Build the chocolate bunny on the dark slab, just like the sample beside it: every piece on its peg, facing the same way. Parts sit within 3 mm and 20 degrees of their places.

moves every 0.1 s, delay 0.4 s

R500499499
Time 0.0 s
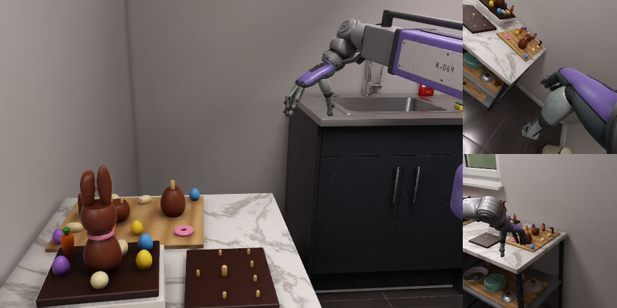C518 R554555525500600500401500483093t515490622i521603619m504605623r487605619l472601598e589507510

hold
Ri501500500r500493502l500498501
Ri502500500m501500500r500464501l501481507
Rm502500500r501442485l504457503
Rm502500500r503439464l509440482
Ri501500500r504461462l509452467
Rr503484472l507474470
Rr501497489l503492483
Rr500499495
Rr500499497 B500497500
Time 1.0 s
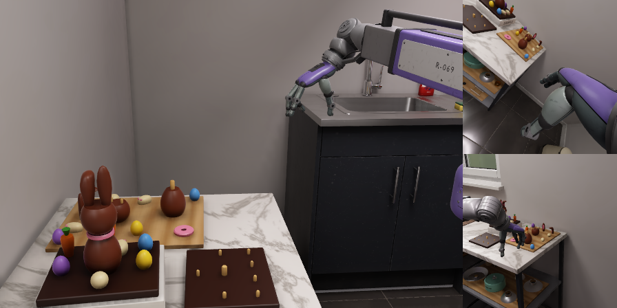C518 R554555525500600500401500483093t515490622i523603619m506605623r490540599l477547596e589507510

B500489500
B500479500
R499501502 B500468500
Rr500500499 B500458500
B500449500
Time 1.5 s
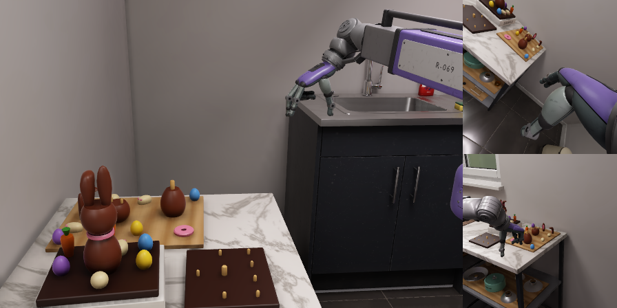C518 R554555525500600500401500483093t515490622i524603619m506605623r491532580l482532571e588507510

B500442500
B500437500
B500433501
B500431501
B500431500
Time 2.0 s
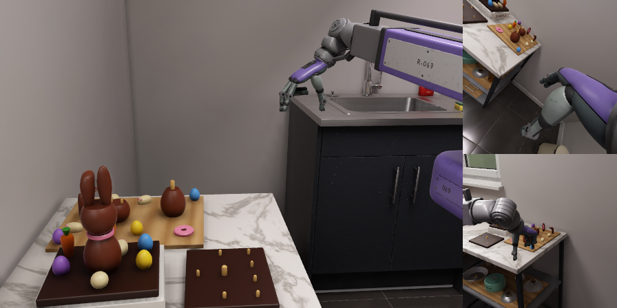C518 R551555543500600500401500483093t515490622i524603619m506605623r491532579l482532571e585507528

B500432500
B500436500
B500441500
B500449500
B500456500
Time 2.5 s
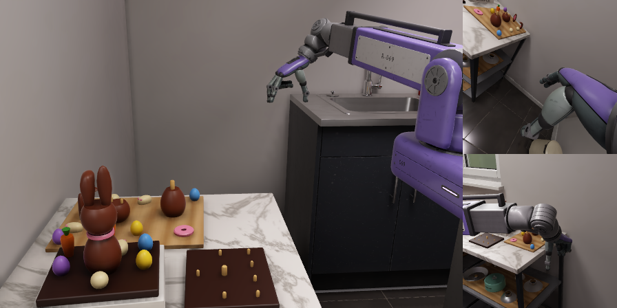C518 R545555582500600500401500483093t515490622i524603619m506605623r491532579l482532571e578507570

B500466500
B500476500
B500487500
hold
hold
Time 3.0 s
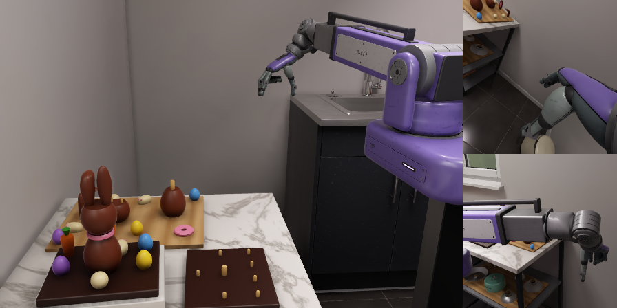C518 R540555609500600500401500483093t515490622i524603619m506605623r491532579l482532571e574507595

hold
hold
hold
hold
hold
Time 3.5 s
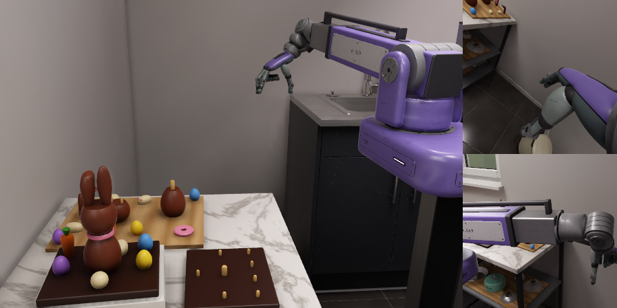C518 R539555613500600500401500483093t515490622i524603619m506605623r491532579l482532571e573507598

B498497500
B494487500
B489474500
B484464500
B483462500
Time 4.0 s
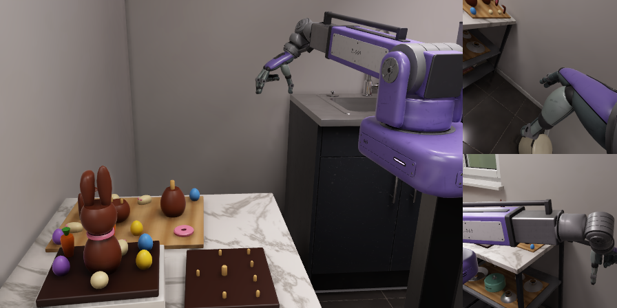C518 R539555614500600500401500483093t515490622i524603619m506605623r491532579l482532571e573508599

B485466500
B489476500
B495489500
hold
hold
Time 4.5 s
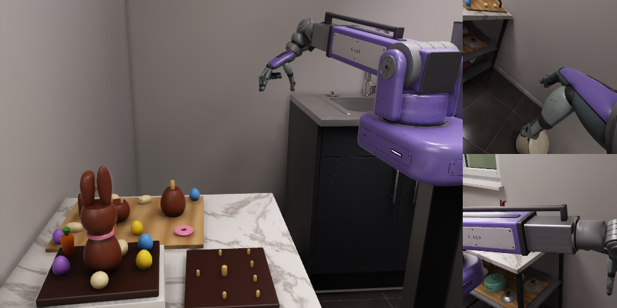C518 R543555630500600500401500483093t515490622i524603619m506605623r491532579l482532571e577507613

hold
hold
hold
hold
hold
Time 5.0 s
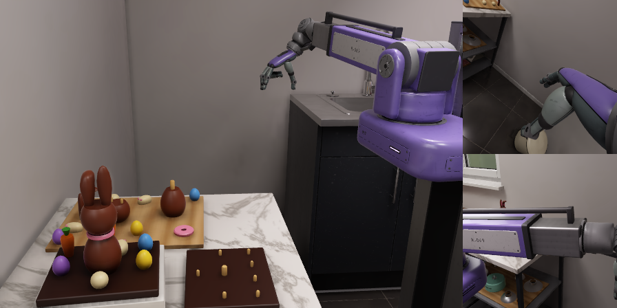C518 R544555634500600500401500483093t515490622i524603619m506605623r491532579l482532571e579507619

R497499495500505500500t500504500i500497501m500497500
R494499490500511500500t500507500i500494502m500493500
R490499482500514500500t500510500i500492503m500490500
R485500475500514500500t500510500i500492502m500489500
R475500464t500511500i500491502m500489500
R466499455t500511500i500490501m500489500
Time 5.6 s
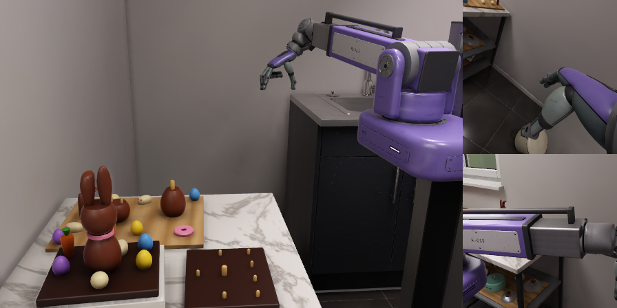C518 R544555634500600500401500488093t515492622i524602620m506604623r491532579l482532571e578507616

R457499453t500510500i500490501m500489500
R452500457500501500500t500508500i500490500m500489500
R448500464500504501500t500506500i500490500m500489500
R445500468500507501500t500505500i500490500m500495500
R444499468500509501500t500505500i500495500m500495500
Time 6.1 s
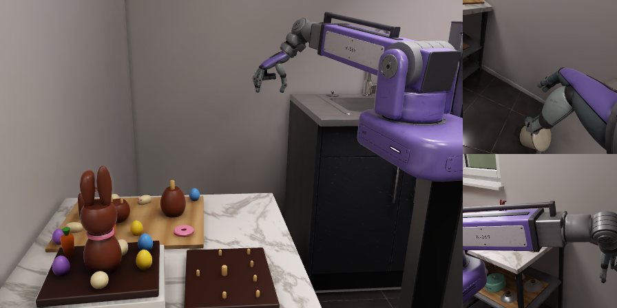C518 R531555617500600500400500503063t515508622i524587623m506587623r491532579l482532571e568508595

R445499467500509501500t500507500i500496500
R448499464500509501500t500505499i499495500m500494499r500499498l501500499
R450500460500508501500t500496500i500499500m500499500r500500499l501500500
R454500456500508501500t500498500
R457500453500508500500t500501500
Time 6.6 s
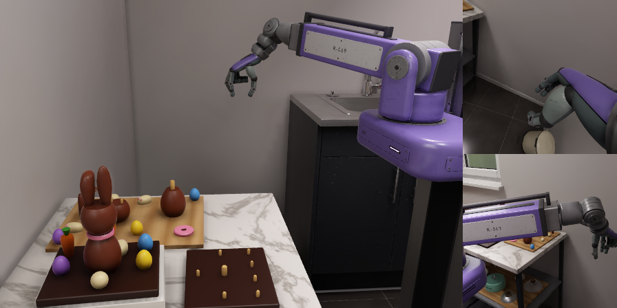C518 R504555598501600500401501513041t515518622i524574623m506575623r491532579l482532571e546508578

R462499449500508500500t500504500
R466499446500508501500
R471499444500507501500
R476500442500507501500
R482500440499508501500
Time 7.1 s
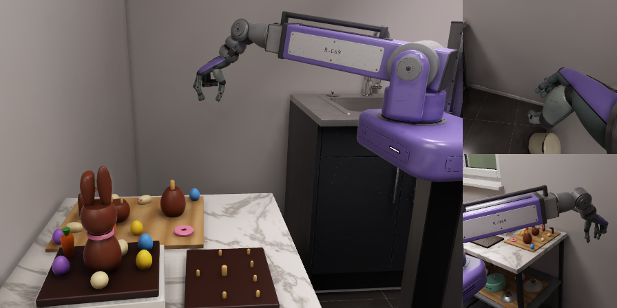C518 R481555579501600500404501527039t515519622i524573623m506572623r491532578l482532570e529508561

R487499439499509500500
R491499437499509500500
R495499437500509500500
R498500436500509500500
R497500437499510500500
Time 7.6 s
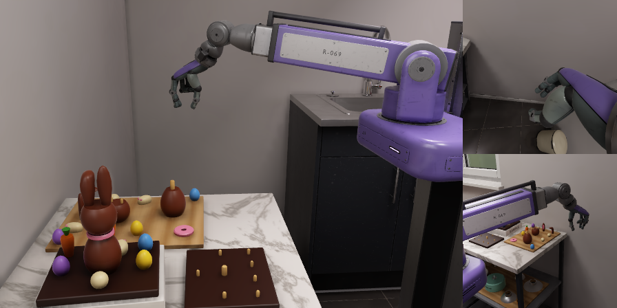C518 R466555546500600500409500542036t515522622i524573623m506573623r491532578l482532570e516508528

R491500438499511500500
R483502441499511500500
R476509444499510500500
R473519449499509500500
R475531457500508500500
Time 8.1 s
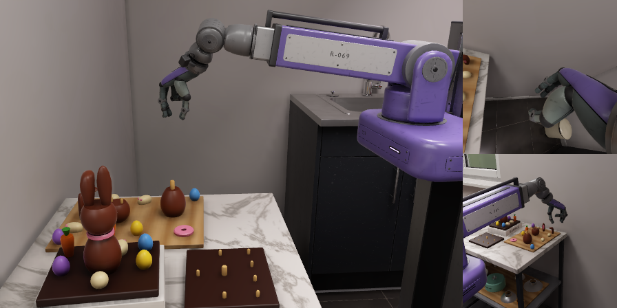C518 R464555516500600501417500555036t515522622i524573623m506573623r491532578l482532570e514508503

R480541466500506500500
R487544479499504501500
R494542490
R499534497
R501524500
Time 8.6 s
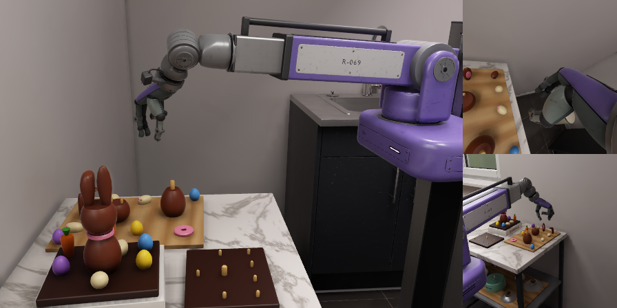C518 R451565486500600501429500570036t515522622i524573623m506573623r491532578l482532570e496518473

R501512502
R501504502
hold
hold
hold
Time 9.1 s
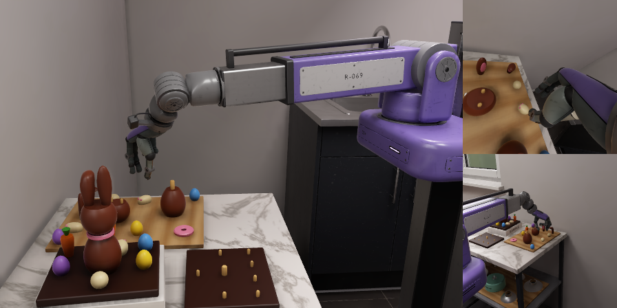C518 R448583481500600500431500572036t515522622i524573623m506573623r491532578l482532570e495531471

hold
R501498501
hold
R501498502
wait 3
R502510500500504500500
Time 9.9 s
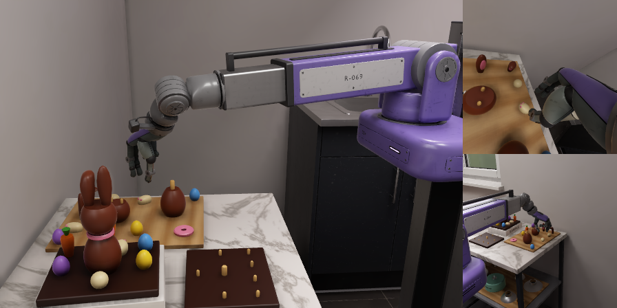C518 R448584481500600500431500572036t515522622i524573623m506573623r491532578l482532570e495531471

R503521499500508500500
R502527499
R501525501500502500500
R501521501
R500515501t500502500i500498500m500498500
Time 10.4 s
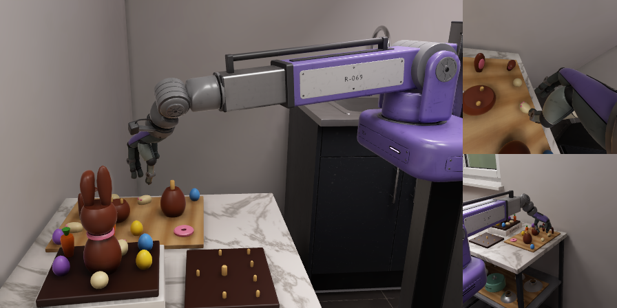C518 R449588481500600500435500576036t515522622i524573623m506573623r491532578l482532570e494535470

R500509501t500505500i500495500m500495500
R501505501i500495500m500495500
Rt500505500i500495500m500495500
Rt500504500i500495500m500495500
Rt500504500i500495500m500495500
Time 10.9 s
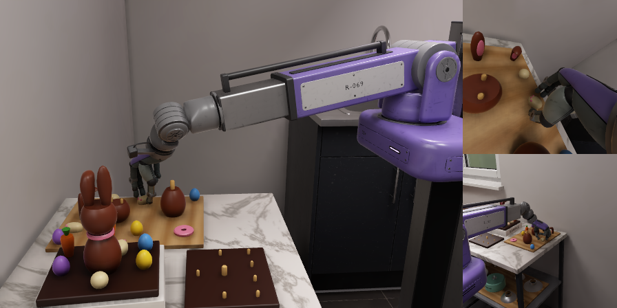C518 R449598481500600500436500577032t515524622i524571623m506571623r491532578l482532570e493543470

Rt499504500i500495500m500495500
Rt499500500i500494499m500499500
Rt500504499i500498500m500498499
Rt501509497i499497499m500496498r500499496l501500498
Rt502515495i499496499m500494497l501499496
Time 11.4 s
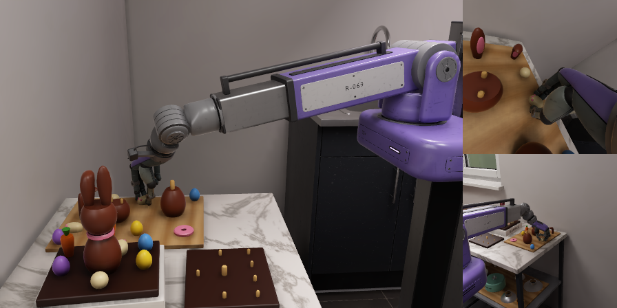C518 R449599481500600500436500577021t516529622i524565623m506564623r491532578l482532570e494544469

Ri499495499r500499496l502499496
Ri499493499m500494498r500499496l502499496
Rt501512497m500493498r500499496l502500496
Rt501511497r500499496l501499496
R500497501r500499496l501499496
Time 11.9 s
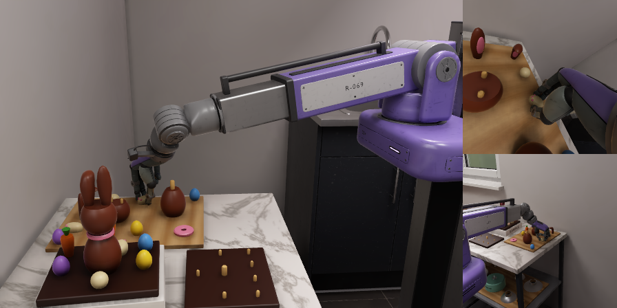C518 R449599481500600500436500577018t515530622i524564623m506563623r491531575l483531567e494544470

R500489501t501513496r500499496l500500497
R502479500500499500500
R505468496500496500500i499495499r500499496l500500498
R509461491500491500500
R516459483500482500500t502513496r500500496l500501498
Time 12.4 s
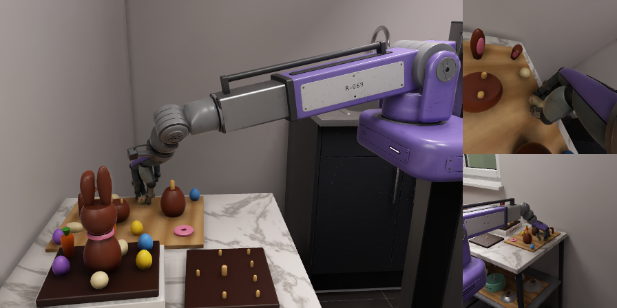C518 R449598481500600500436500577018t515529622i524563623m506563623r492529571l484530561e494544470

R523464475500473500500
R527474471500469500500
R528484470500468500500r500500497
R527491468499467500500
R526496468499467500500
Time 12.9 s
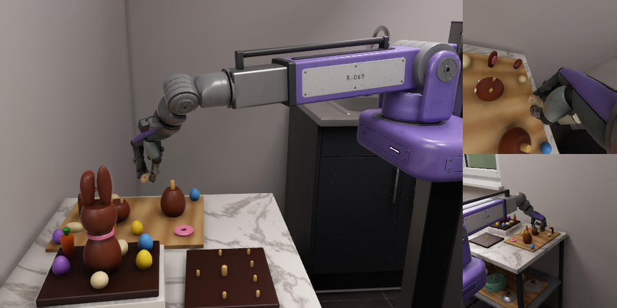C518 R455579474500600500419500559018t516530622i524563623m506562623r492529566l483531557e504527469

R522499468499467500500
R519500466499467499500
R517500465499467499500
R517500464499467500500
R518500465499467500500
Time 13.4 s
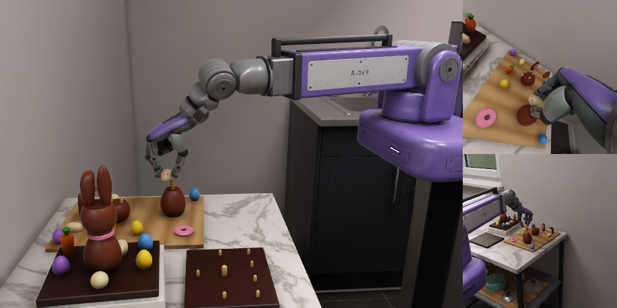C518 R467574459500600501401499510018t516529622i524563623m506562623r492529565l483531556e518524469

R520500466499467499500
R524500467499468499500
R528500468499467499500
R532500470499467499500
R535500472499467499500
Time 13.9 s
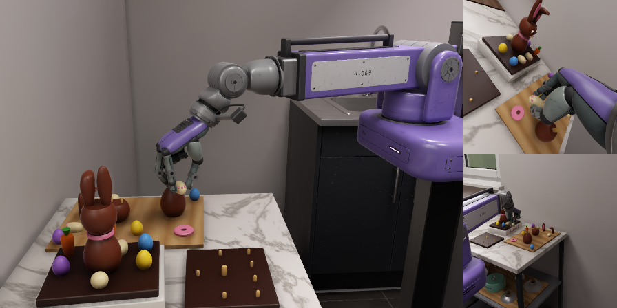C518 R478574439500600501415500448018t516529622i524563623m506562623r492529565l483531556e523523466

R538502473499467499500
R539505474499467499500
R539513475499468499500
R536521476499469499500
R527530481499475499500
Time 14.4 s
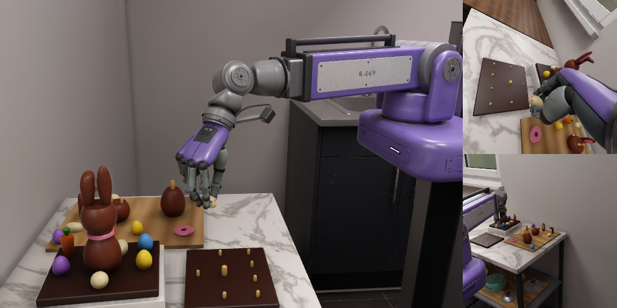C518 R492574424499600501453501412018t516529622i524563623m506562623r492529565l483531556e525523462

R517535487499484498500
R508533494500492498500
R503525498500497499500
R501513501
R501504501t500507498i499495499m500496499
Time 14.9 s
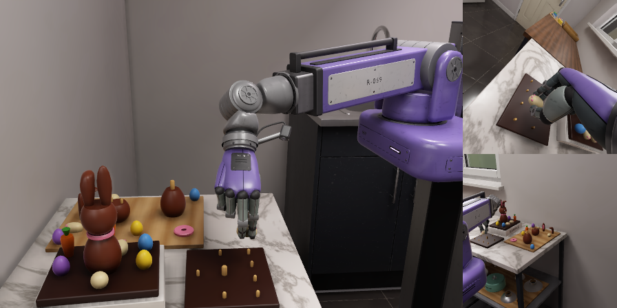C518 R510587412499600500504500400018t516529622i524563623m506562623r492529565l483531556e527533452

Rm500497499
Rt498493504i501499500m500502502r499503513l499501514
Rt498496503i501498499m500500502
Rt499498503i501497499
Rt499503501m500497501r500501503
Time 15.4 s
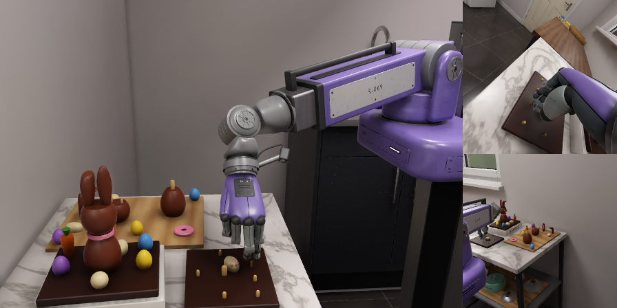C518 R511594411500600500507500400000t517543618i522556621m506555621r492529565l483531556e526539452

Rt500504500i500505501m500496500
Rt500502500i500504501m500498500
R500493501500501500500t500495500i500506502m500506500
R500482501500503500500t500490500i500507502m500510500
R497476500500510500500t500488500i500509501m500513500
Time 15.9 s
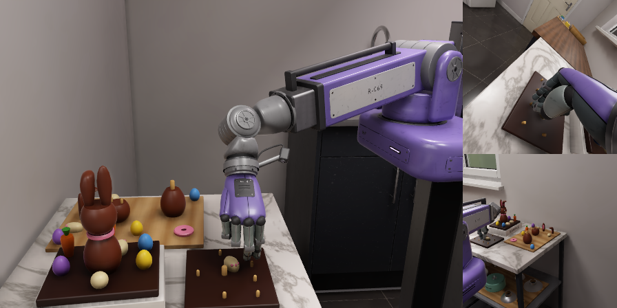C518 R511594411500600500507500400000t515541622i524554621m506554623r491532578l482532570e526539452

R493476498500518500500t500488500i500510501m500512500
R489483495500526500500t500488500i500511500m500511500
R485490492500531500500t500488500i500511500m500511500
R482496490500533501500i500508499m500508500
R482499490500534501500
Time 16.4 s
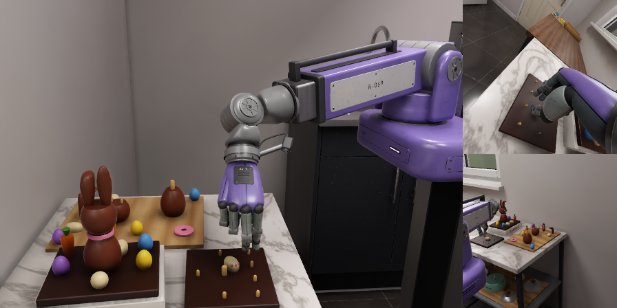C518 R510587411500600500497500400018t515531622i524564623m506564623r491532578l482532570e528534452

R485500491499535501500
R490500493499535501500
R495499496500534501500
R499499499501534501500
R503500504501534501500
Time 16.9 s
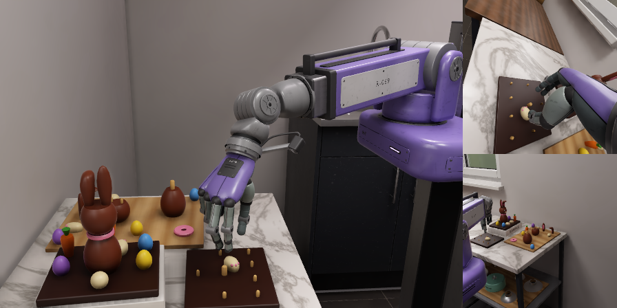C518 R501583405501600500439501421044t515518622i524577623m506578623r491532578l482532570e535530445

R507500508500535501500
R509500512500534500500
R510500514501535500500
R509500513501535500500
R505500510501534500500
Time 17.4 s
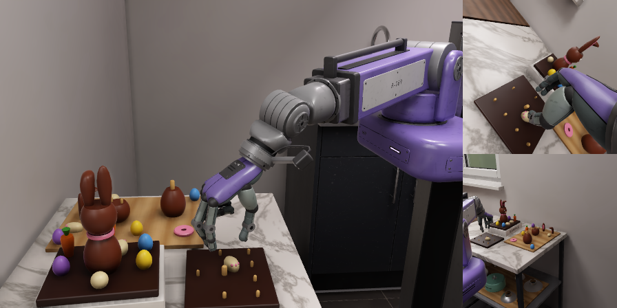C518 R501583405500600499404500471044t515518622i524577623m506578623r491532578l482532570e544530435

R501500507501534500500
R499500503501534500500
R497500502501534500500
R497500501501534499500
R497501501501532499500
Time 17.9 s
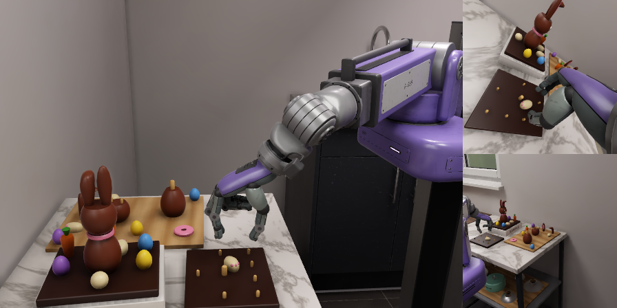C518 R504583410500600499403500526045t515518622i524577623m506578623r491532578l482532570e548530428

R497502501501529499500
R498507501501522500500
R499513501500514500500
R499512501500507499500
R500506501500503499500
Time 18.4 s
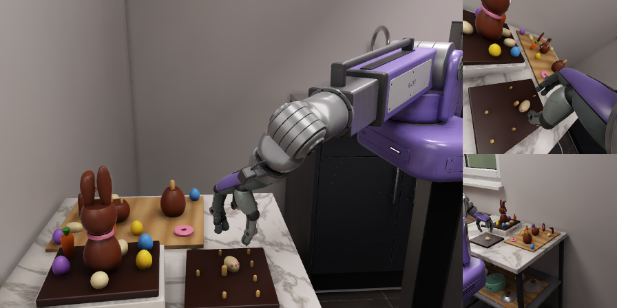C518 R502583410500600500438500579045t515518622i524577623m506578623r491532578l482532570e538531411

hold
hold
R500500501
R500506501
R501513501500501500500
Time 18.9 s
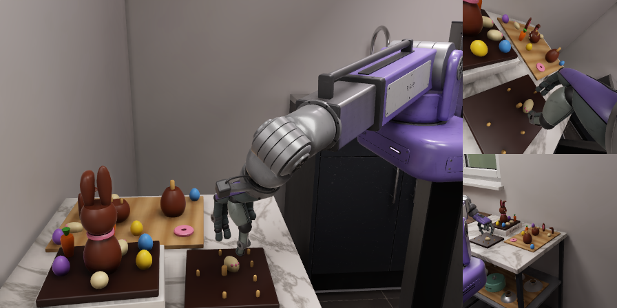C518 R502588410500600500450500586045t515518622i524577623m506578623r491532578l482532570e535535408

R501517501
R500517501
R500513501
R500509501t500502500i500499500m500498500
R501506501t500505500i500495500m500495500
Rt500505500m500495500
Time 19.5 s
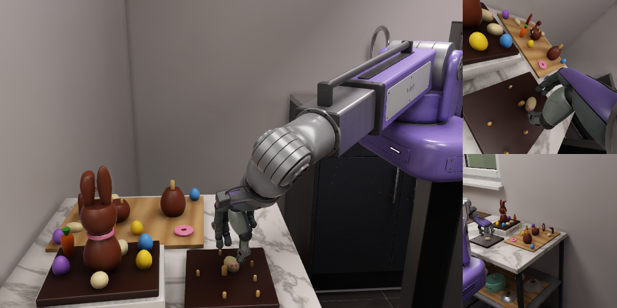C518 R502594410500600500451500587045t515518622i524577623m506578623r491532578l482532570e535540408

R500500501t500504500m500495500
Rt500504500i500497500m500495500
Ri500497500m500495500
Rt500504500i500497500m500495500
Rt500499500i500497500m500499500
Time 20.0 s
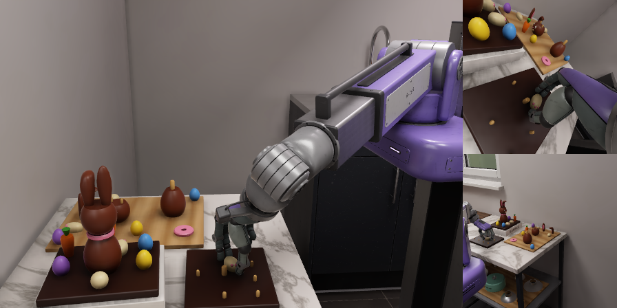C518 R502598410500600500450500587037t515521622i524573623m506574623r491532578l482532570e535543408

Rt500502499i500501500m500499499
Rt500507498i500499500m500497499r500499498l501500499
Rt501513497i499497499m500494498r500499496l502499496
Ri499495499
Rt501511497i499494499m500493498r500499496l502499496
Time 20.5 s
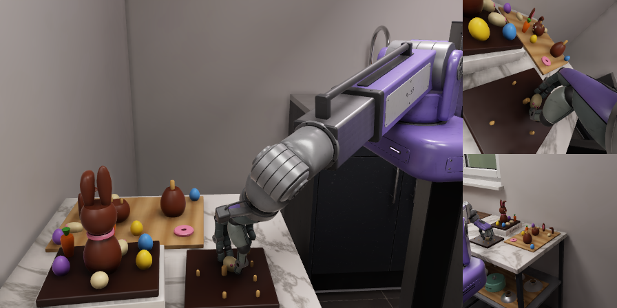C518 R502598410500600500450500587031t515524622i524570623m506569623r491532578l482532570e535543408

Rr500499496l501499496
Rr500499496l501499496
R501498501r500499496l501499496
R501489500500499500500r500499496l501500497
R502480500500496500500r500499496
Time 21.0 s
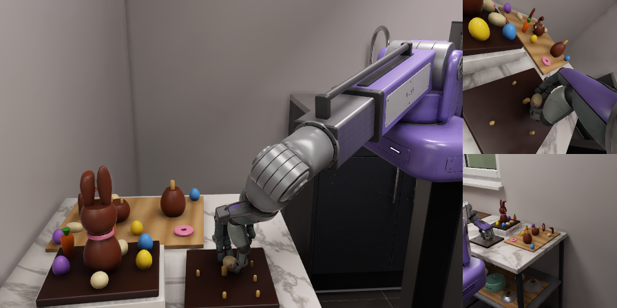C518 R502598410500600500450500587028t515526622i524571623m506568623r491531575l483531566e535543408

R504477498500488500500r500499496l500501498
R507481495500480500500
R509489493500473500500r500500496l500501498
R510496492500468500500
R511499492500467500500
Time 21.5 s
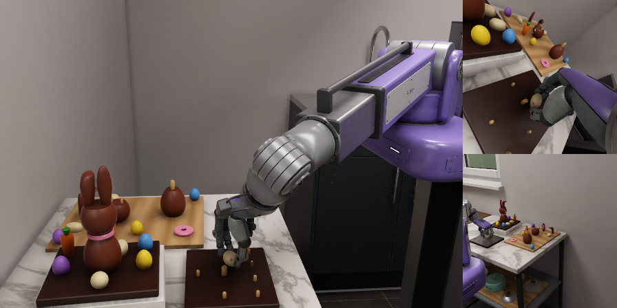C518 R502594410500600500448500586028t515526621i524570623m506568623r492529569l484530560e536540408

R511499491499467500500r500500497
R511500491499467500500
R511500492499467501500
R510501493499470501500
R508502494499475500500
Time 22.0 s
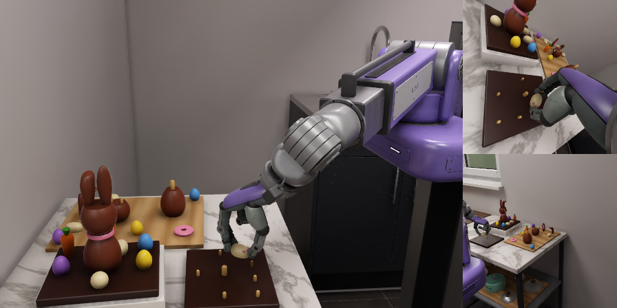C518 R507589406500600501412500547028t515526621i524570623m506568623r492529566l483531557e549535417

R505509496499483500500
R503515498499491500500
R501511500
R500504501500499500500
hold
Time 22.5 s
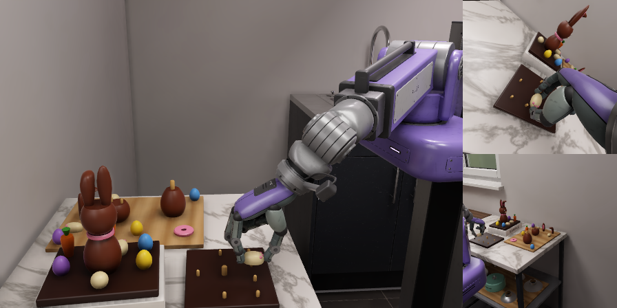C518 R512589401500600500400500500028t515526621i524570623m506568623r492529565l483531556e555536425

hold
hold
R500501501
R500503501500499500500
R500504501
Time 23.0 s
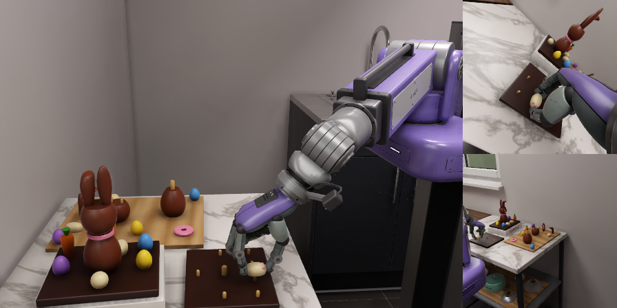C518 R512594401500600500400500491028t515526621i524570623m506568623r492529565l483531556e555539427

R500504501t500510498
R500504501
R500504501
R500504501
R500503501
R500502501
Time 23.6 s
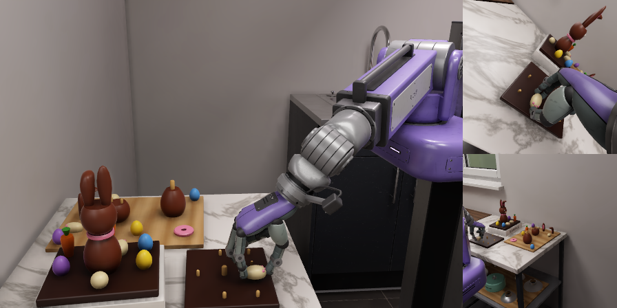C518 R512596401500600500401500490028t515526622i524570623m506568623r492529565l483531556e555541427

hold
hold
Rt500508498i500496500m500496499
Rt500503500i500499500m500499500r500500499
Rt500499500i500501500m500501500r500499500
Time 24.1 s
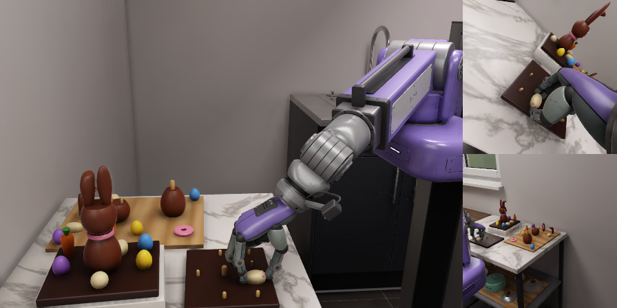C518 R512598401500600500401500490028t515526622i524570623m506568623r492529565l483531556e555542427

Rr499500500
Rt500499500i500501500m500501500r500500499
Rt500499500i500501500r500500499
Rt500496500i500503500m500503500
Rt500493500i500506500m500507500r500500503l500499503
Rt500493500r500500505l499500505
Rt500494500i500502500r499502508l499501510
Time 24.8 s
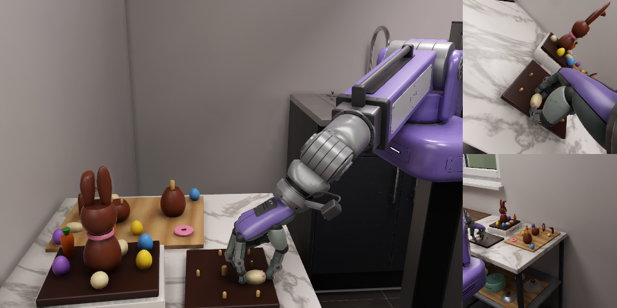C518 R512598401500600500400500490031t515524622i524572623m506570623r492528565l483531557e555542427

R500498501t500497500r499502507
R500489501t500501500i500499500r500501504l500501504
R499478501t500503500i500498500m500498500r500502505l500501506
R495468504499502500500i500499500m500499500r500501503
R489464509500505500500t500507499i499497500m500496499r500501501l500500502
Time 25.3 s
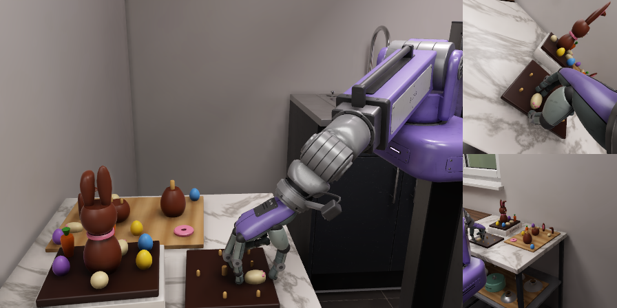C518 R512598401500600500400500490044t515517622i524577623m506576623r492529572l482531564e555542427

R480470521500511500500t500502500i500498500m500499500r500500501l500501501
R474482532500517500500t500502500m500498500r500500499
R471492540500519500500t501506499i500496500m500496499r500499497l501500499
R470497544500520500500t500500501i500499500m501500500r499500500l500500501
R472500546500520500500m500501500r500500501
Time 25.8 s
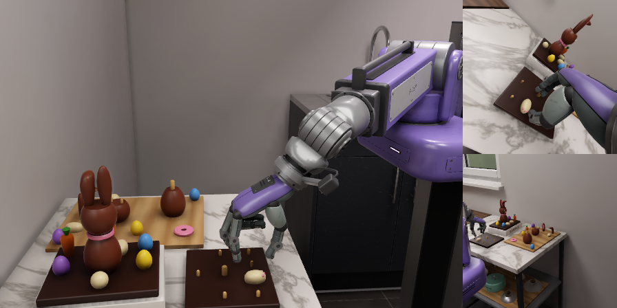C518 R509584403500600500400500495037t515522621i524575623m506574623r492531578l482532569e551531429

R474500548501520500500i500502500
R476500551501520501500t500498500
R477499553501520501500
R481500554501519500500
R483500555500519500500
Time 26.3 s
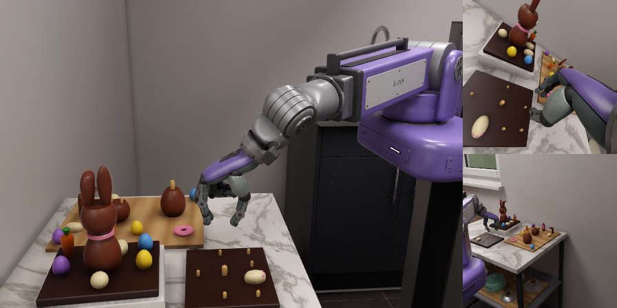C518 R495582424501600499404501529035t515523622i524573623m506573623r491531578l481532570e539529439

R486500556500519501500
R489499557501519501500
R492499558501519500500
R494500558501519500500
R495502553501518500500
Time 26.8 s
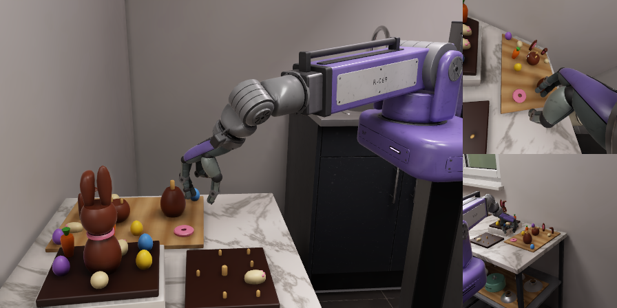C518 R485582449501600499418501557037t515521622i524574623m506573623r492531578l482532570e530529450

R495504545501515500500
R496510531501510500500
R497514517501506500500
R499511507
hold
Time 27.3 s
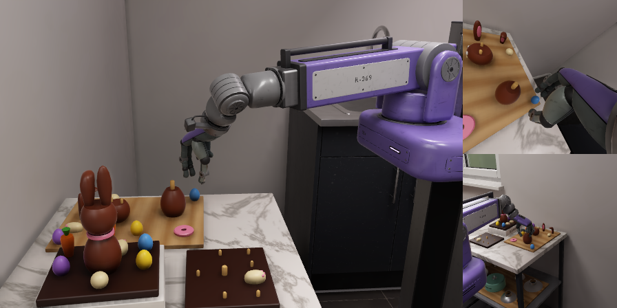C518 R480582478500600499441501581037t515521622i524574623m506573623r492531578l482532570e523529467

hold
hold
R500508501
R500516501
R501520500
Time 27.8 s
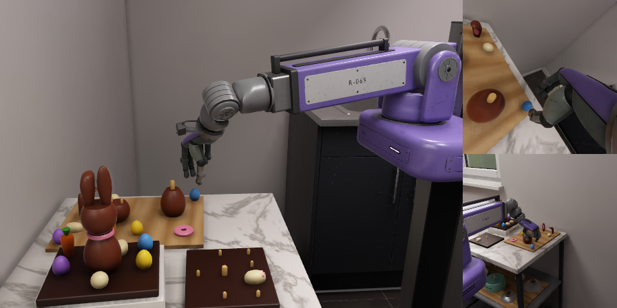C518 R479586486500600500450500587037t515521622i524574623m506573623r492531578l482532570e520533472

R501519500
R501516501
R500511501t500502500i500499500m500499500
R500507501t500506500i500495500m500496500
R500503501
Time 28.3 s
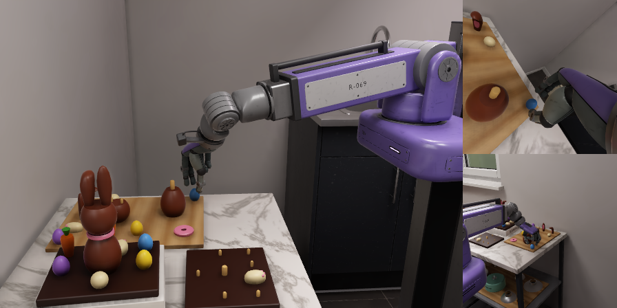C518 R479594486500600500450500587037t515521622i524574623m506573623r492531578l482532570e519539472

R501501501t500505500i500495500m500496500
Rt500504500i500495500m500496500
Rt500504500i500495500m500496500
Rt500504500i500495500m500496500
Rt500500499i500498500m500496500
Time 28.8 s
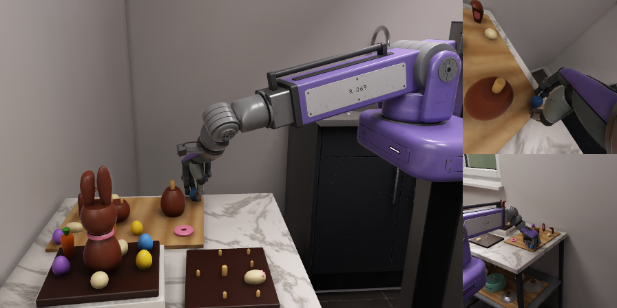C518 R479598486500600500450500587027t515527622i524569623m506569623r492531578l482532570e519542472

Ri500499500m500496500
Rt500504499i500497500m500500499r500500499
Rt501510498i499495499m500499499r500500498l501500499
Rt501512497i499495499m500498499r500499496l502499496
Rt501510497i499495499m500496499r500499496
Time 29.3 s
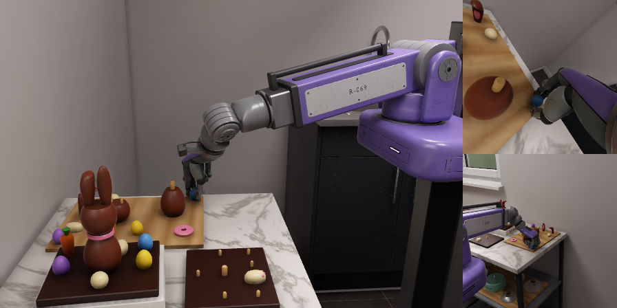C518 R479598486500600500450500587021t515528622i524565623m506564623r492531578l482532570e519542472

Ri499494499r500499496l502499496
Rr500499496l501499496
R500497500i499493499r500499496l501499496
R500489500r500499496l501499496
R502479497t502510497r500499496l501500496
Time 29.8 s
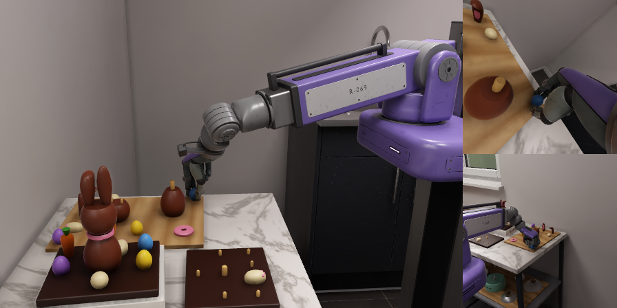C518 R479598486500600500450500587019t515530622i524565623m506565623r492530575l483531567e519542472

R506473485500497500500t502511497m500496498r500499496
R510473471500493500500r500499496l500500498
R514482455500489500500t502512496m500495498r500499496l500500498
R517492444500487500500t502513496i499493498r500500496
R520498439500486500500l500501499
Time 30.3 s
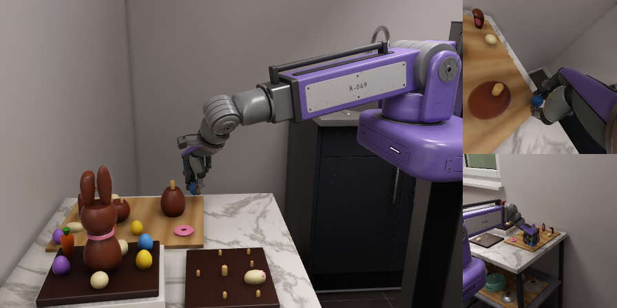C518 R480591483500600500449500586019t515530622i524564623m506564622r492529569l484530560e521536470

R522500438499485500500
R524500439499485500500
R525500439499485500500r500501497
R525500438499485500500
R524500437499485499500
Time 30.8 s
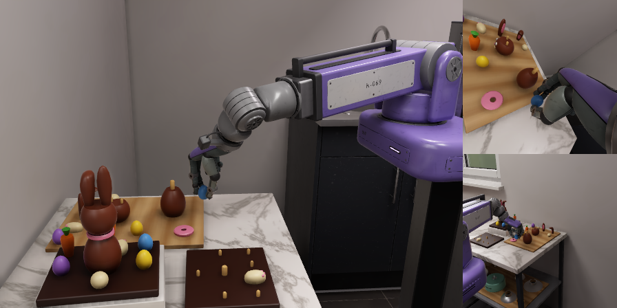C518 R489586455500600501430499572019t515530622i524564623m506564622r492528565l483531557e532533451

R522500438499485499500
R522500437499485499500
R522500438499485500500
R521500439498485500500
R519503446498487499500
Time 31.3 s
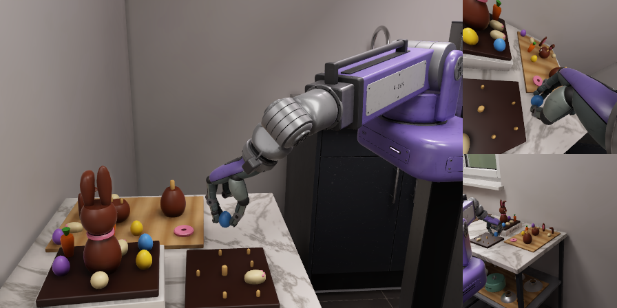C518 R501586422500600501414499551019t515530622i524564623m506564622r492529564l483531557e544533429

R516508456499489499500
R510514473499493500500
R504518488499497500500
R501513498
hold
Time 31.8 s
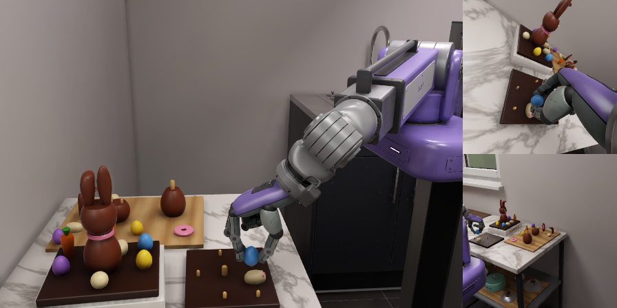C518 R512588393500600501404500529019t515530622i524564623m506564622r492529564l483531557e553534410

R500500501
hold
hold
hold
R500500502
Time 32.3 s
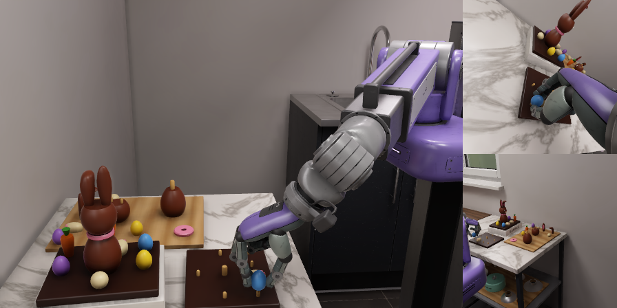C518 R513593390500600500404500527019t515530622i524564623m506564622r492529564l483531557e554539408

R500502502
R500504502
R500504502
R500504501
R500504501
R500504501
R500504501
R500503501
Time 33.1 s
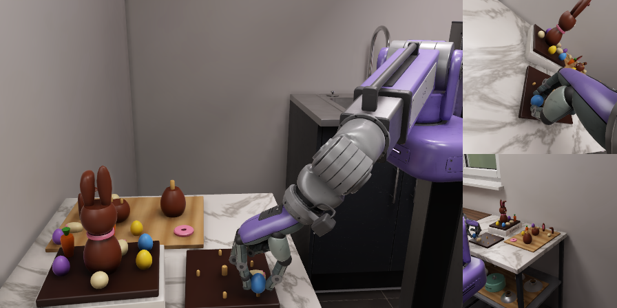C518 R513594390500600500404500527019t515530622i524564623m506564622r492529564l483531557e554540408

hold
hold
Rt502509498i499495499m500496499
Rt501503500i500498500m500499500r500500499
Rt500499500i500501500m500501500r500500501l500500501
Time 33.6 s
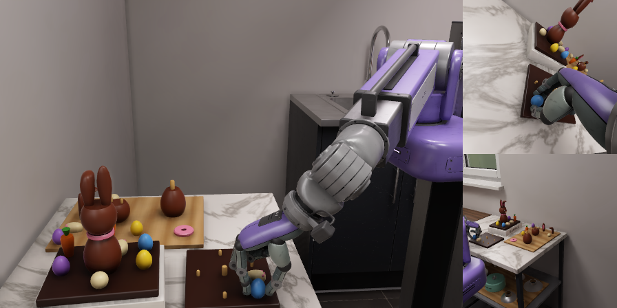C518 R513597390500600500404500527018t515530622i524564623m506564622r492529564l483531557e554542408

Rr499500500l499500500
Ri500501500m500501500r500500499l500500499
Rt500499500i500501500m500501500r500500499l501500500
Rt500497500i500503500m500503500l501500500
Rt500494500i500506500m500506500r500500503l501499504
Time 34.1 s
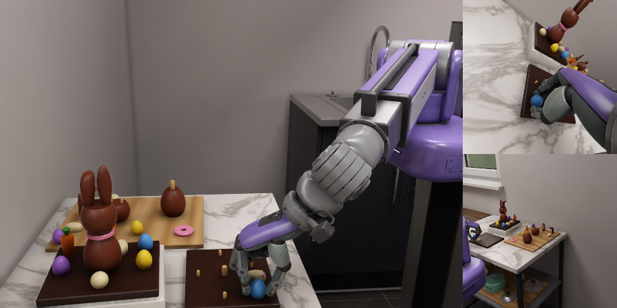C518 R513597390500600500404500527021t515529622i524565623m507565622r493529565l483531557e554542408

Rr500499506l500500505
Rt500497500i499504500m500504500r499501509l500501509
Rl500501506
Rr499501505l500500506
R500498501r500501503l500500505
R500490501r500501503
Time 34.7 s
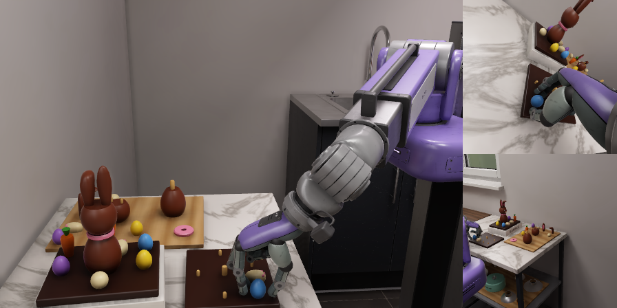C518 R513597390500600500404500527032t515523622i524570623m507571622r493529567l483530559e554542408

R500479501t500499500i500501500m500501500r500501502
R498467501r500501502l500501502
R495460503i500501500
R485457508500501500500
R473460513500502500500l500501501
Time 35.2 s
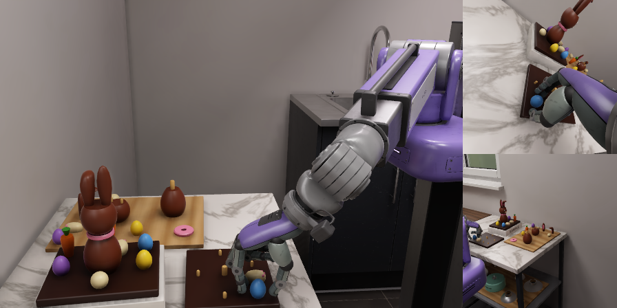C518 R513596390500600500404500527035t515522622i523572623m507572622r492530576l482531568e554541408

R461470518500503500500
R454482521500504500500
R450492523500504501500
R449497523500504501500
R450500523500504501500
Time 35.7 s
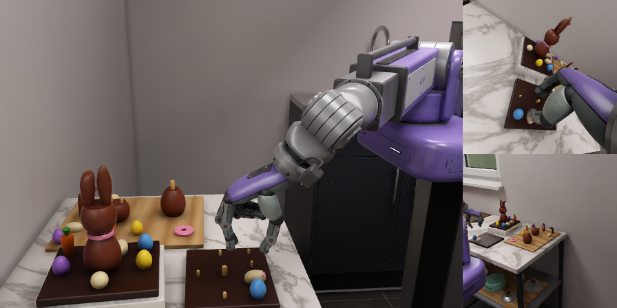C518 R506576393500600500404500528036t515522622i523573623m507573622r492531578l482532570e548525410

R450500523500504500500
R450500524500504500500
R449499524500504501500
R450499523500504501500
R450499523500504501500
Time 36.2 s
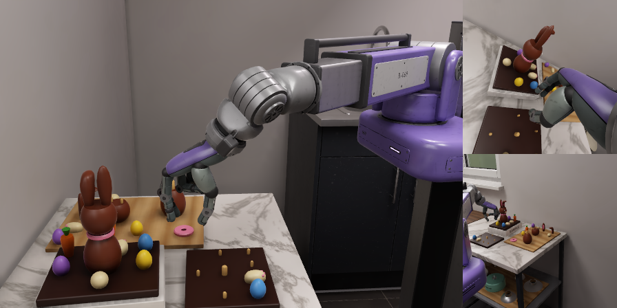C518 R481572404500600500406500535036t515522622i523573623m507573622r492532578l482532570e526521416

R450499523500504501500
R450499524500504501500
R450500523500503501500
R451501523500503501500
R451505523500504501500
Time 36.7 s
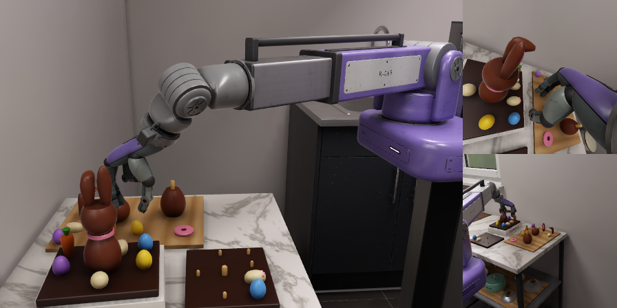C518 R452572417501600500409501542036t515522622i523573623m507573622r492532578l482532570e496521424

R454511521500504501500
R464521517500503501500
R476528512500502501500
R488527507
R495521503
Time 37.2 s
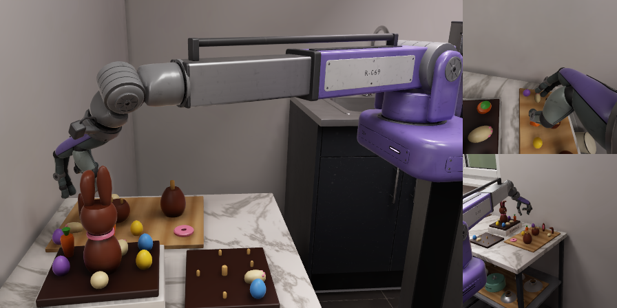C518 R426573429501600499412501548036t515522622i523573623m507573622r492532578l482532570e471524431

R500512502
hold
hold
hold
hold
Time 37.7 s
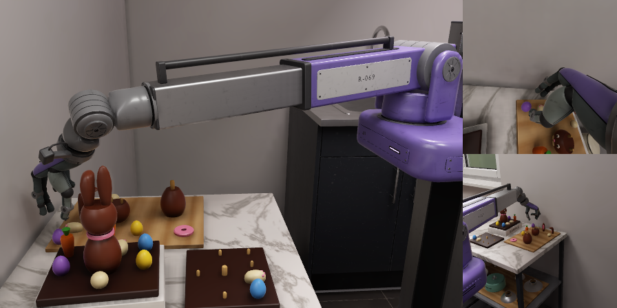C518 R416586433500600500413500550036t515522622i523573623m507573622r492532578l482532570e465534433

R501506501
R501514501
R501518501
R501518501
R501514501
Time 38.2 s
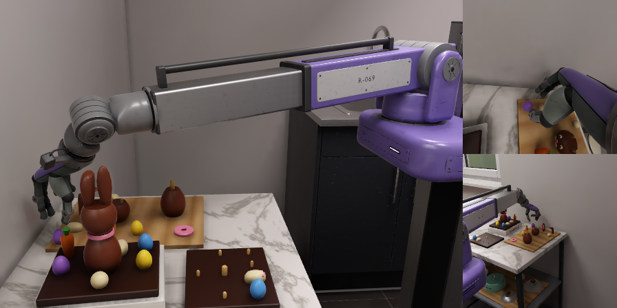C518 R416588433500600500413500550036t515522622i523573623m507573622r492532578l482532570e465535433

R501510501t500502500i500498500m500499500
R501506501t500505500i500495500m500496500
R501503501t500505500i500495500
Rt500505500i500495500m500496500
Rt500504500i500495500m500496500
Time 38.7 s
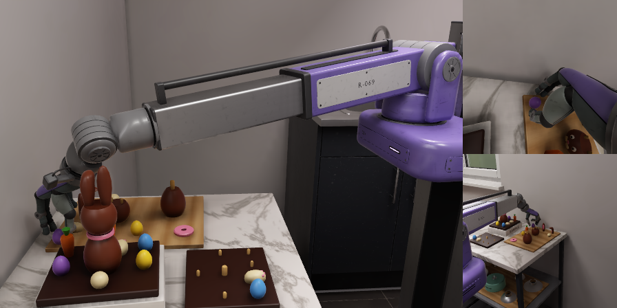C518 R416596433500600500413500550036t515522622i523573623m507573622r492532578l482532570e465542433

Rt500504500i500495500m500496500
Rt500504500i500494499m500496500
Rt500500499i500498500m500496501
Rm500498500
Rt501506498i500498499r500500499
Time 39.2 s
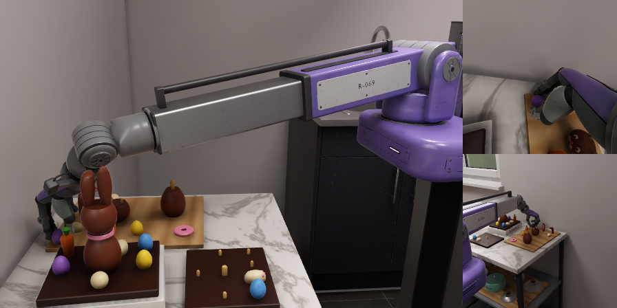C518 R416598433500600500413500550022t515528622i524565623m507567622r492532578l482532570e465544433

Rt501512497i499495499m500498498r500499496l501499497
Rt501511498
Rt501509498m499497498r500499496l502499496
Rt501507498i499494499m499496498r500499496l502499496
Rr500499496
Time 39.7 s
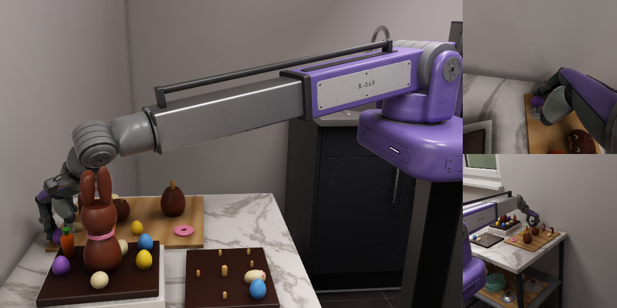C518 R416598433500600500413500550020t515529621i524564623m507565623r492531578l482532570e465544433

R501497501m500496499r500499496l501499496
R501489501t501508498r500499496l501499496
R502478501
R506468501t501509497r500499496l500500498
R512461500500501500500t501510497r500499496l500501498
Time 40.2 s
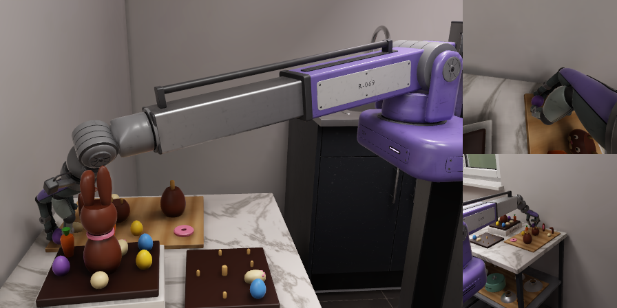C518 R416597433500600500413500550019t515530622i524563623m506565622r492530572l484530563e465544433

R524460497500502500500r500499496
R536462495500502500500r500500496l500501499
R546472495500503499500t502511497i499495499m500496499l500501499
R551482494500503499500t502512497i499494499
R553491493500504500500r499500497
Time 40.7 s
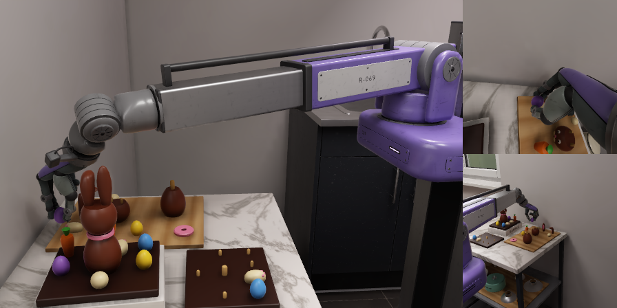C518 R421581432499600500414500551019t514530622i524563623m506565622r492528567l483530558e470530433

R555496493500504500500m500495498
R556499493500503499500
R557499493500503499500
R556499493500504499500
R555500493501504499500
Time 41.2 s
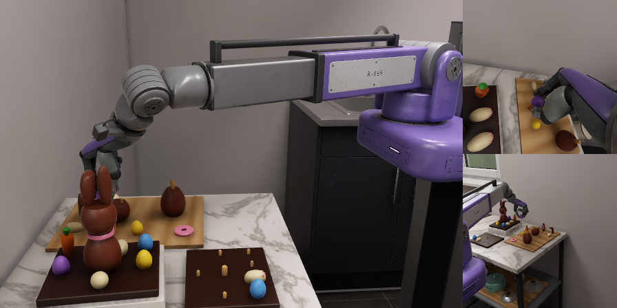C518 R444573428499600500417500556018t514530622i524563623m506565623r492528565l483531557e488523430

R555502493501503499500
R555504493500503500500
R552513494499503500500
R546523494500503499500
R534531496500503499500
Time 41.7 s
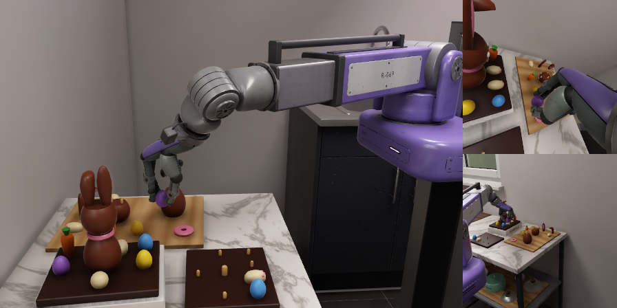C518 R475573424500600500421499561018t514530622i524563623m506564622r492528564l483531557e519523426

R521534498
R510531500
R504524500
R501513501500500499500
hold
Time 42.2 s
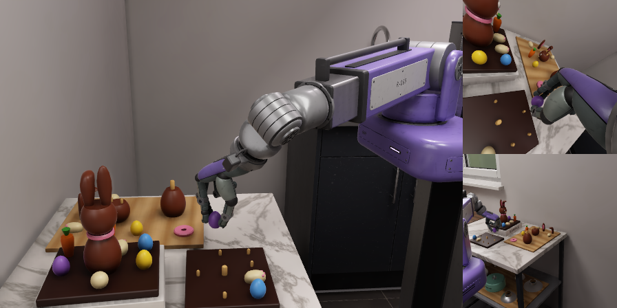C518 R496586421499600500424499565018t514530622i524563623m506564622r492528564l483531557e537533424

hold
R500499501
hold
R499501501
R499503501
R499505501
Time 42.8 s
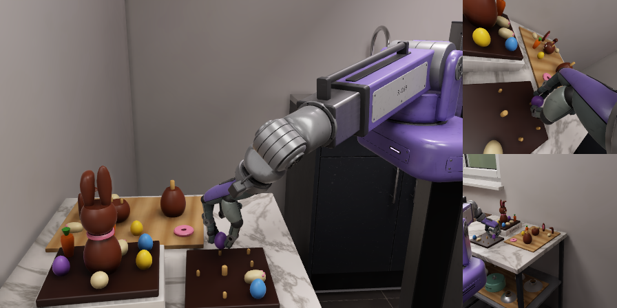C518 R497592421500600500424500565018t514530622i524563623m506564622r492528564l483531557e538538424

R500505501
R500504501
R500504501
R500504501
R500504501
hold
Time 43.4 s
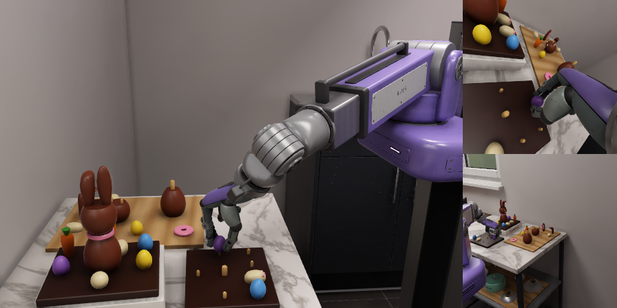C518 R496595421500600500424500565018t514530622i524563623m506564622r492528564l483531557e537541424

hold
R501500501
hold
Rt502509497i499495499m500497499
Rt501503499i500498500m500499500r500500499
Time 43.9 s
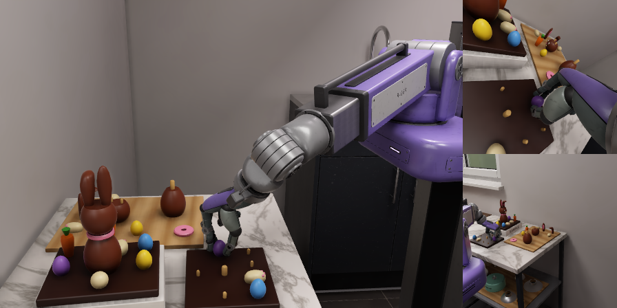C518 R496597421500600500424500565018t514530622i523563623m506564622r492528564l483531557e537542424

Rt500499500i500501500m500501500r500500501l501500500
Rr499500500l499500500
Rt500499500i500501500m500501500r500500499l499500500
Ri500501500m500501500r500500499l500500501
Rt500497500i500503500m500503500l501500500
Rt500493500i500509500m500507500r500500503l501500504
Rt501495500m500507500r500499505l500500508
Rm500504500r500502508l500500506
Ri500501500r500501506l500501508
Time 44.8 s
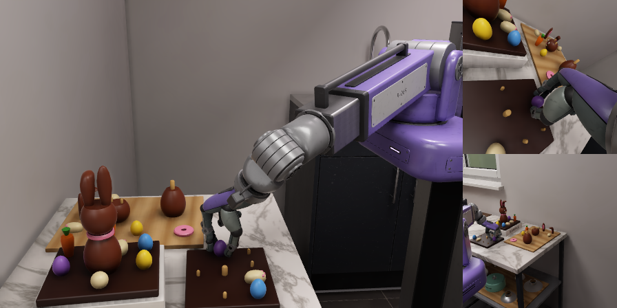C518 R496597421500600500424500565023t514527622i524565623m506567622r492528564l482531557e537542424

Rl500501505
R500498501r500501503l500502504
R500490501r500501503l500501502
R500480501t500499500i500502500m500501500l500501502
R497469503t500498500m500502500r499501502
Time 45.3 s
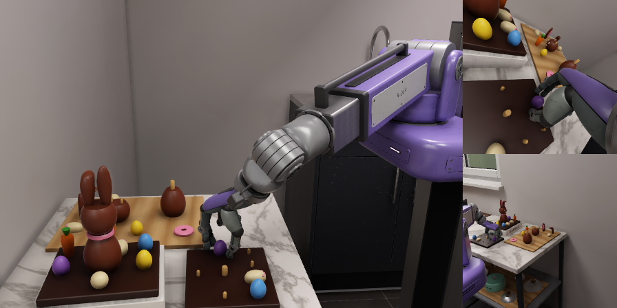C518 R496597421500600500424500565035t515522622i524573623m506573623r492529574l482531566e537542424

R493465508500501500500r499501502l500500503
R481471519500502500500t500499500
R469482529500502500500l500500501
R462492535500503500500l501500501
R460497537500503501500
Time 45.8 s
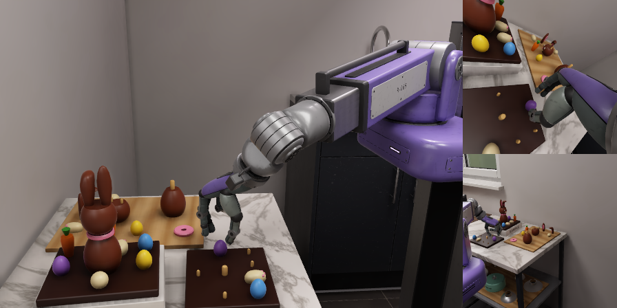C518 R495586422500600500424500565038t515521622i524574623m506575623r491531577l482533569e536533425

R461500537500503501500
R461500537500503501500
R460500538500503500500
R460499538500503500500
R461499538501503501500
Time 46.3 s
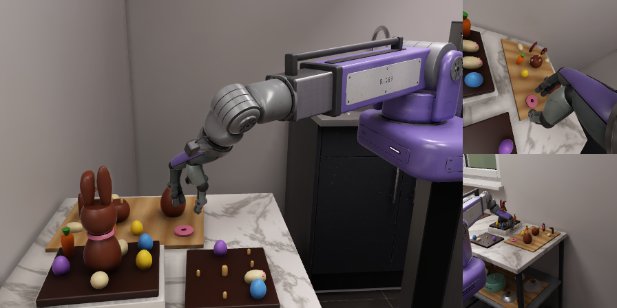C518 R476581439500600500427501568039t515520622i524574623m506575623r491531579l482532570e520529437

R461500537501503501500
R461500537500503501500
R460500537500503501500
R461499538500503501500
R462500536500503501500
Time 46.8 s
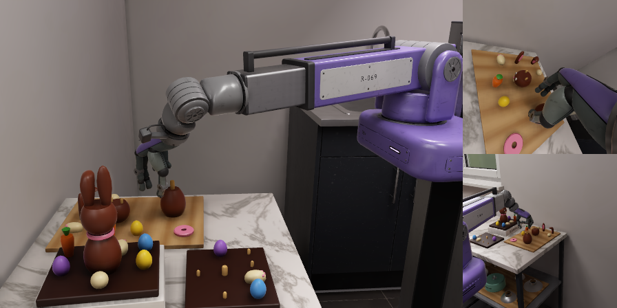C518 R456581458501600500431501572039t515520622i524574623m506575623r491531579l482532570e500529451

R467505532501503501500
R473511526
R483515516500501500500
R492516509500501501500
R499510503
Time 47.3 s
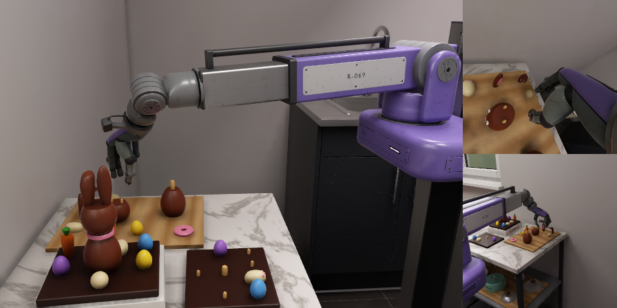C518 R437581475500600499434501576039t515520622i524574623m506575623r491531579l482532570e484529463

R501503501
R501499501500500500500
R501499501
R501500500
R501506500
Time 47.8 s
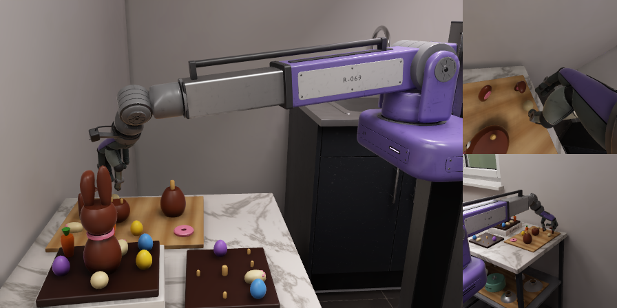C518 R431588481500600500436500577039t515520622i524574623m506575623r491531579l482532571e476536468

R501513501
R501516501
R501516501
R501513500
R500509500t500502500i500496500m500499500
R501505501t500505500i500493500m500496500
R501503501t500505500i500493500
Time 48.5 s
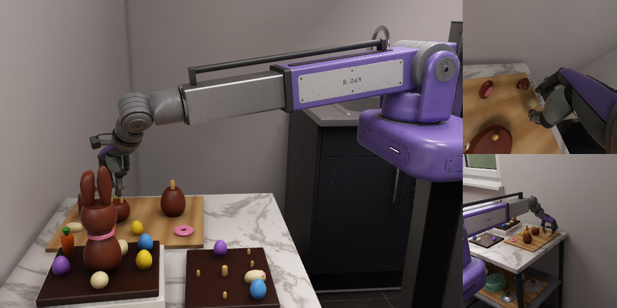C518 R431594481500600500436500577039t515520622i524574623m506575623r491531579l482532571e476541468

Rt500505500i500493500m500496500
Rt500504500i500493499m500496500
Rt500504500i500493499m500496500
Rt500504500i500495499m500496500
Rt500500499i500501500m500496500
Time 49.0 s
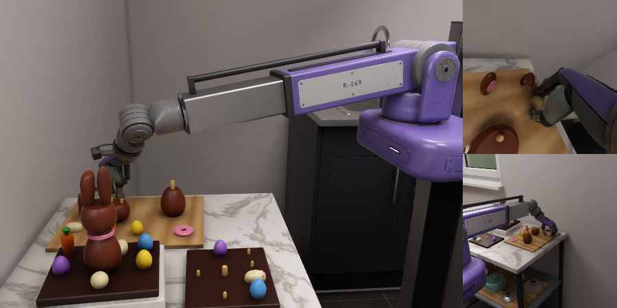C518 R431598481500600500436500577029t515525622i524568623m506571623r491531579l482532571e475544468

Rm500496500
Rm500496500
Ri500501500m500496500
Rm500498500
Rt500505500i499499500r500500498
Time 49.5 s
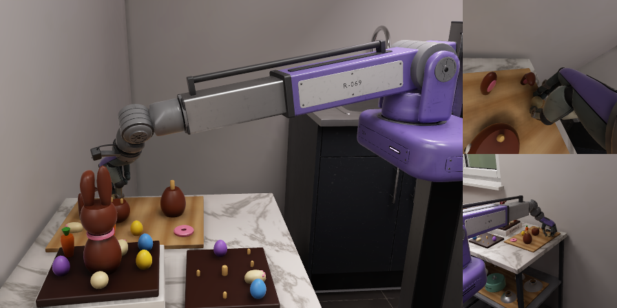C518 R431598481500600500436500577022t515527622i524563623m506566623r491531579l482532571e475544468

Rt501508499i499497500m500499499r501499496l501499497
Rt500506499i499498500l501499496
Rt500506499i500497500m500496499r500499496
Rt500506498i500496499m500495498r500499496l501499496
Rt500508498i500495499m500494498r500499496l501500496
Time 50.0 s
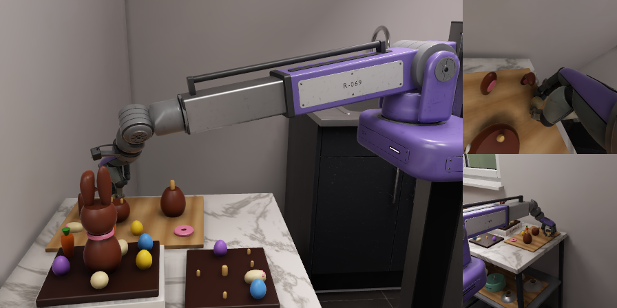C518 R431598481500600500436500577021t515527622i524564623m506563623r491531578l482532570e475544468

Rm500495498r500499496
Ri499497500r500499496l501500496
R501498501r500499496l501500496
R501489501
R502479499r500499496l501500497
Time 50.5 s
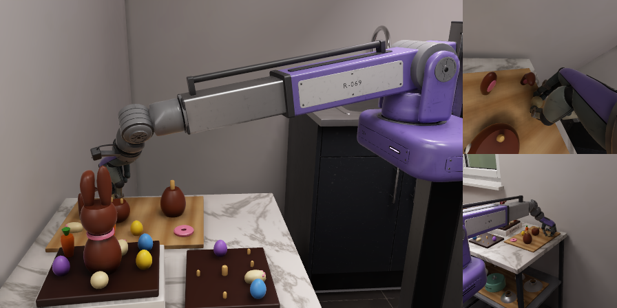C518 R431598481500600500436500577019t515528622i524562623m506563623r492530572l483531564e475544468

R507468492
R513463484
R524468470r500501498
R533479458t501510497i500496499r500501498
R538489450t501511497m500494498r500501497
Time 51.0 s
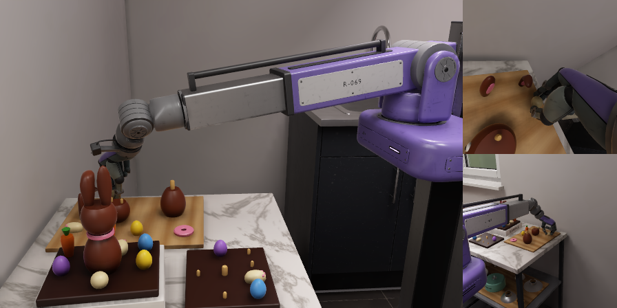C518 R431594480500600500436500577019t515528622i523562623m506563623r492528568l483531559e476541468

R540496448t501512497i499495499
R540500447i499495499
R540500447
R540500447m499493497r499500498
R540500448
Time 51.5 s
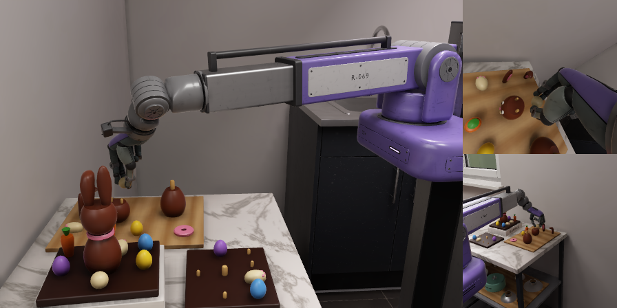C518 R444581463499600500436499577019t515529622i524562623m506563623r492529566l484531557e488530454

R540500448
R540500448
R540501447
R538503450
R533512458
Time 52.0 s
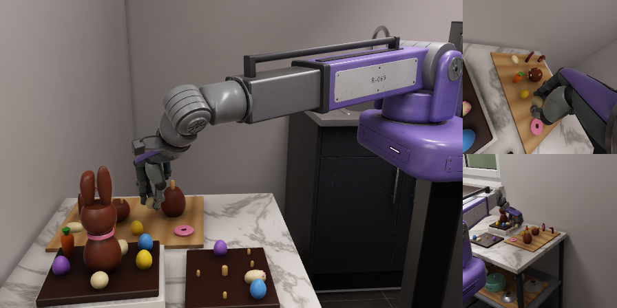C518 R466581433499600501436499577018t515529622i524563623m506563623r492529565l483531557e509530426

R524522469
R514526482
R506524492t501509497i499496499m500495498
R501515499t501511496i499495499m500494498
Rt501508497i500497499m500496498
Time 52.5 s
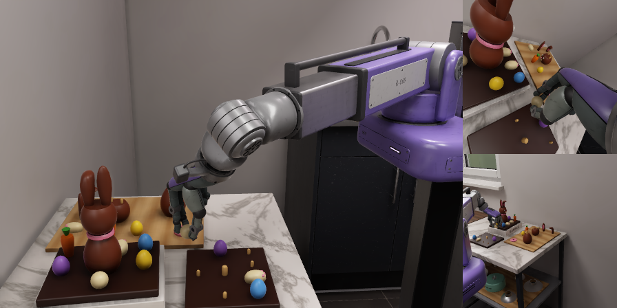C518 R485585408499600501436499577018t515529622i524562623m506563623r492529565l483531557e524534406

Rm500496499
Rl500500501
hold
R500501502
R500503502
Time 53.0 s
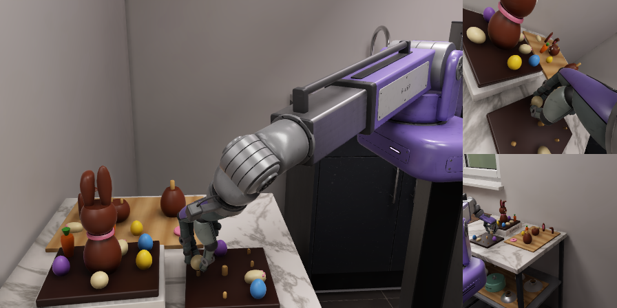C518 R487593404500600500436500577019t515529621i524563623m506563623r492529565l483531557e525540404

R500504501
R500504501
R501504501
R501504501
R500504501
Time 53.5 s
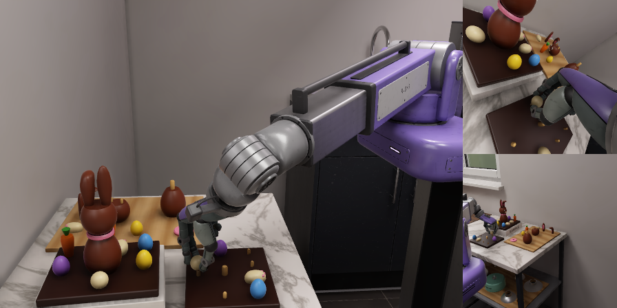C518 R487594404500600500436500577019t515529621i524563623m506564623r492529565l483531557e524540404

R500504501
hold
hold
hold
Rt500504499i499498500m500497499r500500499
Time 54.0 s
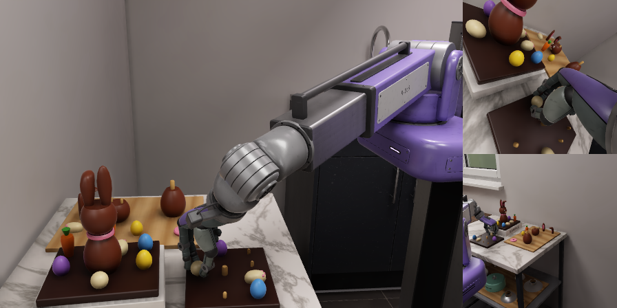C518 R487597404500600500436500577019t515529621i524563623m506563623r492529565l483531557e524543404

Rt500501500i500499500m500499500r500500499l500500501
Rt500499500i500501500m500501500r500500499l500500499
Rr499500500l501500500
Rt500499500i500503500m500501500r499500500l501500500
Rt500499500i500502500m500502500r500500501
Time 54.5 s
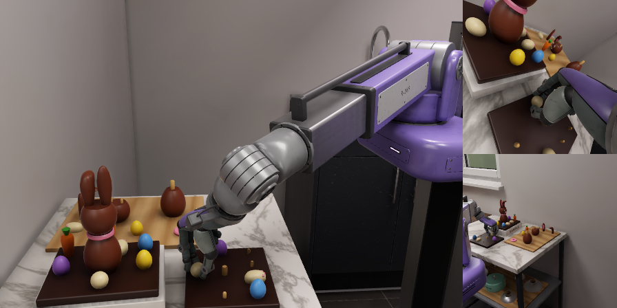C518 R487597404500600500436500577019t515529621i524563623m506563623r492529565l483531557e524543404

Rt500495500i500506500m500505500r501500500
Rt500494500i500507500m500508500r500501504l500499505
Rr500501506l500500509
Rt500499501l500500506
Rr500501503l499503506
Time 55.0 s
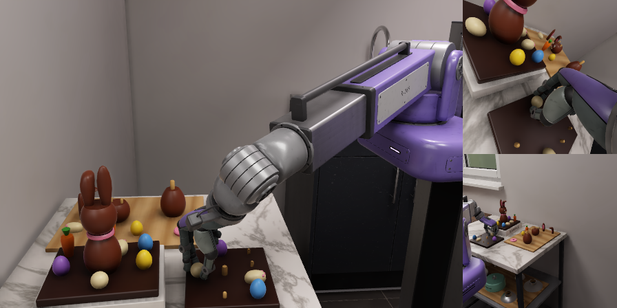C518 R487597404500600500436500577024t515527622i524566623m506566623r492528565l483531557e524543404

Rt500501500r500501503l500502506
R500495501
R500485501i499501500r499501503l500501504
R499473502t500498500i499502500m500501500r499501503
R495463504500498500500t500495500i500505500m500505500
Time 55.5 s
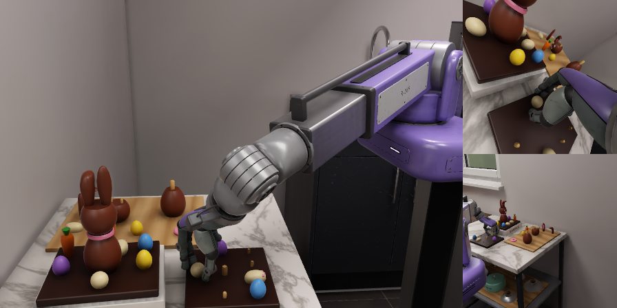C518 R487597404500600500436500577035t515522622i524572623m506573623r492530572l482531565e524543404

R486462510500494500500
R472466519500489500500l501500501
R461477525500485500500
R454488529500482500500
R452496530500481501500
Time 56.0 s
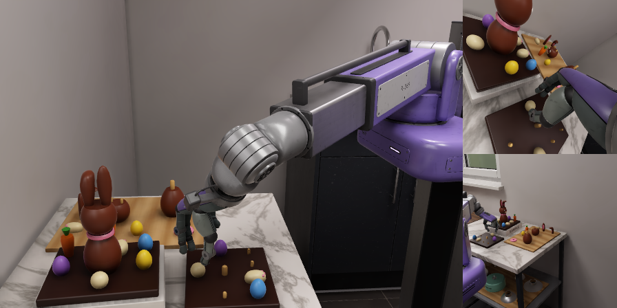C518 R485585405500600500434500575041t515520622i524576623m506576623r491531577l481533570e523531406

R451499530499481501500
R451500531499481501500
R452500531500481501500
R451500531500481501500
R451500530500481501500
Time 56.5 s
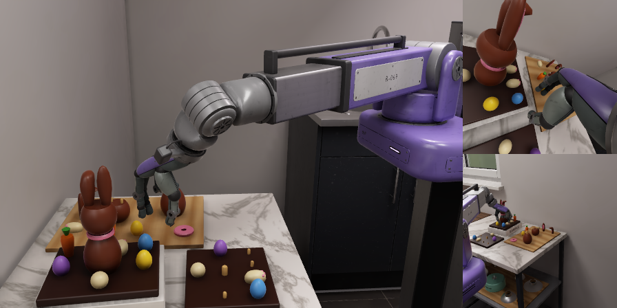C518 R464577418501600500415500553045t515518622i524577623m506578623r491532578l482532570e507526425

R452500531499481501500
R452502531499481501500
R455507528499482501500
R464517523500486501500
R475524517500490501500
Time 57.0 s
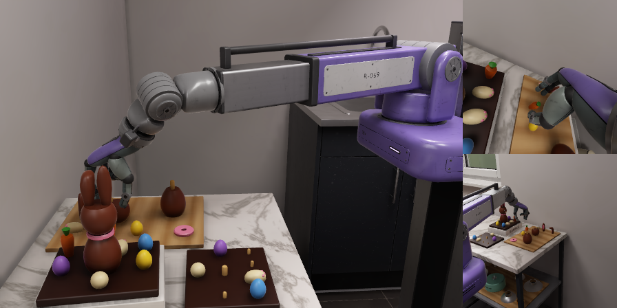C518 R438578434501600501402501522045t515518622i524577623m506578623r491532578l482532570e486526445

R487525509500495501500
R496519504
R500508502499499501500
R501502501
R501499501500500500500
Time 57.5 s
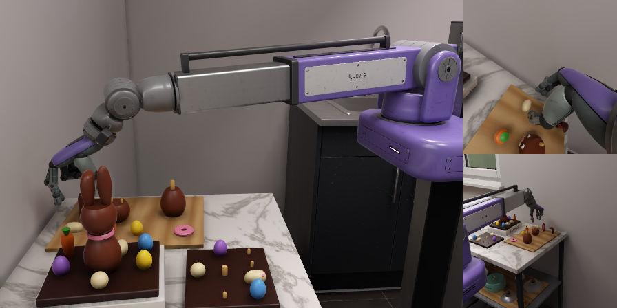C518 R420584445501600500400501498045t515518622i524577623m506578623r491532578l482532570e472532457

hold
hold
R501506500503499500500
R501513499506498500500
R501516499507498501500
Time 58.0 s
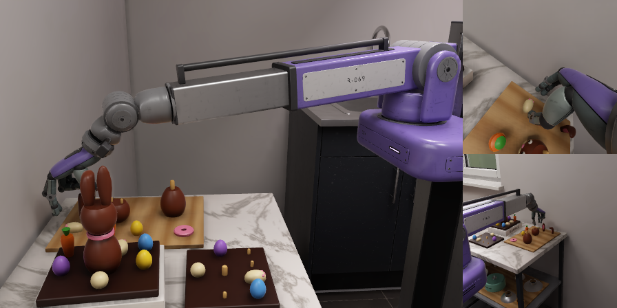C518 R419589446500600500400500496045t515518622i524577623m506578623r491532578l482532570e470536458

R501515499507499501500
R501513500
R501509501t500503500i500495500m500497500
R501504502t500506500i500492500m500494500
R501502501i500492500m500494500
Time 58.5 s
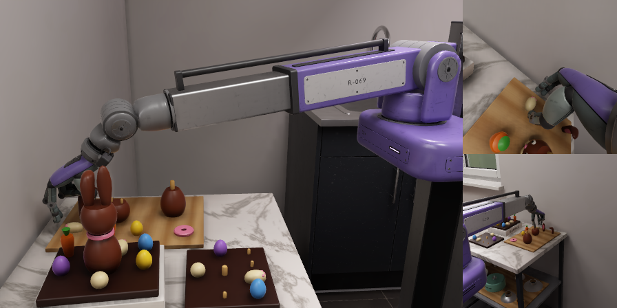C518 R419594445499600508400500494045t515518622i524577623m506578623r491532578l482532570e470542455

Rt500504500i500492500m500494500
Rt500504500i500492499m500494499
Ri500491499m500494499
Rt500501500i499497500m500499500
Rt501506498i499496499m500498499r500499499l501500500
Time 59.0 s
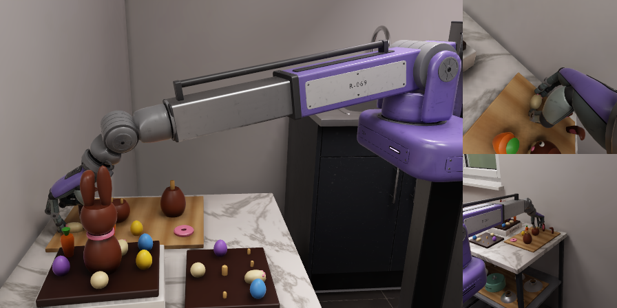C518 R419598445499599511400500494034t515522622i524570623m506573623r491532578l482532570e470544454

Rt501511497i499495499m500496498r500499496l501499497
Rt501514497i499493499m500494498l502499496
Rt501513497r500499496
Ri499492499r500499496l502500496
Rm500493498r500499496l501499496
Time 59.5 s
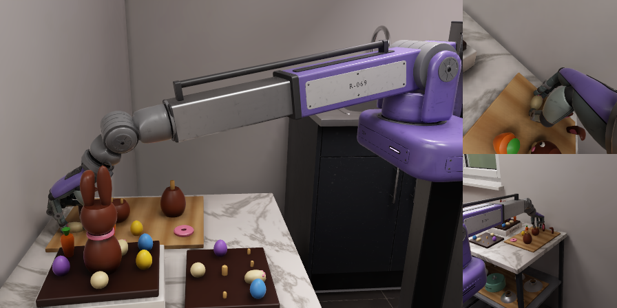C518 R419599445499599511400500494029t515523622i524565623m506569623r491531578l482532570e470544454

Rr500499496l501499496
Rr500499496l501500496
R501497501r500499496l501500496
R502489501r500499496
R504479502r500500496l500500497
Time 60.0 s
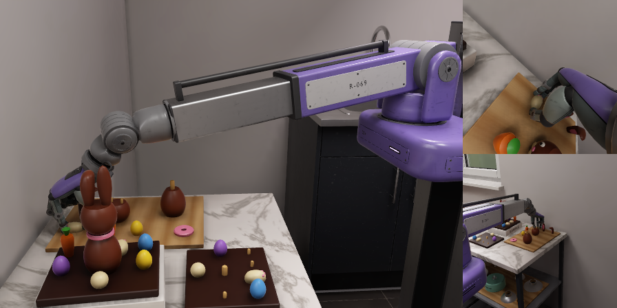C518 R419599445499599511400500494027t515524622i525564623m506568623r491530572l483531563e470544454

R515471502m500494499r500500496
R529469503500499500500
R546475503500497500500t502513497r500500497
R557484503500495500500
R564492503500493500500
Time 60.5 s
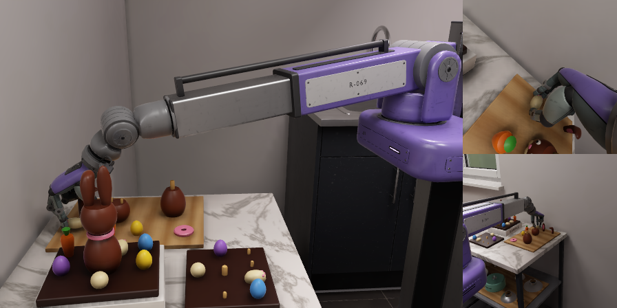C518 R419595445499599511400500494027t515524622i525564623m506568623r492528567l483530558e471541454

R566497502500490499500
R566499501500485499500
R565500498500481499500
R559500493500475499500
R551500489500470499500
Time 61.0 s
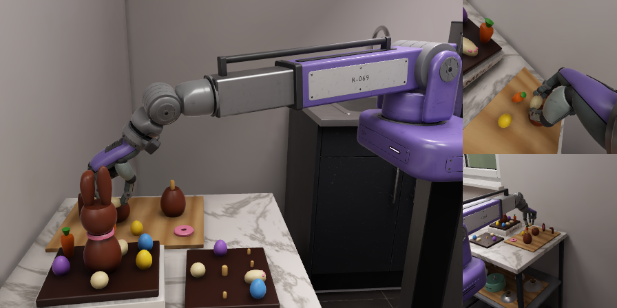C518 R446584447498599511401499485027t515524622i525564623m506568623r492528565l483531556e501532459

R540499486500467499500
R530499484499466499500
R525500484499466499500
R526500486499466499500
R521500490499473499500
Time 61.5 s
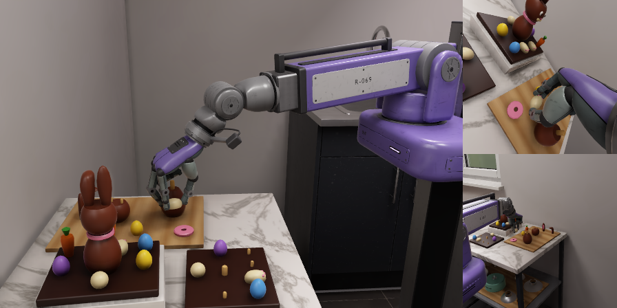C518 R476584443494599510416500446027t515524622i525564623m506568623r492528565l483531556e525531467

R510499495499486499500
hold
hold
hold
hold
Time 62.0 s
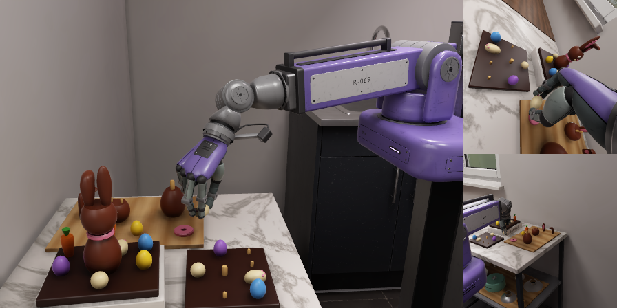C518 R489584436490599506455501411027t515524622i525564623m506568623r492528565l483531556e526531469

hold
R501499498500495500500
R503499495500488500500
R504499492500482500500
R505499490499477500500
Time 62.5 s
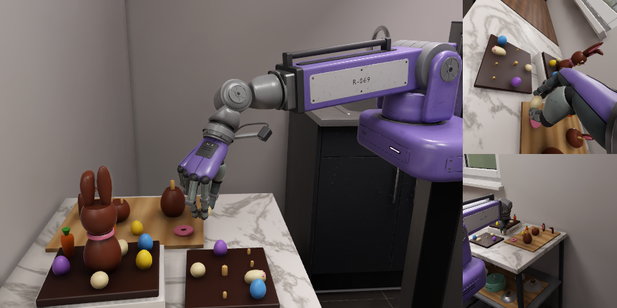C518 R489584436491599505456500410027t515524622i525564623m506568623r492528565l483531556e525531469

R507500487499472500500
R509500486500469500500
R510499486500468499500
R511499486500467499500
R512500487500466499500
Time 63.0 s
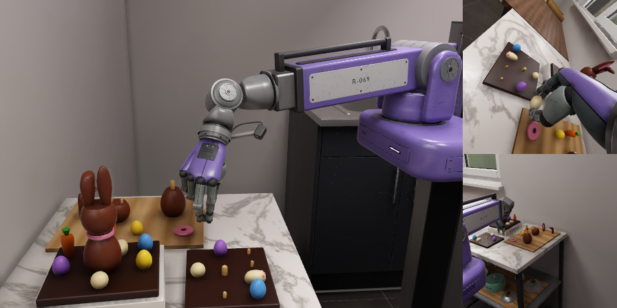C518 R490584431489599502484500401027t515524622i525564623m506568623r492528565l483531556e521531468

R514500487500466499500
R514500489500467499500
R515500490500467499500
R515501490500466500500
R515501490500466500500
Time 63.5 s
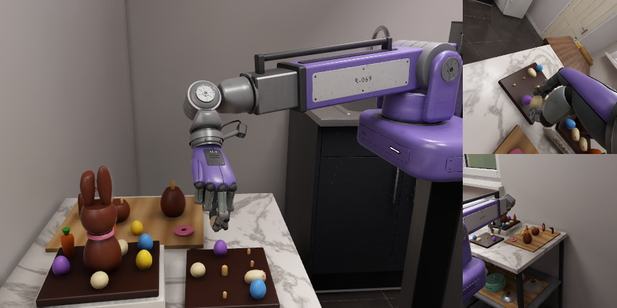C518 R497584423490599496547501412027t515524622i525564623m506568623r492528565l483531556e508532458

R515501490500466499500
R515501491500467499500
R515502491500467499500
R514505491500468500500
R511508493500471500500
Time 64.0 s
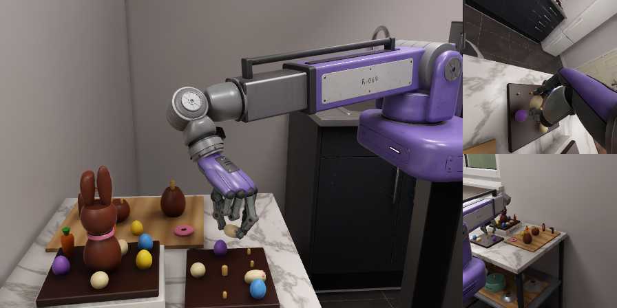C518 R504585417494599491589501454027t515524622i525564623m506568623r492528565l483531556e503532443

R508510496501477500500
R505514498501486500500
R503517499
R501512500
R501504501500500500500
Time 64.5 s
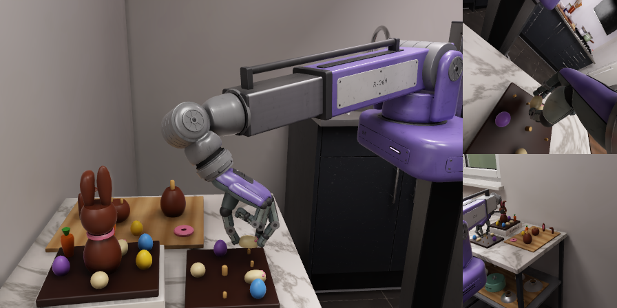C518 R511589413500599489600501506027t515524622i525564623m506568623r492528565l483531556e504536427

hold
hold
hold
R501501501
R501503501
R501504501
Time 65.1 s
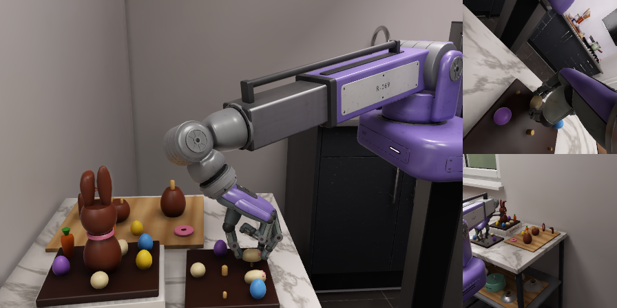C518 R511594412501599490599500511027t515524622i525564623m506568623r492528565l483531556e504540425

R500504501
R500504501
R501504501
R501504501
R501503501
R500502501
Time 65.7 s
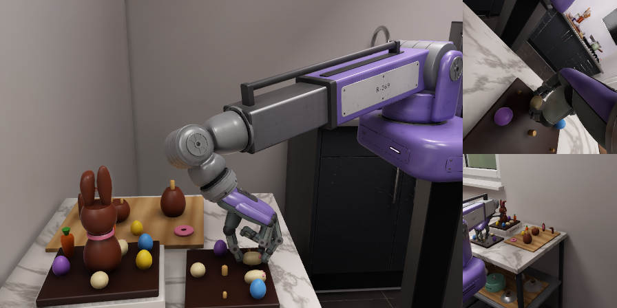C518 R512596412501599490599500511027t515524622i525564623m506568623r492528565l483531556e504541425

hold
hold
Rt501511497i499495499m500495498
Rt500504499i499498500m500498499r500500499
Rt500499500i500501500m500501500r500500501
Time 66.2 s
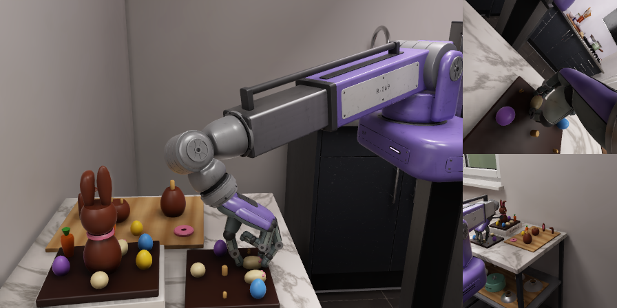C518 R512598412501599490599501511027t515524622i525564623m506568623r492528565l483531556e504543425

Rr499500500
Ri500501500m500501500r500500499
Rt500499500i500501500m500501500r500500499
Rt500497500i500503500m500503500
Rt500494500i500509500m500507500r500500503l500500502
Rt500492500i500516499r500500505l500500509
Rt500495500i499516499r500502509l500500506
Rt500499500i499510498l500500506
Rt500502500i499499500r499502505l500502506
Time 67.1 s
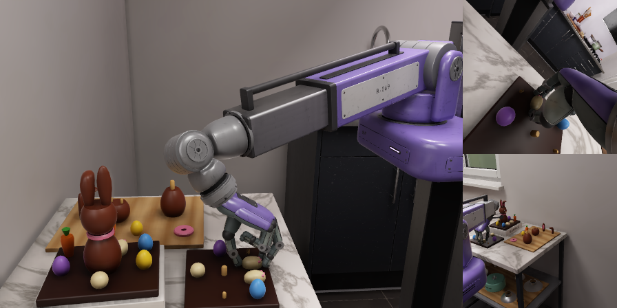C518 R512598412501599490599501511035t515519622i524568623m506572623r492528566l483531557e504543425

Ri500495500r499501504l499502507
Rt500502500i500495501
Rt500502500i500497500
hold
R501498501t501502500i500499500
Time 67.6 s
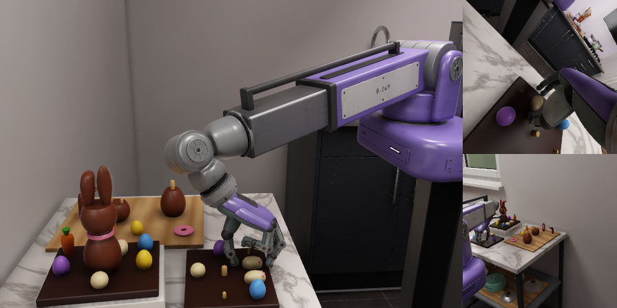C518 R512598412501599490599501511048t515516622i523581622m506576623r491530575l483531566e504543425

R501491501
R499482502501501500500t500501500m500497499
R489479508502507500500t500503500i500497500
R476481514502514500500i500499500l501500501
R464482521502521500500t500508499i500497500m500496499r500500497l501500499
R456482526502526500500t500501500i500499500m500500501r500501500l500500501
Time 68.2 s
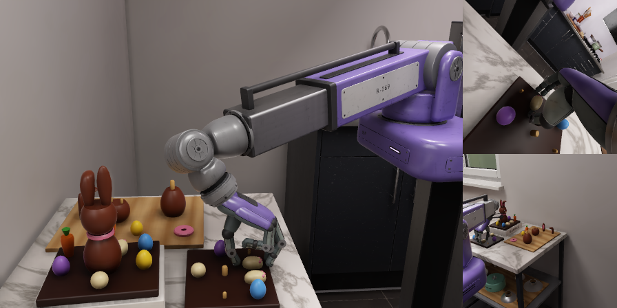C518 R512596412500599490599501511043t515518622i523576623m506576623r491531578l482532570e504540425

R452482529501528500500t500502499i500499500m500499500l500500501
R450484529501529499500t500498500m500502500r500500501
R449487527502527499500m500501500
R447491527502524500500
R447497525502518500500
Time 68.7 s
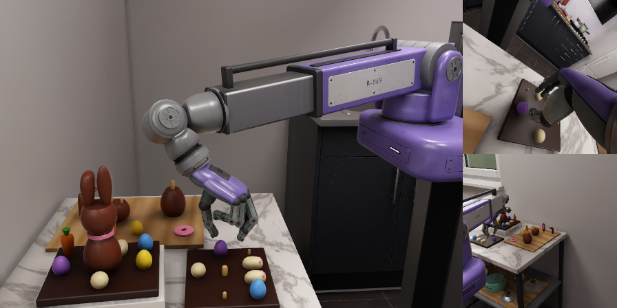C518 R495586421498600494597500478035t515523622i523573623m506573623r491531578l482532569e488533441

R448502522502513500500
R453506518502510500500
R460508516501508500500
R475509513501507499500
R488509512501506499500
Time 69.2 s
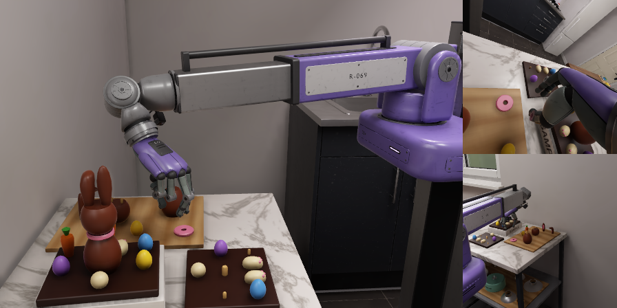C518 R468582435499600498580500440037t515522621i523573623m506574623r491531579l482532570e465530458

R497506508501504500500
hold
hold
hold
R501507501
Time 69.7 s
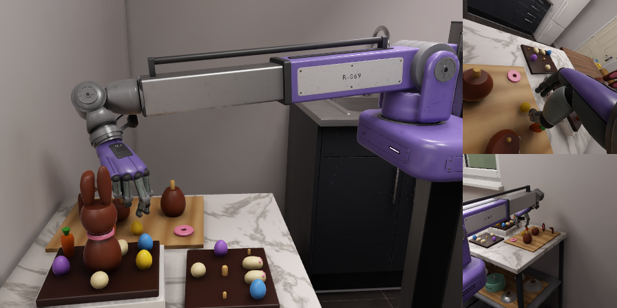C518 R453586442501600500571499430037t515522621i523573623m506574623r491531579l482532570e454534465

R501515501
R501519501
R501518501
R501514501
R501511501t500501500m500498500
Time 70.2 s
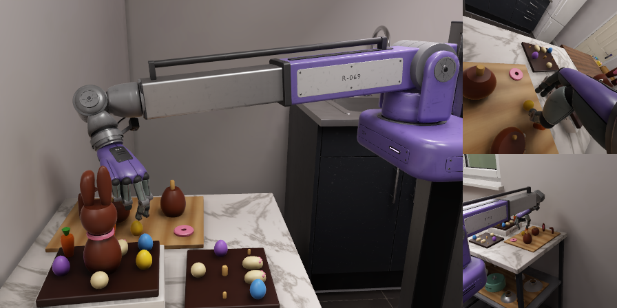C518 R453590442500600500571500429037t515522621i523573623m506574623r491531579l482532570e455537465

R501507501t500504500i500496500m500495500
R501503501
Rt500504500i500496500m500495500
Rt500503500i500496500m500495500
Rt500503500i500496500m500495500
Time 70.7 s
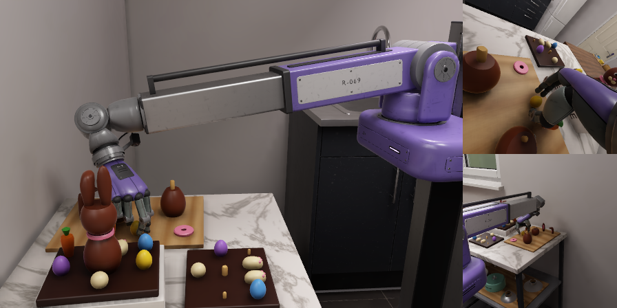C518 R453597442500600500571500429034t515523621i523573623m506572623r491531579l482532570e454544465

Rt500503500i500496500m500495500
Rt500503500i500496500m500495500
Rt500499500i500496500m499500500
Ri500496499m500501499
Ri500495499
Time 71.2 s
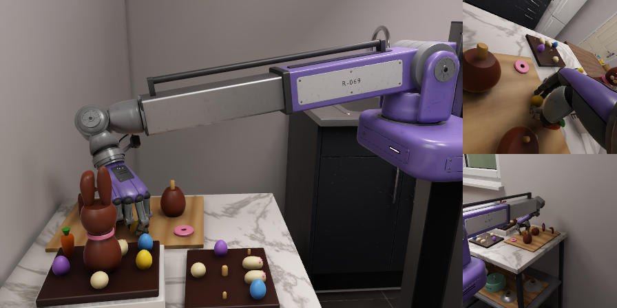C518 R453598442500600500571500429023t515527622i523566623m506565623r491531579l482532570e454544465

Rt500505499i500499500m500497499r500500499
Rt501511498i500499500m500494499r500499496l501500497
Rt501508499m500496500l502499496
Rr500499496
Rt500507498i499496499m500495498r500499496l502499496
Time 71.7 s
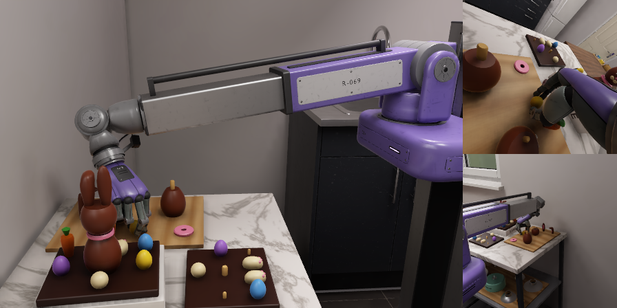C518 R453598442500600500571500429022t515525622i524562622m506565622r491531579l482532570e454544465

Rt500508498r500499496l501499496
Rt500509497i499495499m500494498r500499496l501500496
Rr500499496l501500497
Rr500499496l501500497
R501498501t501509498r500499496
R501491500r500499496l500500498
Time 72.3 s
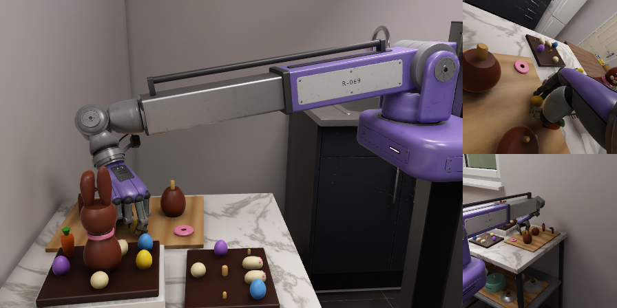C518 R453598442500600500571500429019t515528622i524563623m507562623r491530572l483530563e455544465

R502482500
R505473496500501500500r500500497l500501499
R509467491500502500500
R518469481500503500500
R526476472500504500500r500501497
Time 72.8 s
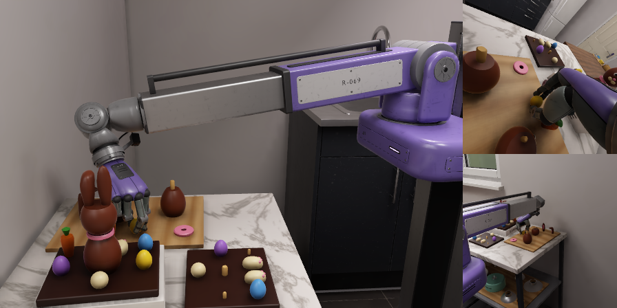C518 R453594442500600500571500429019t516528622i524562623m507562623r492528568l483530559e455541465

R531485466500505500500
R534492463500505500500
R535497462499505500500
R535499462499505500500
R535499462499506500500t500511497m499494498r500500498l501500500
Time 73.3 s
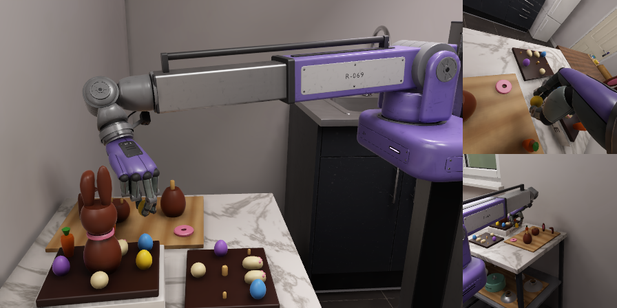C518 R462581431500600501566501425019t516528622i524562623m507562623r492529565l483531557e465530456

R535499463500506500500t501512497i499495499
R534499463499506500500t501513496i499494499m499493497
R534499462499505500500
R534501463499505500500
R533505465499505500500
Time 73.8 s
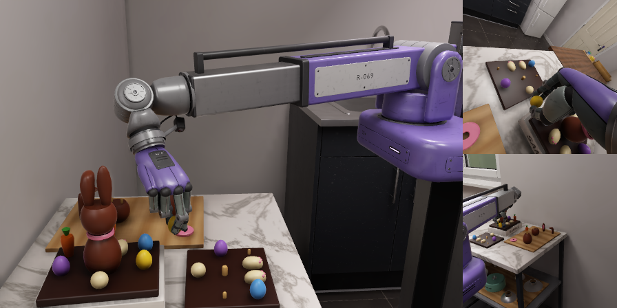C518 R481581410500600501558501419019t516528622i524563623m506562623r492529565l483531557e484529441

R526514472499505500500
R518522481
R510524490
R504520497
R501512500500501500500t500510497i499495499
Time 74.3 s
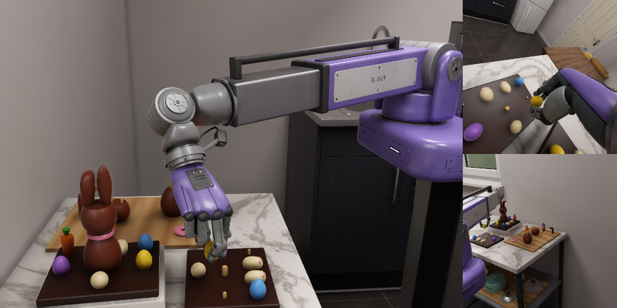C518 R497584391500600501551501414018t516528622i524562623m506562623r492529565l483531557e500532427

Rt500509497i499496499m500495498
hold
Ri500497499
hold
R501501502
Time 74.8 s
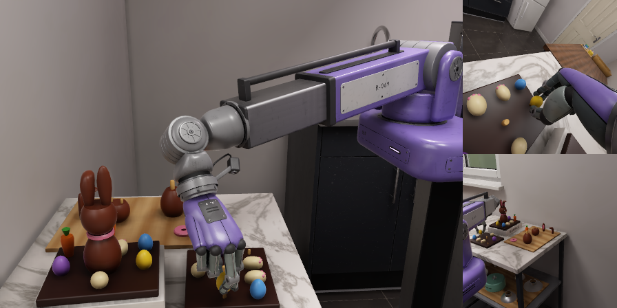C518 R499593388500600501549501413018t516528622i523562623m506562623r492529565l483531557e503539425

R501503502
R501504502
R500503501
R500503501
R501504501
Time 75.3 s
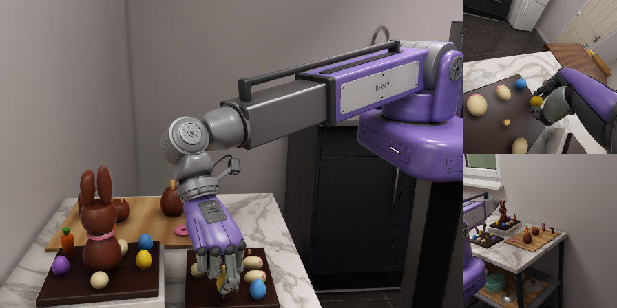C518 R499594389500600501549501413019t515528622i524562623m506562623r492529565l483531557e503540425

R501504501
R501503501
R500502501
hold
hold
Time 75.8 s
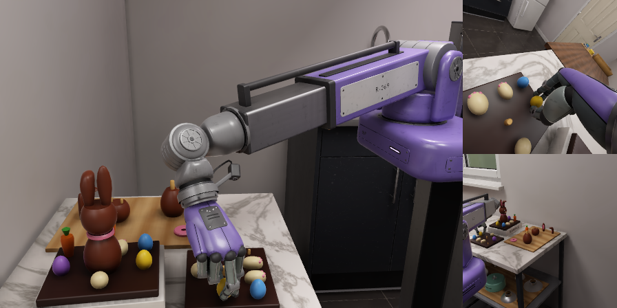C518 R500596389500600501549501413019t515528622i524562623m506562623r492529565l483531557e503542425

Rt500508498
Rt500503500i500499500m500498500r500500499
Rt500499500i500501500m500501500r500500501
Rr499500500
Ri500501500r500500499
Rt500499500i500501500m500501500r500500499
Rt500497500i500503500m500503500
Rt500494500i500508500m500509500r500500503l500500502
Ri500509500m500509500l500499506
Rt500498500i500506500r499502509l499501507
Rt500501500l500500507
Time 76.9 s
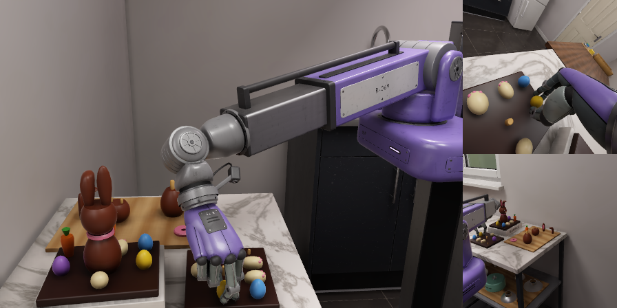C518 R499597389500600501549501413023t515526622i524564623m506563623r492529565l483531557e503543425

Rr499501506l500502508
R501498501m501500500r500501503l500501502
R501490501r500501503l500501502
R500480501t500499500i500501500m500501500l500501502
R500469503t500496500i500505500m500504500l500500504
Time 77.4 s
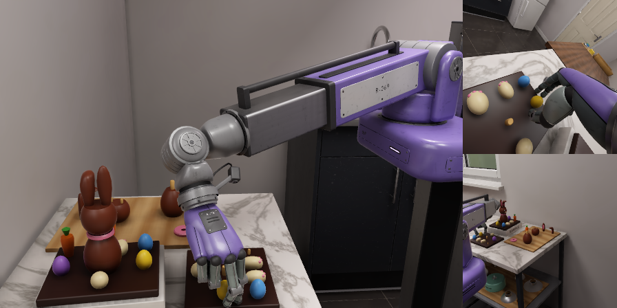C518 R499597389500600501549501413036t515522622i524572623m506573623r492530574l482531565e503543425

R499462506t500492500i500508500m500508500l500500503
R495460516t500490500i500510500m500510500
R490462528t500489500i500511500m500511500
R485472540t500490500i500510500m500510500
R482485546
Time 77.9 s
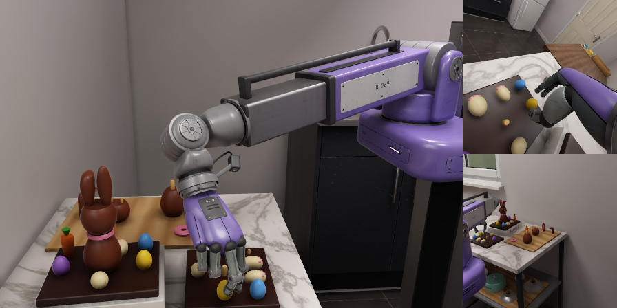C518 R499588389500600501549501413040t515520622i524575623m506575623r491532578l482532569e503533426

R480494550
R480497552t500498500
R480499552500499500500
R481500551
R480500551
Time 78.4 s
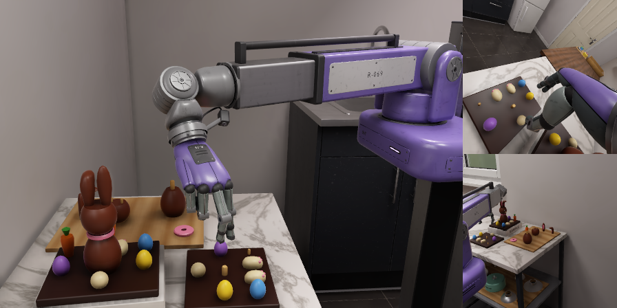C518 R492574406500600500549500413068t515506622i524589623m506589623r491532578l482532570e497523443

R481499551
R480499552
R480499552
R480500551
R481500550
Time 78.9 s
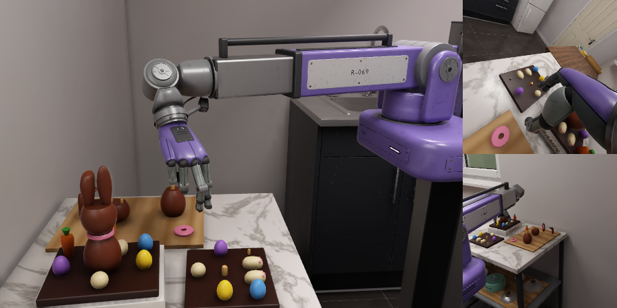C518 R483574430500600500550500413069t515505622i524590623m506590623r491532578l482532570e490523461

R483500545
R486502538
R492509523
R497515509
R500512501
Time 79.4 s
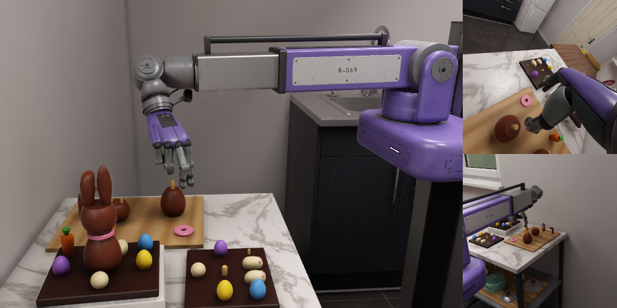C518 R472574459500600500550500413070t515505622i524590623m506590623r491532578l482532570e479523487

hold
hold
hold
R501511501
R501523501
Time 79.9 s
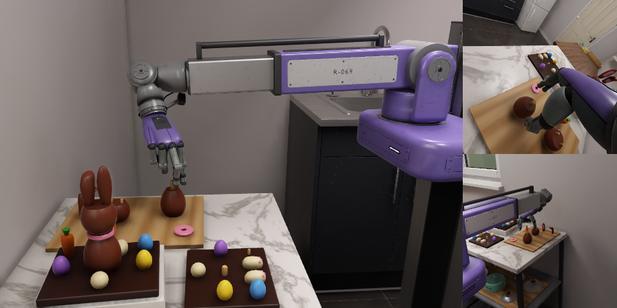C518 R468579467500600500550500413070t515505622i524590623m506590623r491532578l482532570e476527491

R501528500
R501526500
R501522501
R501517501t500502500m500498500
R501510501t500506500i500496500m500495500
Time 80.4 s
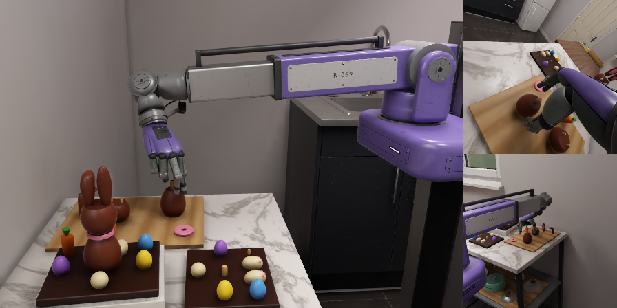C518 R468586467500600500550500413070t515505622i524590623m506590623r491532578l482532570e476534491

R501505501m500495500
Ri500495500m500495500
Ri500495500m500495500
Rt500501500i500494500m500495500
Rt500502500i500494500m500495500
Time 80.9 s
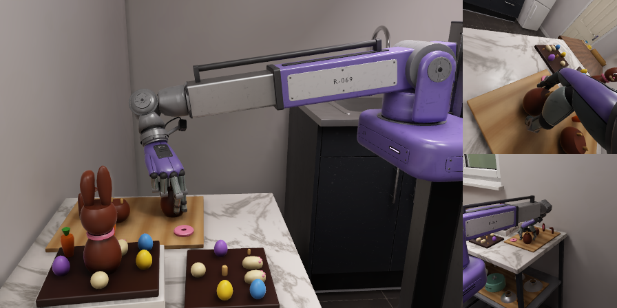C518 R469594467500600500550500413064t515508622i524587623m506587623r491532578l482532570e476541491

Rt500503500i500494500m500495500
Rt500499500i500494500m500501500
Rt500505499i499498500m500498499
Rt500512498i499497500m500495499r500499496l501500497
Rt501518497i499494499m500492498l501499496
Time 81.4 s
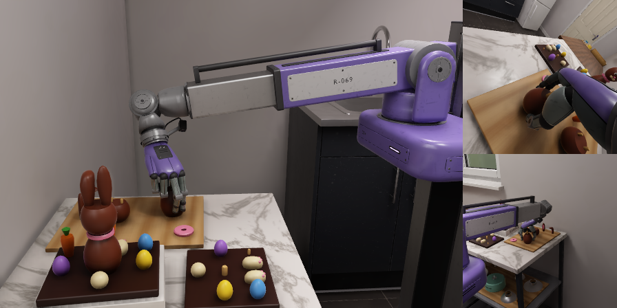C518 R469595467500600501550500413054t515511622i524579623m506580623r491532578l482532570e476541491

Rt501515498i499492500r500499496l502499496
Rt500515497i499490499m500490498r500499496l501499496
Rr500499496l501500496
R501497500r500499496l501499496
R501490500r500499496l501500496
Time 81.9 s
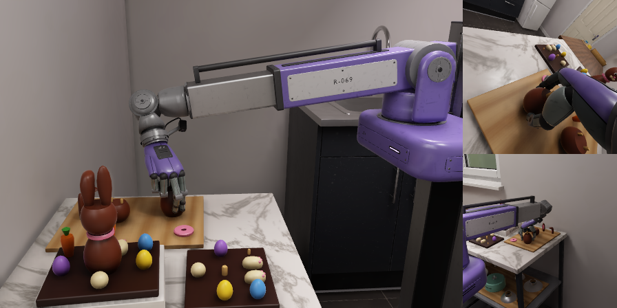C518 R468595467500600500550500413051t516513622i524579623m506580623r492531575l483531566e476541491

R502481498r500499496l501500496
R506473491
R511470482r500499496l500500498
R516477469
R521487459r500500496l500500499
R524494453
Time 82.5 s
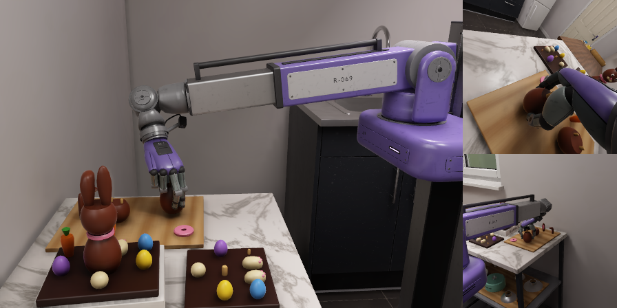C518 R469590466500600501550500413051t515513622i524579623m506580623r492529569l484531559e477535490

R525497453
R524499454
R524499454r500500497
R525499453
R525499454
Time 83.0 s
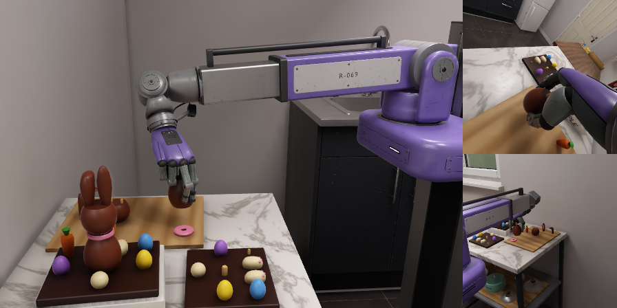C518 R478582447500600501550501413051t515513622i524579623m506580623r492529566l483531557e487530472

R524499454
R523499455
R521502460
R518506468
R511511480
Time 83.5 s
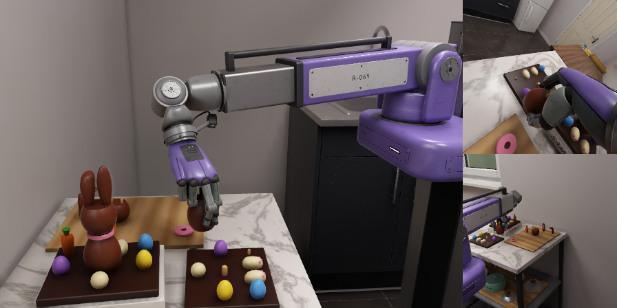C518 R491582422500600501550501413051t515513622i524579623m506580623r492528564l483531556e498530452

R505514492
R501510499
hold
hold
hold
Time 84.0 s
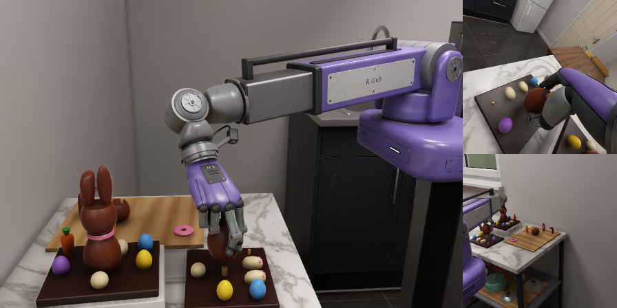C518 R499585405500600501550501413051t515513622i524579623m506580623r492528564l483531556e504532440

R500500502
R500502502
R500504502
R500504502
R500504501
R501504501
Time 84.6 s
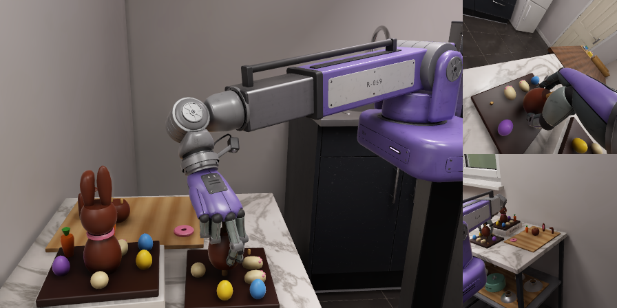C518 R499588405500600500550500413051t515513622i524579623m506580623r492528564l483531556e504536440

R501504501
R501504501
R500504501
R500504501
R500503501
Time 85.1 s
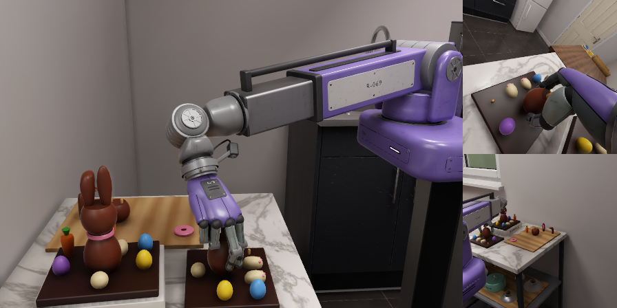C518 R499591405500600500550500413051t515513622i524579623m506580623r492528564l483531556e504538440

hold
R501499501
hold
hold
R500500501t500508499i500495500m500495499r500500499
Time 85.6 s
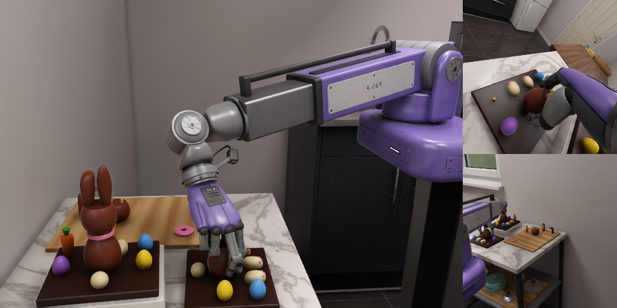C518 R499594405500600500550500413050t515513622i524579623m506580623r492528564l483531556e503540440

Rt500499500i500499500m500499500r500500501l501500500
Ri500501500m500501500r499500500l500500499
Rr500500499l499500500
Rt500499500i500501500m500501500r500500499l500500501
Ri500501500m500501500l500500501
Rt500495500i500505500m500505500r500500501
Rt500493499i500508500m500508500r499501505l500500506
Rt500495500m500506500l500499507
Rt500499500l500501507
Rr500502507l500501505
Rr500502507
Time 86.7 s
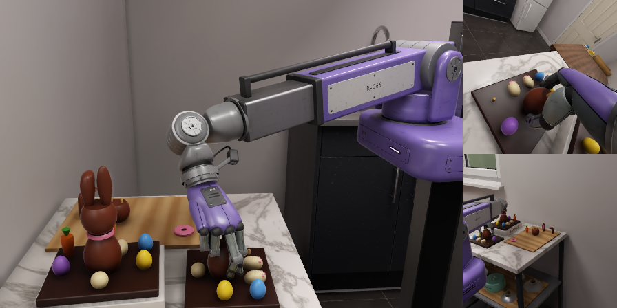C518 R499594405500600501550500413060t515509622i524583623m507584623r492528565l483530556e503540440

R501494501l500500505
R501485501r500501503l500501506
R501475501t500504500i499496500m500496500
R500467502t500507500i499492500m500493500
R494463505500501500500t500510500i500490500m500490500l500501501
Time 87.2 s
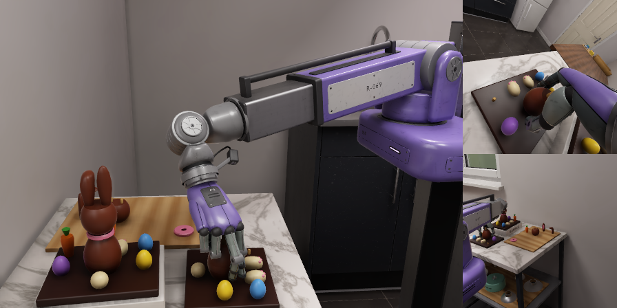C518 R499594405500600500550500413068t515506622i524589623m507589623r492531576l482531565e503540440

R484463511500503500500t500510500i500489500m500489500
R472472517500505499500i500495500m500493500
R462486523500507499500t500505500i500495500m500495500
R456496527500508500500t500505500i500496500m500497500
R456499527500508501500t500497500i500497500
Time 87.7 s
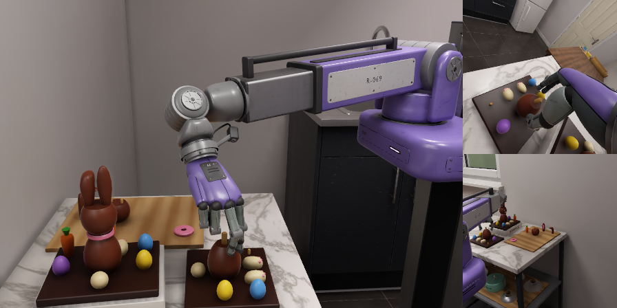C518 R498581405500600501550501413054t515512622i523582623m507582623r492532578l482532570e503529440

R456499527500507501500t500495500i500499500
R456499527500507500500t500498500
R456499527500508500500t500504500
R456499527500508500500t500506499i500498500m500498500
R456499527500508501500t500511498i500494500m500495499r500499496l501500498
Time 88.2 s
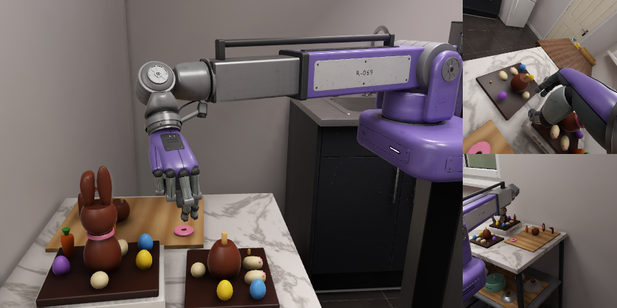C518 R477574418500600500537500407038t515519622i524573623m507573623r492532578l482532570e484523453

R457499527501508501500t500501500i500499500m499500500r500499500l500500501
R461502525501507501500t500499500i500502500m500502500
R467509521500506501500r500500501
R477514515500504501500
R488517508
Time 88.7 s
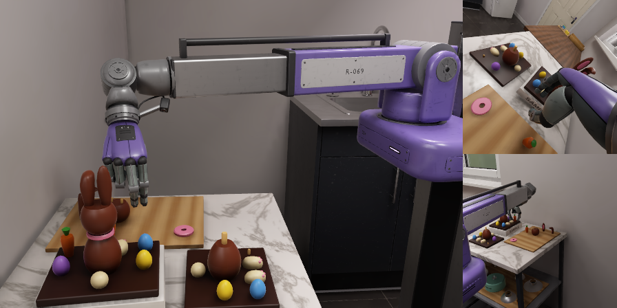C518 R453574431501600500524500403029t515525621i524569623m506570622r492531577l482532569e465523466

R496514504
hold
R501500501
hold
hold
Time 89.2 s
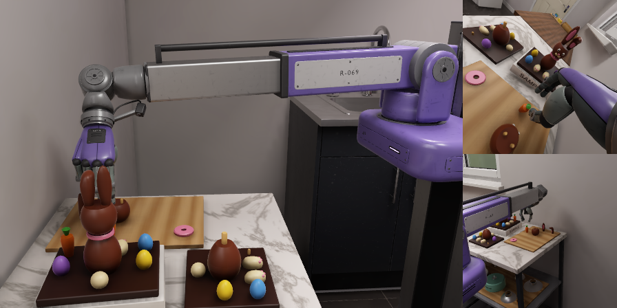C518 R440579439501600500517500401035t515522622i524573623m506573623r492531578l482532571e456528471

R501507500
R501516500
R501520500
R501518501
R501514501
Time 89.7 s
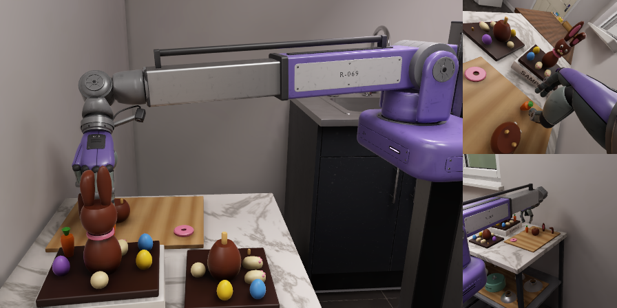C518 R440583439500600501517501401035t515522622i524573623m506573623r492531578l482532571e456531471

R501511501t500501500i500498500m500499500
R501507501t500505500i500495500m500496500
R501503501i500495500
Ri500494500m500496500
Rt500503500i500494500m500496500
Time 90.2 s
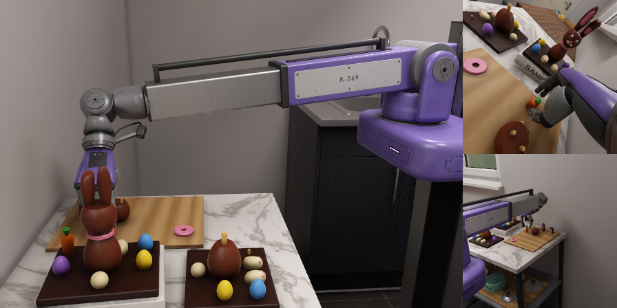C518 R440592439500600501517501401035t515522622i524572623m506573623r492531578l482532571e456539471

Rt500503500i500494499m500496500
Rt500503500i500494499m500496500
Rt500503500m500496500
Rt500499500i500502500m500496500
Rm500496500
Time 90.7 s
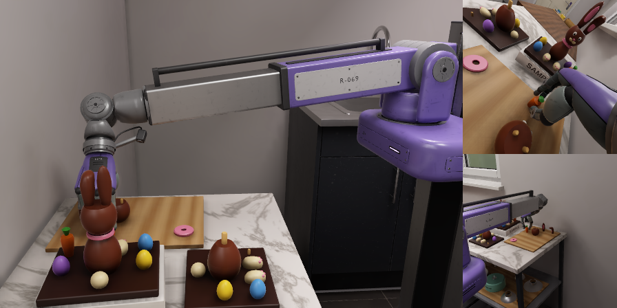C518 R440593439500600501517501401021t515528622i524563623m506566623r492531578l482532571e456540471

Rm500496500
Ri500502500m500496500
Rt500501500i500502500m499500500
Rt500507499i500499500m500499499r500500498l501500499
Rr500499496l501499497
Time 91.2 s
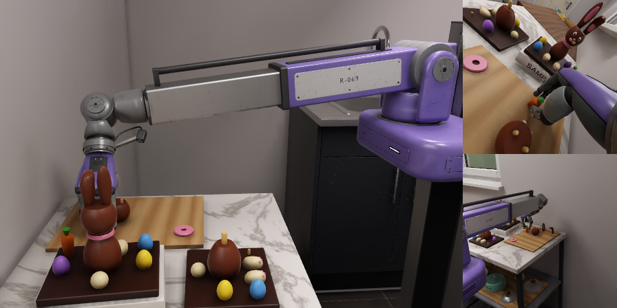C518 R440593439500600501517501401019t515528622i524563622m506561623r492531578l482532571e456540471

Rm500497499l502499496
Rm500495499r500499496l502499496
Ri500499500r500499496l501500497
Rm500495498r500499496l501500498
Rt500505499i500498500r500499496l501500498
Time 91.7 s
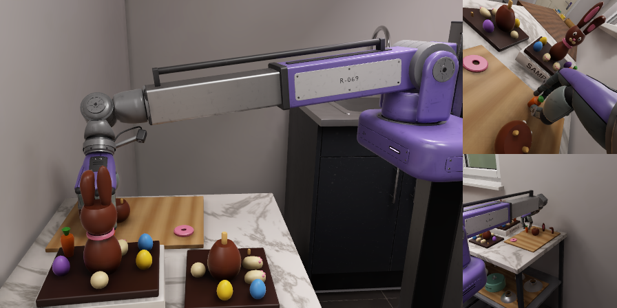C518 R440593439500600501517501401016t516531622i524563623m506561623r492531575l482531568e456540471

Rm499495498r500499496l501500498
R501493501
R501487501t500507498i499498500m500494498r500500497l501500498
R504478500t500508498r500500497l501500498
R509472499t500509497i499497499m500494498r500500496l501500498
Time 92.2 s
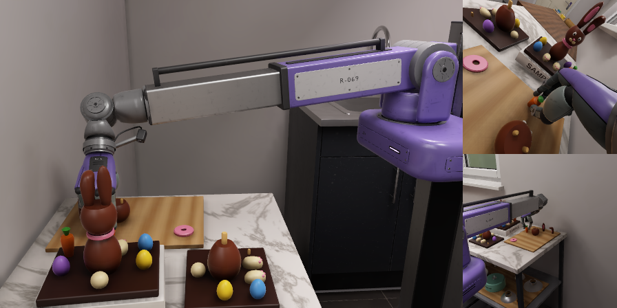C518 R440593439500600501517501401016t516530622i524562623m506560623r492529571l483530563e456540471

R522474496r499500496l500500498
R536481492
R546490490
R550495488t499509497m500493497r500500497l501501499
R551498488t499510497i500496499
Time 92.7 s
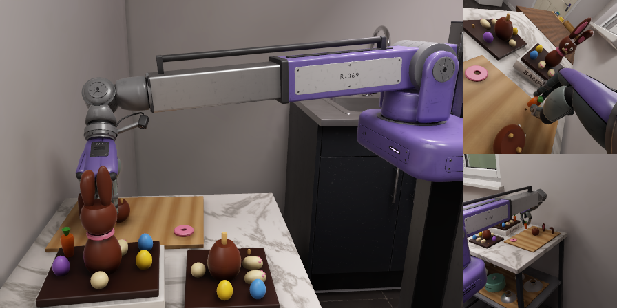C518 R444582438500600501517501401015t516531622i523562623m506560623r492529567l483530560e460531470

R552499488t500512497m500492497r500500497
R551499489t500512496l501500499
R550499489
R550499489
R551499488
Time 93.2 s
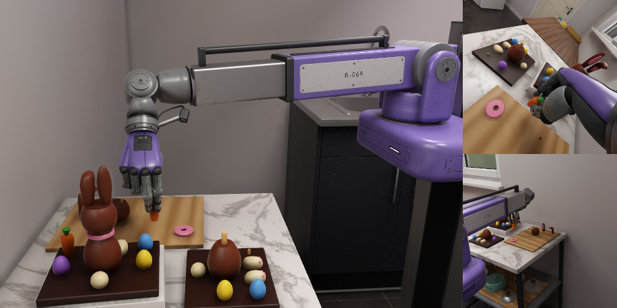C518 R469580432500600501517501401014t515531622i524561622m507560623r492529565l483531557e485528466

R551499488
R550500489
R542506491
R533512493m499491496
R520516496t500510497i499497500m499492497
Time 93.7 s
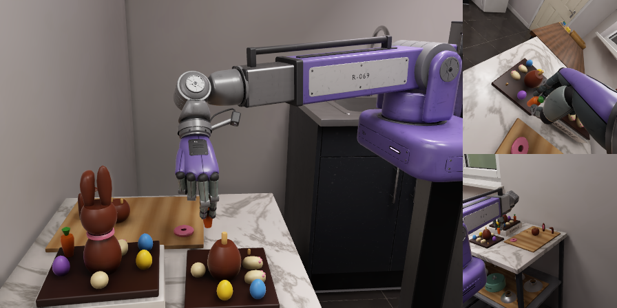C518 R493580426500600501517501401014t515531622i524561622m507560623r492529564l483531556e505528462

R509517499t500508498i499498500m499493497
R502512501l501500501
hold
hold
hold
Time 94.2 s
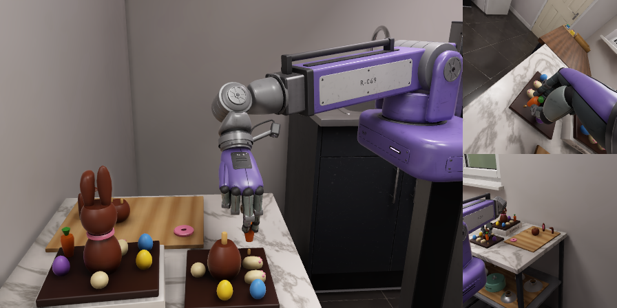C518 R510587422500600501517501401015t515531622i524562623m506560623r492529564l483531556e524533459

R500500501
R499502502
R499504502
R500504501
R500504501
R500504501
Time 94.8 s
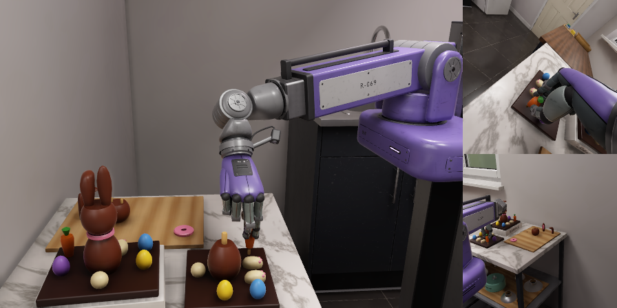C518 R510588422500600501517501401015t515530622i523561623m506559623r492529564l483531557e524535460

R500505501
R501505501
R501504501
hold
Rt499511496
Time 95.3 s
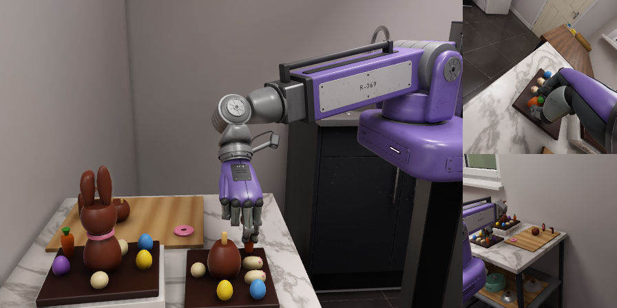C518 R510591422500600501517501401015t515530622i523561623m506559623r492529564l483531557e524537460

R500499501t499512496i500497499m500492497
hold
hold
hold
hold
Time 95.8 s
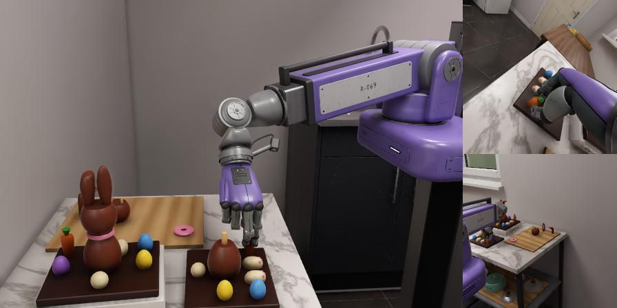C518 R510592422500600501517501401014t515531622i523562623m506559623r492529564l483531557e524538459

hold
Rt500506498i500498500m499495498
Rt500501500i500499500m500499500r500500499l501500500
Rt500499500i500501500m500501500r500500499l501500500
Ri500501500r499500500l500500501
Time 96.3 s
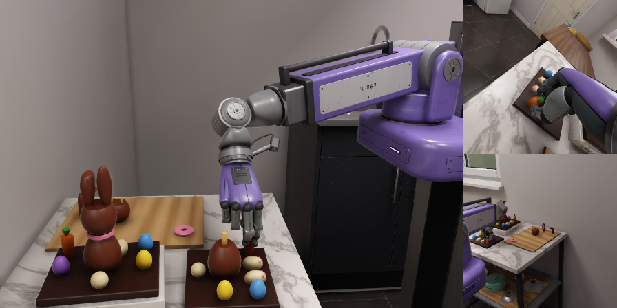C518 R510592422500600501517501401014t515531622i524561622m507560623r492529564l483531557e524538459

Rt500499500i500502500m500501500r499500500l500500501
Ri500502500m500501500r499500500l500500501
Rt500495500i500506500m500505500r500500499l501500500
Rt500493500i500510500m500511499r500500503l501500504
Rt500495500i500508500r500502510l501499507
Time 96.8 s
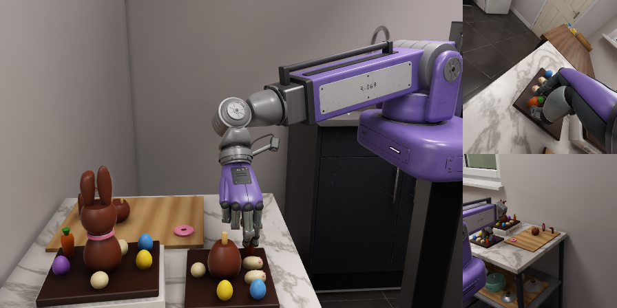C518 R510592422500600501517501401017t515529622i524563623m507561624r492529564l483531557e524538459

Ri500504500l500501507
Rr500501505l500501505
Rr499501505l500502507
R500495502l500501506
R500487502
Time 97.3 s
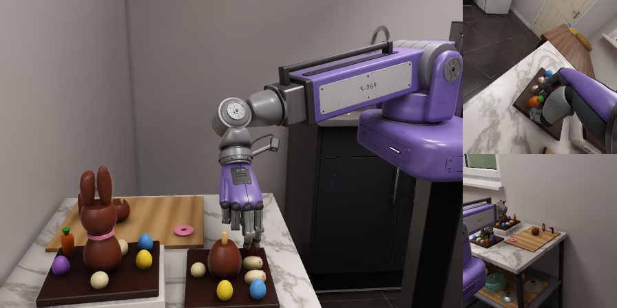C518 R510592422500600501517501401033t515523622i524572623m507571623r492529571l483530562e524538460

R501481501r500501501
R501480501l500501502
R500483501
R500491501
hold
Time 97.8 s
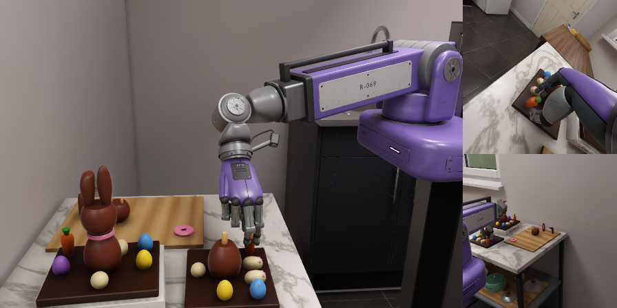C518 R510589422500600501517501401034t515523622i524572623m507572623r491531578l482532569e524536460

hold
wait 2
Rt500497500i499504500m499497499
Rt500488502i497514500m498487494
Rt500477502i495524498m498477484
Rt500474500i494525496m500473474
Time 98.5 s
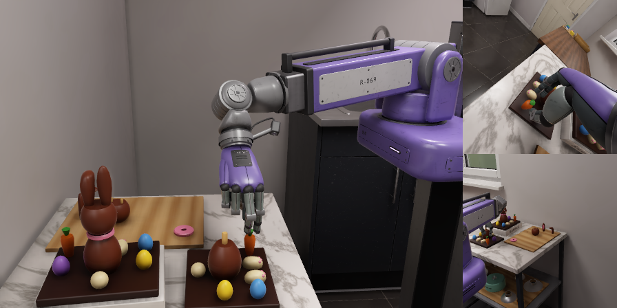C518 R510584422500600501517501401034t515523622i524572623m507572623r491532579l482532570e524531460

Rt500479498i494518495m501479476
Rt500487498i496509497
Rm501494492
Rm501497493
R500498501t500501500i500499501
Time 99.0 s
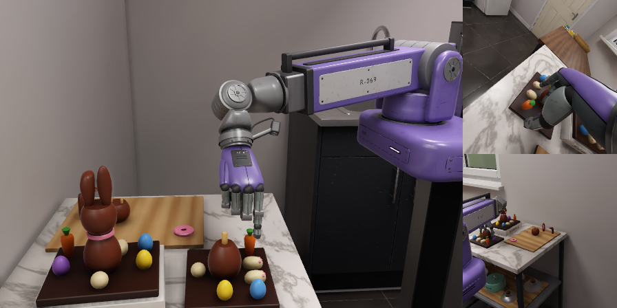C518 R510584422500600501517501401058t515499624i518598621m505546602r491532579l482532570e524531460

R495496505500501500500t500505500i500496502
R487494510500502500500t501509500i500493502
R478495516500504500500t500510500i499491503
R470497521500505500500t500510499i499490501
R462498526500506500500t500509495i500491498
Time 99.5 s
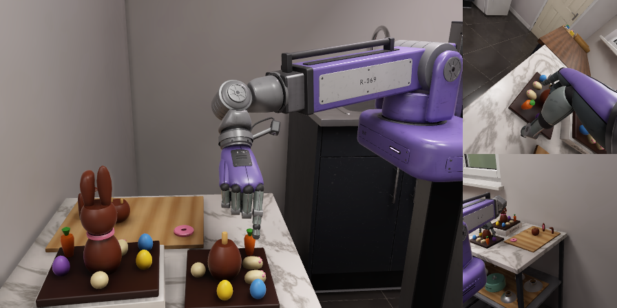C518 R510583422500600501517501401064t515491622i516603619m506537588r491532579l482532570e524531460

R458499529500506500500t500511488i500491492
R456503531500506500500t500510486i500491487
R457508530500506500500t501507490i501492488
R466516524500506501500t500503499i501497500m500499499r500499498l501500500
R476524518500504501500t500501499i500500499m500499500r500499499l500500501
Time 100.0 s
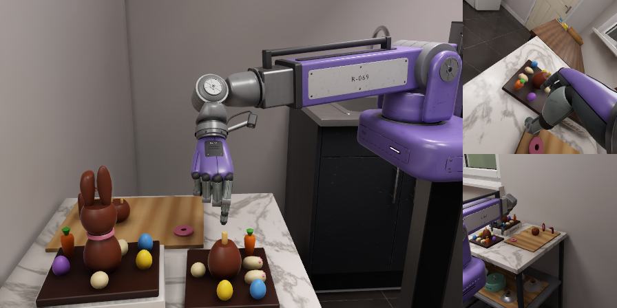C518 R493582433501600500508500400039t515508617i515587619m506537587r491532579l482532570e510530469

R487526510501502501500t500503498i500499496
R494522505t500502499i500498498m500500499l500500501
R499512502t500504499i501495499m500499496r500499496l501500497
R501503501t500501499i500499498m500501500r500500499l500501500
Rt500502499i500499499m500500501
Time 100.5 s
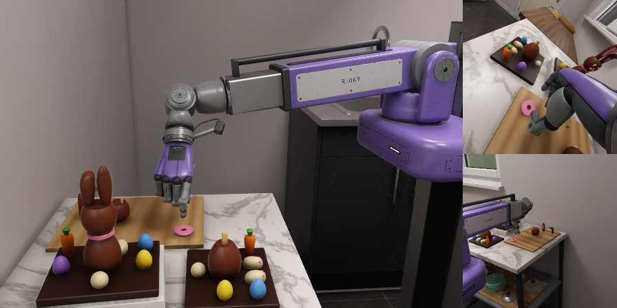C518 R477591444501600500500500400028t516515608i515580609m506536587r491531578l482532570e497538478

Rt500504499i500497499m500499498r500500498l501500499
R501500501t501499500i500502500m500500501r500500501l501500501
R501506499i500502498
R501512498t500497500
R501514498
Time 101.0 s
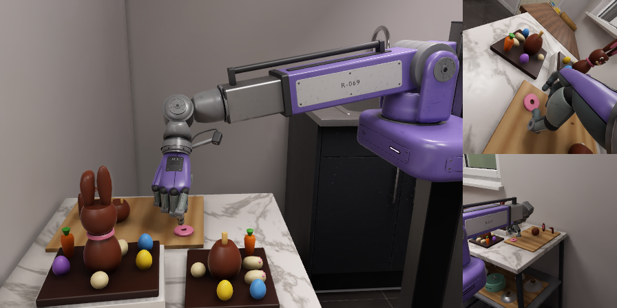C518 R476595444500600501499501400023t516519607i516578607m506536586r491531577l481533570e497540478

R501513500l500500501
R501510501
R501507501
R500503501
R500502501
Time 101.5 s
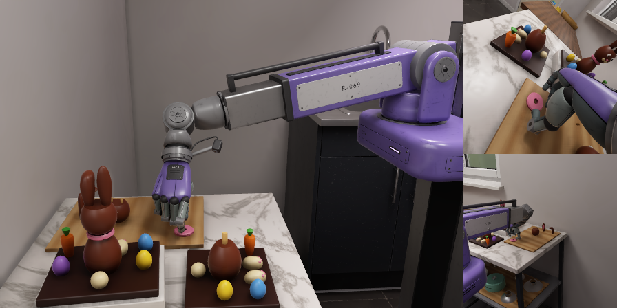C518 R476600444500600501499501400025t516517607i516579605m506536587r491531578l482532570e497544477

hold
Rt500503499i500497500
R501499500t501504498i501495500
Rt501504498
Rt500501500i500499500r500500499
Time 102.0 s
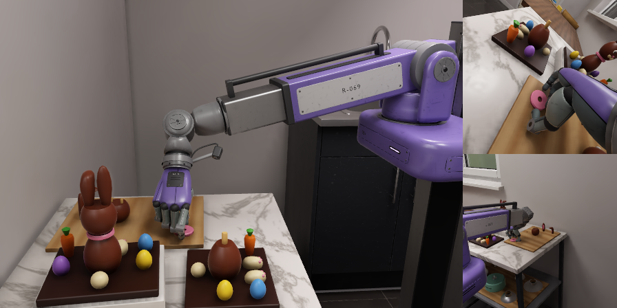C518 R476603444500600501499501400025t516517607i516579605m506536587r491531579l482532570e497547477

Rt500502500i500498500m500499498r500500497l501500498
Rt500501500i499500500m499500500r500500499l500501500
Rt500502499i500498499m500500499r500500498l501500499
Rm500499498r500499497l501500499
R500499499i500498500m500499497l501499498
R500499495m500499497r500499497
R500499490m500499497r500499497l501500499
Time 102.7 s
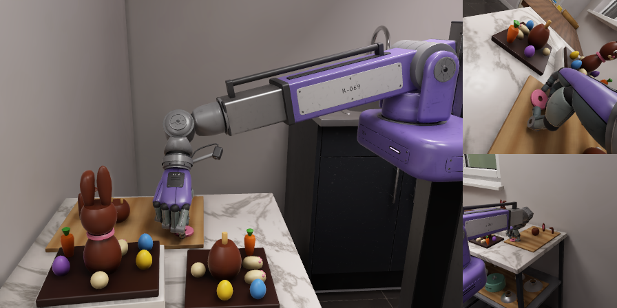C518 R477603444500600501499501400018t517522605i517574605m506536586r491531577l482532569e497547477

R500499487t500502500l501500499
R499499486i500498500
R499499488
R500499491t501502499
hold
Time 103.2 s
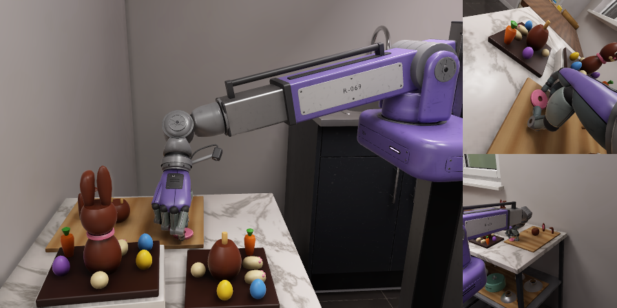C518 R476603440500600501499501400016t516522605i517573605m506534582r492530574l482531567e497547475

hold
Rt500501500i500499500m500501501l500500501
Rm500501502r500501500
Rm500500501
Rt500500499i500499500m500499499r500499500l501500500
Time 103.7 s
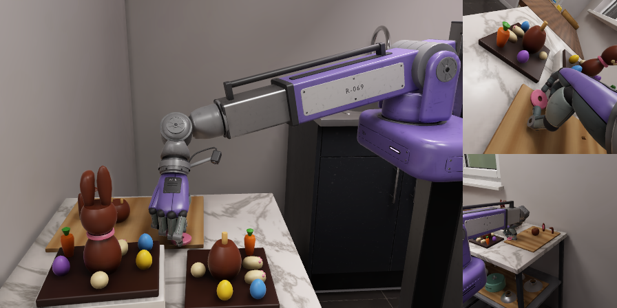C518 R476603436500600501499501400016t517523604i517573605m506534581r492530574l482531566e496547470

R500500500t500499500i500501500r500499500
R500502499501500500500m500500499
R500502499502500500500t500499501i500502500
R500502499502500500500t500498501
R500502500502500500500t500502499i501497499m500502505r499501503l500501504
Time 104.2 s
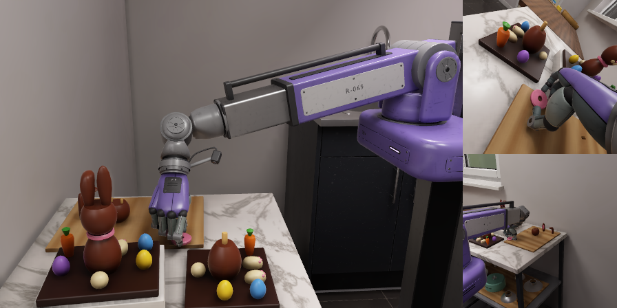C518 R476603436500600501499501400016t517522604i517573606m506534582r492530574l482531566e496547470

R501502500502500500500m500501502r500501500l500501502
R501502500502500500500i500497499r500500499l500501500
Rm500499497r500500497l501500498
R500499500t500501500r500500497
R500496501
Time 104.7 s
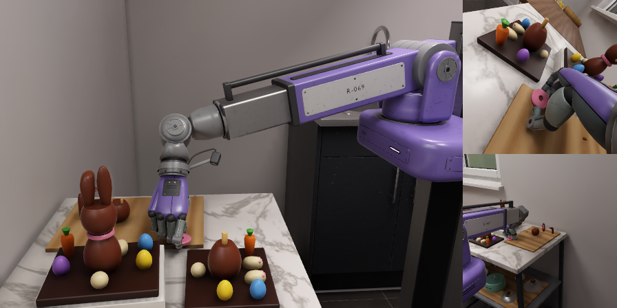C518 R476604435500600505499505400017t517522604i517574605m506535584r491530576l482531568e495547468

R500493501
R501489501
R501487501
R501485501
R501486501
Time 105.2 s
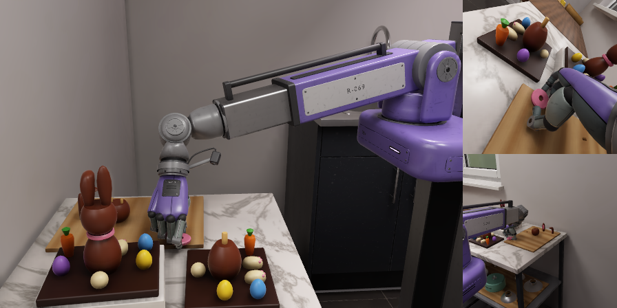C518 R476603435500600506499506400017t517522605i517574605m506534581r492531574l482531566e495546468

R500491501
hold
hold
hold
R501490500
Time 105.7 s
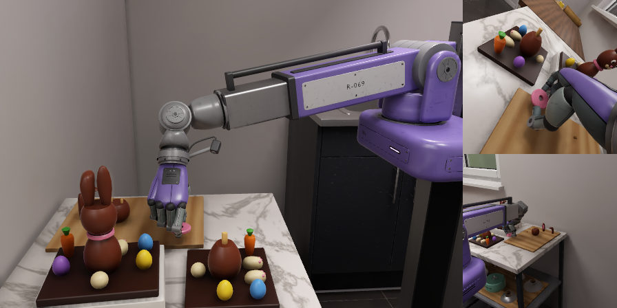C518 R476597435500600506499506400017t517522605i517574605m506534581r492531574l482531566e496542468

R502479499500502500500
R504469497500506500500
R507463494500511500500
R511463488500519500500
R514468483500527500500
R516477481500530500500
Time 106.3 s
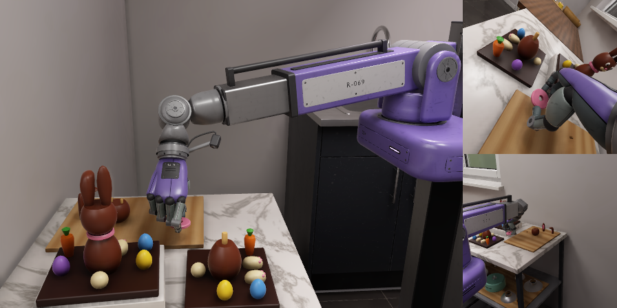C518 R476591435501600506497506400017t517522605i517574605m506534581r492531574l482531566e497535467

R517484480499531501500
R517491480499531501500
R517495481500531500500
R517497480500532500500
R517498480499532500500
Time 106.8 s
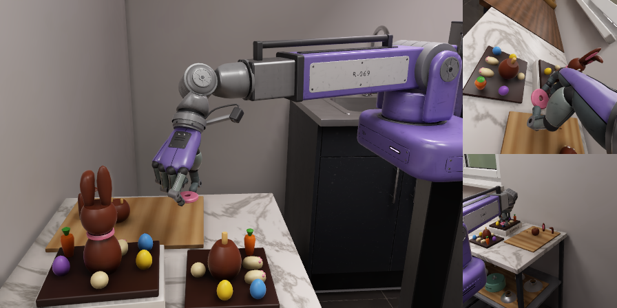C518 R482576427503600505457506410017t517522605i517574605m506534581r492531574l482531566e515523460

R517499480499531500500
R516500481500531500500
R516499481500530500500
R516500482500530501500
R513503485500525501500
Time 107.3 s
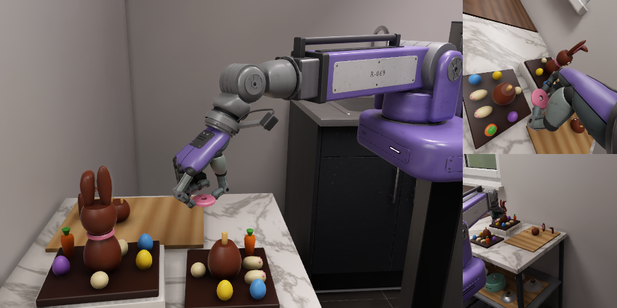C518 R491574416505600502415506447017t517522605i517574605m506534581r492531574l482531566e532522445

R510508489500519500500
R505513494500510499500
R502516499
R500512501
hold
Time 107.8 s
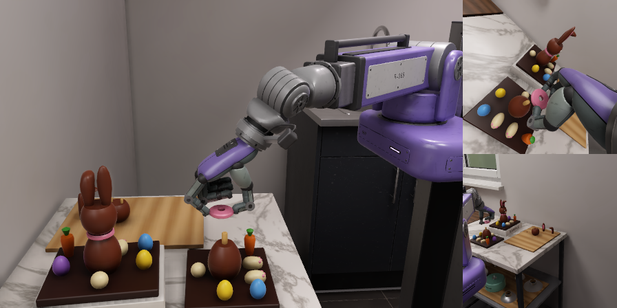C518 R498575407505600500401505491017t517522605i517574605m506534581r492531574l482531566e541523431

hold
hold
R500500502
R500502502
R500504502
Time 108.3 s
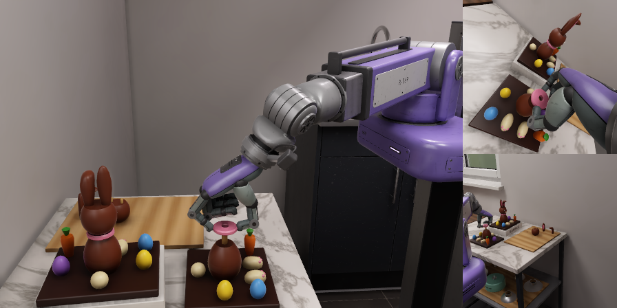C518 R499581405506600500400506500017t517522605i517574605m506534581r492531574l482531566e542528427

R500505502
R500505501
R500504501
R500504501
R500505501
R500505501
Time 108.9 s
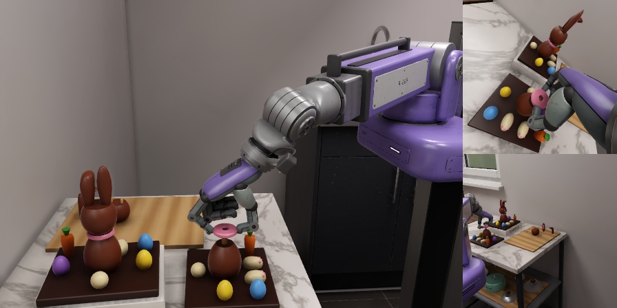C518 R499583405506600500400506500017t517522605i517574605m506534581r492531574l482531566e542529428

R500505501
R500504501
R500504501
R501503501
hold
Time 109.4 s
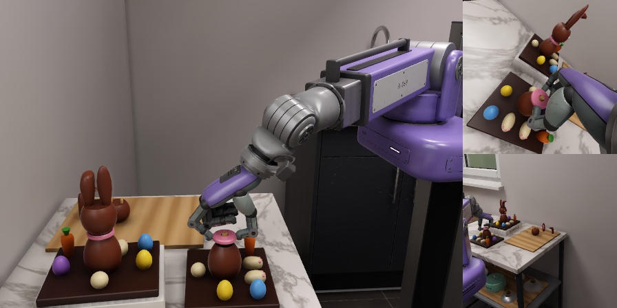C518 R499586405506600500400506500017t517522605i517574605m506534581r492531574l482531566e541532428

hold
R500500501
hold
Ri500499500
Rt500500501i500501500r500500499
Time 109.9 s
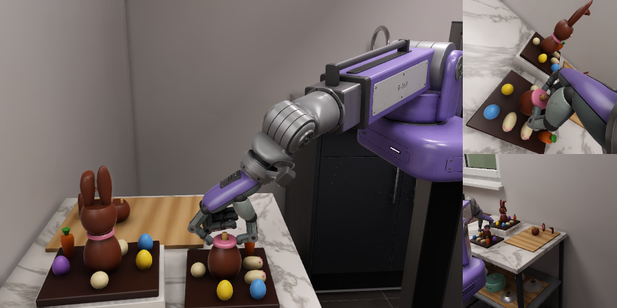C518 R499587405506600500400506500018t517522605i517575605m506534581r492531574l482531566e541533428

Rt500499500r500500499
Ri500501500r499500500
Rt500499500i500501500r499500500
Rt500498501i500501500r501500500
Rt499496502i499504500r501500500
Ri499503500
Ri500502500m500501503r499500501l500500502
Rm500501504r499500502
R500495501500501501500m500502504r499501503l500501502
R500489501500501502500m500501503l500501502
R501481501500500502500l500501502
R501476501500500502500l500501502
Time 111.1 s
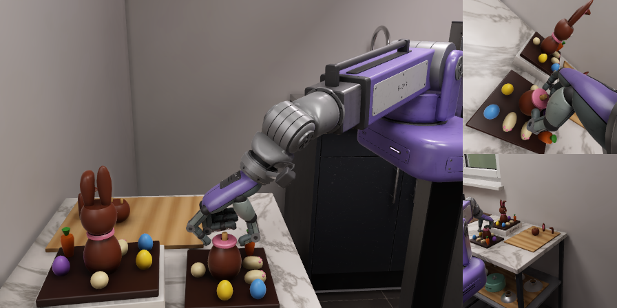C518 R499588405506600500400506500024t516517607i516579605m506535584r492531575l482531567e541533428

R501476501500500502500
R500480501500500502500
R501486501500500502500l500500501
hold
hold
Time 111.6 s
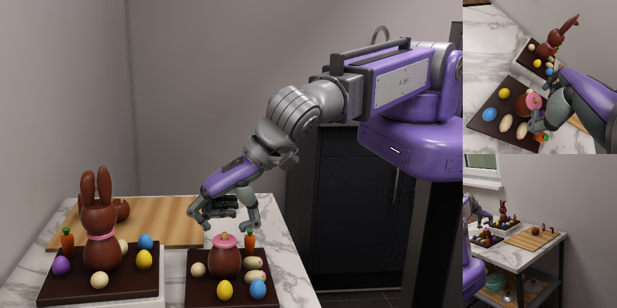C518 R499579405502600500400502500025t516517607i516579605m506536587r491532578l482532570e543526428

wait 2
R500499501
Rt500498503i500503505m499502505
Rt501491509i501511512m498514520
Rt501482513i502521513m499539533
Rt499477512i504520508m500560530
Rt498482506i505510503m501548516
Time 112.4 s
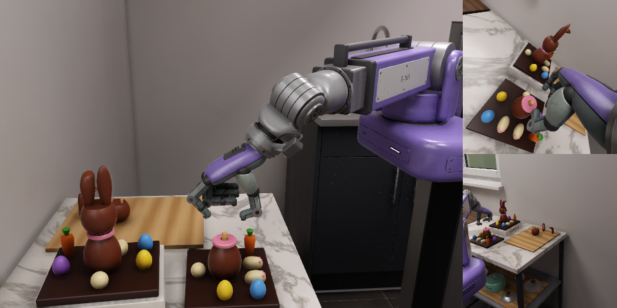C518 R499575405500600500400500500025t516517607i516579605m506536587r491532578l481532570e544524428

Rt499490502i505502501m502533503
Rt500496500i504502500m501515499
Rt500498500
R499498502t499502500i501501500m500497500
R496492505500501500500t499506500i500496501m500492500
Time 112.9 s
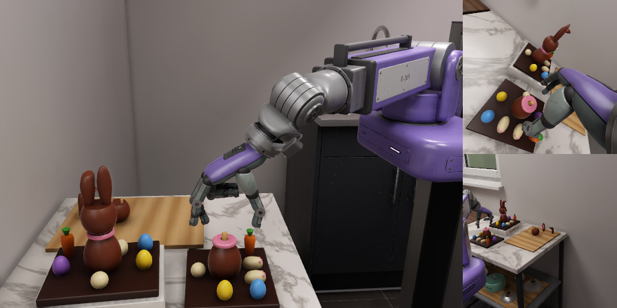C518 R499575405500600500400500500090t516493622i521601619m505594623r491532578l481532570e544524428

R490486510500504500500t500509500i500493502m500489500
R480488518499509500500t500511500i500491503m500489500
R470494527500513500500t500511500m500495500
R462499534500515500500t500505500i500493502m500495500
R459499537500517500500t500503500i500497501
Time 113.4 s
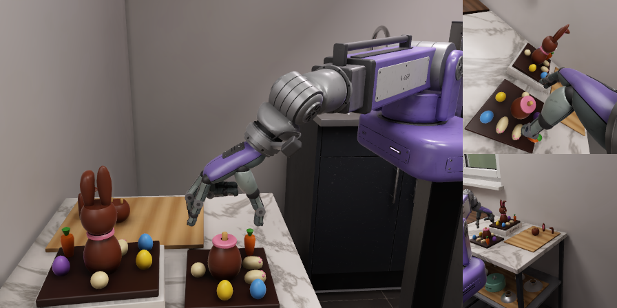C518 R499574406500600500400500501093t515493622i524602620m506600623r491532578l481532570e543523428

R458499538500518501500i499500500m501500500
R457499538501518501500t500502500i500499500m500499500r500499498l501500499
R457500539501518501500t500499500r500499500l501500501
R457499539500518500500t499500500i500499500
R458499538500518500500i500498500
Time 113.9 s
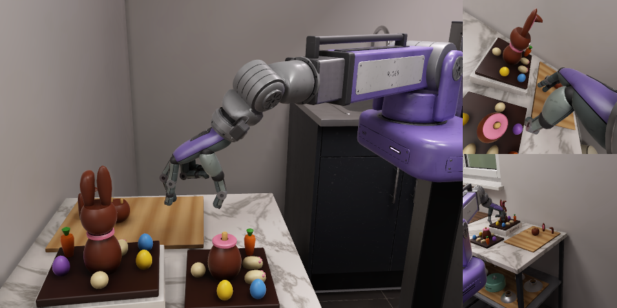C518 R481571422501600499404501527070t515505622i524591623m506589623r491532578l481532570e525521435

R457499538501518501500t500501500
R457501538501518501500r500500499
R459503537501518501500
R465512532500515500500
R473520525500511500500
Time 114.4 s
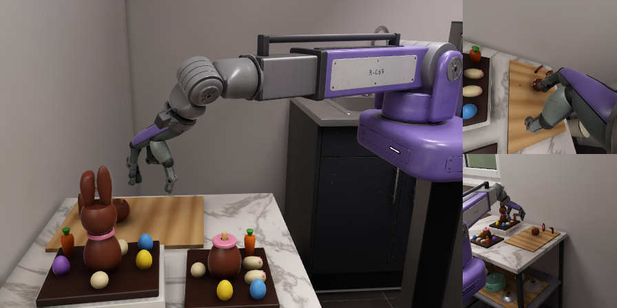C518 R460571439501600499415501553068t515506622i524590623m506589623r491531579l482532570e507521441

R485523515500507501500i500499501
R494521507501503501500
R499512503i500500501
hold
R501500501
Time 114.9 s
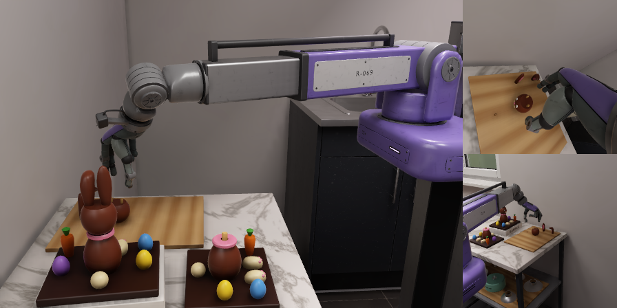C518 R440577457501600499435501576067t515506622i524588623m506589623r491531578l482532571e483527449

hold
R501499501
hold
R501504501
R501513501
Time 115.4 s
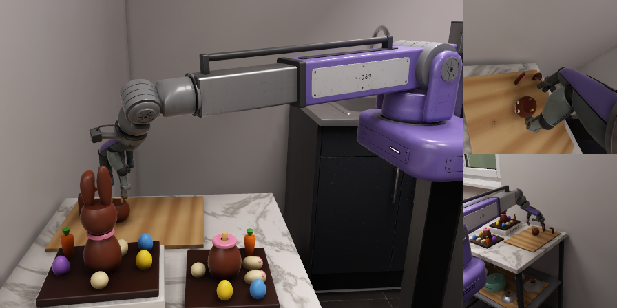C518 R439582458500600500436500576066t515507622i524588623m506589623r491531578l482532571e483530449

R501520500
R501522500
R501520501
R501515502
R501510501t500503500i500499500m500497500
R501505501t500505500i500498500m500495500
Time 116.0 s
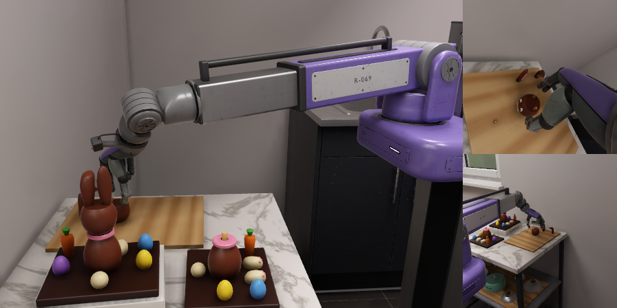C518 R439587458500600500436500576066t515507622i524588623m506589623r491531578l482532571e483535449

R501502501i500497500m500495500
Rt500503500i500496500m500495500
Rt500502500i500496500m500495500
Rt500502500i500496500m500495500
Rt500502500i500496500m500495500
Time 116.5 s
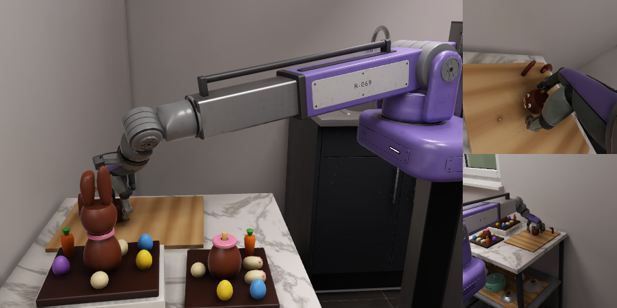C518 R439595458500600500436500576062t515509622i524587623m506586623r491531578l482532571e483541449

Rt500503500i500496500m500495500
Rt500503500i500496500m501500500
Rt500499500i500496500m500501500
Rt500502500i500500499m500498500
Rt500508499i500498500m500495499r500500498l501500499
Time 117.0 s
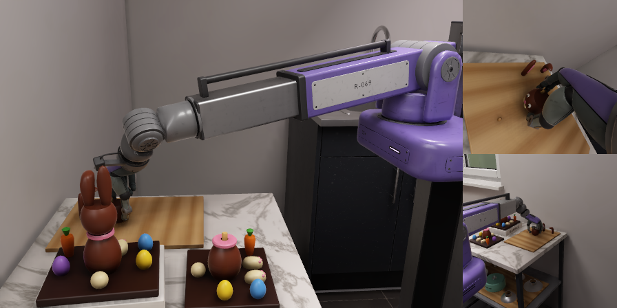C518 R439595458500600500436500576051t515513622i524580623m506578623r491531578l482532571e483542449

Rt501514498i500496500m500492499r500499496l501499496
Rt501515497i499494500m500492498l502499496
Ri499492499m500491498r500499496l502499496
R500493501m500491498r500499496l502500496
R500482501t500514498r500499496l501499496
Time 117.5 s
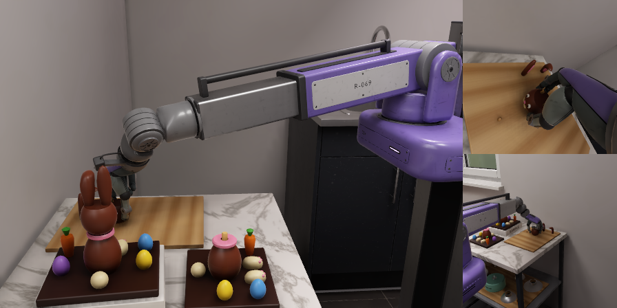C518 R439595458500600500436500576049t515515622i524579623m506578623r491531577l482532569e483542449

R502470500500499500500r500499496l501499496
R506458497500496500500r500499496l500499496
R513452490499489500500
R523452482499480500500t501515497i499494500r500499496
R531458475500473500500r500499496l501501499
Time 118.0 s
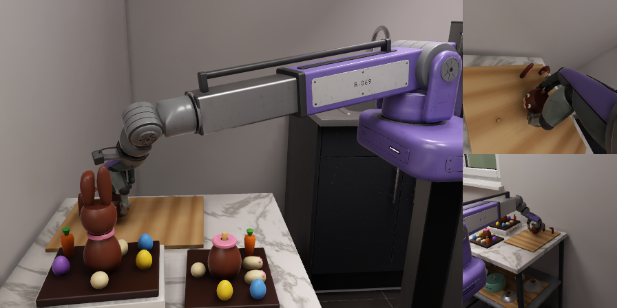C518 R439591458500600500435500576047t515515622i524578623m506577623r492530572l484530563e483539449

R536470470500469500500
R538483469500466500500r500500496l500501499
R538491468499465500500
R538496468499466500500
R538498468499466500500
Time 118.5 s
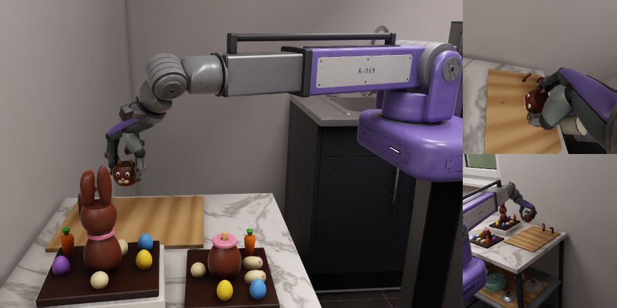C518 R449569449500600500415500552047t515515622i524578623m506577623r492528568l484530558e495520449

R538499468499465500500
R538500468499466499500r500501497l501500500
R538500468499466499500
R537499468499466499500
R537499469499466500500
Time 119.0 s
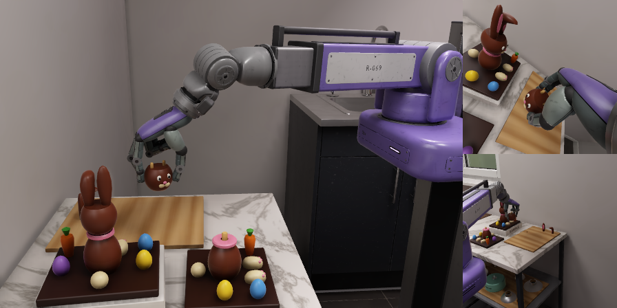C518 R471566430500600500401500487047t515515622i524578623m506577623r492528566l483531557e520516450

R537500468499466499500
R534501471499469499500
R529503475499473499500
R520510484499481499500
R510517493499491499500
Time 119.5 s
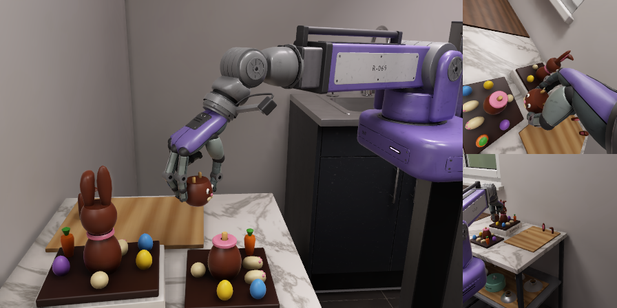C518 R488566414500600501423500437047t515515622i524578623m506577623r492529564l483531556e528516449

R503517499
R500509501
hold
R500499501
hold
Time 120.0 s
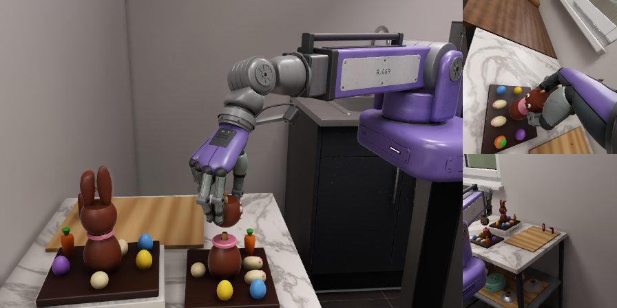C518 R499571405500600500448500414047t515515622i524578623m506577623r492529564l483531556e531521445

R500500501
R500502501
R500504501
R500504501
R500504501
R501505501
R501505501
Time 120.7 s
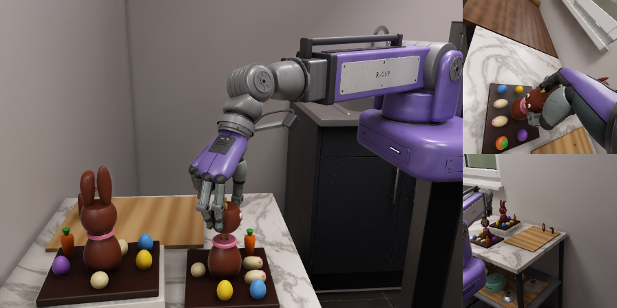C518 R499573405501600500448500414047t515515622i524578623m506577623r492529564l483531556e530523445

R501505501
R500503501
hold
hold
hold
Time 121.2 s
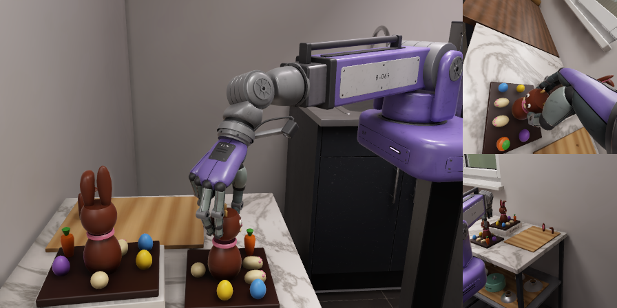C518 R499576405500600500448500414047t515515622i524578623m506577623r492529564l483531556e530525445

Rt500508499i500496500m500495499r500500499
Rt500501500i500499500m500499500r500500499
Rt500499500i500501500m500501500r499500500l499500500
Rr499500500l499500500
Rt500499500i500501500m500501500r500500499l501500500
Ri500501500m500501500r501500500l501500500
Rt500495500i500505500m500505500
Rt500492500i500508500m500509500r500500503l500500502
Rt500494500r499501509l500500509
Rt500498500
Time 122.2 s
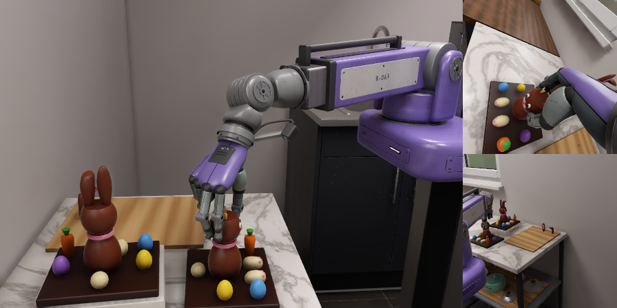C518 R499577405500600500448500414052t515513622i524580623m506579623r492529564l483531556e530526445

Rl499501509
Rr500501503
R501496501r500501503l500501505
R501490501r500501503l500501502
R500482501l500501502
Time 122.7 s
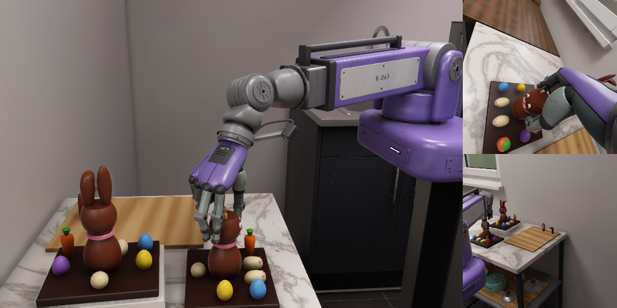C518 R499577405500600500448500414066t515506622i524588623m506588623r492530574l483531565e530526445

R500477501l500501502
R500475501
R501479501
R500485501
R500493501
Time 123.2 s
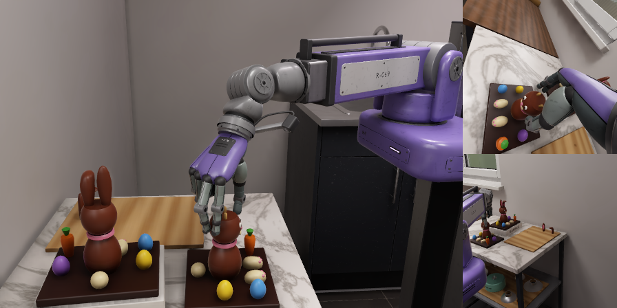C518 R499571405500600500448500415066t515506622i524588623m506588623r492531577l482532569e530521445

R500497501r499500500
Rl500500501
hold
Ri500501500
Rt500497500i498504499m499491498
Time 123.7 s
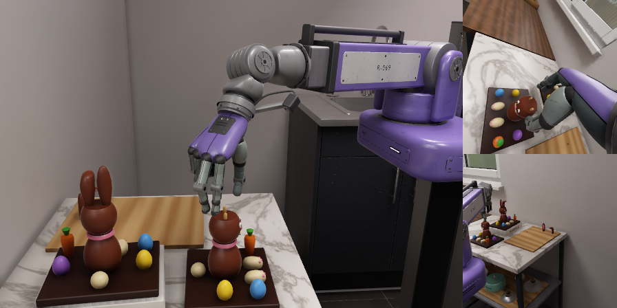C518 R499564405500600500448500414066t515506622i524588623m506588623r491531578l482532570e530516445

Rt499491501i495510498m499472490
Rt500486500i494513496m499458478
Rt500487499i494511496m500461469
Rm501478479
Rm500492490
Rm501496493
Rm500497494
R497499504t500504500i500497501m501498495
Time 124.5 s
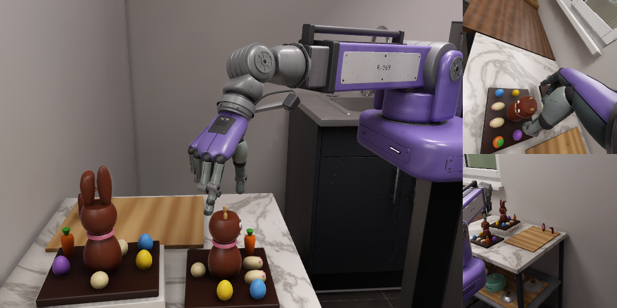C518 R499564405500600500448500414065t515494623i518601620m505547603r491531578l481532570e530516445

R490499510t500508500i500494502
R482499518500499500500t500511500i499491502
R474499525t500511500i499490502
R468499531t500511500i500491502
R463500535t500511500i500495501
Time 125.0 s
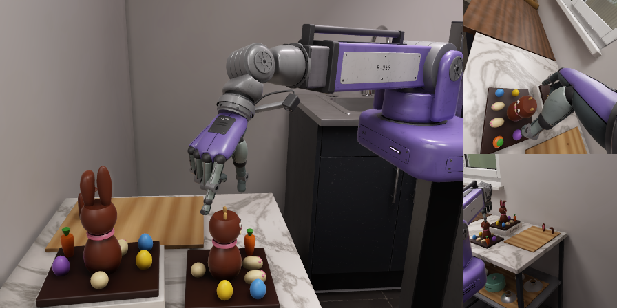C518 R498564405500600500448500414063t515491622i516603619m506536588r491531578l481532570e530516446

R460500537t500510500i500495501
R459499538t500507500i500493501
R459498538t500505500i500490501
R460499538t500504500i500489500
R459499538t500504500i500489500
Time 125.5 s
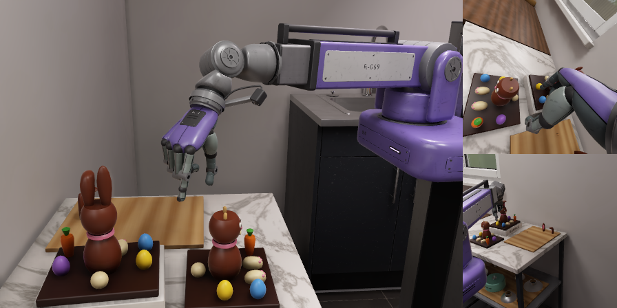C518 R482565420501600500449500414038t515509622i515589622m506536587r491531578l481532570e513516458

R460499538500499500500t500504500i500492500
R460499538t500506500i500497500
R459499538t500497500i500498500
R459499538t500503499i500492499m500499498r500500498l501500499
R460499538t500498500i500499500m500500499r501500500l501500500
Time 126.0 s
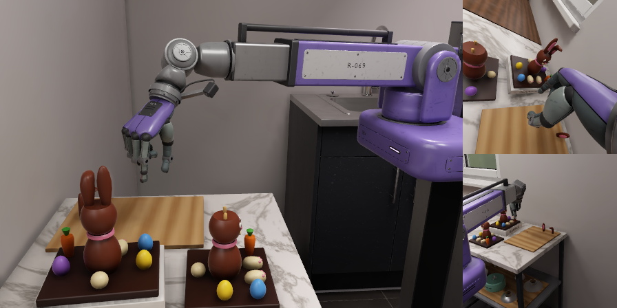C518 R462565437501600500449500414024t515517622i515576623m506536587r491531578l481532570e497515471

R460500538t500503500
R460501537t500501500i500502500
R461506536t500507499i500495499m500500499r500500498l501500500
R463514535t500502500i500501500m500500501r499500500l500501501
R469524530t500503500i500499500m500500501r499500499
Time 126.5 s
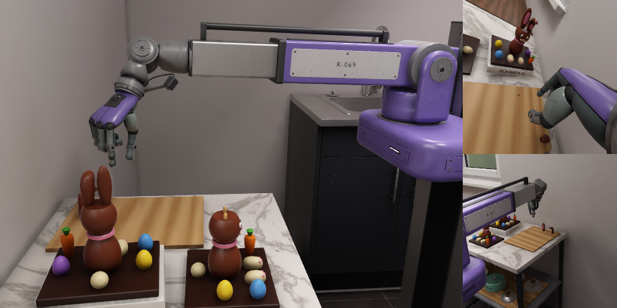C518 R441565457501600500450500413016t515520622i515568623m507536586r491531578l482532570e476515487

R478531521500499501500t500506499i500495500m500499498r500499497l500500498
R488531512t501512497i501488498m500498496r500499496l502499496
R495527506t500498500i500504500m500500501r500500501l501500501
R500519503m500501502r500501502l500501502
R501508501t499492502i499510501
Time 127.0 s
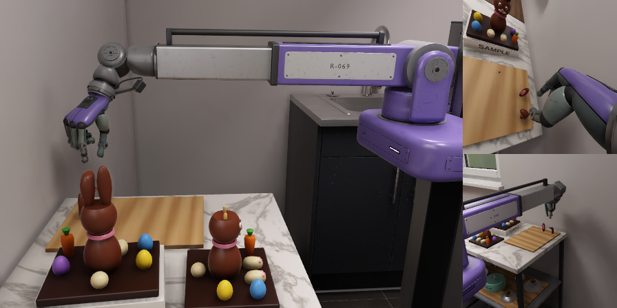C518 R420572476501600499450500413013t515524622i515569623m507536587r491531578l482532570e454524503

Rl500500501
hold
hold
R501508500500501500500
R501517499500502500500
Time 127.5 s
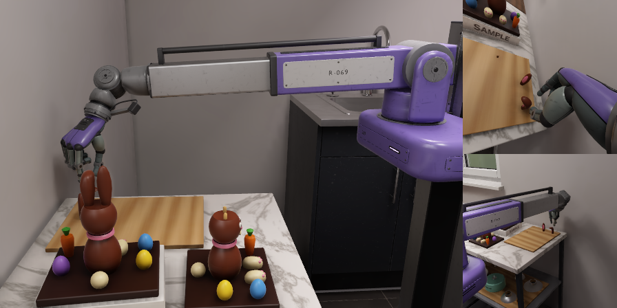C518 R417583478501600500451500413015t515524622i515571623m507536587r491532578l482532570e453531505

R501521499
R501520500
R501517500
R501512500
R501507500
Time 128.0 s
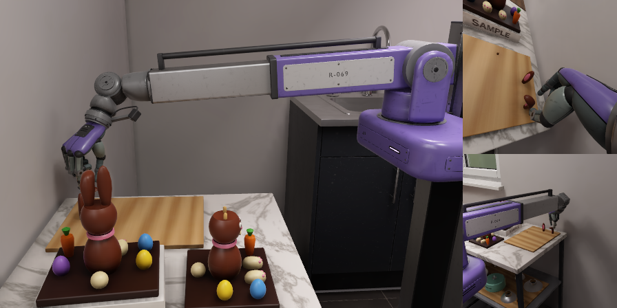C518 R417588478501600500449500414016t515523622i515571623m507536587r491532578l482532570e453534504

R501503501
hold
Rt500503500
Rt500506500i500497500
hold
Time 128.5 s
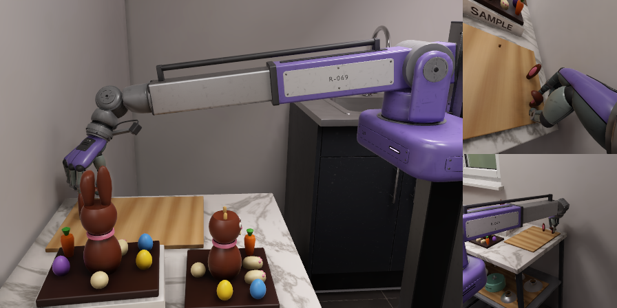C518 R417595478501600500449500414016t515523622i515571623m507536587r491532578l482532570e453542504

Rt500505500i500497500
Rt500504500i500497500
Rt500504500i500497500
Rt500504500i500496500
Rt500504500i501496499
Rt500499500i500498500
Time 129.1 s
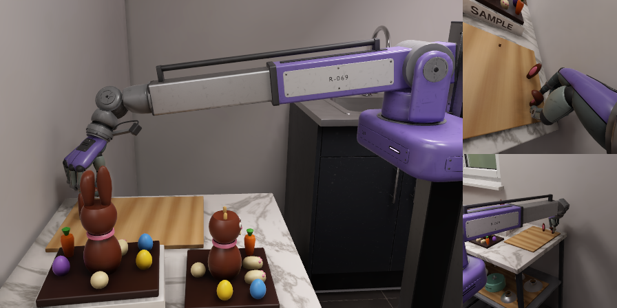C518 R417595478501600500449500414008t515529622i515568623m507536587r491532578l482532570e453542504

Rt500505498i500496499m500499499r500499498
Rt501507497i501494499m500498496r500499496l501500497
R501497500l502499496
R501495500m500498496r500499496
R501492500m500498496r500499496l501499496
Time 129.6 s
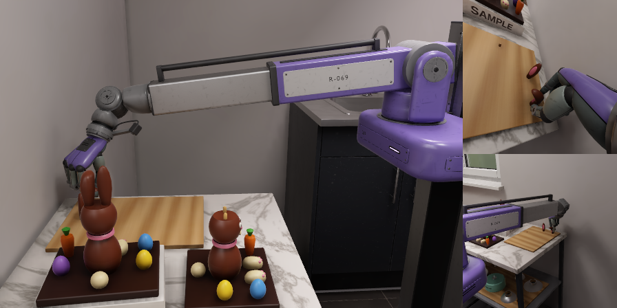C518 R417595478501600500449500414004t515531623i516565622m507536587r491532578l482532570e453542504

R501490501m500498496r500499496
R501487501t500505499m500499496r500499496l501500497
R501486501r500499496
R501490500
Rt501506498i500495499m500500497r500500497l500500499
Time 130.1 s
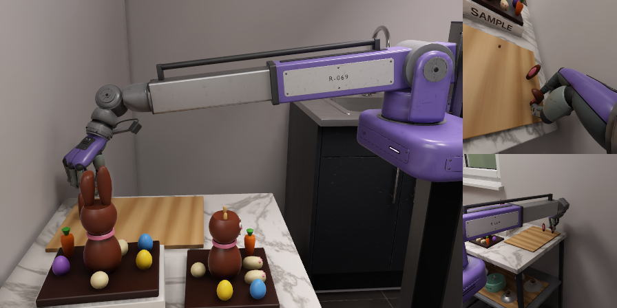C518 R417594478501600500449500414001t515533621i516565622m507534582r492530574l483531565e453541504

hold
R501499501
R501497501
R501488501
R502477500
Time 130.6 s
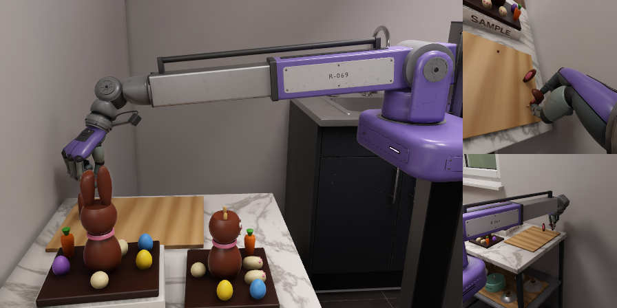C518 R417589478501600500449500414001t515532622i515564622m507533577r492529569l483531561e453537504

R504464498
R508455494500498500500
R518452485500496500500
R529453476500494500500
R540463467500492500500
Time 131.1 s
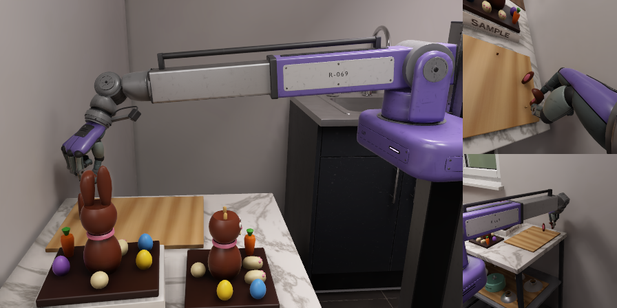C518 R418583478501600500449500414001t515533622i515565622m507533576r492529569l483531561e454529504

R546477463500490500500
R550488459500489499500
R551495457500489499500
R551499457499490499500
R551500458499490500500
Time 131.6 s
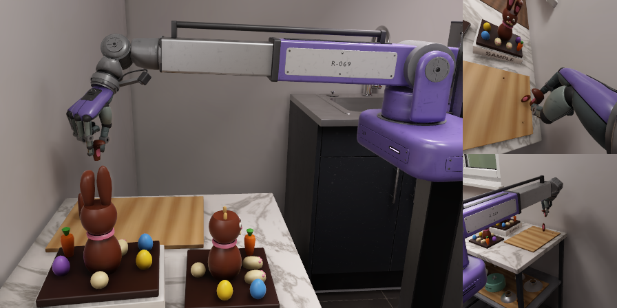C518 R431562466500600500458500409001t515533622i515565622m507533576r492529569l483531561e466512493

R552499458499489500500
R551499458500489500500
R551499458500489499500
R550500459500489499500
R550499458499489499500
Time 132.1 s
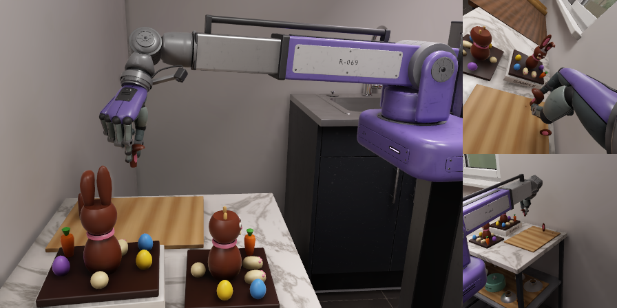C518 R457560444500600500476500403001t515533622i515565622m507533576r492529569l483531561e487512475

R549499459499490499500
R544499464499491500500
R538500469499492500500
R528502478499494499500
R518504486500496499500
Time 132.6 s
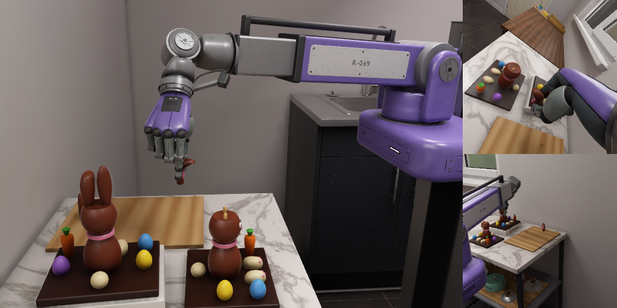C518 R481560423500600501493501400001t515533622i515565622m507533576r492529569l483531561e502512460

R508503494
hold
R500500501499500500500
hold
hold
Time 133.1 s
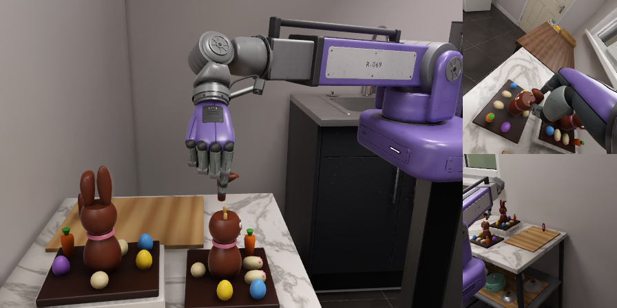C518 R498561409500600501506501400001t515533622i515565622m507533576r492529569l483531561e514513448

R501501501
R501503501500499500500
R500504501
R500505501
R500505502
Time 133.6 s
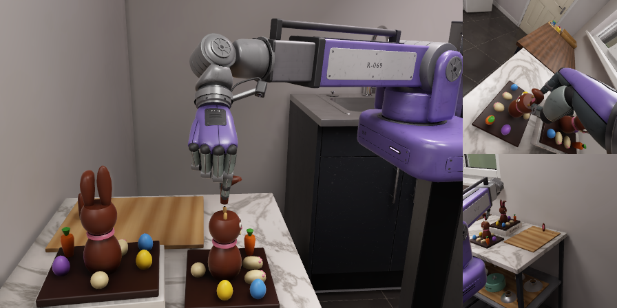C518 R499562408500600500506500400001t515533622i515565622m507533576r492529569l483531561e515513448

R501504502
R500504501
R500504501
R500503501
R501502501
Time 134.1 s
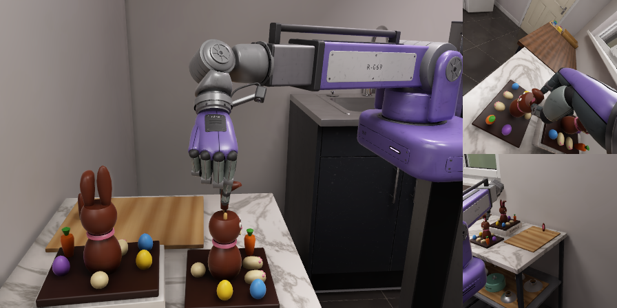C518 R499565408500600501507501400001t515533622i515565622m507533576r492529569l483531561e515516448

hold
R501501501
hold
hold
Rt500503499i500496499
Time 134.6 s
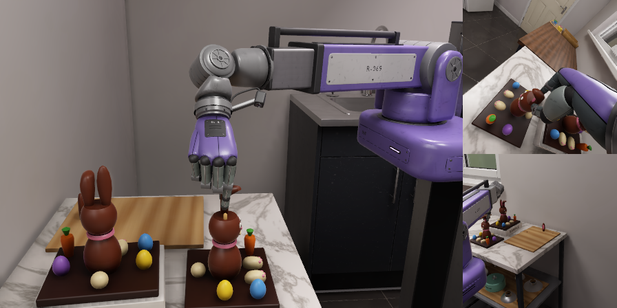C518 R499566408500600500507500400001t515533621i515564622m507533576r492529569l483531561e515517448

Rt500501500i500499500
Rt500499500i500501500r500500501
Rr500500501
Rt500499500i500501500r500500499
Rt500499500i500502500r500500499
Rt500497500i500503500
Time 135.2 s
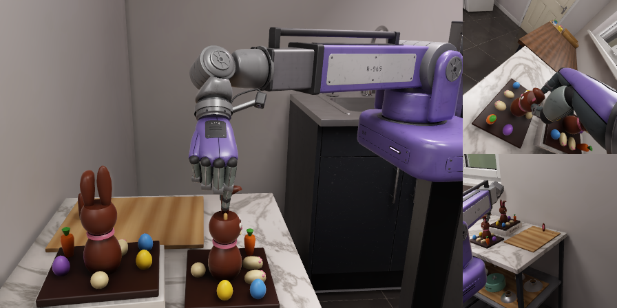C518 R499567408500600500507500400001t515532621i515564622m507533576r492529569l483531561e515517448

Rt500497500i500503500
Rt500494500i500503500m500501503r500501503l500500502
Ri499503500m500502508r500500504l500501506
R500498502t500496500r499501506
R500490502m499502507
R499480502500501500500t500501500i500503500m499502505r499501504l500501505
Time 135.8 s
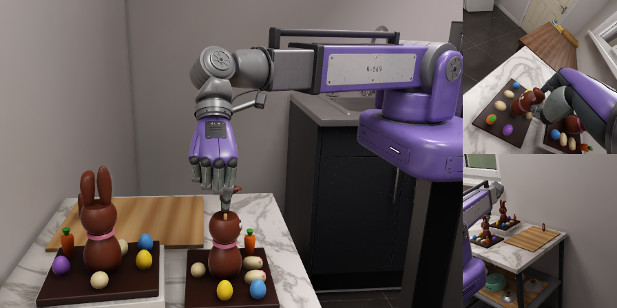C518 R499567408500600501507500400006t515529622i516568622m507533576r492529569l483530561e515517448

R493476506500504500500i500500501l500501504
R484478512500507500500m500501502
R471486520500512500500i500498500
R460494527500516500500t500504500i500496500m500500499
R456499530500519500500t500500501i500498500m501500500
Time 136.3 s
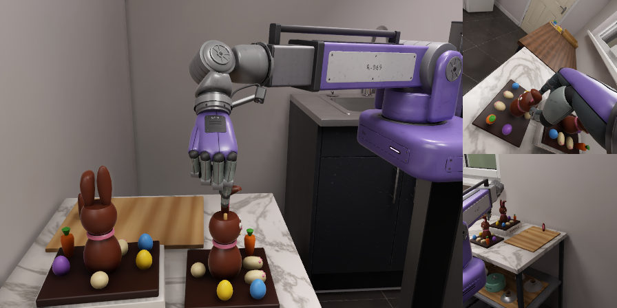C518 R499563408500600501507501400014t515524622i515571622m506535585r491531576l482531568e515514448

R455500530500519500500m501500500
R455500530500519501500m500500501
R455499530500519501500
R455499531500519501500
R455499531500519501500
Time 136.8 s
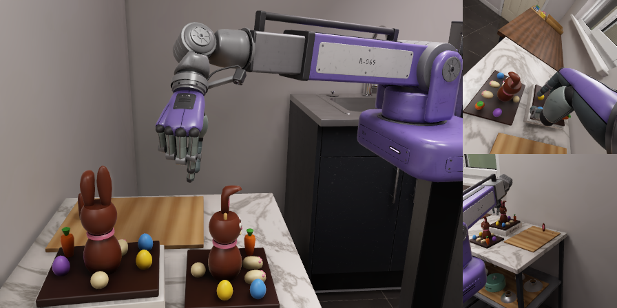C518 R480557420501600500480501402010t515527622i515569623m507536586r491531578l482532570e503509459

R456500530500519501500
R455500530501519501500
R455500530501519501500
R456501530500519501500
R456505530500520501500
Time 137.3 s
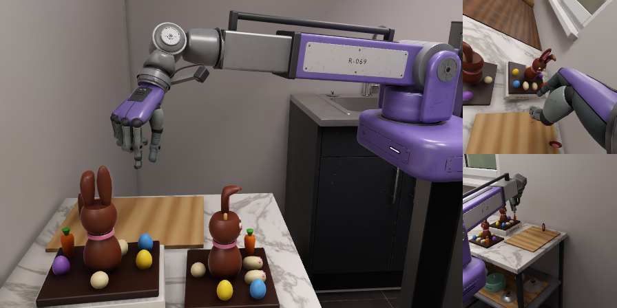C518 R457557435501600500449500414011t515526622i515569623m506536587r491531578l482532570e490509469

R456511529500519501500
R460521527501517501500
R466531523501515501500
R476537517501511501500
R486537510500507501500
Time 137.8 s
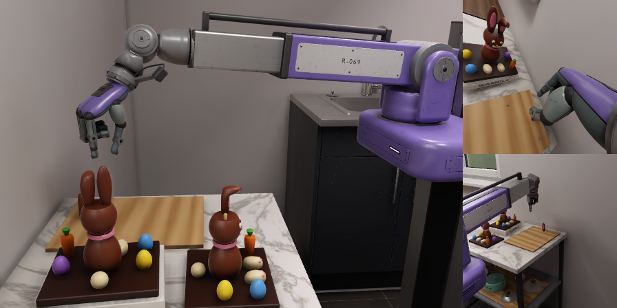C518 R436558449501600499425500434011t515526622i515569623m506536587r491531578l482532570e478510476

R494531505
R498523502
R500513501
hold
hold
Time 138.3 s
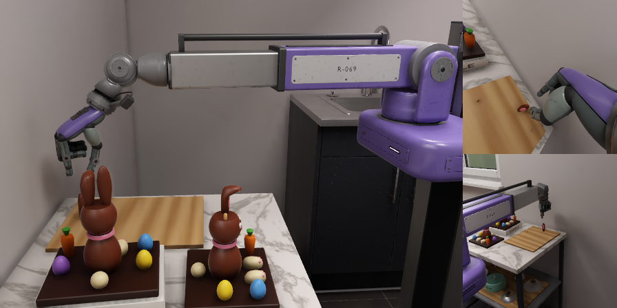C518 R419576459501600499411500453011t515526622i515569623m506536587r491531578l482532570e467526480

hold
hold
R502508501500498500500
R502516501500497500500
R501521501500497500500
R501520501
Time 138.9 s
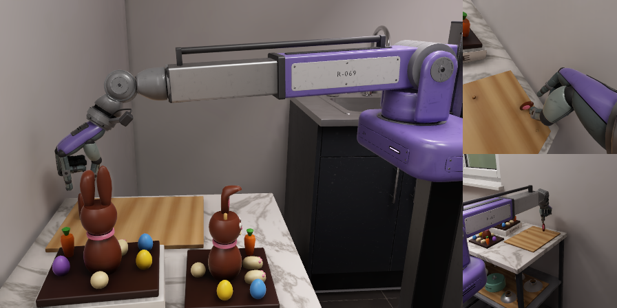C518 R419581459500600500411500453011t515526622i515569623m506536587r491531578l482532570e466529480

R501516500
R501512500
R501507501
R501503501
hold
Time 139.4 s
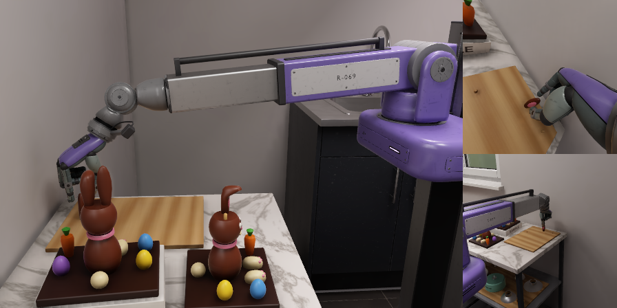C518 R419590459500600500413500450011t515526622i515569623m506536587r491531578l482532570e466538481

Rt500503500i500497500
R501499501t500507499i501494499
Ri501494499
Rt500506500
Rt500504500i500501500
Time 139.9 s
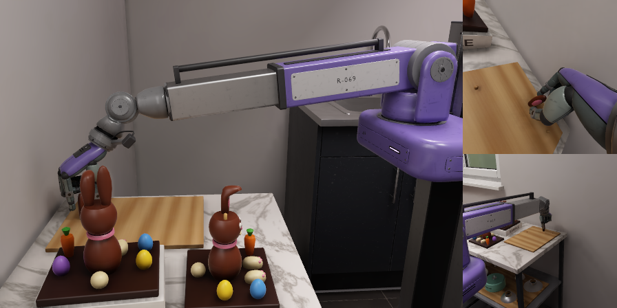C518 R419593459500600500413500450011t515526622i515569623m506536587r491531578l482532570e466540481

Rt500504500
Rt500504500i499503501
Rt500504500
Rt500504500i500501500
Rt500504500i501497500
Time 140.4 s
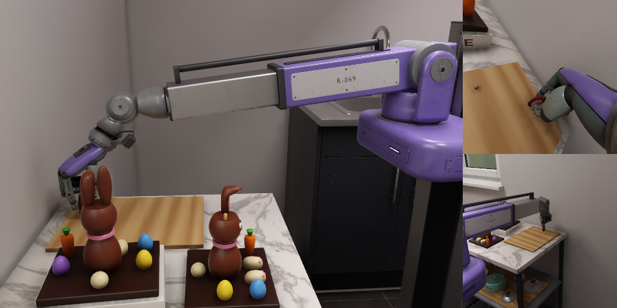C518 R419593459500600500413500450000t515535622i516564622m506536587r491531578l482532570e466540481

Rt500505500
Rt500499499i500501500
Rt500505498i500499500m500499498r500500498
Rt500507497i500497500m500498496r501499496l501500497
Rt500508498i500495499m500498496l501499496
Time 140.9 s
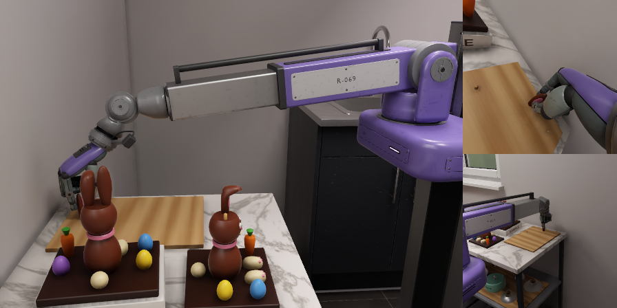C518 R419593459500600500413500450000t515538623i516565623m506536587r491531578l482532570e466540481

R501497501i500495499m500498496r500499496
R501495501m500498496r500499496l501499496
R501492501m500498496r500499496
R501489501m500498496r500499496l501500497
R501487500m501498496r500499496
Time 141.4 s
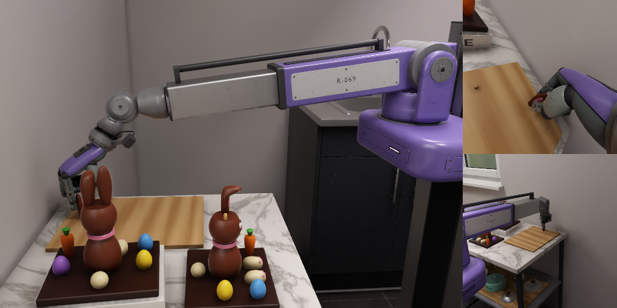C518 R419593459500600500413500450000t515540622i515565623m506536585r492530575l483531567e466540481

R501486500
R501490501m500499496r500500497l500500499
hold
Rm500499496
Rm500499496r500500498
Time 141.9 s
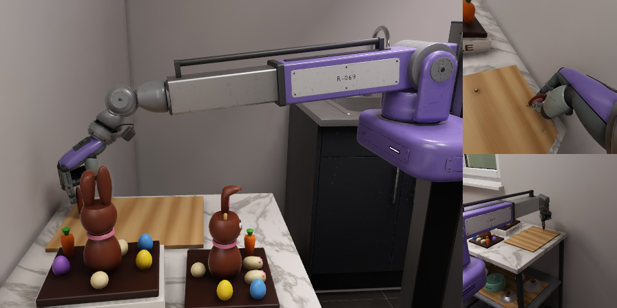C518 R419588459500600500413500450000t515540622i515565622m506534582r492529570l483531562e466536481

R501497500
R501489500
R501479501
R501467501
R501458501
R503450499
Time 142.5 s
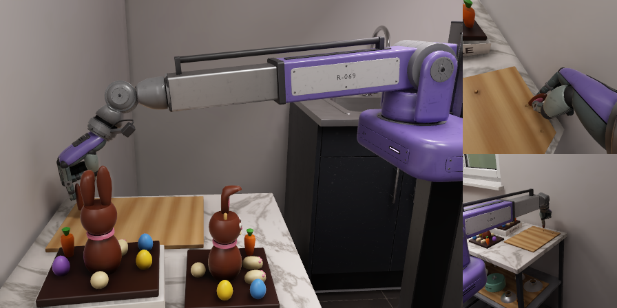C518 R419586459500600500413500450000t515540622i515565623m506534577r492529568l483531561e466533481

R506446497500501500500
R514447492500502500500
R522452486500503500500
R532462479500504500500
R538472474500505499500
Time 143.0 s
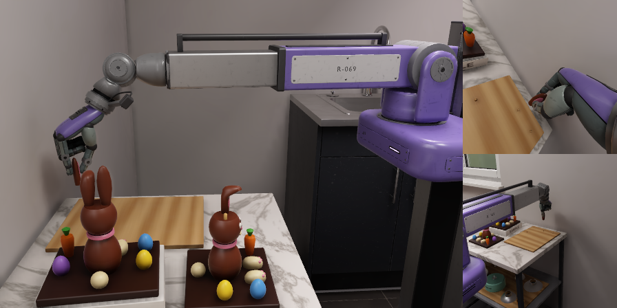C518 R420567459500600500413500450000t515540622i515565623m506534577r492529568l483531561e467514480

R543482470500505499500
R545490469500506500500
R546496469499506500500
R546498468499506500500
R546499468500506500500
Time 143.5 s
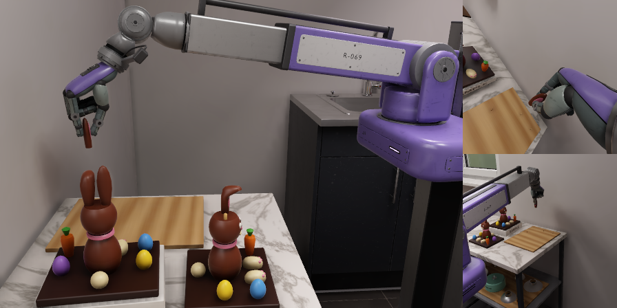C518 R432548450500600500410500456000t515540622i515565623m506534577r492529568l483531561e479501472

R546499468500506500500
R546499469500505499500
R545499470500505499500
R546499469500506499500
R546499469499506500500
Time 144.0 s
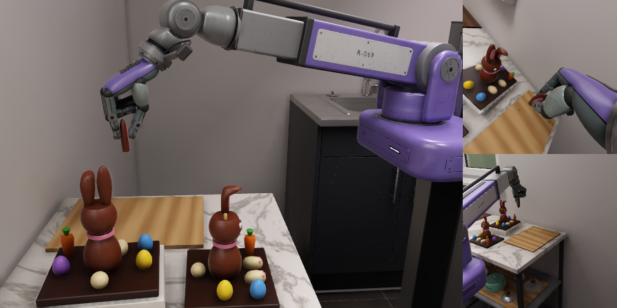C518 R458545432500600500406500467000t515540622i515565623m506534577r492529568l483531561e508500453

R545499469500506500500
R546499469500506499500
R545500469500505499500
R541504473499505500500
R526518483
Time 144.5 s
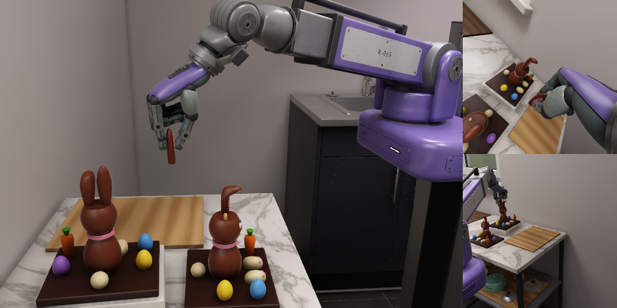C518 R479545416500600500403500476000t515540622i515565623m506534577r492529568l483531561e525500441

R510531494500501499500
R501532500
R500525501
R500513502
hold
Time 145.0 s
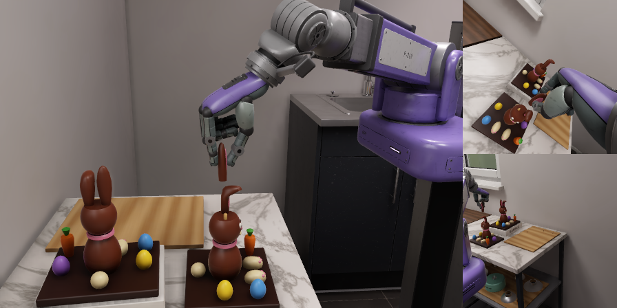C518 R500548402499600500401499486000t515540622i515565623m506534577r492529568l483531561e544503428

hold
hold
R500500501
R500502501
R500504502
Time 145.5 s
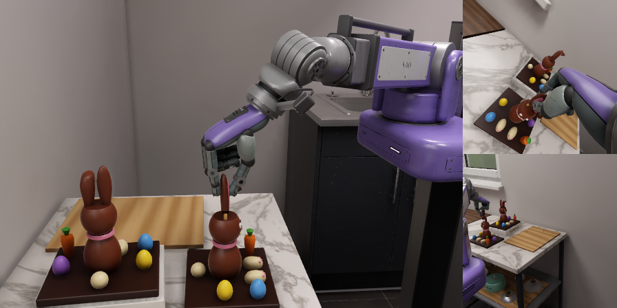C518 R500559402500600500401500485000t515540622i515565623m506534577r492529568l483531561e544511428

R500505502
R500504501
R500504501
R500504501
R500504502
R500504501
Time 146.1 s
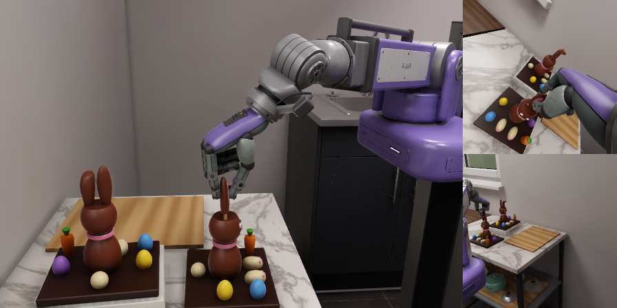C518 R500561402501600500401500485000t515540622i515565623m506534577r492529568l483531561e544513428

hold
R501501501
hold
Rt499506497i501495499m500499498
hold
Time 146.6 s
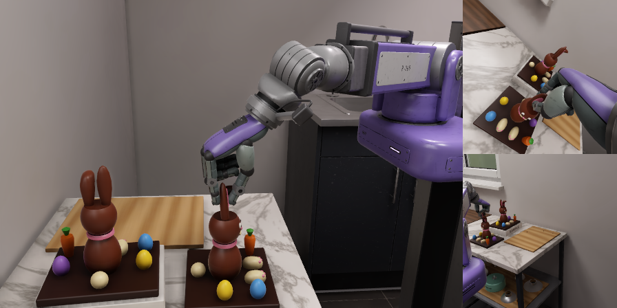C518 R500564402501600500401500485000t515540622i515565623m506534577r492529568l483531561e544515428

hold
R500500501
hold
Rt500503499i500497500r500500499
Rt501500500i499500500m500500501r500500501
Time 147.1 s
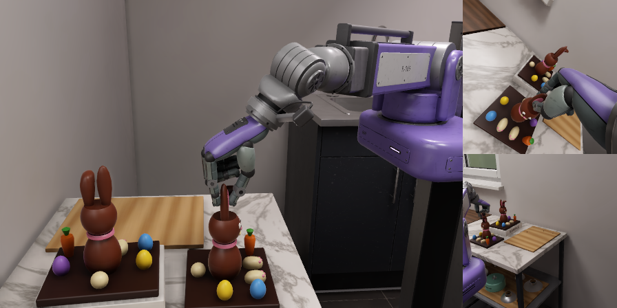C518 R500564402500600500401500485000t515540622i516565622m506533576r492529568l483531561e544515429

Rt500499500i500501500m500500501r499500500
Rt500499500m500501500r500500499
Rt500499500i501501500m500500499r500500499
Rt500499500i500501500
Rt500497500i500503500
hold
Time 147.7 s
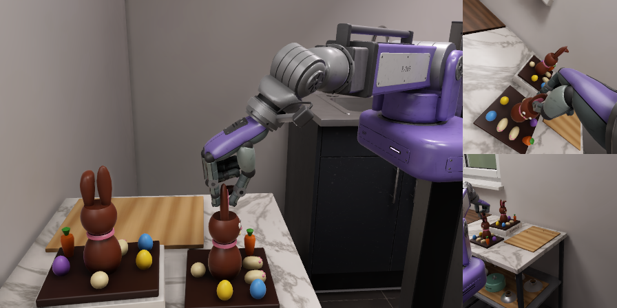C518 R500564402500600500401500485000t515539622i515566623m506533576r492529569l483531561e544515428

Rt500493500i500503500m500500505r500501503l500500504
Rt500491500i499502500m500502507r499502505l500501506
Rm500502507r499502505
Rm500502506l500501504
R500495501i500499500r500501503
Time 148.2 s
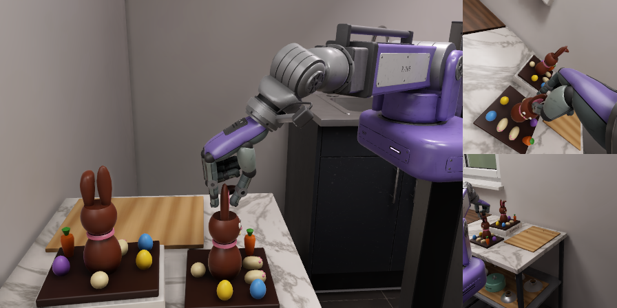C518 R500564402500600500401500485000t515536622i516569623m506533576r492529569l483531561e544515429

R500487501i500498500m500501503l500501502
R500478501i500498500r500500502l500501502
R500469502l500501502
R496466507t500496500i500502500
R488467516t500493500i500506500l500500502
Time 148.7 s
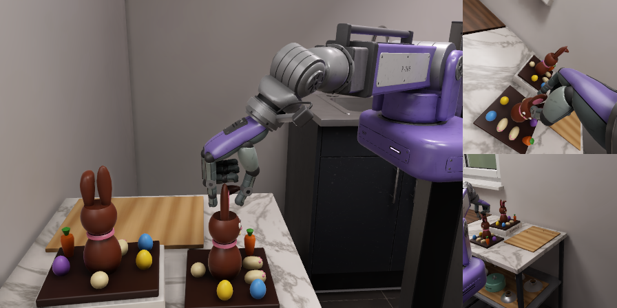C518 R500563402500600500401500485010t515528622i515570623m506536585r491531576l482531567e544513428

R482475524t500490500i500509500
R480484527t500489500i500511500
R482493525t500489500i500511499
R485496521
R491497514
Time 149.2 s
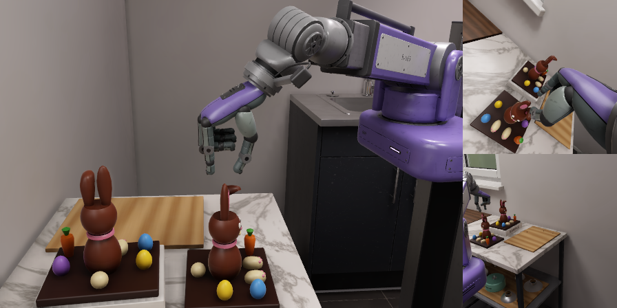C518 R497548406500600500401500485016t515523622i515572623m506536586r491531578l482532570e540501433

hold
R499499502
hold
hold
hold
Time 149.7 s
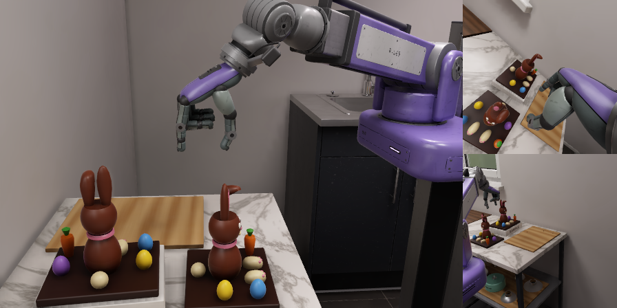C518 R489544416501600500401501485034t514511622i515585622m506536586r491531578l482532570e535499440

hold
hold
hold
hold
hold
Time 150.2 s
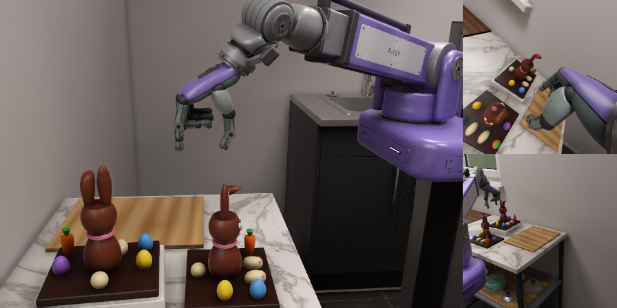C518 R489545416500600500401500485034t515511622i515585622m506536586r491531578l482532570e535499439

hold
hold
hold
hold
hold
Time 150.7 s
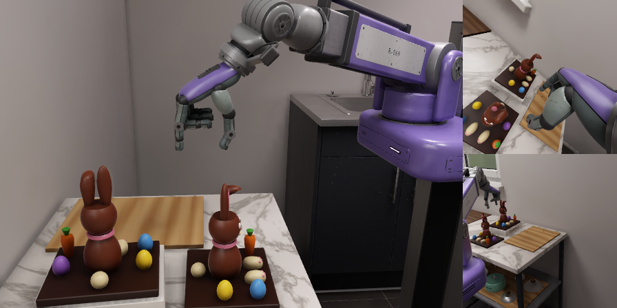C518 R489545416500600500401500485034t515511622i515585622m506536586r491531578l482532570e535499439

done
